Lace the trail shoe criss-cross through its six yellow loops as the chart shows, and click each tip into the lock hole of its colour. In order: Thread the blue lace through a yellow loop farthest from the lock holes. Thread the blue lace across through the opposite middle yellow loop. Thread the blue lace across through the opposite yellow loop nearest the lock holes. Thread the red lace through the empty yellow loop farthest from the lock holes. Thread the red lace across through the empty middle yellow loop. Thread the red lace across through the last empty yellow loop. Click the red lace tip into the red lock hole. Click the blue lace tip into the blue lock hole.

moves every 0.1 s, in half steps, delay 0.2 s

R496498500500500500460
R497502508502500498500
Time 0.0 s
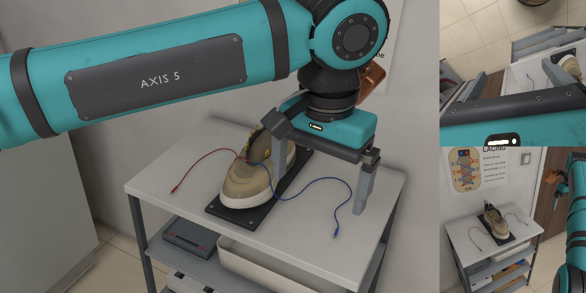C534 R528596364500600500423500563110

R498508520506498494500
R497522544511496487500
R497534570517494481500
R497548594522492476500
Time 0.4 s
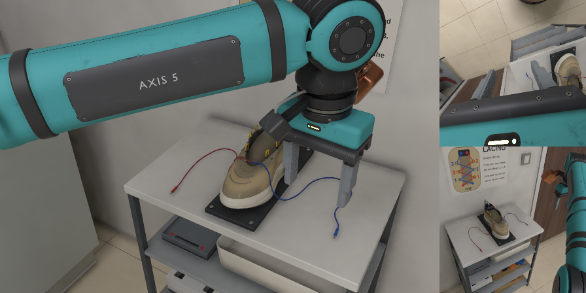C534 R528598368503600503422500563070

R496556613526490472500
R497562623530490470500
R498564627532488468500
R497560621530488470500
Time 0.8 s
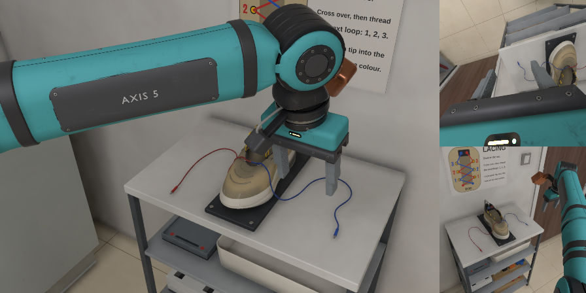C534 R528608387518597518419504559070

R496556611528488472500
R497544590524492478500
R497532566519494483500
R499518540513496489500
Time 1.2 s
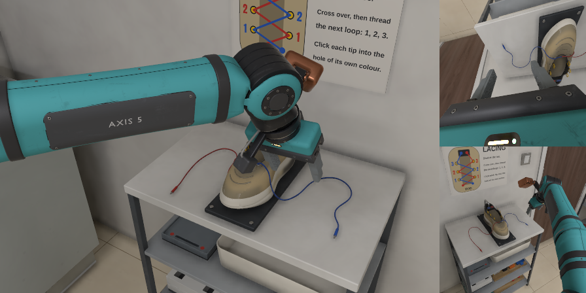C534 R528618407532588535416509554070

hold
hold
hold
hold
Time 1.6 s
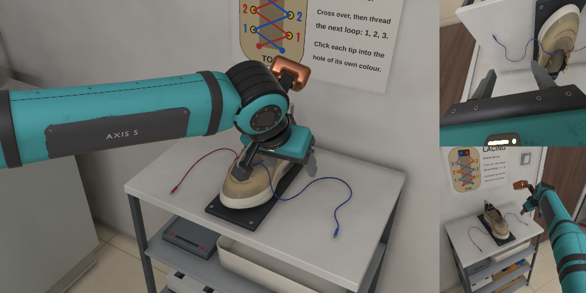C534 R528621412535585540416510553070

hold
hold
R496496498
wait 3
R500500500498500500460
R510510505494498496460
R527526510487498493460
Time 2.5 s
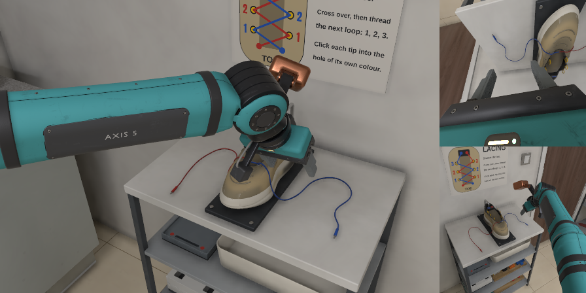C534 R527621412535585540416510553070

R547550514477496490471
R562568519471496490500
R570578523469498494500
R568582521472498502500
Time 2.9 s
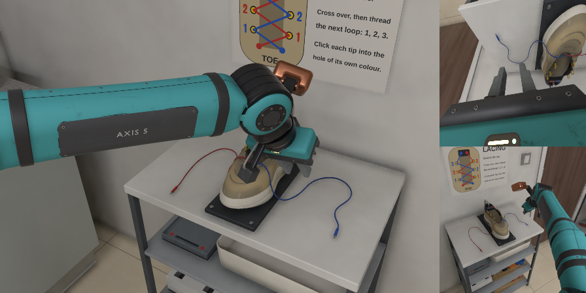C534 R533627413538587533416518550021

R566588521473500516500
R562596519474502532500
R560600520473502544500
R555596516474500550500
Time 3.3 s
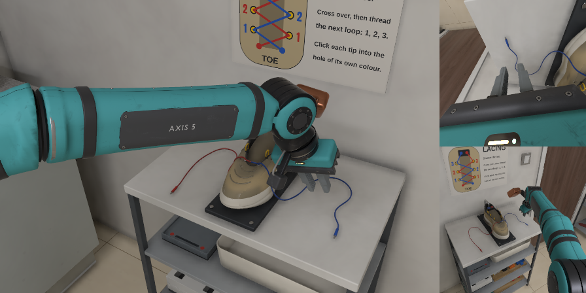C534 R546642418534593517414523546021

R543578513479498544500
R531558510485498535500
R514528505
R504510502497500508500
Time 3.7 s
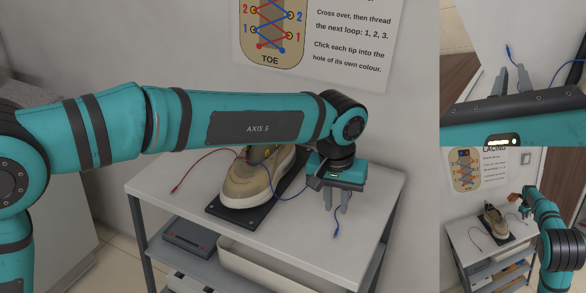C534 R556659421506600502410505543021

hold
R496496500
hold
hold
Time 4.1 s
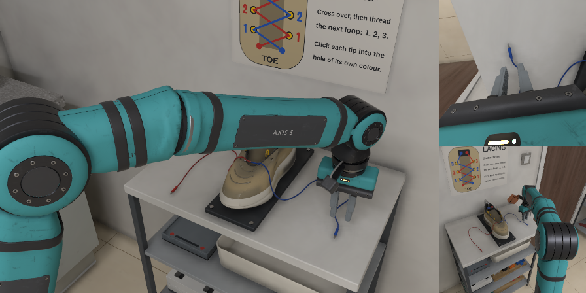C534 R557662421500600500410500543021

hold
R498504500500500500505
R496514498
R494526498500502500500
R494530498
R494528498
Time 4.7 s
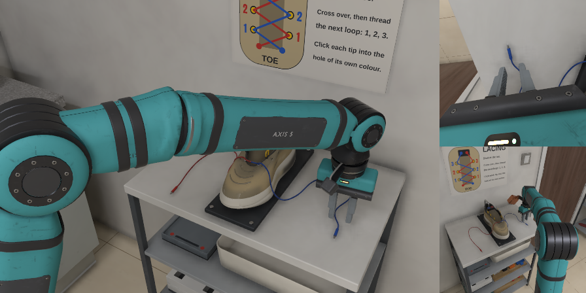C534 R557664421500600500410500544026

R494524498
hold
R496504500
hold
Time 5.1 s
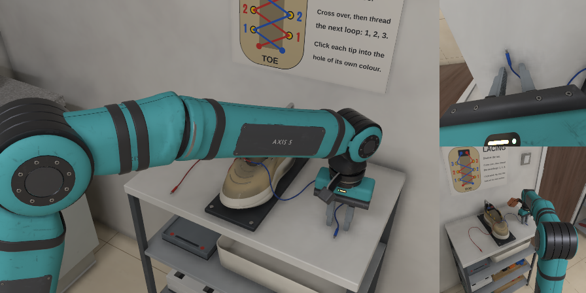C534 R556669421500600500410500544025

hold
R496500500
R496500500500502500475
hold
R498498498
hold
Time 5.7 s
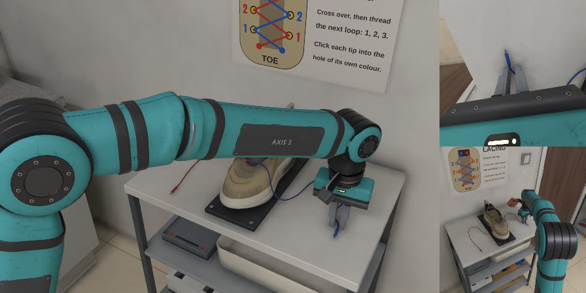C534 R556669421500600500411500545002

R498494498502502498500
R494472500508514493500
R488442503513532485500
R480410505516554479500
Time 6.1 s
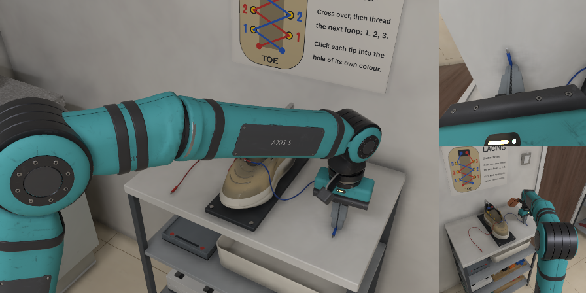C534 R556668421501600501412500547002

R475396508516570479500
R467398511517584489500
R457410513518592501500
R445422514529598510500
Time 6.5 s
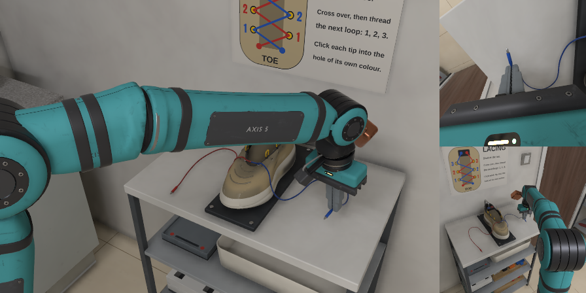C534 R552652422514599508437503578002

R435430517537604511500
R425434518546606505500
R421440522548604498500
R424450526544596493500
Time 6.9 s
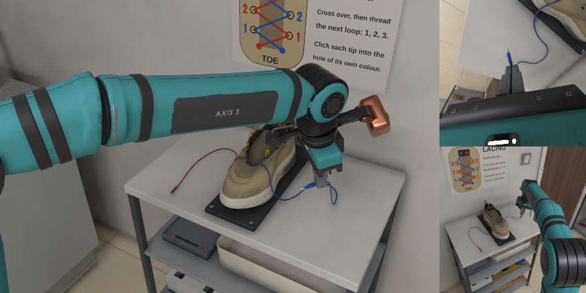C534 R542639425517597519496481598002

R428462531535586491500
R437480539521570490500
R443494544510556493500
R450506552502544494500
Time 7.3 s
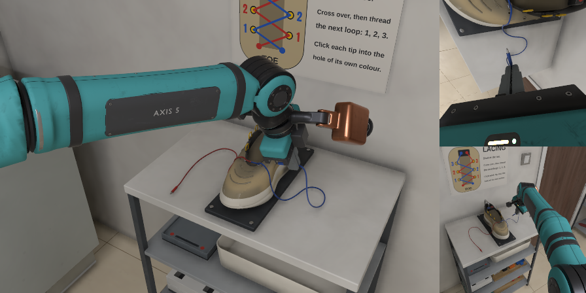C534 R529632430535590526545459580002

R452514560498538494500
R456520561496534494500
R460522559494530494500
R471518546494522496500
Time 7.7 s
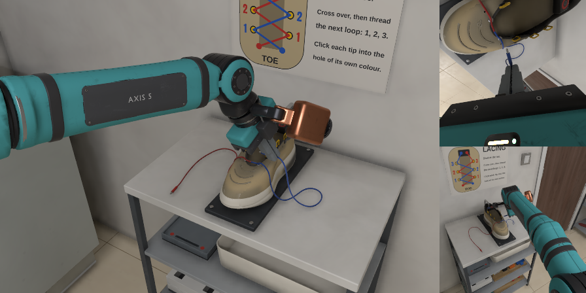C534 R520634440545588515562457566002

R478512534496516496500
R487504517
hold
R498498500
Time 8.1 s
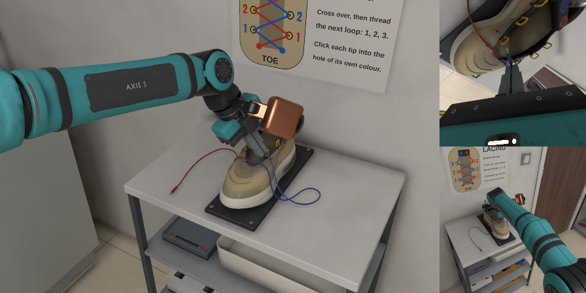C534 R516637448548587507568457560002

hold
hold
hold
hold
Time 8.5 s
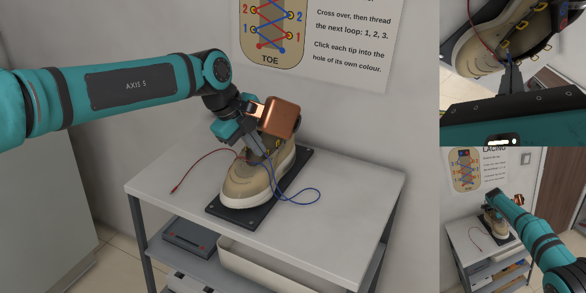C534 R516637448548587507568457560002

hold
R498500500506494506500
R498504504511488509500
R497506508513482511500
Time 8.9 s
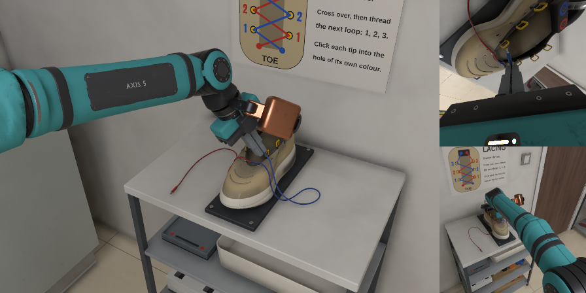C534 R516637448547588508568458560002

R497506512511480509500
R493506517509478507500
R491504519507476508500
R486506521507476508500
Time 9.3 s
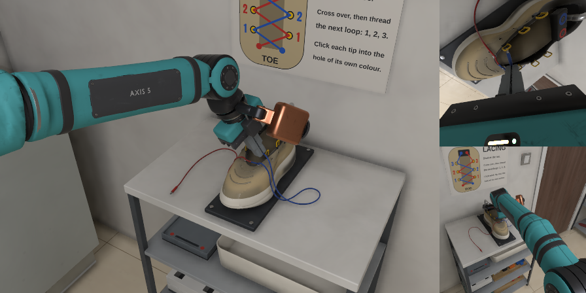C534 R516639450540590520563458565002

R482506521509478509500
R481504519509484509500
R485502515507488508500
R489500509504492506500
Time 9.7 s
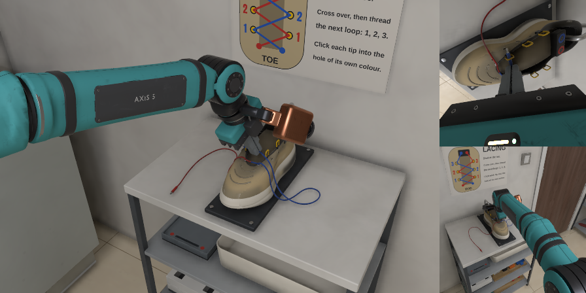C534 R513640454532590529556458571002

R494500502502496502515
hold
hold
hold
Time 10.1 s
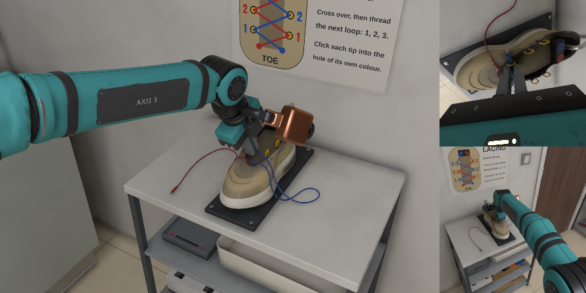C534 R512641455529591531555458572017

R498496498
R496486496502494502500
R493474492502488504500
R493468488504484506500
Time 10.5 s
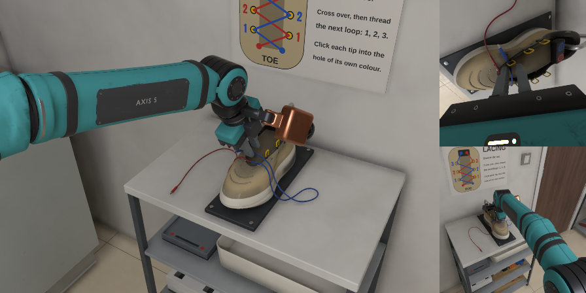C534 R512640455529591532554458572017

R491470491502484504500
R482482503
R471494516500494502500
R464502525
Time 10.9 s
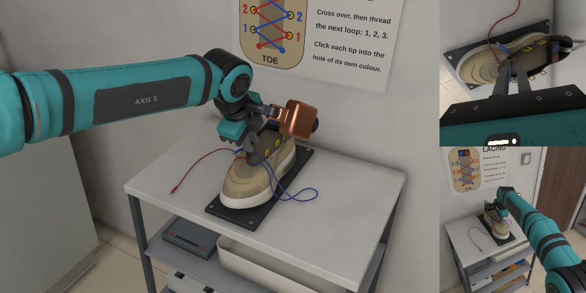C534 R510635454523591535549458576017

R466504525
R477502516
hold
hold
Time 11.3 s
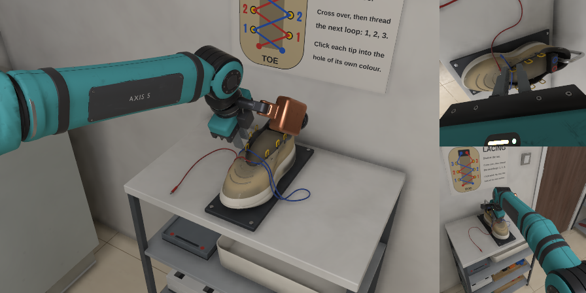C534 R505636458522591536548458577017

hold
R498506500488512479500
R498516502475522460500
R496524506466530446500
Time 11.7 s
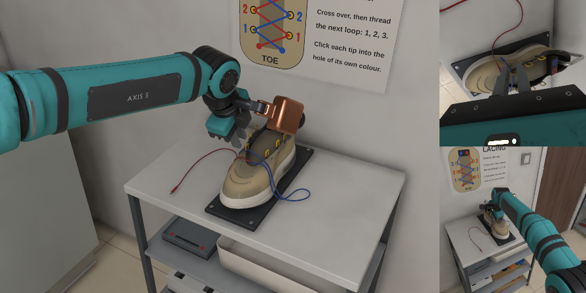C534 R505637458525591534549458577017

R499526508466530444500
R502522506475522456500
R504518502
R504510496
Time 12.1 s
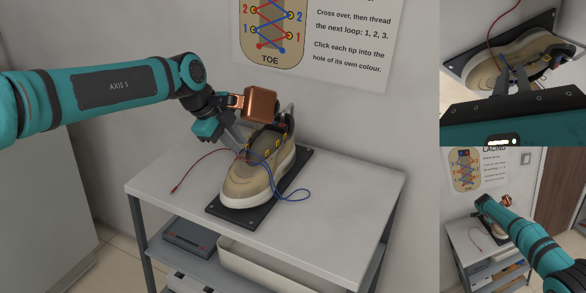C534 R504642460557582509549458577017

R502504496500500498484
R500498496500500500500
R500498498
hold
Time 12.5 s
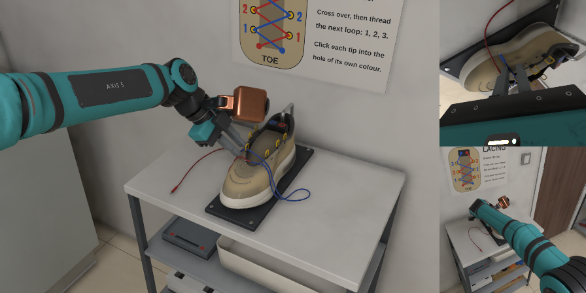C534 R505643459560580507548458577002

hold
hold
hold
hold
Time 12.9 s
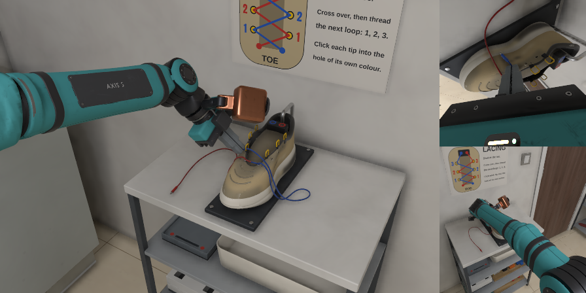C534 R505643459560580506548458577002

R500498498
hold
hold
hold
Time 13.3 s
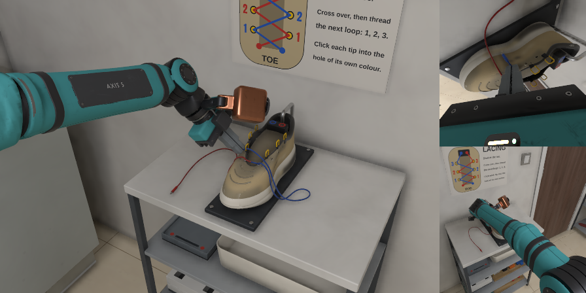C534 R505643459560580506548458577002

hold
hold
R488496505511490517500
R473492516523478536500
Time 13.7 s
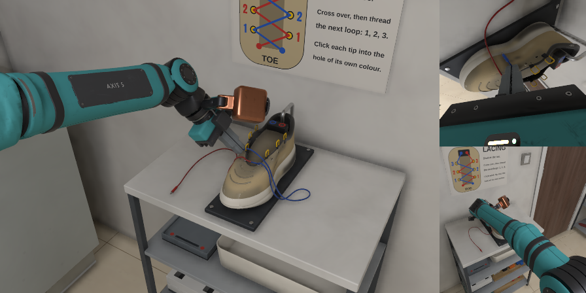C534 R505643459560580506548458577002

R456486527530470550500
R441484539532466552500
R423490546523472540500
R408496551516480525500
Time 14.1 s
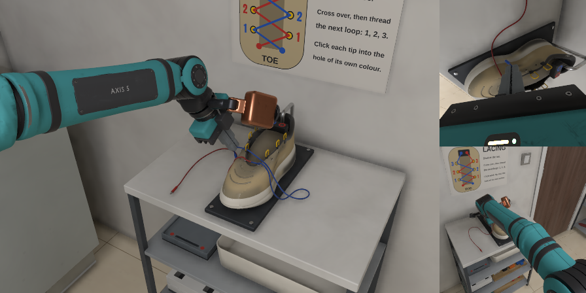C534 R499642464535590526547459578002

R384502557507486514500
R368508562505488510500
R358512563501490508500
R358516561501492508500
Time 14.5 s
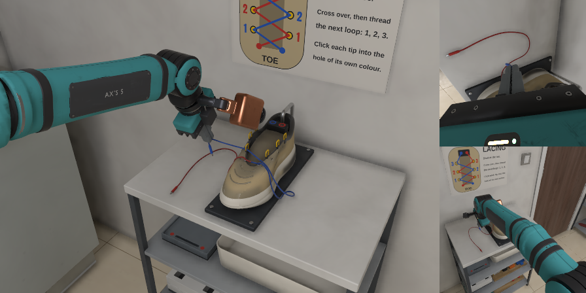C534 R480642474521591536544459580002

R368518556499492508500
R385520547499494508500
R418522532496494506500
R451524518490496507500
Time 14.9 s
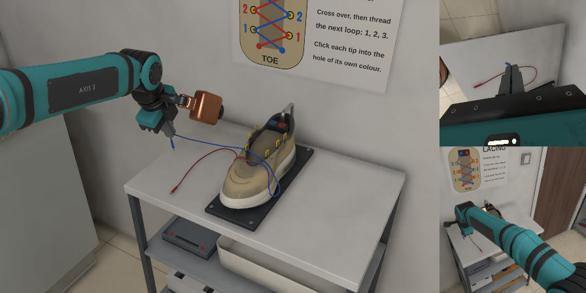C534 R456646484515592536542461582002

R480528505475498512500
R498532498459502517500
R510534493449502520500
R515534489449502520500
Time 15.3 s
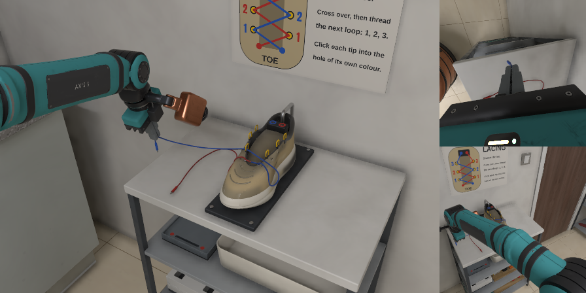C534 R450651486509597524543475587002

R527528484465500513500
R538524477481500507500
R550518470
R556518468
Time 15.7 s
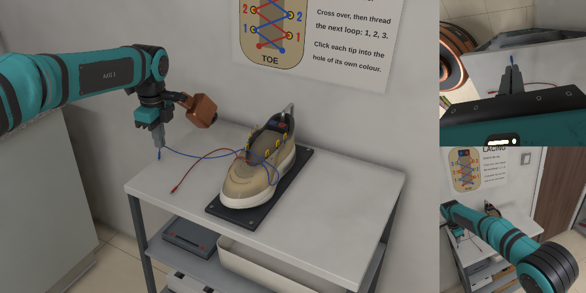C534 R455657484500600501544499590002

R548526474
R537532481
R523536488
R515532491500500498518
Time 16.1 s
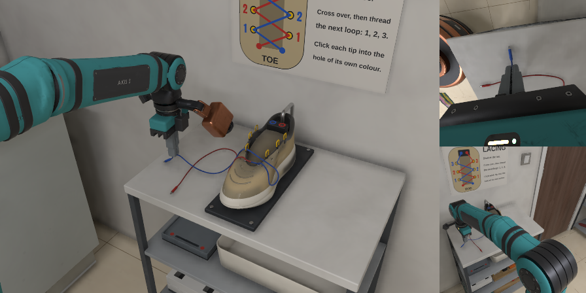C534 R463661480499600500544501590002

R508520493
hold
R500500498502500500500
R500496498
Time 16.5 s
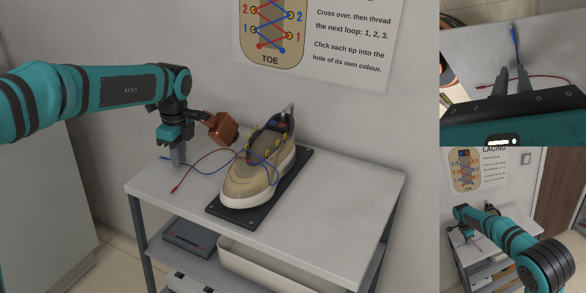C534 R465666479500600499544500590020

R498484498
R498472500
R496472500
R496480500
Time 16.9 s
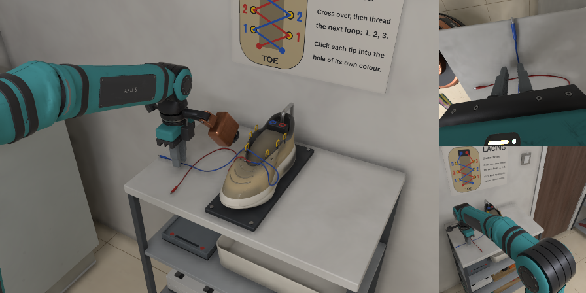C534 R465664479500600500544500590020

R496494498
R496502498
hold
hold
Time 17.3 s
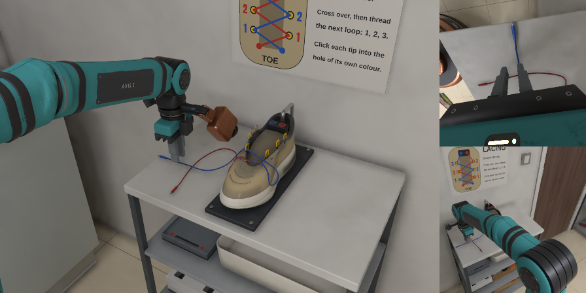C534 R465662479500600500544500590020

hold
R500498498
hold
hold
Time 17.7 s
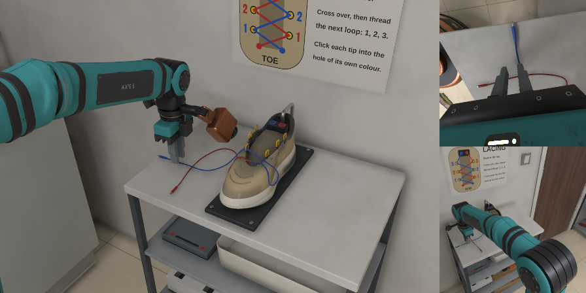C534 R464663479500600500544500590020

hold
hold
hold
hold
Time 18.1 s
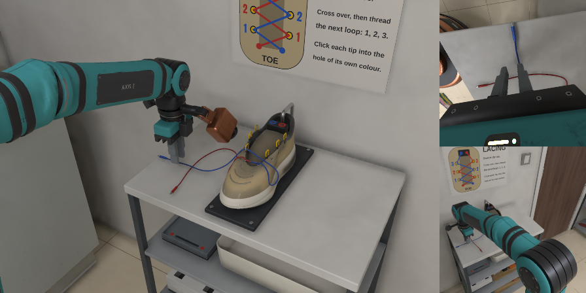C534 R464663479500600500544500590020

hold
hold
R493502509500502500500
R483506517500504500500
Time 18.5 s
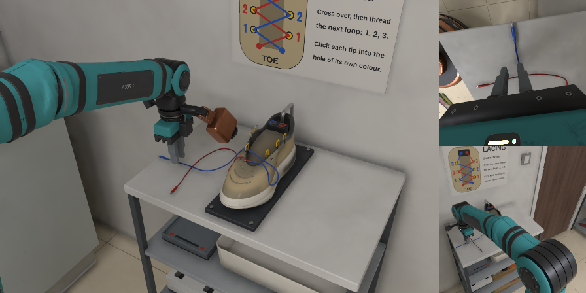C534 R464663479500600500544500590020

R472512528500506500500
R468516532500506500500
R472518528500504500500
R481520519500504500500
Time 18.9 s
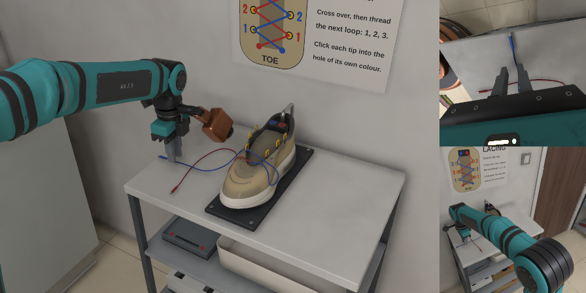C534 R460665483500600500547500588020

R491516509
R496512502
R498508500
R500502498500500500481
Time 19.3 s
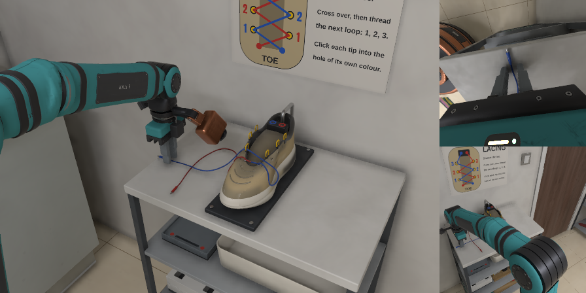C534 R458668486500600500549500587020

hold
hold
hold
R500498498502498500500
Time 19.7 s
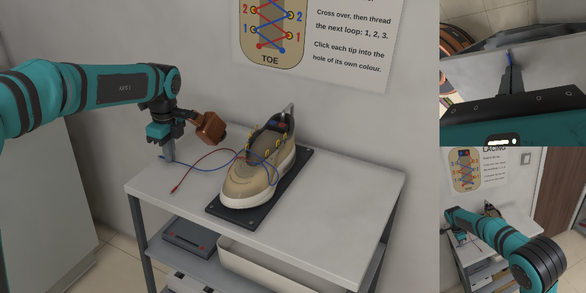C534 R458669486500600500549500587002

R502486498504486496500
R506468494507468489500
R511440491511444485500
R517422485515424483500
R521418484515414485500
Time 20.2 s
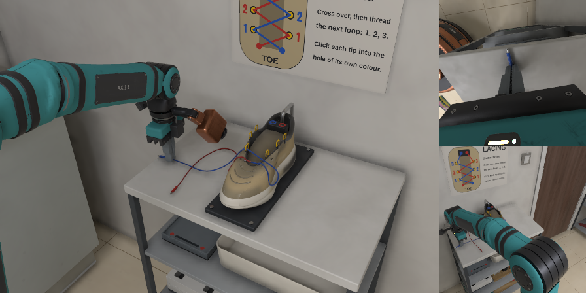C534 R459666486504600503538496593002

R523424482513410489500
R525434480506408494500
R530444476496406496500
R534448473485402493500
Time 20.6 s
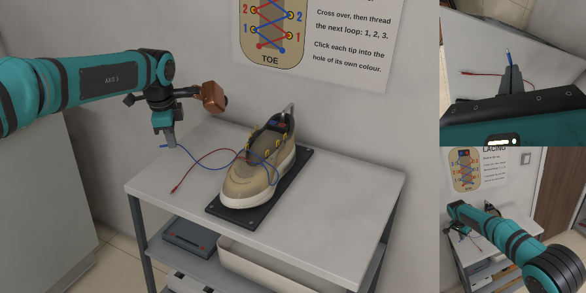C534 R462652484507599514485487598002

R540448469479398490500
R542450467477394482500
R545452462476394476500
R549454460479394467500
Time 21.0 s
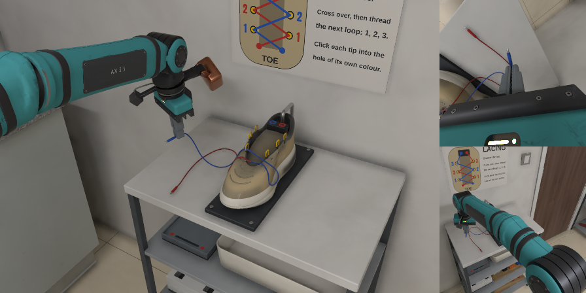C534 R469643479505600508430497572002

R553456458483394463500
R555458458491394463500
R557462458497396462500
R555468460501402466500
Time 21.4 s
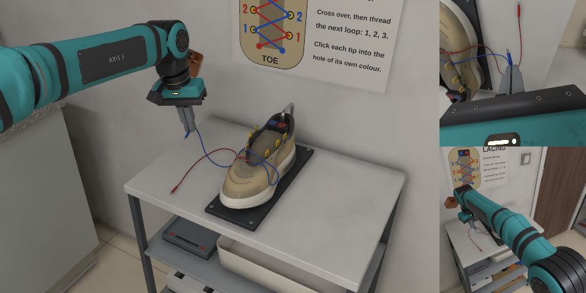C534 R478635472521598505403520513002

R555472462506408469500
R553478464508416475500
R554484466509424483500
R554492470507430491500
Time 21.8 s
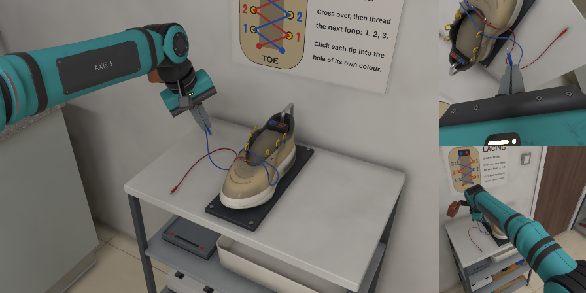C534 R488630465532592523419539457002

R556502474506434502500
R563510479507436510500
R569516483507438516500
R571520489507440519500
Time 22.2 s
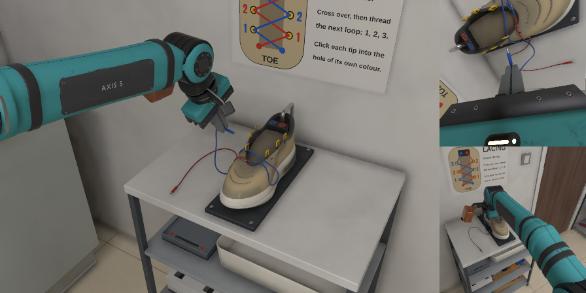C534 R498629460521589540446545429002

R568520493505444520500
R552518496503456518500
R536512497503470514500
R518506499501484508500
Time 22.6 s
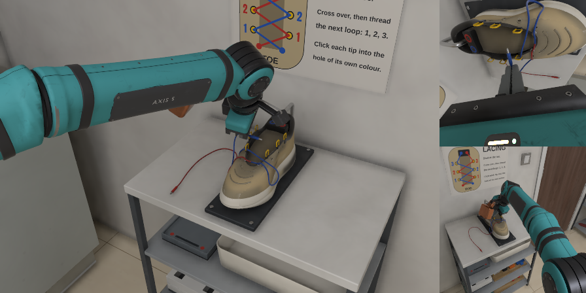C534 R510633459495588547469543415002

hold
hold
hold
hold
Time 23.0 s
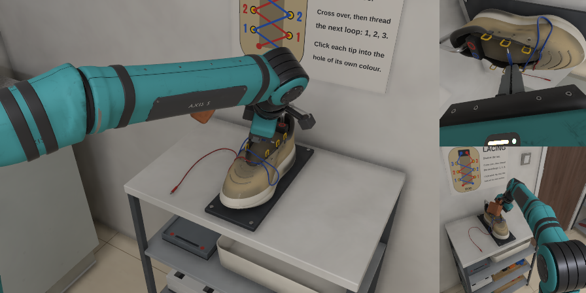C534 R514635458486587546476542413002

hold
R496498500
hold
hold
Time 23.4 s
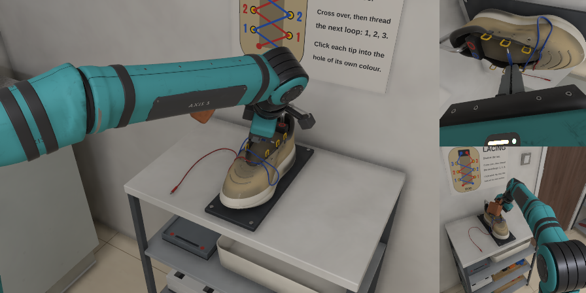C534 R514635459486588546476542413002

hold
R502500500497508490500
R506502502497514482500
R510504503495520480500
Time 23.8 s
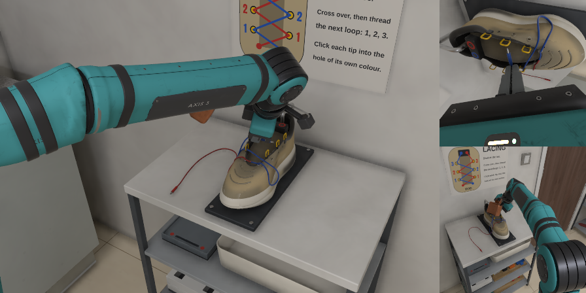C534 R514635459486588546476542413002

R514504503495524484500
R520506502495524488500
R520504500497524490500
R522504498497522488500
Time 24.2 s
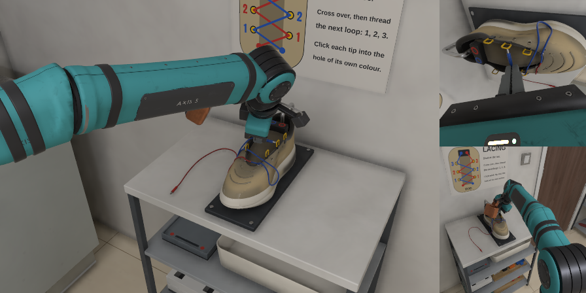C534 R516636459501590544469542415002

R524504494495522488500
R522504494495518488500
R518502495495514490500
hold
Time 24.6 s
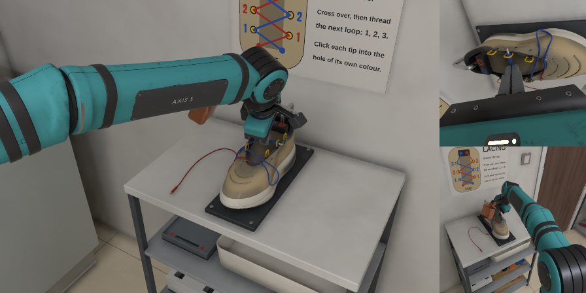C534 R520637459513591540460542418002

R502498498498502496515
R498498498500500498500
hold
hold
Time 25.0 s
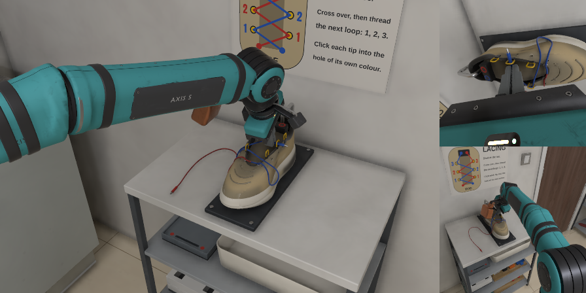C534 R522638459518591538458542419002

hold
hold
R498494498
R496486494500506500500
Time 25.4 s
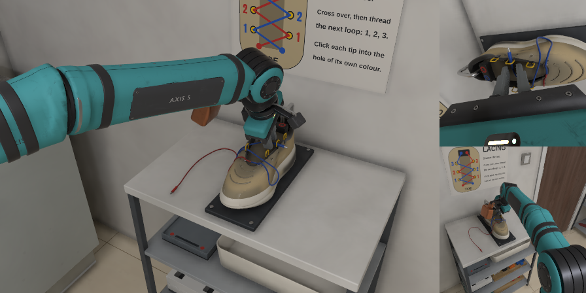C534 R522638459518591538459542419017

R493474492500510498500
R491468491500514498500
R495470488498514498500
R509482481
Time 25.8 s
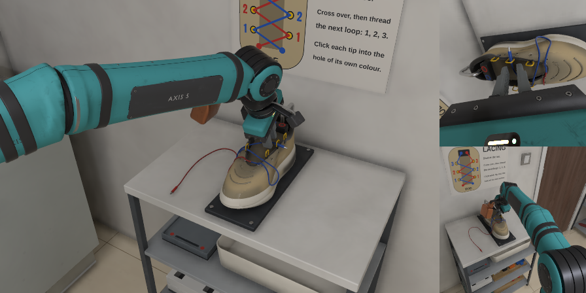C534 R522635458520590537456543421017

R524496476
R534504471
R534504473
R523502482
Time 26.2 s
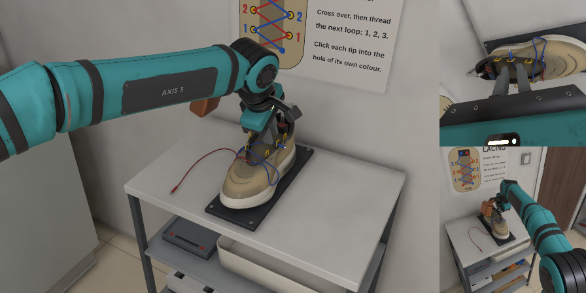C534 R524633455522591536452542423017

hold
hold
hold
hold
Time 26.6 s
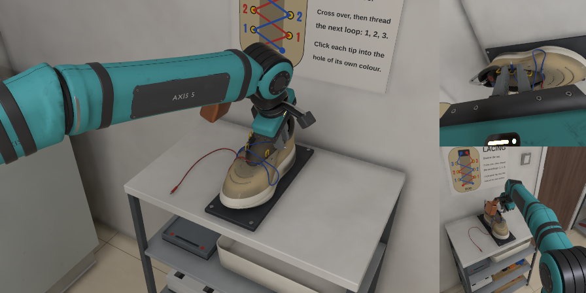C534 R528634452522591536452542423017

hold
R502508504
R505518510
R507528514
R507528514
R505518508
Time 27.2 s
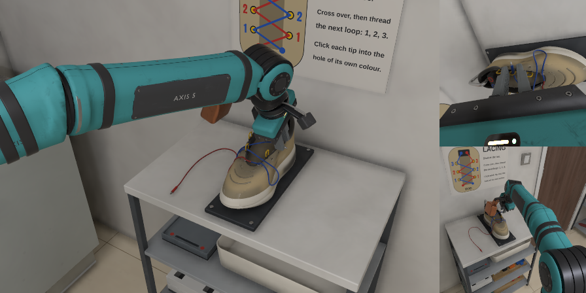C534 R529636453522591536452542423017

R502506504502500500484
hold
hold
hold
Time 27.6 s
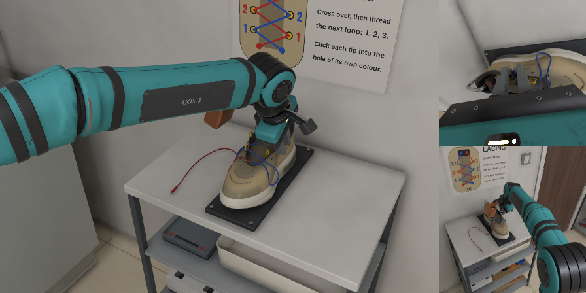C534 R530639455522591536452542423006

R500498498
R509498491498504498500
R521496484496506496500
R538494473494510494500
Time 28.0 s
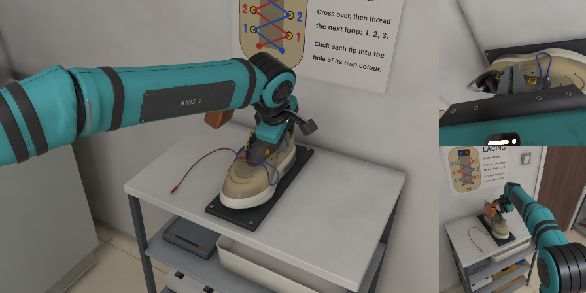C534 R530639454523591536452542424005

R551494462494510494500
R562496447494510496500
R571498436496510500500
R582502424496510500500
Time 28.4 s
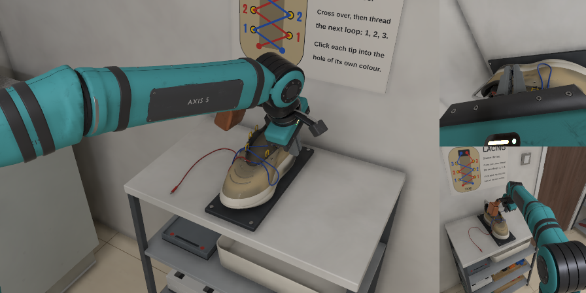C534 R539639448527591531448541425005

R596508413496510500500
R603512402496508500500
R608514396496508502500
R604520396496508502500
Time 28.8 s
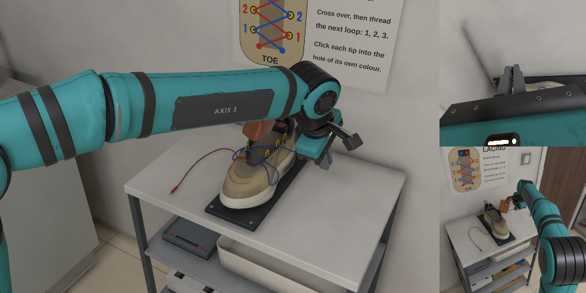C534 R555640433528592528444539427005

R601520400496508500500
R584524415496506500500
R569524431496506502500
R543528457492504505500
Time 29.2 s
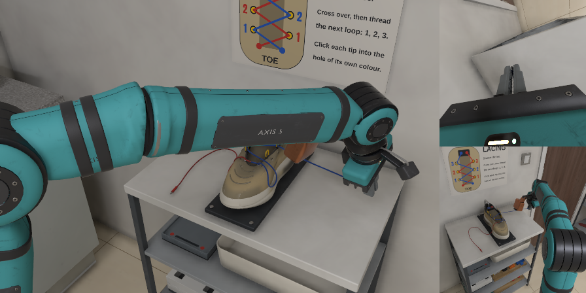C534 R574644416527593525440537429005

R518532479490504507500
R488546507481502509500
R466560525473502514500
R451574540465502517500
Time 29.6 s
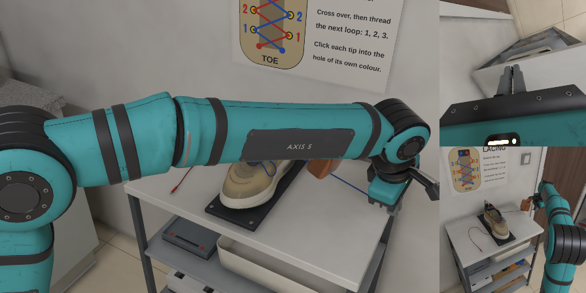C534 R579651410524595519437530428005

R445576544463502519500
R451562540467502517500
R460546531475500512514
R477524518484500507500
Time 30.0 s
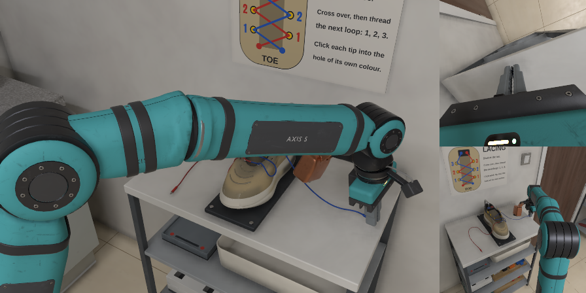C534 R570664418514599497434507425005

hold
hold
R496496500502500502500
R487492509506500506500
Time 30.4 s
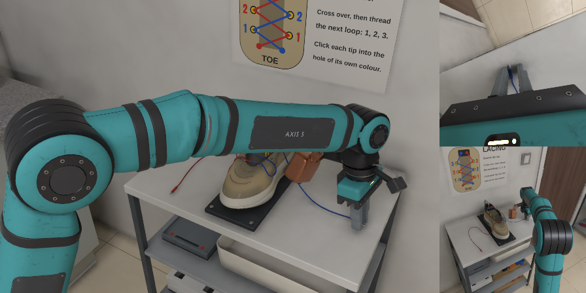C534 R568668420511599491434500425019

R475490518511500511500
R468486526513500515500
R468486526513500515500
R477490518509500511500
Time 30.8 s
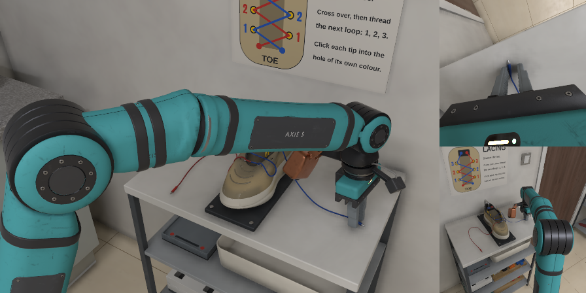C534 R565666423505600496434500425019

R487494509
hold
hold
hold
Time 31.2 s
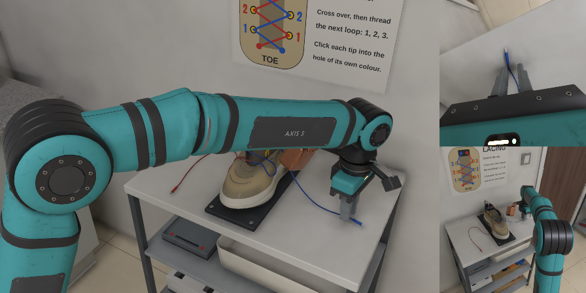C534 R562665425500600500434500425019

R502500504500508500500
R505504508500514500500
R505508510500516500500
R502510506502512500500
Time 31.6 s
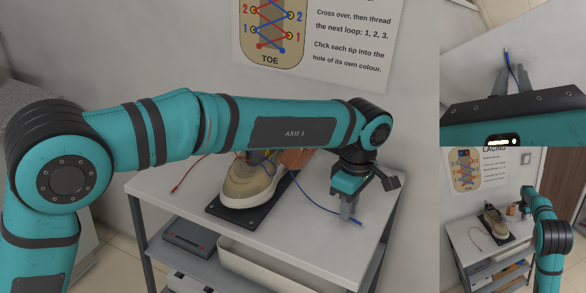C534 R562666426500600500431500427019

R500510502
R498510500
R498506500
R498502500500500500481
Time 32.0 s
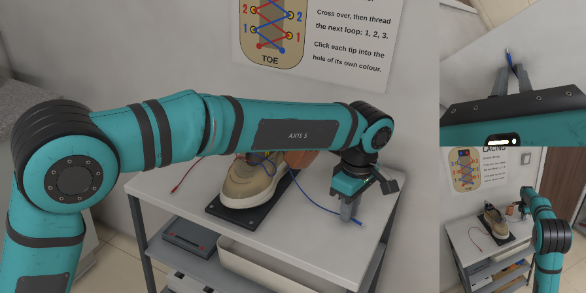C534 R563668426500600500427500431019

hold
hold
hold
R498496500500502498500
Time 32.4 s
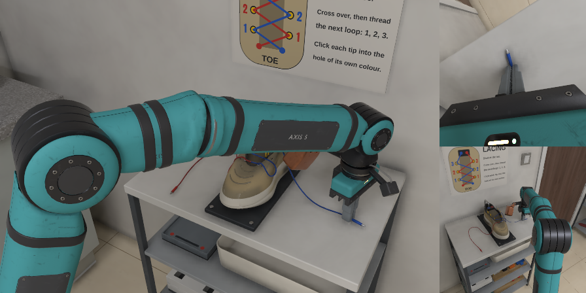C534 R563669427500600500427500431002

R496484502504514496500
R492466505510530493500
R488440507515554487500
R484422507519572485500
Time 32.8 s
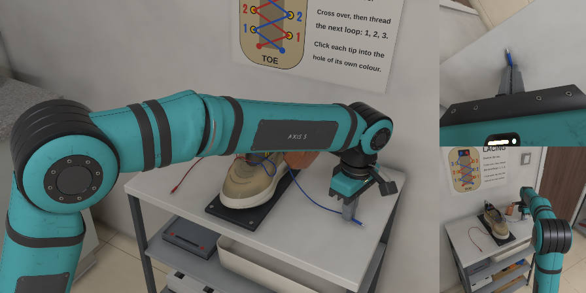C534 R563667427501600502422503437002

R481416511517582485500
R479422514513586489500
R477432516510588497500
R475442516508588505500
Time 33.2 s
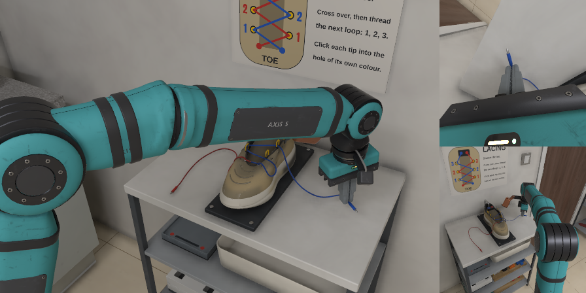C534 R560653429513599508403514481002

R469444518511592513500
R465448521515596519500
R462448523522600520500
R458452525526602522500
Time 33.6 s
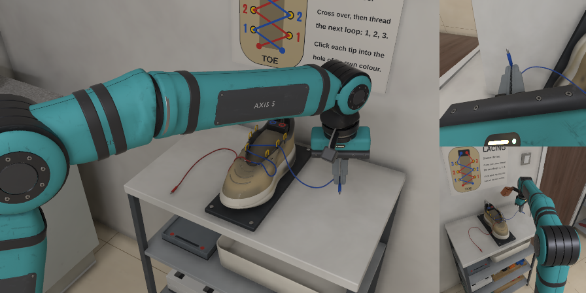C534 R555644432511599508408507538002

R456452527532604520500
R454456530535604515500
R452458532537602509500
R452462532536600505500
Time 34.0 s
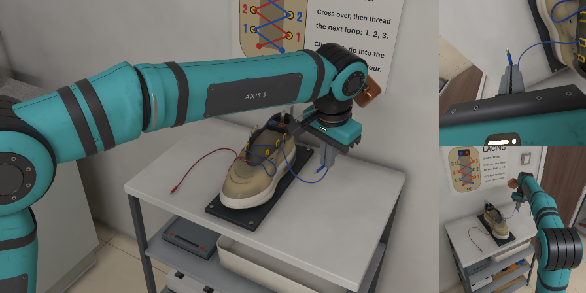C534 R548636437507598520449486585002

R452466534534594499500
R454472534530588496500
R454480534521580492500
R454486534514572493500
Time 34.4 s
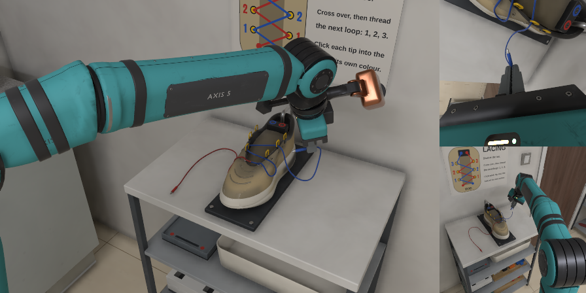C534 R540630443522592532505466594002

R455494538504564494500
R455500541498558496500
R456512549494556500500
R456518555492552503500
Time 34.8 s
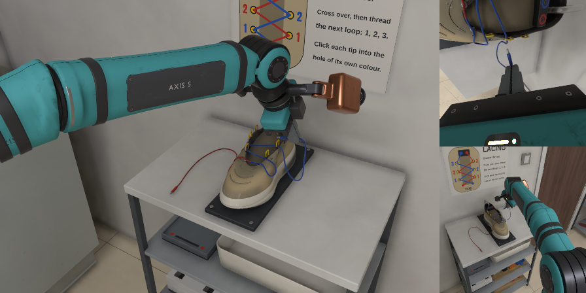C534 R532629449538589524541461582002

R458522555490548505500
R462520553490540505500
R471516542492530507500
R478512530494522504500
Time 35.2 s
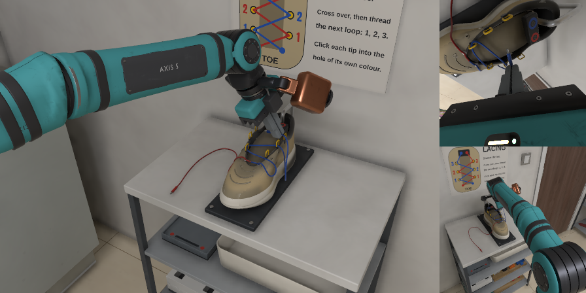C534 R525633459542591507565465568002

R487506515
hold
hold
hold
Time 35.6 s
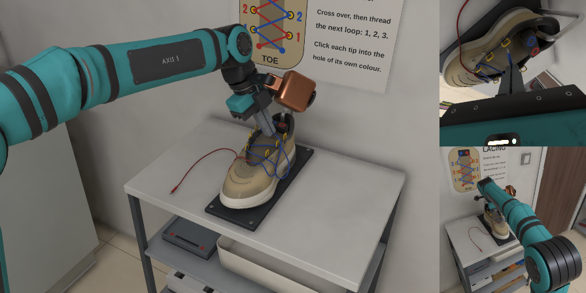C534 R522634463540592500572468562002

hold
hold
R500498498
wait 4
R500500502502494504500
R499502508507488508500
R497504512509482509500
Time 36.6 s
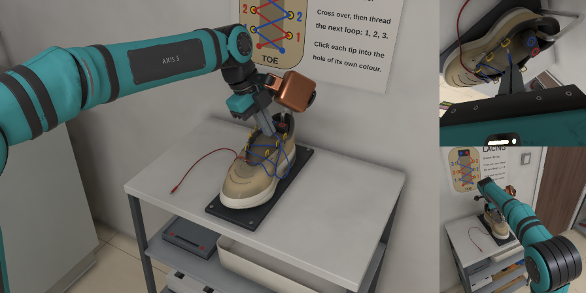C534 R523634463540592500572469562002

R495504514509480509500
R493504517509478507500
R491506519509478507500
R485506519509478509500
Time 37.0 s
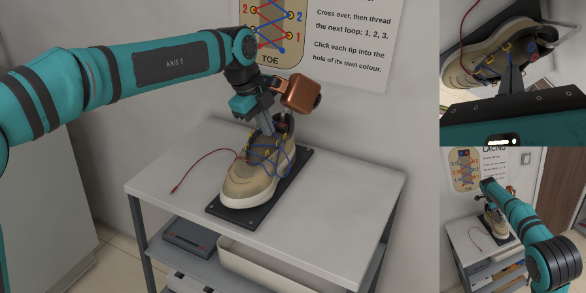C534 R522636466534594509566469568002

R483506519509480511500
R483504517509484509500
R487502513507488508500
R490500507
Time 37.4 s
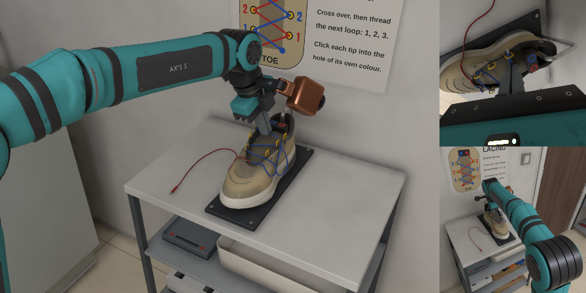C534 R520637469527595518559469575002

R494498502502498502514
R498498498
hold
hold
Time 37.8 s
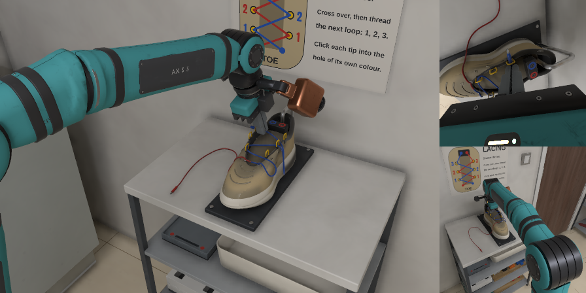C534 R519638471524595521556469577016

R498496498500498502500
R498486496502494504500
R496476494504488506500
R495468492507486508500
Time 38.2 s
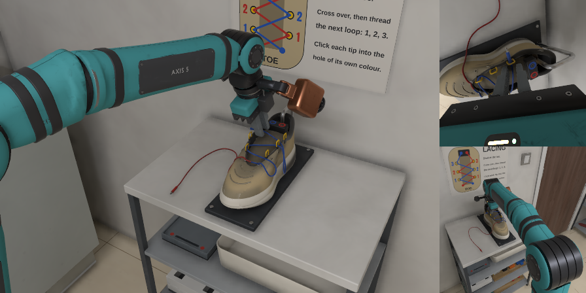C534 R519637471523595521556469577016

R492470495507486508500
R482482505
R471494518
R464502527
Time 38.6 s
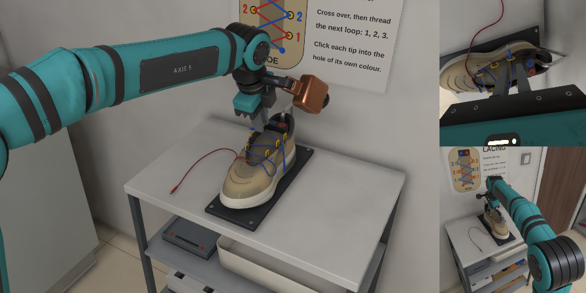C534 R518633470517595526551469580016

R464504527
R473502518
hold
hold
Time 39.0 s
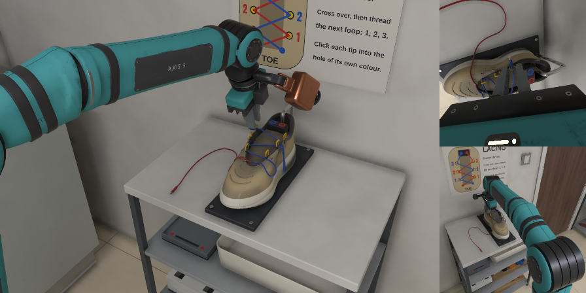C534 R512633474517595526551469580016

hold
R500508500
R500520502
R500528504
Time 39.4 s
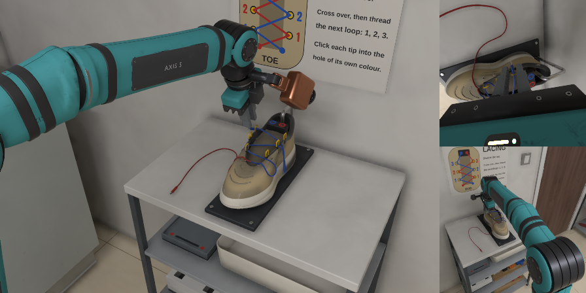C534 R511634475517595526551469580016

R500528506
R500518504
R498508500500500500484
R498500498
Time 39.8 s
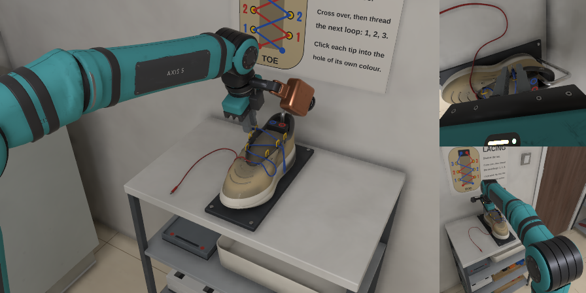C534 R512639476517595526551469580016

hold
hold
R498496500
R488496505504502496500
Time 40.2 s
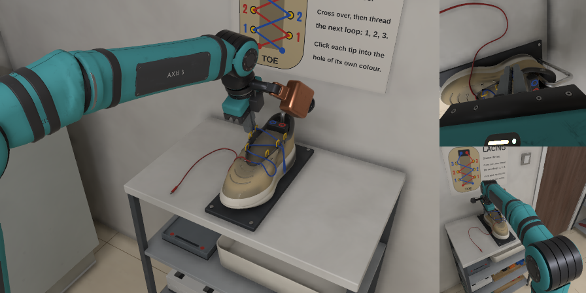C534 R512639476516595526551469580006

R475494514509504491500
R458494523513506487500
R444492532515506487500
R433496545511506491500
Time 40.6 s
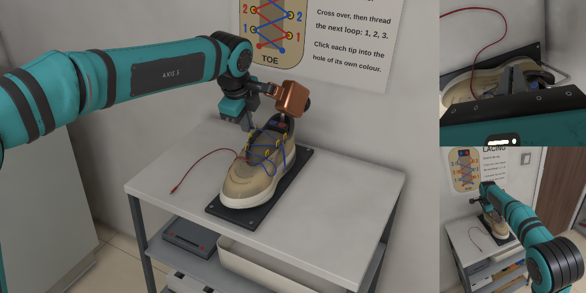C534 R508639478521593530551464578006

R426500558
R411504571502504502500
R398508584500504504500
R385512591500504504500
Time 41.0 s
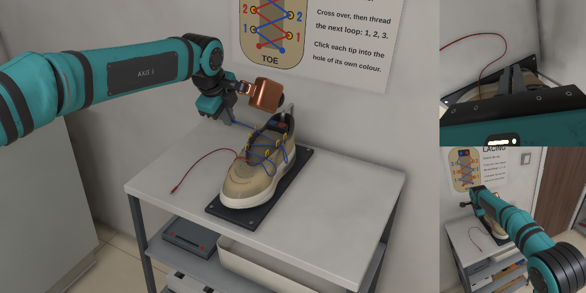C534 R495639488526591533552458574006

R381514595500502506500
R383518595500502506500
R388520591499502508500
R402524578499502508500
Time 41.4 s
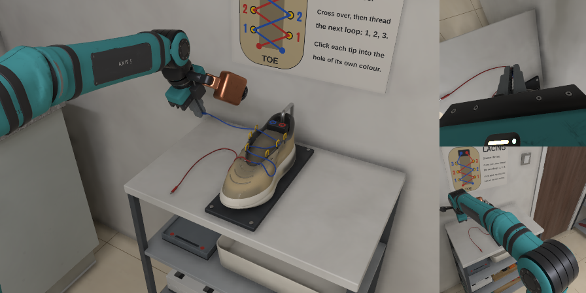C534 R475642505524591532555460573006

R421526564499500510500
R449528540499498510500
R477534518497498512500
R515546487489498519500
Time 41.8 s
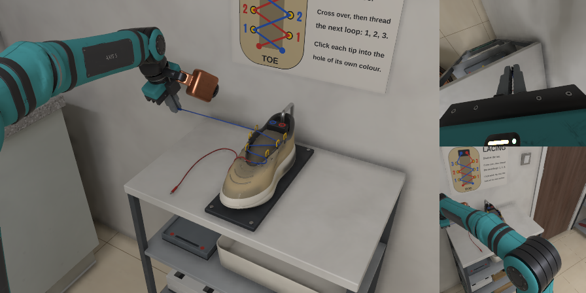C534 R460647517520593531557464573006

R543560463482498527500
R568574445474498534500
R575576436473498536500
R568564443474498530500
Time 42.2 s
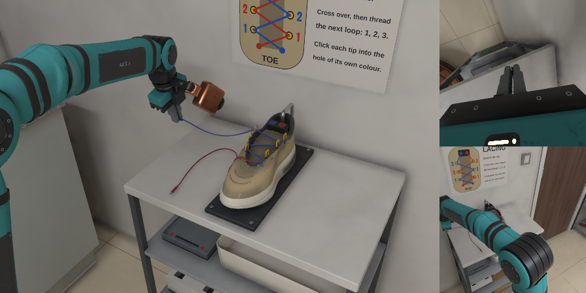C534 R465657513505597522561479577006

R551546454480500522514
R528524474487500513500
R511508487
hold
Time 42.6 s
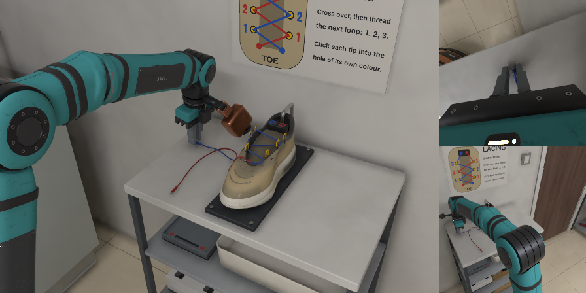C534 R475667505490599509562499578020

R500496496500498498500
R499488488501488490500
R496480476502476480500
R493464456505456464500
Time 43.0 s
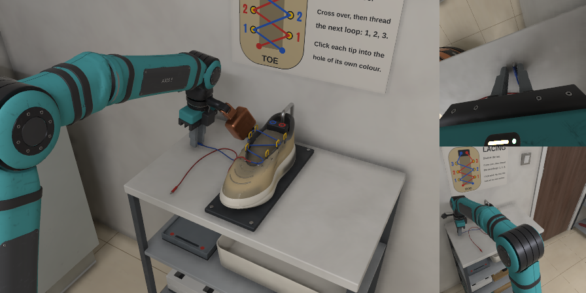C534 R475667504490599508560499580020

R490452441510440451500
R486444427518426446500
R484446419524420450500
R486456419525420462500
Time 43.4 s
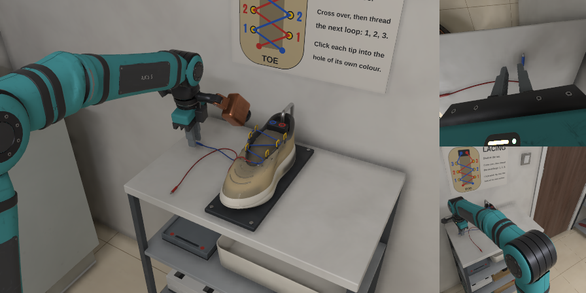C534 R474660495512598515528482594020

R486470421520420474500
R486488427505420490500
R486502427492416501500
R484516427474412506500
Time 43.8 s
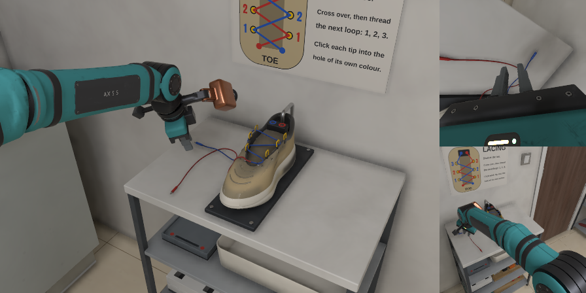C534 R471655481517592534475470592020

R484522423464408505500
R482526425456412499500
R487524429456418495500
R488518443461436493500
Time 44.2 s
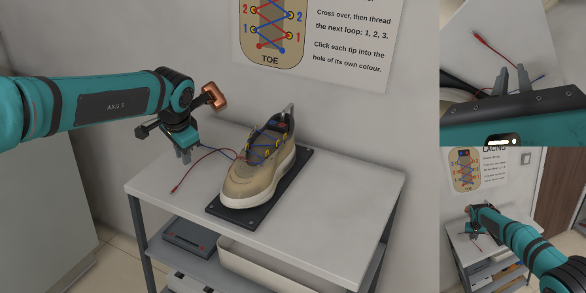C534 R469658468499598520430485570020

R493514458471454494500
R494508476484476495500
hold
R500498496
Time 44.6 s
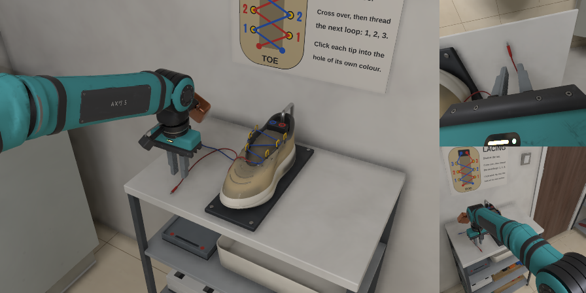C534 R467662460500600501411499545020

hold
hold
hold
hold
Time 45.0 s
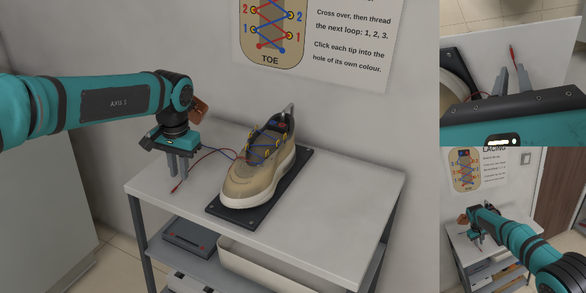C534 R467662460500600500410500545020

hold
hold
hold
hold
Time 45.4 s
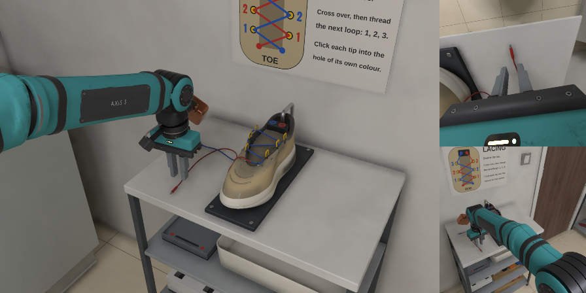C534 R467662460500600500411500545020

hold
R498506498
R498514498
R496524500
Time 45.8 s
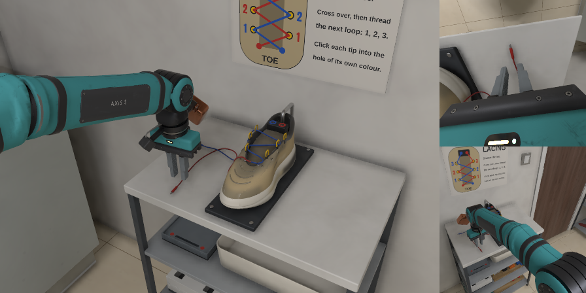C534 R467662460500600500411500545020

R496530500500502500500
R496528498
R496522498
R498512498
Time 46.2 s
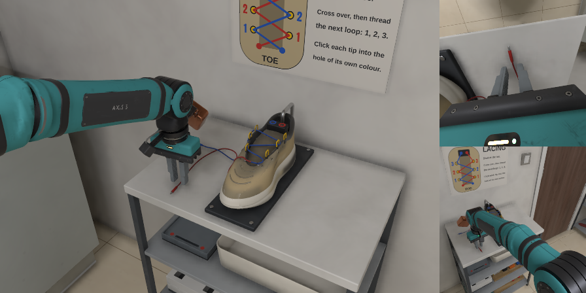C534 R467667460500600500411500545020

R498504498500500500481
hold
hold
hold
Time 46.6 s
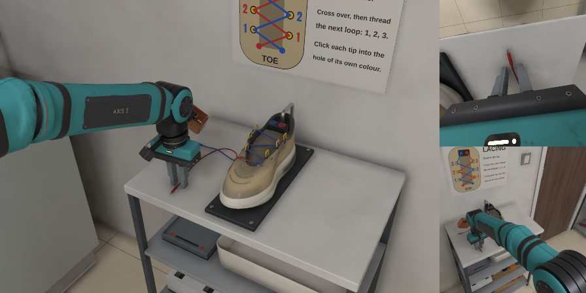C534 R466669460500600500411500546020

hold
hold
hold
hold
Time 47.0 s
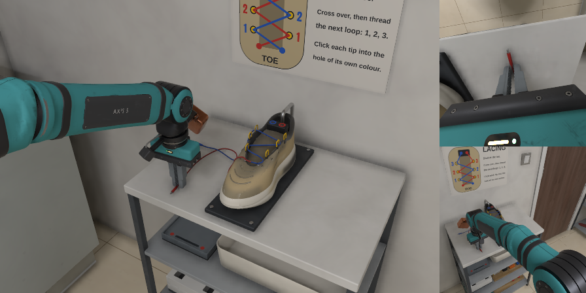C534 R466669460500600500411500546002

R500496500500498498500
R502474498506488494500
R506448498513472489500
R510416495521454484500
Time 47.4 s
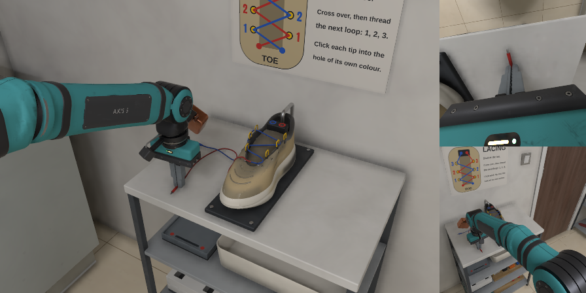C534 R467668460501600501410501544002

R516400495521438480500
R522400494512426477500
R530410494500418474500
R537420491491410467500
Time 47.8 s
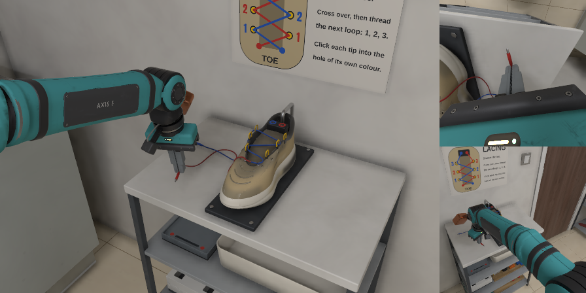C534 R469652459510599514401508511002

R545424491491404461500
R551430486497400456500
R557438486501402456500
R559450488505414462500
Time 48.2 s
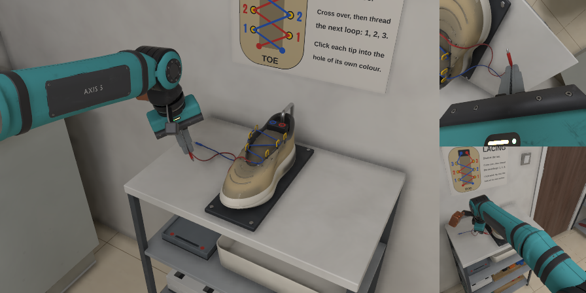C534 R477639458522596519416529454002

R561462487508426471500
R561482489509442487500
R563496487508452501500
R567510487507458516500
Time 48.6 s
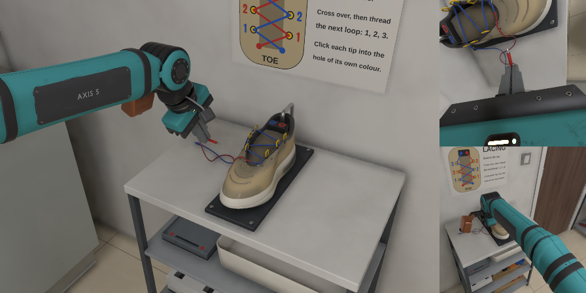C534 R487632456526590536453544423002

R571516487508458523500
R569520489508460527500
R563520489508464529500
R547516490506472526500
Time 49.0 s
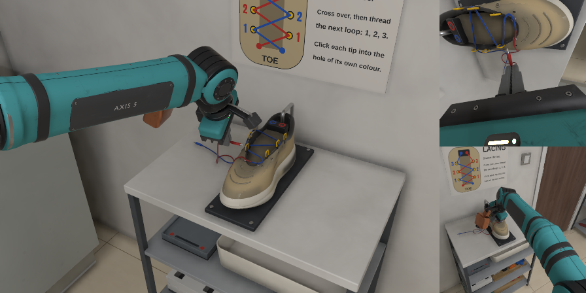C534 R500634454504589545469544415002

R534512493503480518500
R516504497503490510500
R504502498500496504500
hold
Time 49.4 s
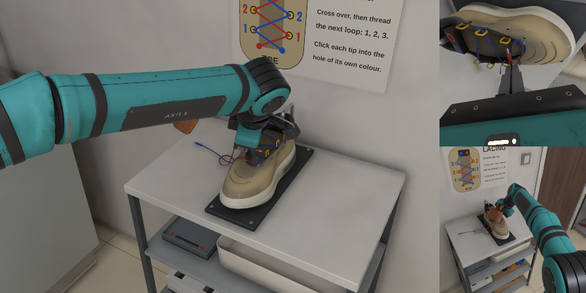C534 R507637453486587547476543413002

R498498500
hold
hold
hold
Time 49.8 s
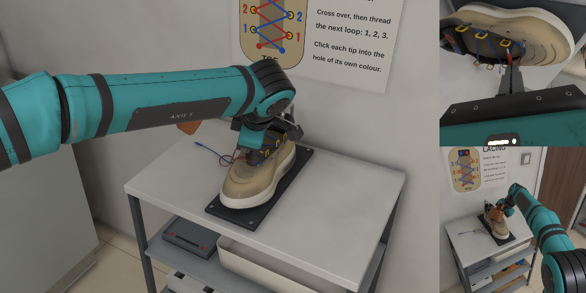C534 R507637453486587546476543413002

hold
R496498500
hold
hold
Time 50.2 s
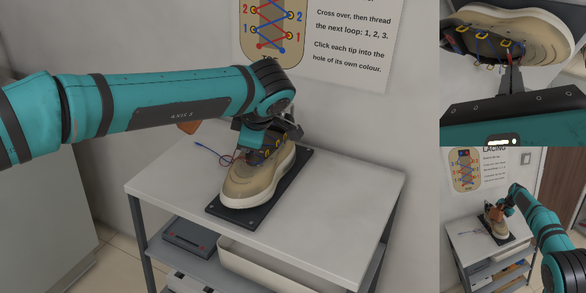C534 R507637453486587546476542413002

hold
R502502500498506494500
R508504501497512488500
R512504503497518484500
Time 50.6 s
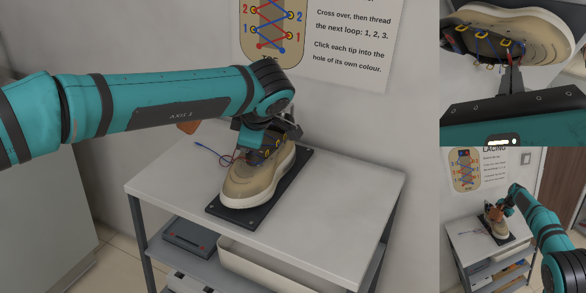C534 R507638453487588546476542413002

R514504503497522486500
R518504501495524488500
R520504500495524490500
R524504498495522488500
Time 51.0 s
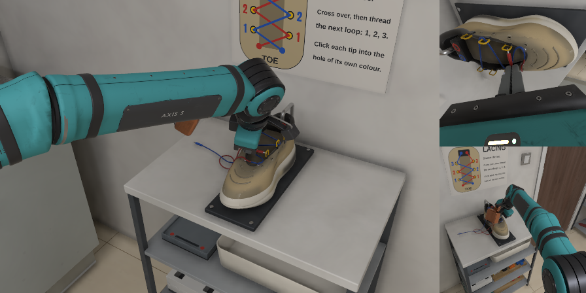C534 R510639454500589545468542415002

R526506494495522488500
R523504492495518488500
R519504493497514490500
hold
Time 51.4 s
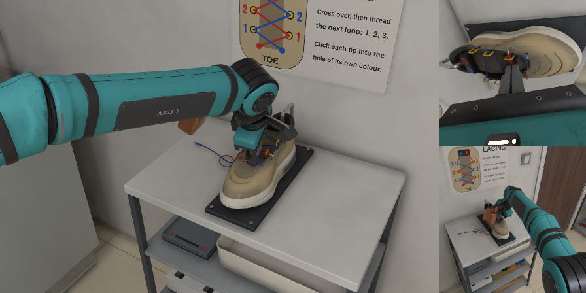C534 R515640453512590541460542419002

R504500496500504496515
R500498498
hold
hold
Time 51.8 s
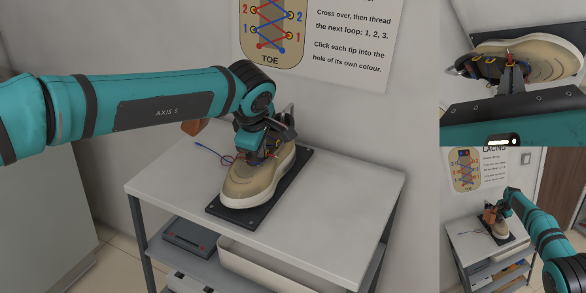C534 R516641453516590540458543420017

R498496498
R496486494498506498500
R493474492498512496500
R491468491496516496500
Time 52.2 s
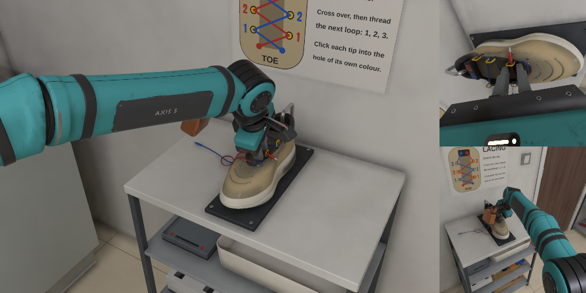C534 R516640452516590539458543420017

R493470488498514494500
R507482483498510496500
R522492476
R532502474
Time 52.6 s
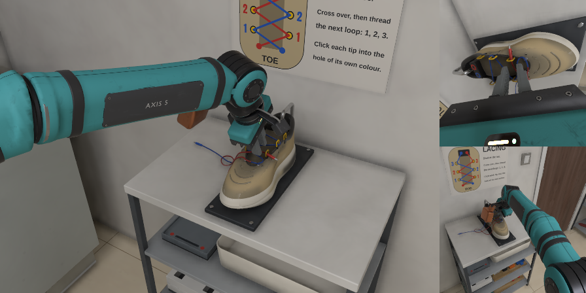C534 R516636450522591536452542423017

R532504474
R521502482
hold
R500498498
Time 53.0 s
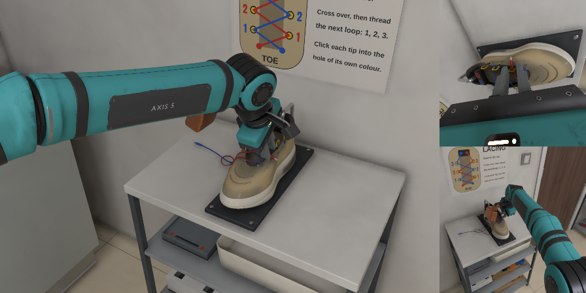C534 R521637446522591536452542423017

hold
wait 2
R502508506505496508500
R505518512509492515500
R509528515514488521500
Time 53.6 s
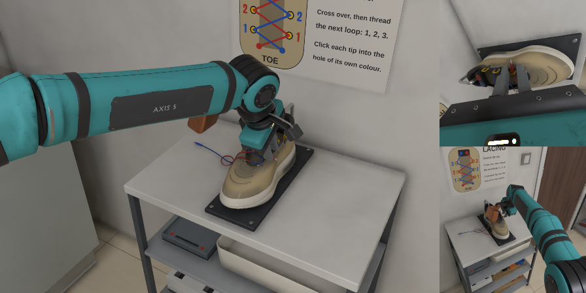C534 R521637446522591536452542423017

R509528515514488521500
R505518510511492515500
R500508504505496508484
hold
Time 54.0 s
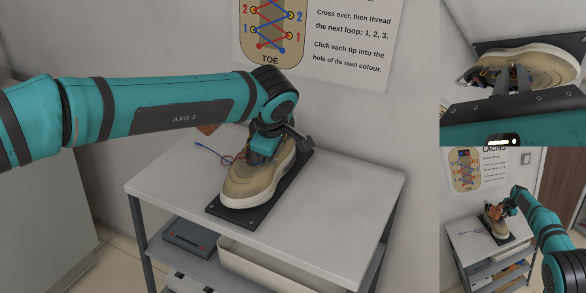C534 R523642449508589544452542423017

hold
hold
R500496498500500498500
R509496491493506490500
R523496482487512483500
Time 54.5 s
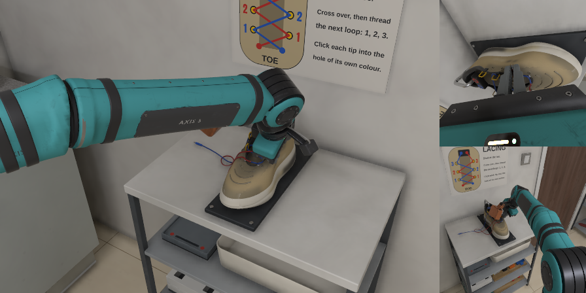C534 R523642449507589545452542423005

R538494471480518475500
R551494460480520473500
R564494449485516481500
R574498438491512491500
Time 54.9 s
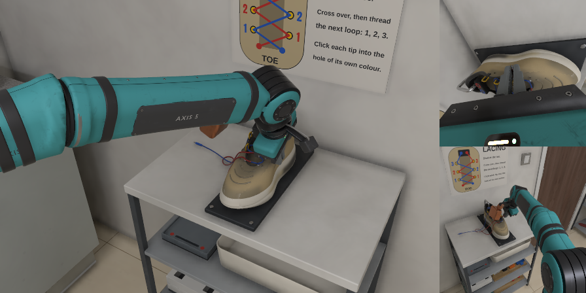C534 R528642446519591536450541423005

R589502425494508498500
R602504414496506500500
R611506405496506502500
R617510401496506502500
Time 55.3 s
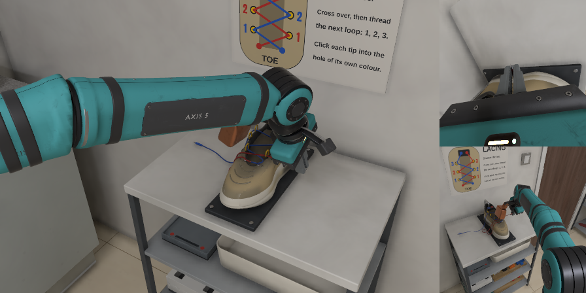C534 R542642434527592529447539425005

R615510403496506502500
R609512408496506500500
R594516419494506500500
R575518434494504502500
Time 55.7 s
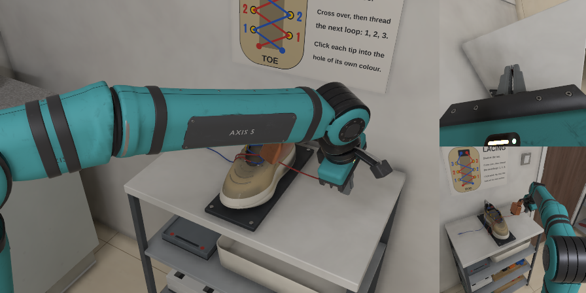C534 R563644417525593527444537426005

R547520456492502505500
R521526480490502505500
R490540505481502507500
R466558525473502512500
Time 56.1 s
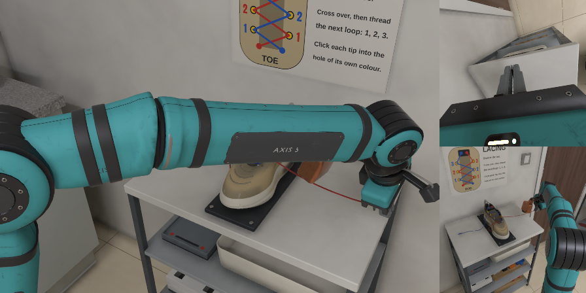C534 R576648406524594523442533426005

R449574538465502515500
R441576545463502517500
R445564540467502515500
R458548529475500512514
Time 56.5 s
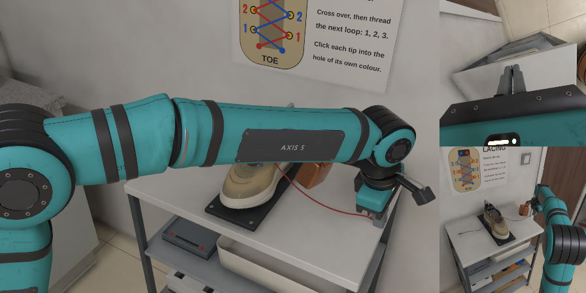C534 R571659411517598506439516422005

R475526516484500507500
hold
hold
R494496500
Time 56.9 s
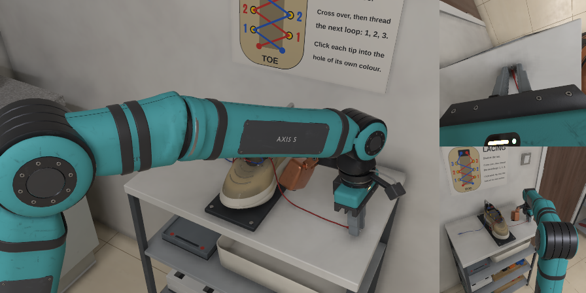C534 R564667415511599491438500421019

R486494507506500506500
R477490516511500511500
R472488522513500515500
R470486522513500517500
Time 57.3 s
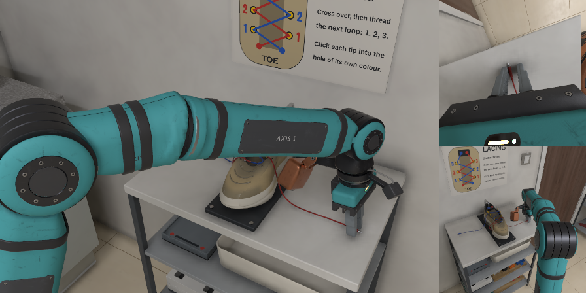C534 R563667416509599493438500422019

R477490516
hold
hold
R498496500
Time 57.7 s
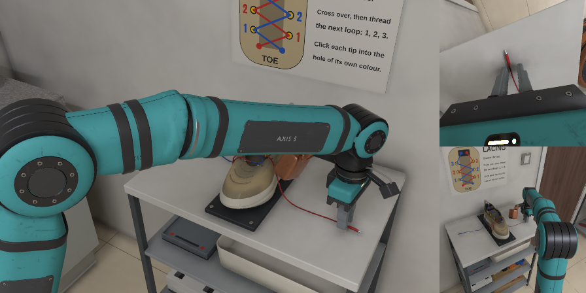C534 R559666420500600499438500422019

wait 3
R498504502
R500510504
R502516506500502500500
R502516506
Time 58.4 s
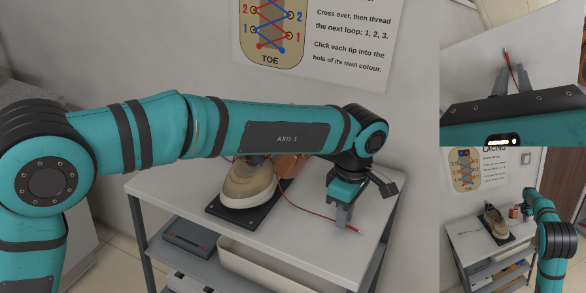C534 R559666420500600500438500422019

hold
R498502502500502500481
hold
hold
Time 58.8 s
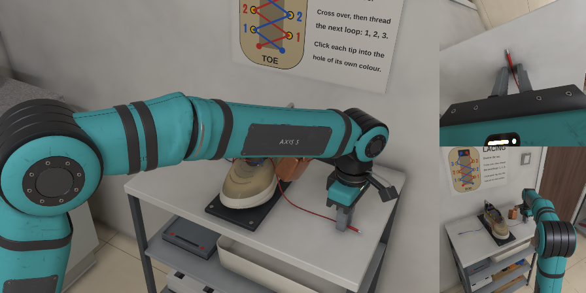C534 R559669421500600500437500422018

hold
R496496500502502500500
R494484500506514498500
R492466503512530495500
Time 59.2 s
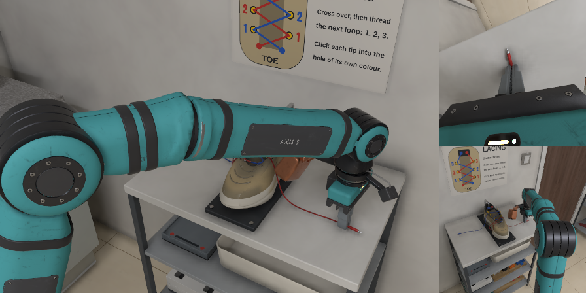C534 R559669421500600500437500423002

R488440505519554491500
R484424507523572488500
R481418509523584488500
R479422512517588491500
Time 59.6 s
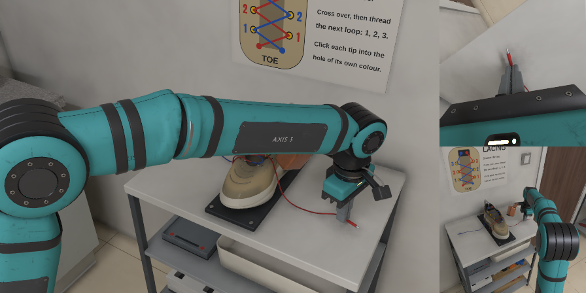C534 R558661422506599509417509444002

R477434514514590497500
R475442514510592505500
R469448514511594513500
R465448517513598519500
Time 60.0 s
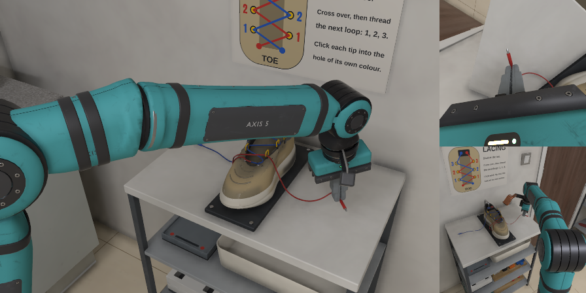C534 R554649424514598512401514498002

R461448519518602521500
R457450521522606522500
R456454523528606522500
R454456524531606518500
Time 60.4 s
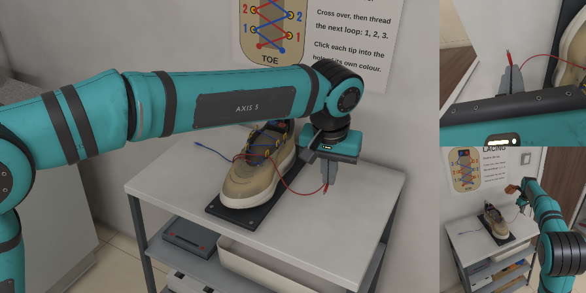C534 R548640428510598515418500558002

R452458526533604514500
R450462526535602507500
R452468528534598501500
R452472528530592498500
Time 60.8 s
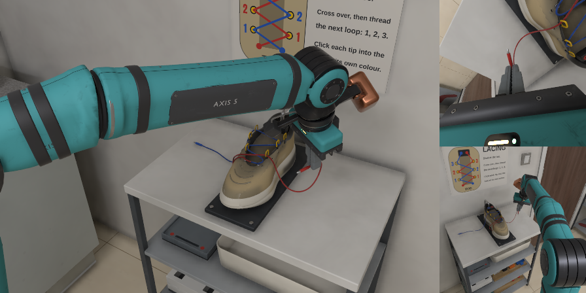C534 R540633432514595527471478593002

R454478532524586496500
R454484532518578495500
R455494538512568495500
R455500541508562495500
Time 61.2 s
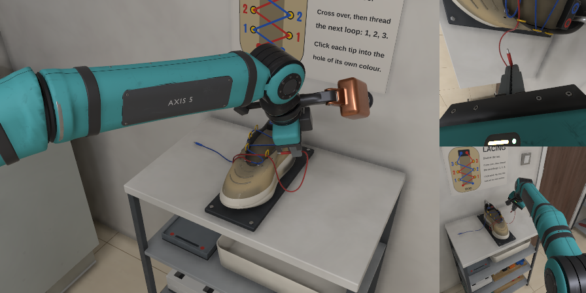C534 R532629437532590529522463590002

R456510549504558496500
R456516557502556496500
R458520559502550498500
R462520557502544498500
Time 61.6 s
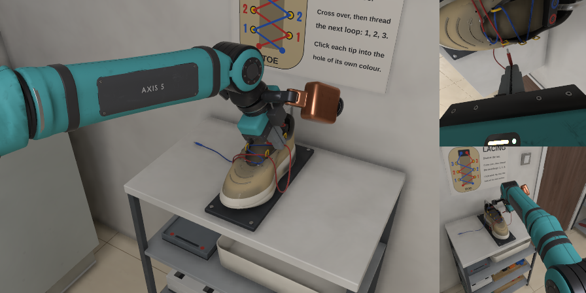C534 R524631446544588518552459575002

R471516544502532498500
R478512534500522500500
R489506517500512500500
R494500506
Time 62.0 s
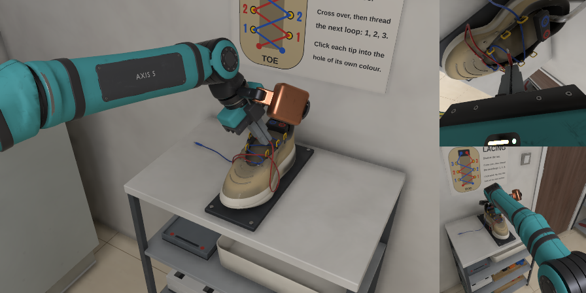C534 R519634455548587508567458561002

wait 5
R500498498
hold
hold
hold
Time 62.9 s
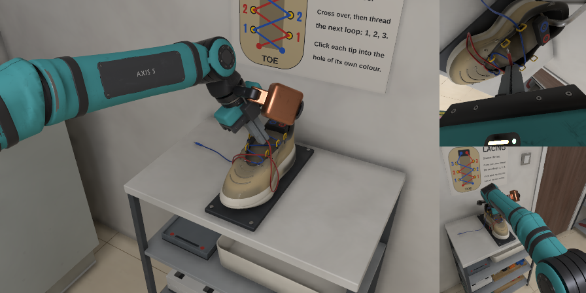C534 R518634456548587507568458560002

R500500502502494502500
R498504506504488504500
R497506510507480508500
R495506514509478507500
R493504519509476507500
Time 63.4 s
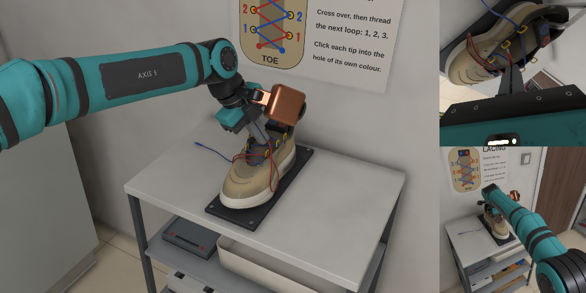C534 R518635457545588512565458563002

R492504521508476505500
R487504519509478507500
R483504519509480509500
R483504517507482510500
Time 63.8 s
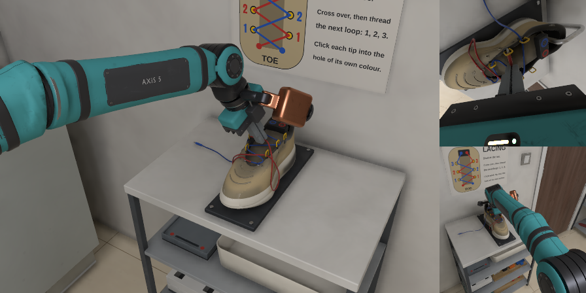C534 R517637461539589522558458570002

R487502513507486508500
R492500507504492506500
R494498502502496504514
hold
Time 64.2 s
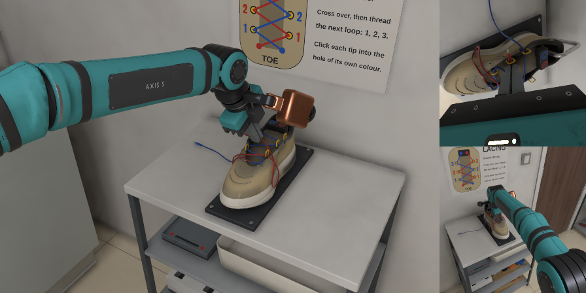C534 R515638463532590529553458573002

R498498500500500500500
hold
R498496498
R496486494502494504500
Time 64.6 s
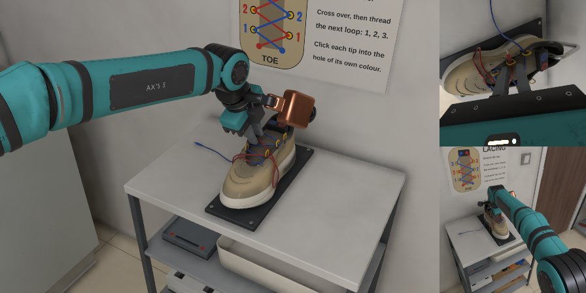C534 R515638463531590529553458573016

R495476490505488508500
R495468488507484510500
R491470491507486510500
R480482503504490506500
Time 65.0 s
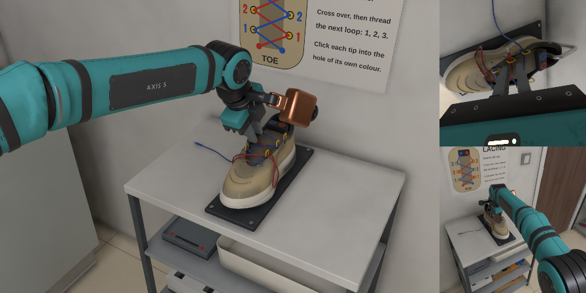C534 R514635462526591533550458575016

R469494516
R464502525
R464504527
R475502518
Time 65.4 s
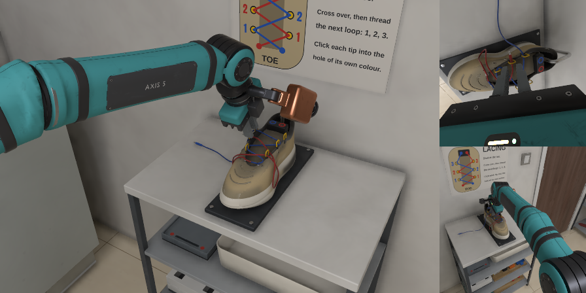C534 R510633464522591536548458577016

hold
hold
hold
R500510502
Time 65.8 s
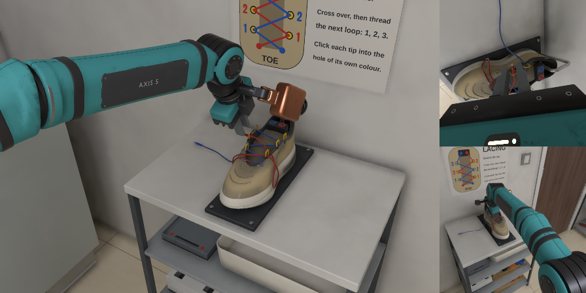C534 R507634467523591536548458577016

R502520506
R505528508
R505526508
R502518504
R500508502500500500484
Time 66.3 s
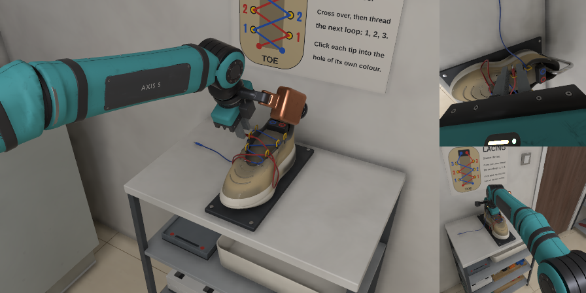C534 R508637468522591535548458577016

hold
hold
hold
R498496500
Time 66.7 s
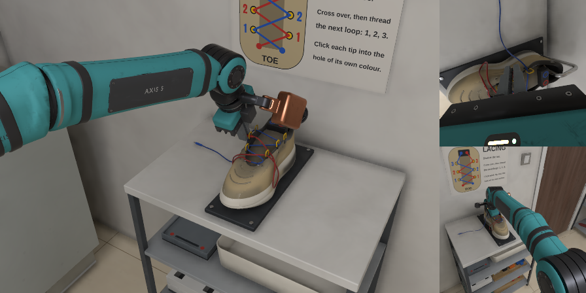C534 R508639469522591535548458577006

R488496505500500498500
R473494512498500494500
R455494521495498492500
R440494529495496492500
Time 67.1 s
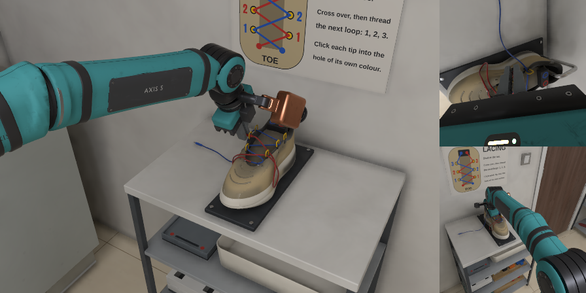C534 R506639470523591535548458577006

R424496536498494496500
R411500539498492500500
R393504544500490502500
R379508549500490504500
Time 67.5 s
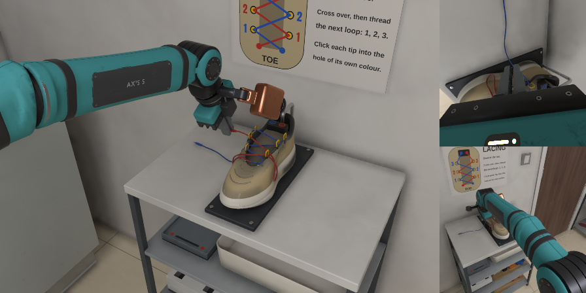C534 R494639476525591534544458579006

R364512552500490506500
R356514553501490508500
R357518551501488508500
R365520548501488508500
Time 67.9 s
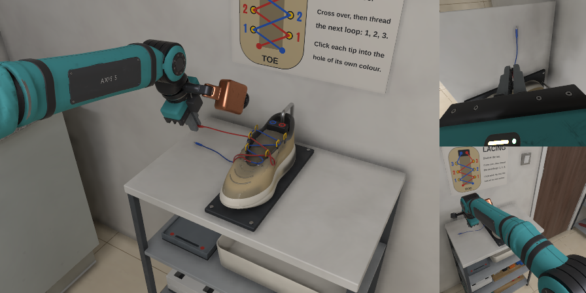C534 R471641485521591535540459582006

R383524541501490508500
R404526533499492510500
R437528521499494510500
R471532508495494512500
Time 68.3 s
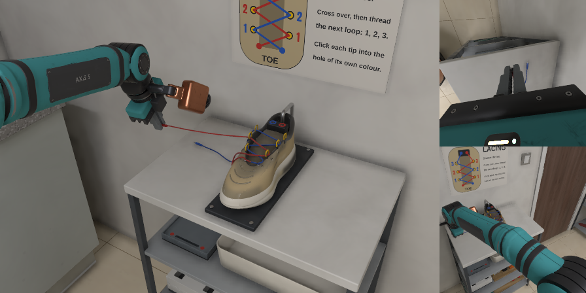C534 R449646493515592536537461584006

R508546493485496517500
R535562481476496524500
R556576474466498529500
R564576469462498529500
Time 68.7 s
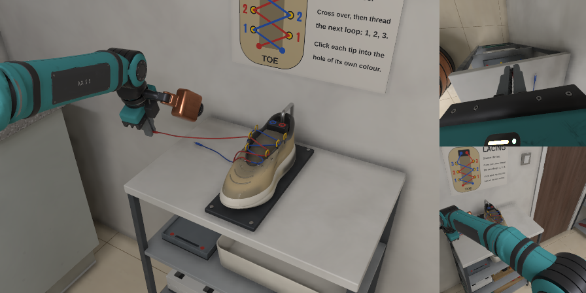C534 R448654493505596529538472588006

R558564472466498525500
R545546479473498518514
R525524484485500509500
hold
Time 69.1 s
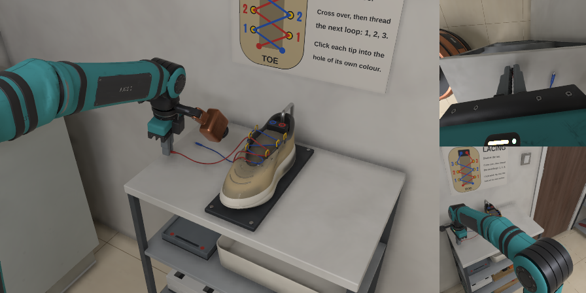C534 R458666489489599508539497592011

hold
R502498498
R516494493498500494500
R529490488493500486500
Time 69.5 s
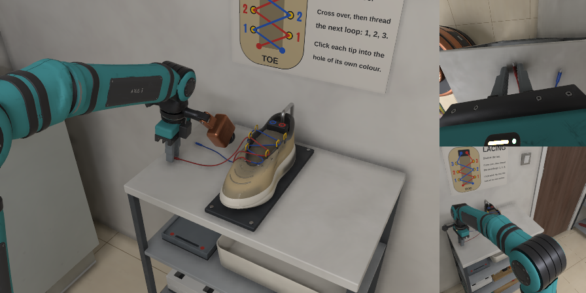C534 R460667488487599505540500592020

R539486481493500481500
R539488481493500481500
R529490486495500486500
hold
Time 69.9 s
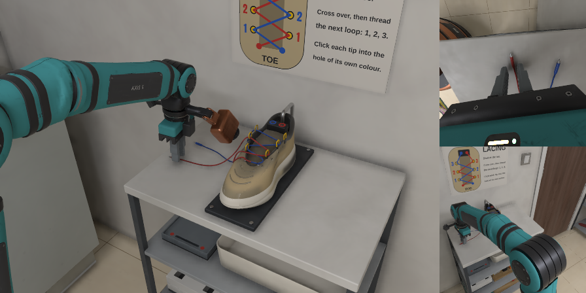C534 R465666485497600502540500592020

hold
hold
hold
hold
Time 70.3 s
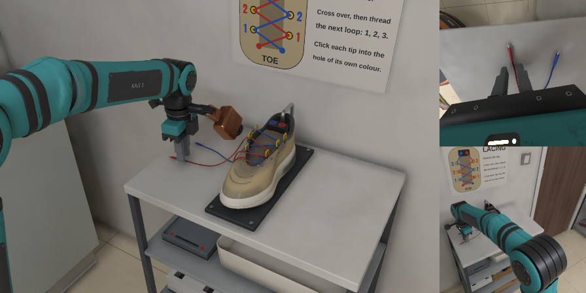C534 R467665485500600500540500592020

hold
hold
hold
hold
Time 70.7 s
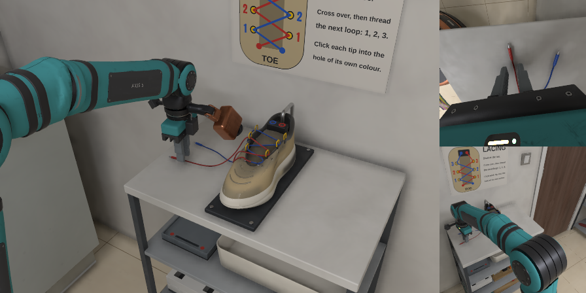C534 R467665485500600500540500592020

hold
R498506500
R496512500500502500500
R494518502
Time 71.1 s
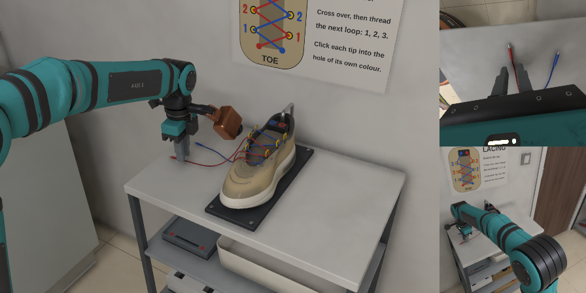C534 R467666485500600500540500592020

R494516502500504500500
hold
R498502500500502500481
hold
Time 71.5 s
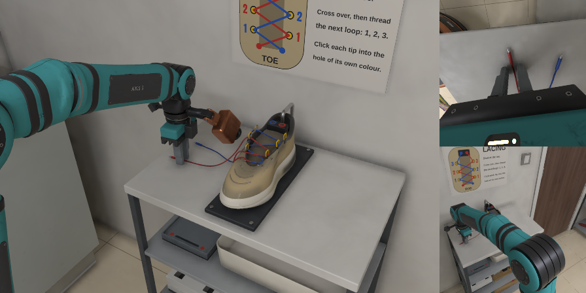C534 R466669485500600500541500591020

hold
hold
R500498498500496498500
R502486496504486494500
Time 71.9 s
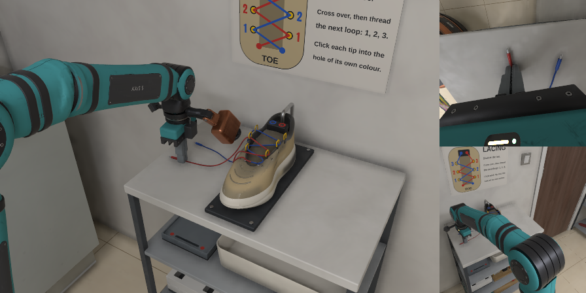C534 R466669486500600500542500591002

R504468496505470490500
R509440491511446485500
R515422491515426483500
R519416489517414485500
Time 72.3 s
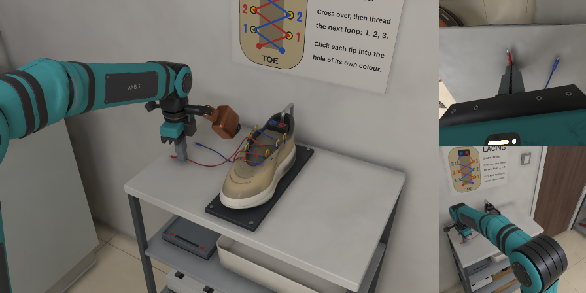C534 R467664485505600503526496597002

R521424488513410489500
R523434486504410494500
R525442484494408496500
R531446482485404493500
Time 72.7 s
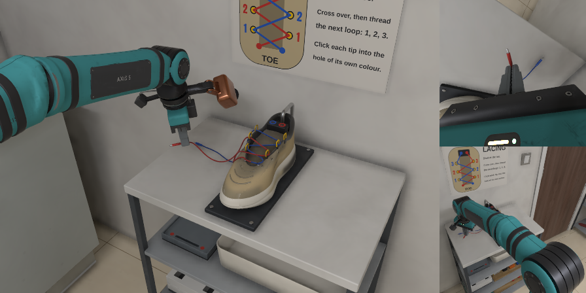C534 R471651483507599514471488595002

R535448479481400487500
R538450477478396480500
R540450475478394476500
R544454473480394469500
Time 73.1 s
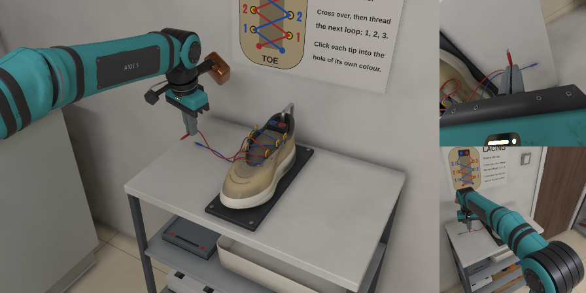C534 R477642480507599508421501561002

R548456472485396465500
R550458472491398463500
R550460472497400462500
R550466474503404464500
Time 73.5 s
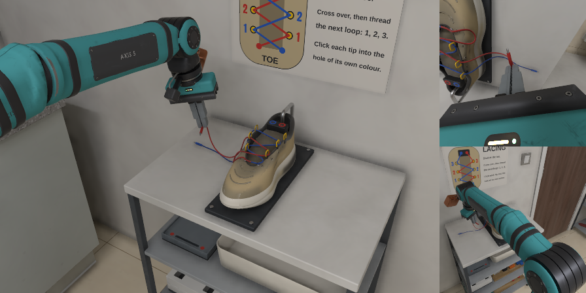C534 R485634476523597508403523500002

R550472474506410469500
R552478476508418477500
R552486478507426485500
R554494478506434496500
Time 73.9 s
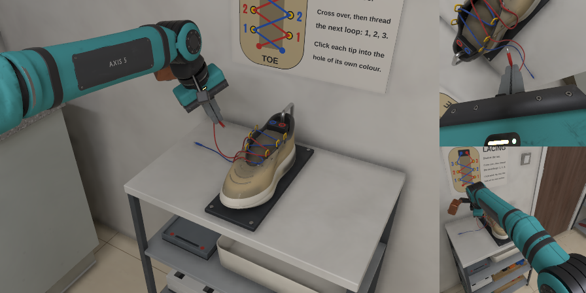C534 R494629471532591527424541450002

R557502480504438504500
R563512483501440514500
R569518485498440522500
R569522487494442527500
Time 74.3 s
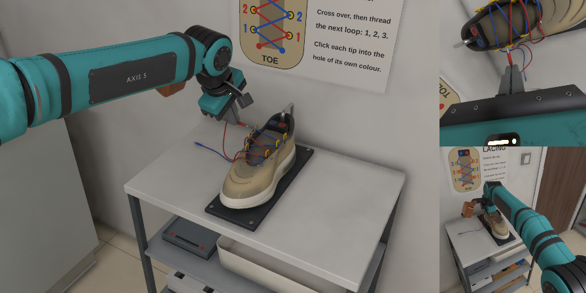C534 R504629468517590540449543425002

R565522489494448529500
R549518490494460523500
R534512493495472516500
R516504495497486508500
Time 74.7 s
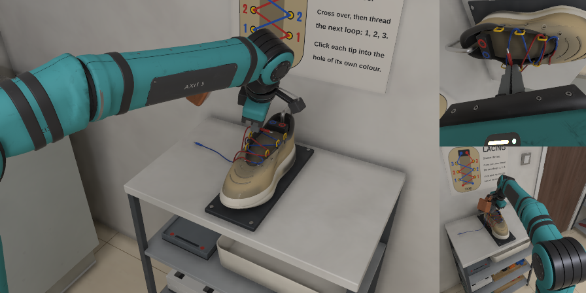C534 R517634466489592538470534411002

R506500498498494504500
hold
hold
hold
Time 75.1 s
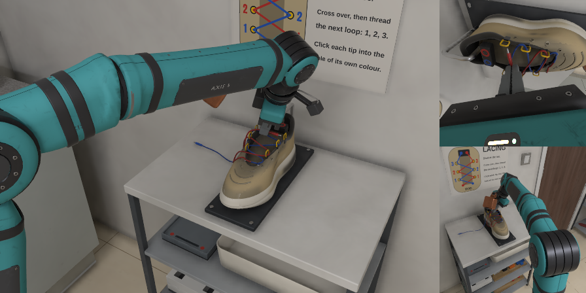C534 R519634466483592536475531408002

hold
hold
R496498500
hold
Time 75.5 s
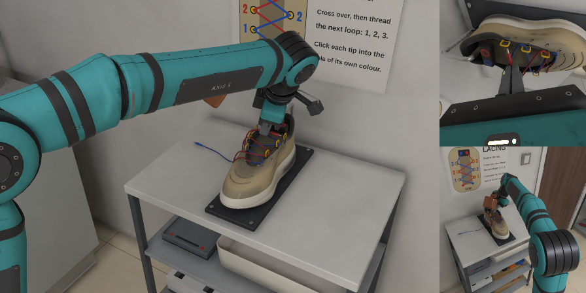C534 R519635466483592536475531408002

hold
R498496500
hold
hold
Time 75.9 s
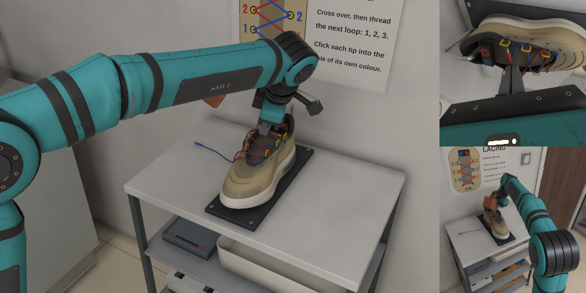C534 R519635466483592536475531408002

hold
hold
hold
hold
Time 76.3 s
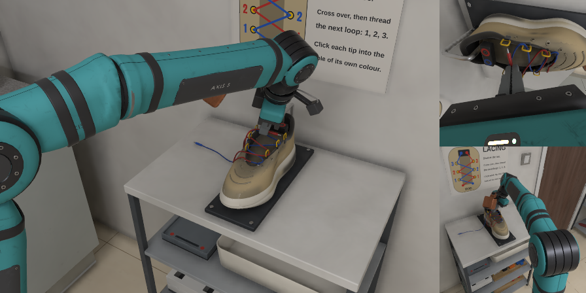C534 R519634466483592536475531408002

hold
hold
hold
R502500500497506492500
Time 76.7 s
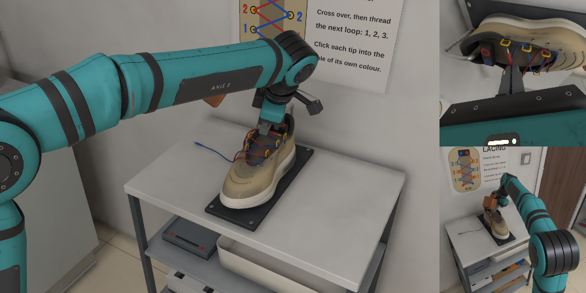C534 R519634466483592536475531408002

R506504502495512486500
R510504503495518482500
R514504503497520484500
R518504503497522488500
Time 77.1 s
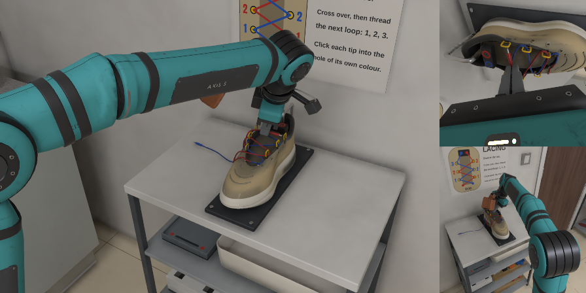C534 R520635466491593534471531409002

R520506500497522490500
R524506496495520488500
R524506494495520488500
R521504492495516488500
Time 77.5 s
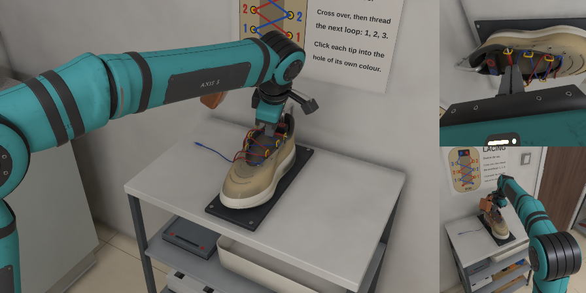C534 R524637467502594533462531413002

R516502493495512490500
R510500495
R502498498498502496515
hold
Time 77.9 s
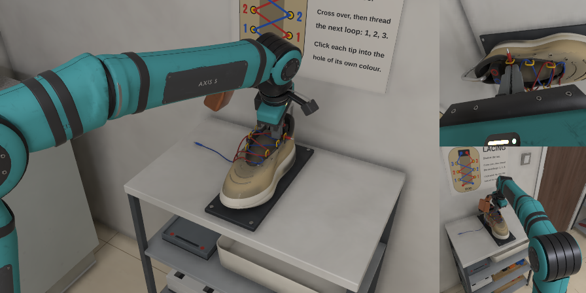C534 R527638466510595530456531415002

hold
hold
R498496498500502500500
R496486496500506498500
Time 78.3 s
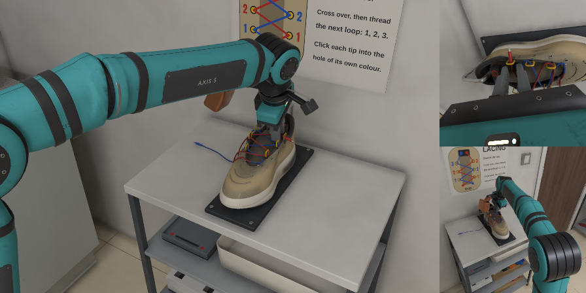C534 R527638466511595529457531415017

R496476494498512496500
R494468494498514494500
R495470492498514494500
R509482485
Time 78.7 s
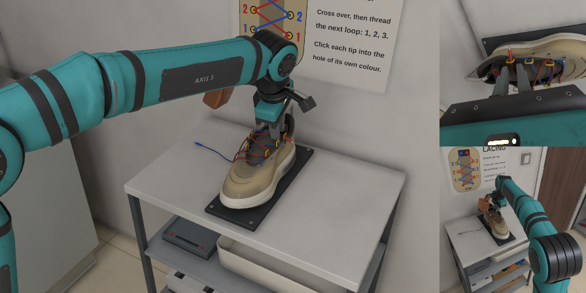C534 R527635465514595527452531418017

R524494476
R536502471500502500500
R534504473
R523500480
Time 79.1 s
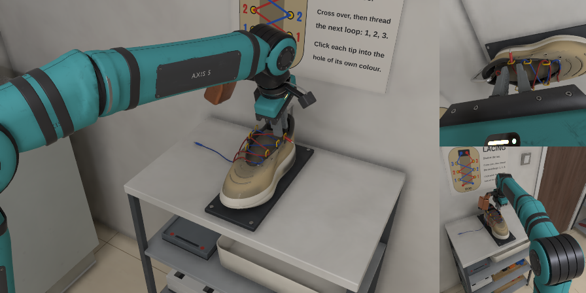C534 R530633462517595526450531419017

hold
hold
hold
R500510504502498504500
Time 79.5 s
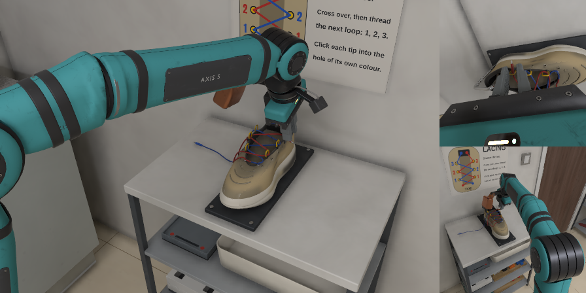C534 R533634459517595526449531420017

R505522508505496510500
R507532510507496514500
R507530510509496513500
R504520506
R500508504502498504484
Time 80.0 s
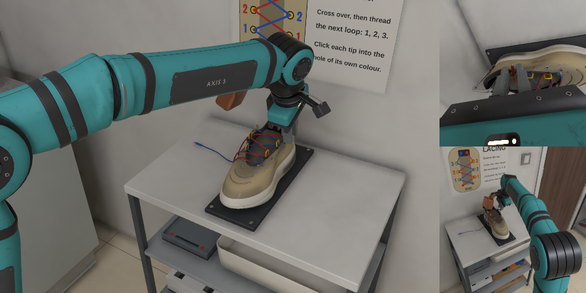C534 R534638461511595529449531420017

hold
hold
hold
R500496498502500498500
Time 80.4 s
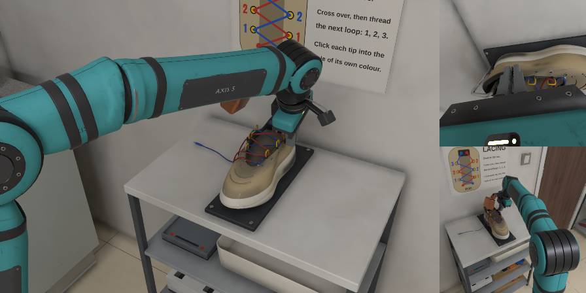C534 R535640461508595531449530420006

R507496491501504490500
R521494484503510482500
R536490471502516474500
R549490462502520472500
R558494449500518480500
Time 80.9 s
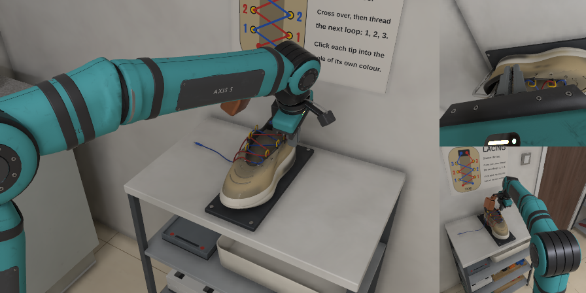C534 R537639460515594532448535422006

R566498439499514490500
R578504422498512496500
R589506407498512498500
R596512394498512500500
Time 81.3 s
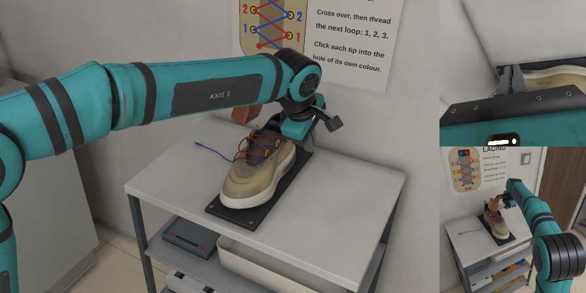C534 R548639451528591530445541427006

R600516388496512502500
R598518390496510502500
R592520395496510502500
R577524410496508502500
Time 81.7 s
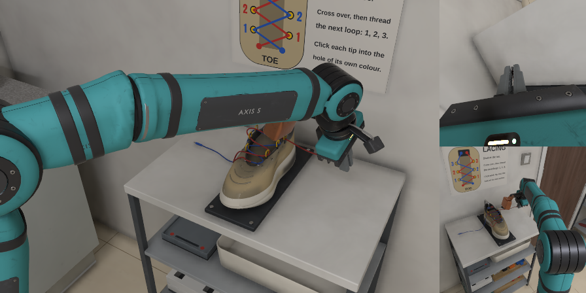C534 R566642432529592526440539431006

R563524425494508502500
R537528453492504505500
R514532479488504507500
R485546511481502511500
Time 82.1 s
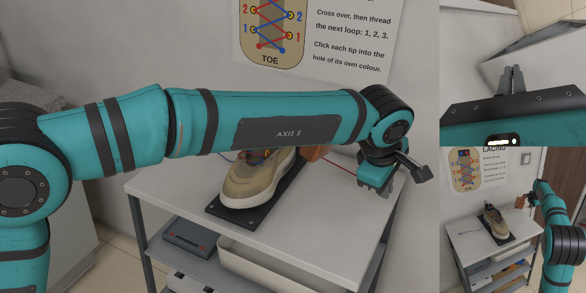C534 R580646417528593523435536433006

R462562533473502516500
R444572552465502519500
R438574557463502521500
R444562550467502519500
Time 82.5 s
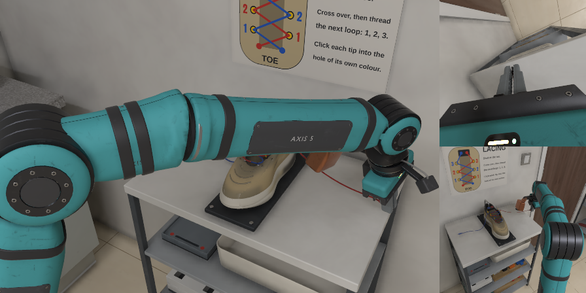C534 R577656419521597511432523430006

R457546537475500516514
R473524520485500509500
hold
hold
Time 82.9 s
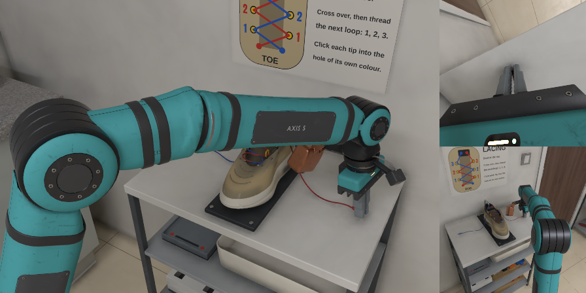C534 R569667427511599492430502428020

R496496500502500502500
R494494504506500506500
R491490509511500511500
R487488511515500515500
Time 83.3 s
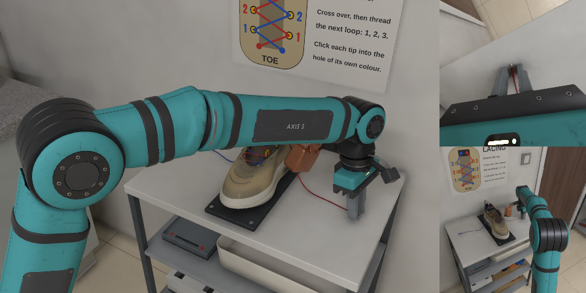C534 R568667428510599490430500428020

R487486511515500515500
R488490507
hold
R496496500502500502500
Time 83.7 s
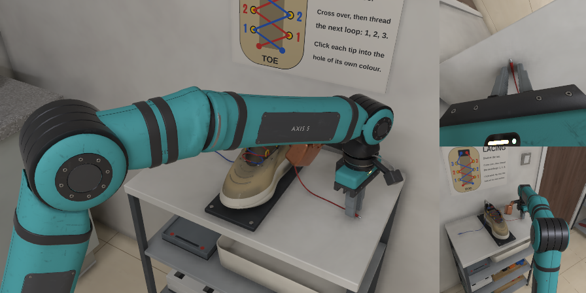C534 R566666430501600499430500428020

R498496500
hold
hold
R498504500500504500500
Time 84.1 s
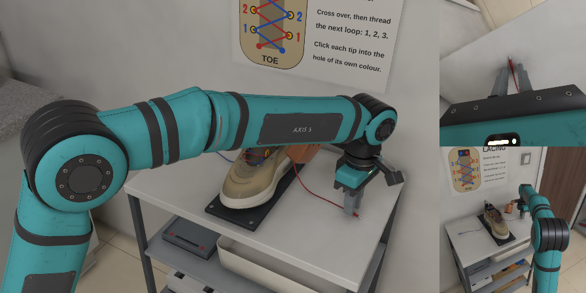C534 R566666430500600500430500428020

R500510500500508500500
R502516500500510498500
R502514500500508498500
R500508500500506500500
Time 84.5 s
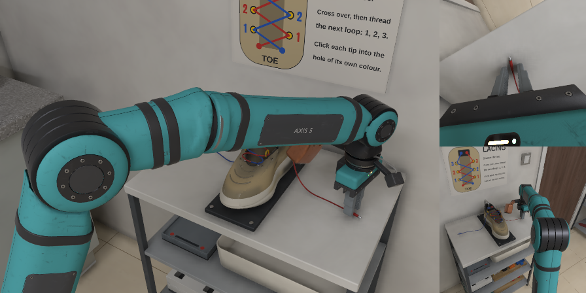C534 R566667430499600500428500430020

R498502498500504500481
hold
hold
hold
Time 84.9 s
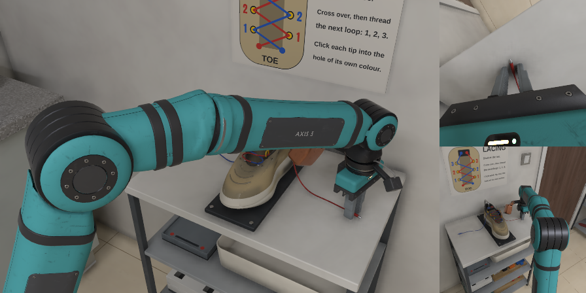C534 R566669430500600500426500433006

R496494500500498502500
R492474507509498507500
R487446513517500515500
R480416522528500524500
R472396532537500533500
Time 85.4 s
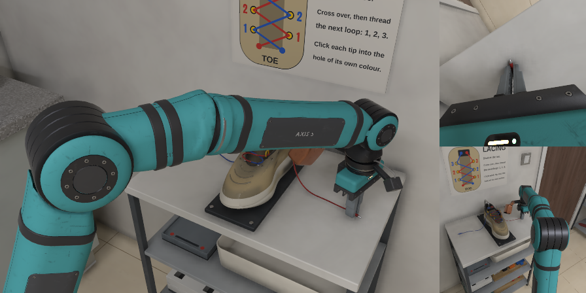C534 R566667430497600503426500432005

R462390549547498543500
R449388566554500548500
R434388585560500556500
R423388602565498561500
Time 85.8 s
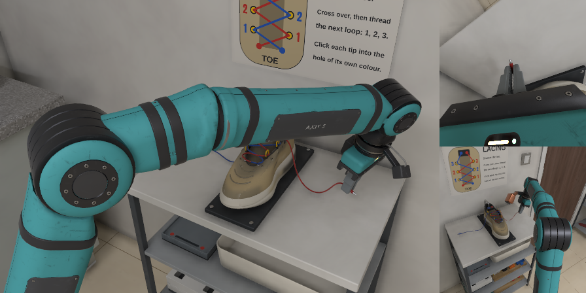C534 R561649437477594526426500433005

R420398608569498563500
R424412604567498561500
R431438589560500554500
R437462573552500546500
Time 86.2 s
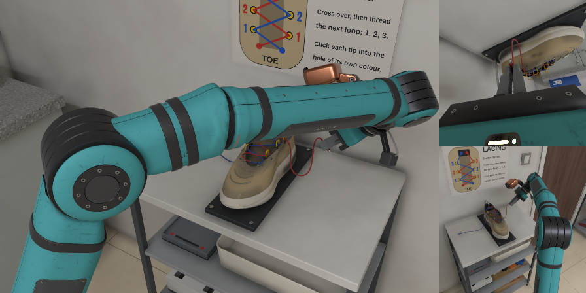C534 R548631455447564557427500432005

R444488560543500541500
R450504554539500535500
R455512547532500532500
R461514539528500528500
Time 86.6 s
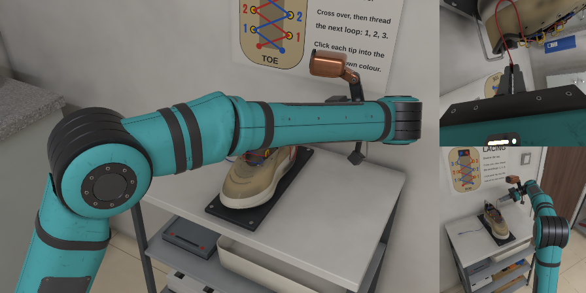C534 R537625467434527571427500432005

R468512528522500520500
R477510520517500515500
R487504511
hold
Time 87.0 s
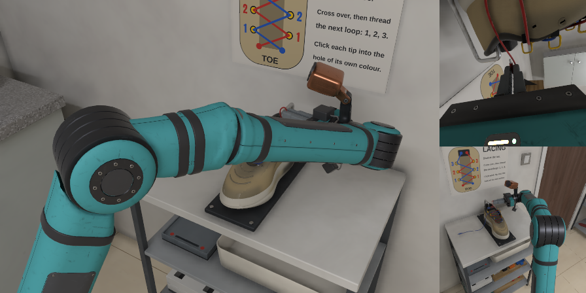C534 R531628474432504573427500432005

hold
hold
hold
hold
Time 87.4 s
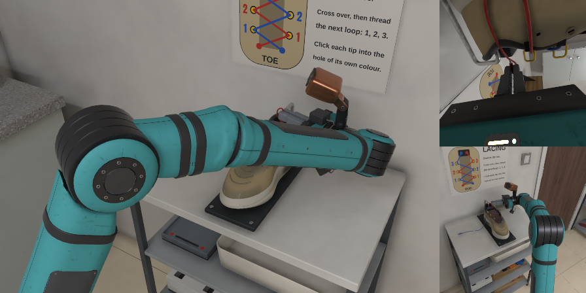C534 R530628475432500573427500432005

hold
R498500500
R496502500
R496504500
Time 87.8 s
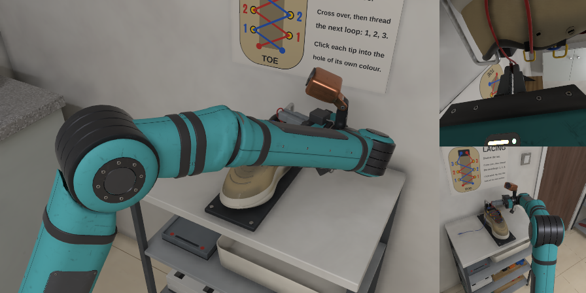C534 R530628475432500573427500432005

R496504498
R498504498
R498506498
R498506500
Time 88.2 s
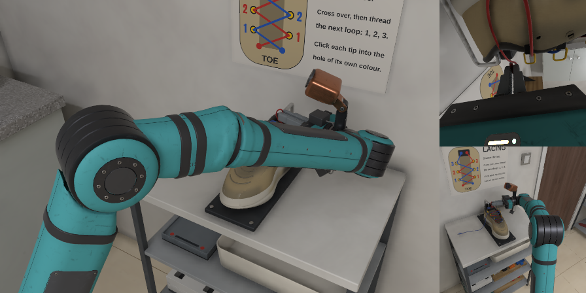C534 R530629475432500573427500432005

R496506500
R496508500
R496510500
R496512500
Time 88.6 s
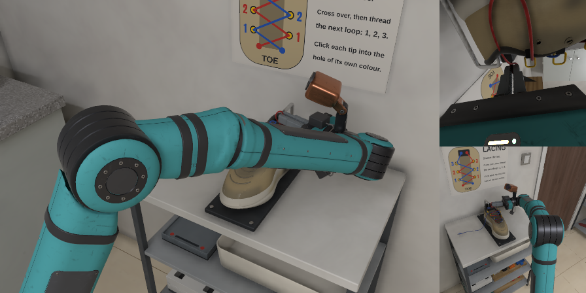C534 R530631475432500573427500432005

R496512500
R496510500
R496510500
hold
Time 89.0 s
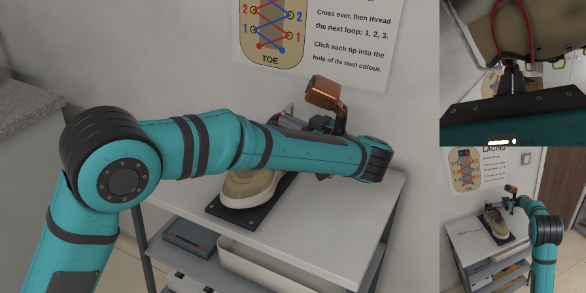C534 R530632475432499574426500432005

hold
hold
R498502500
R496498500
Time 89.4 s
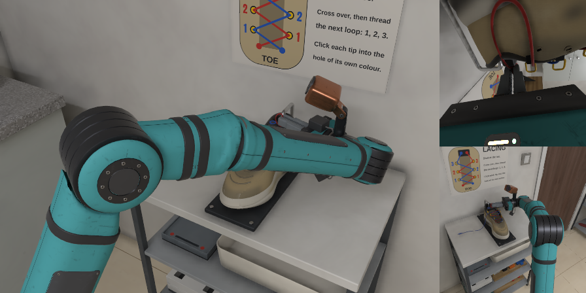C534 R530632475432499574426500432005

R496496500
hold
hold
hold
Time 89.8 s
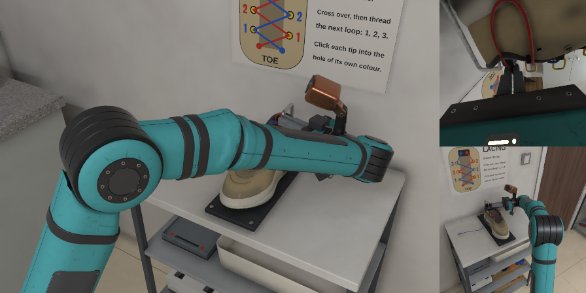C534 R530632475432500573427500432005

R496496498500500500510
R498496498500500500508
hold
hold
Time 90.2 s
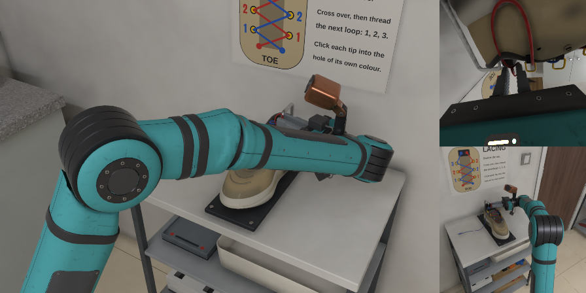C534 R530632475432500573427500432014

R500496498
R511490485493500492500
R524484470485500487500
R527476462478504478500
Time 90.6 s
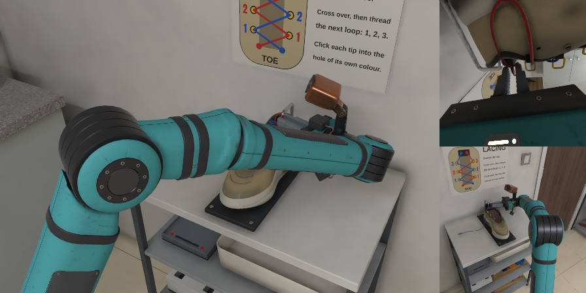C534 R531632475432501573427500432013

R517472463474512472500
R499464464471528462500
R487462461468548454507
R479462459466564452500
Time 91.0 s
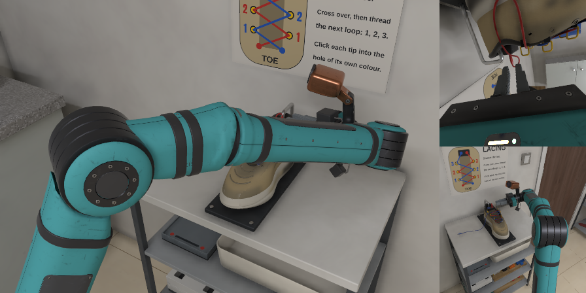C534 R535628468439523576422502437013

R477464460464572455500
R477470464459580461500
R477474462455590467500
R476478468458590477500
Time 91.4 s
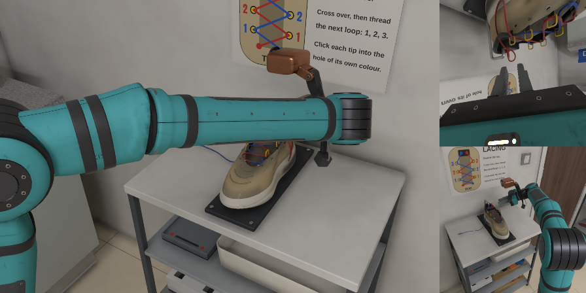C534 R531622461483552583405515471020

R476484476465580489500
R479492486472570498500
R470500500479564510500
R451504516486562521500
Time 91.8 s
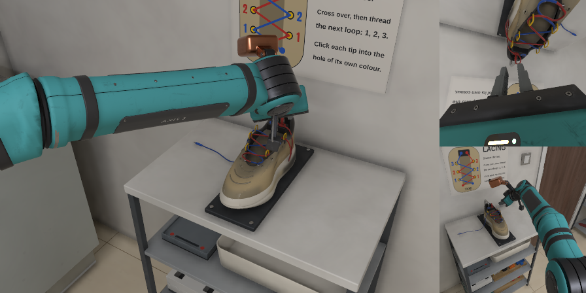C534 R528620457526571566404521516020

R434510529492560533500
R415520546501564544500
R396528562510570553500
R379536577520574557500
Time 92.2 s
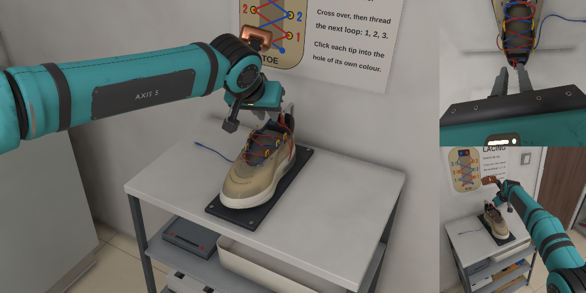C534 R518622461535580549414507550020

R370542584526576556500
R374546584528574550500
R387548577523574542500
R413554569511574535500
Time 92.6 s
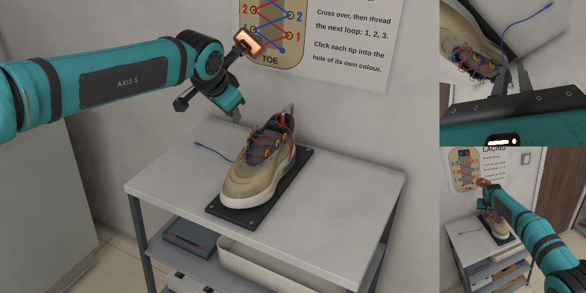C534 R496629476528584546448473581020

R434562561494574533500
R454576562480578534500
R465586565471582540500
R473592566469584544500
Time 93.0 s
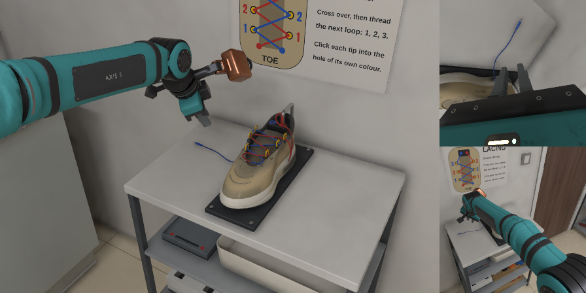C534 R482640488528590532497467594020

R481592564472580548500
R486578553477568544500
R493558541483552537500
R496534524490534525500
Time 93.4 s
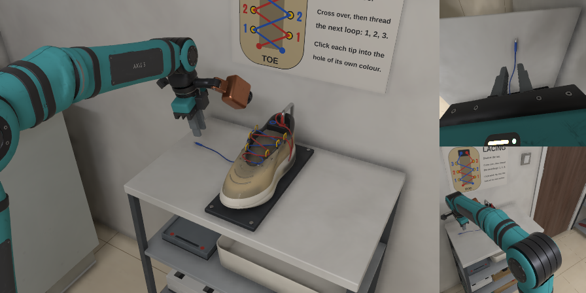C534 R478657499511599505549490587020

R499516510
hold
hold
hold
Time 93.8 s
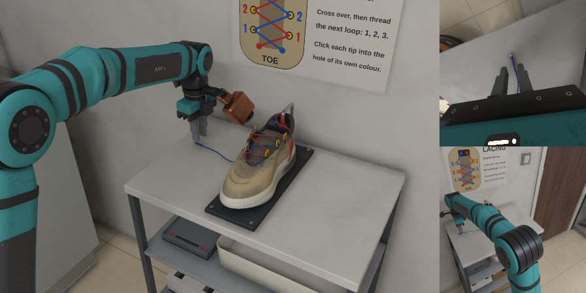C534 R478662503501600500562500578020

hold
hold
hold
R502496496
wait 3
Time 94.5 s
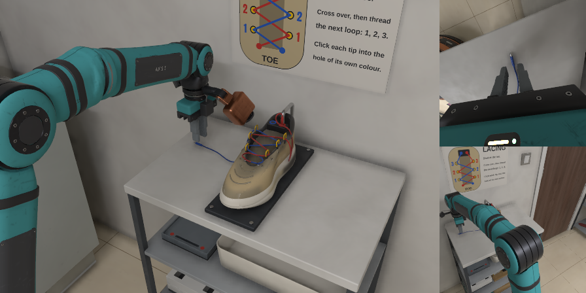C534 R478662503501600500562500579020

R500504498
R500514500
R498524500500498502500
R498530502
R498528500
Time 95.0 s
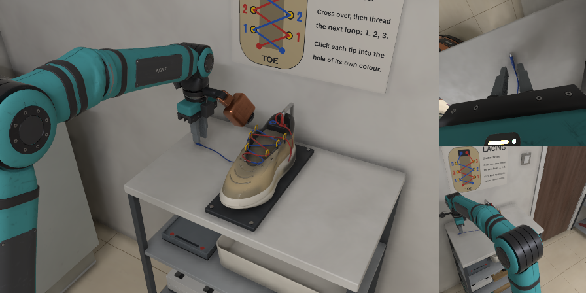C534 R478664503500600500562500579020

R498522500502498500500
R498512498
R500502498502498500480
R500500498500500500500
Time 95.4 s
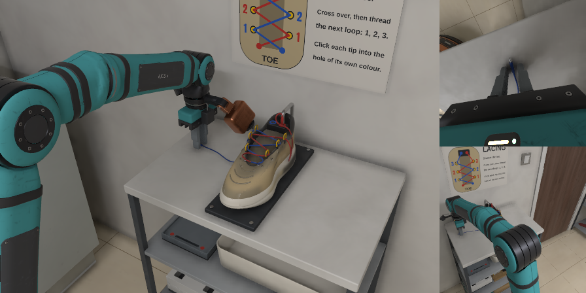C534 R478669503500600500561500580020

hold
hold
R502496498500500498500
R508476495493496490500
R513448491487490481500
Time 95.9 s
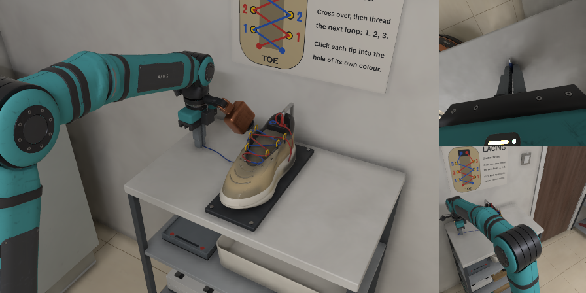C534 R478669503500600500560500580005

R523416486480484469500
R532398478473482458500
R550388468468478446500
R565388459463476437500
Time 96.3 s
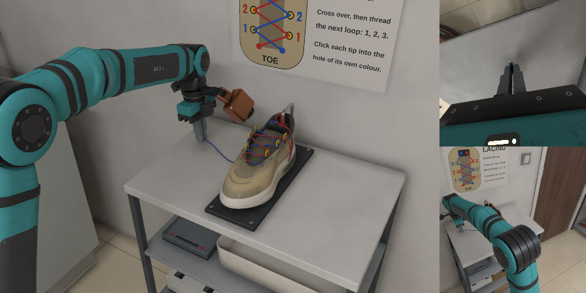C534 R481659502513599492555500584005

R586386443462474427500
R599386434462474417500
R607394428463476413500
R603410432467480414500
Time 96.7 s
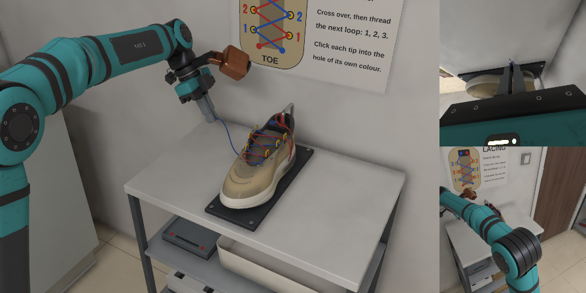C534 R493640494552582476542500591005

R590440445472486424500
R577466456477490436500
R568492469482496445500
R564506473484498451500
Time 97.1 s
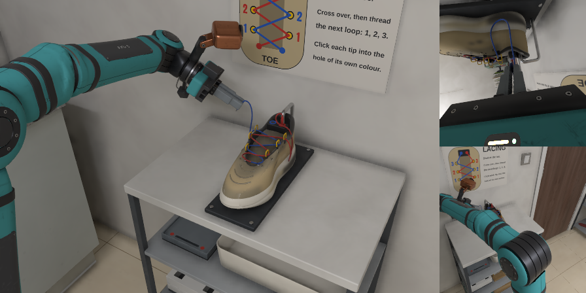C534 R510625483586542472531500595005

R559514480487500457500
R551516482487500463500
R539512487492500473500
R527508490495500480500
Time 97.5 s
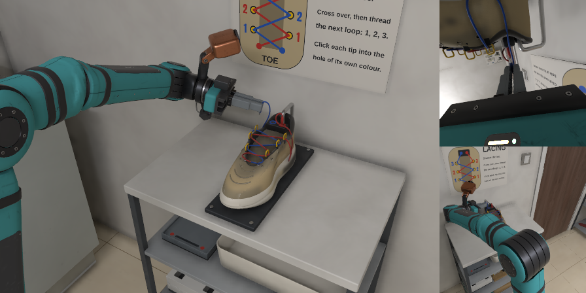C534 R522626479595512471530500596005

R514504495
hold
R502498496500500498500
hold
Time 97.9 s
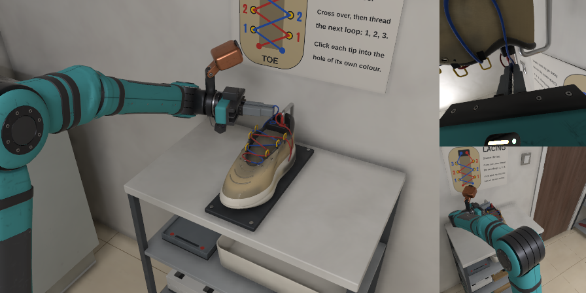C534 R526628478596500470530500596005

hold
R500496498
hold
hold
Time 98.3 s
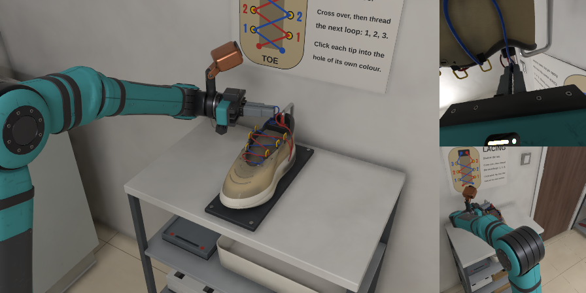C534 R526628478596500471529500596005

R500498498
R500500498
R500504498
R498506498
R498506498
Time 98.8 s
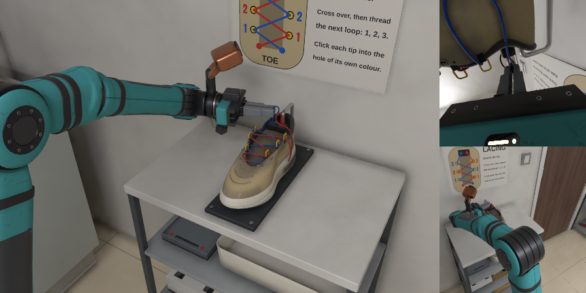C534 R526629478596500471529500596005

R500506498
R500506498
R500508498
R500508498
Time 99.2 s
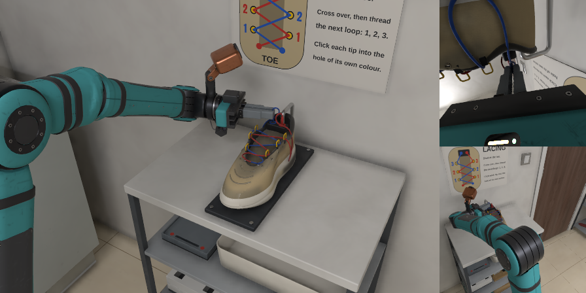C534 R526630478596500470530500596005

R502512498
R502514498
R502514498
R500512498
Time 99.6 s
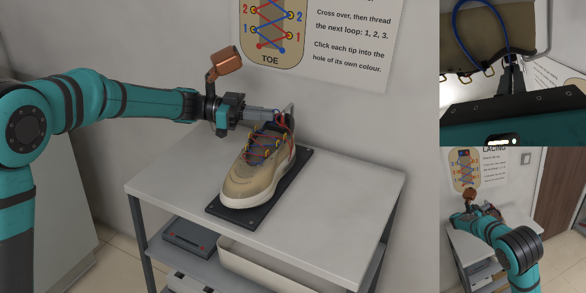C534 R526631478596499470530500596005

R500512498
hold
hold
R502504498
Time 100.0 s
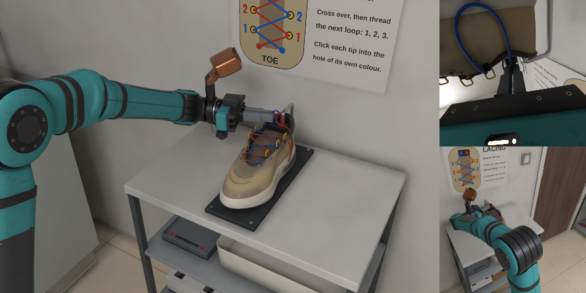C534 R526632478596498471529499596005

R500496498
R500494498
R500494498
hold
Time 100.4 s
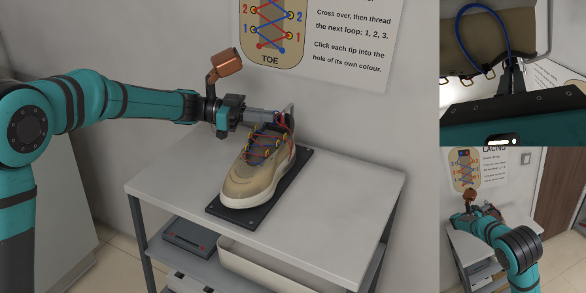C534 R526632478595500470530500595005

hold
R500494498500500500510
R500494498500500500508
hold
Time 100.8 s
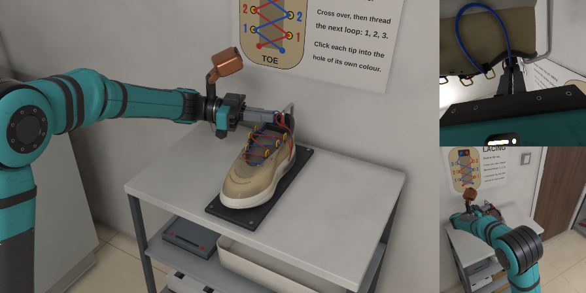C534 R526632478595500470530500595015

hold
R488494503502500504500
R469488508505500514500
R451476510510494527500
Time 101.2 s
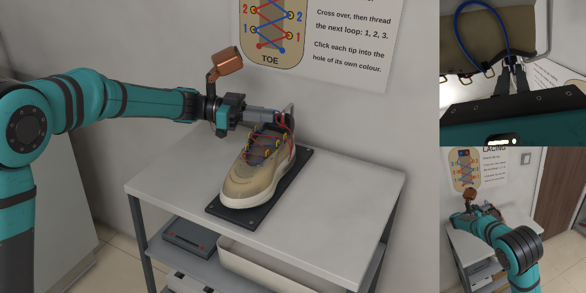C534 R526632478595501470530500595013

R440462503513486541500
R441450488518472551500
R444444474518454559500
R447440468519442561540
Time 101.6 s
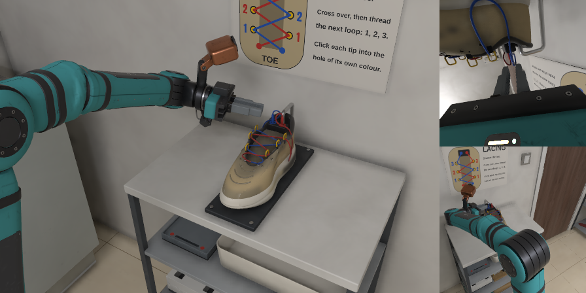C534 R517626479595523478523499597013

R455446461514440559540
R465458459510444555540
R474468454506446552535
R486472445502448550500
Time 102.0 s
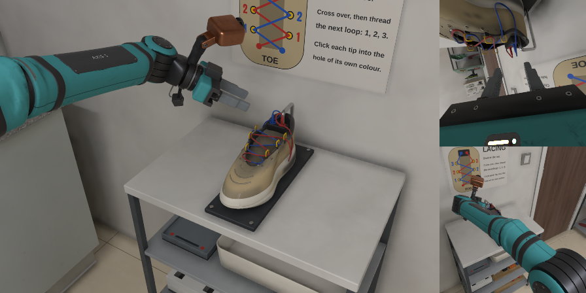C534 R508618473581557512490493599064

R493474438500450548500
R497476436495452546500
R500480442493456543500
R500484452494464533500
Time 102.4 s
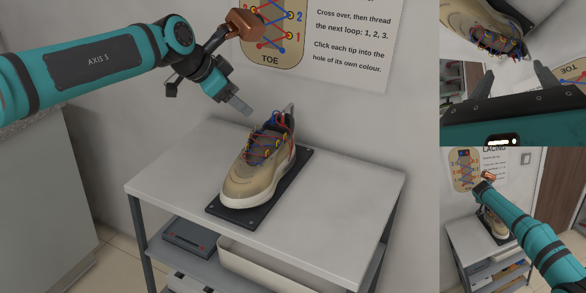C534 R507613462554578532464487592080

R502492470496478520500
hold
R498498496
hold
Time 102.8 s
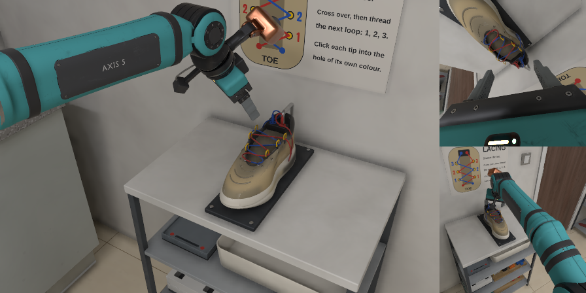C534 R507612456535586537451483586080

hold
hold
hold
R496498500
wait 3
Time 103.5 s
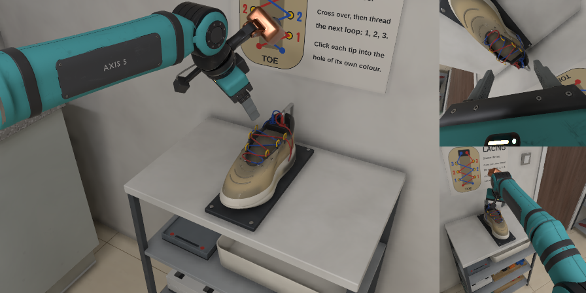C534 R507612456535586537451483586080

hold
hold
hold
hold
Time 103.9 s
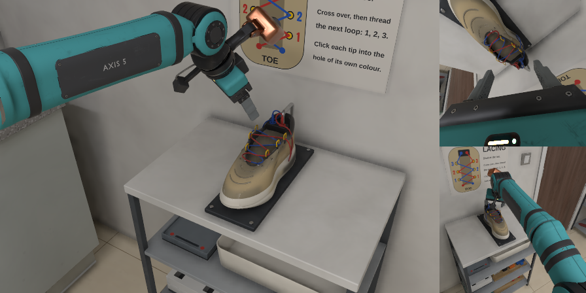C534 R507612456535586537451483586080

hold
hold
hold
hold
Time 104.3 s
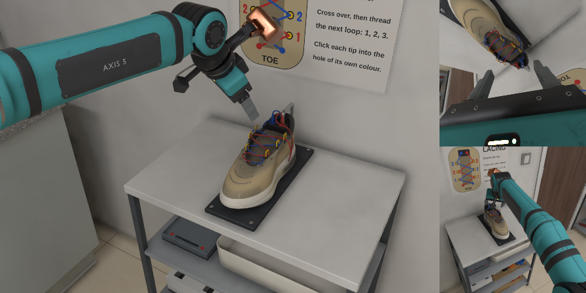C534 R507612456535586537451483586080

done
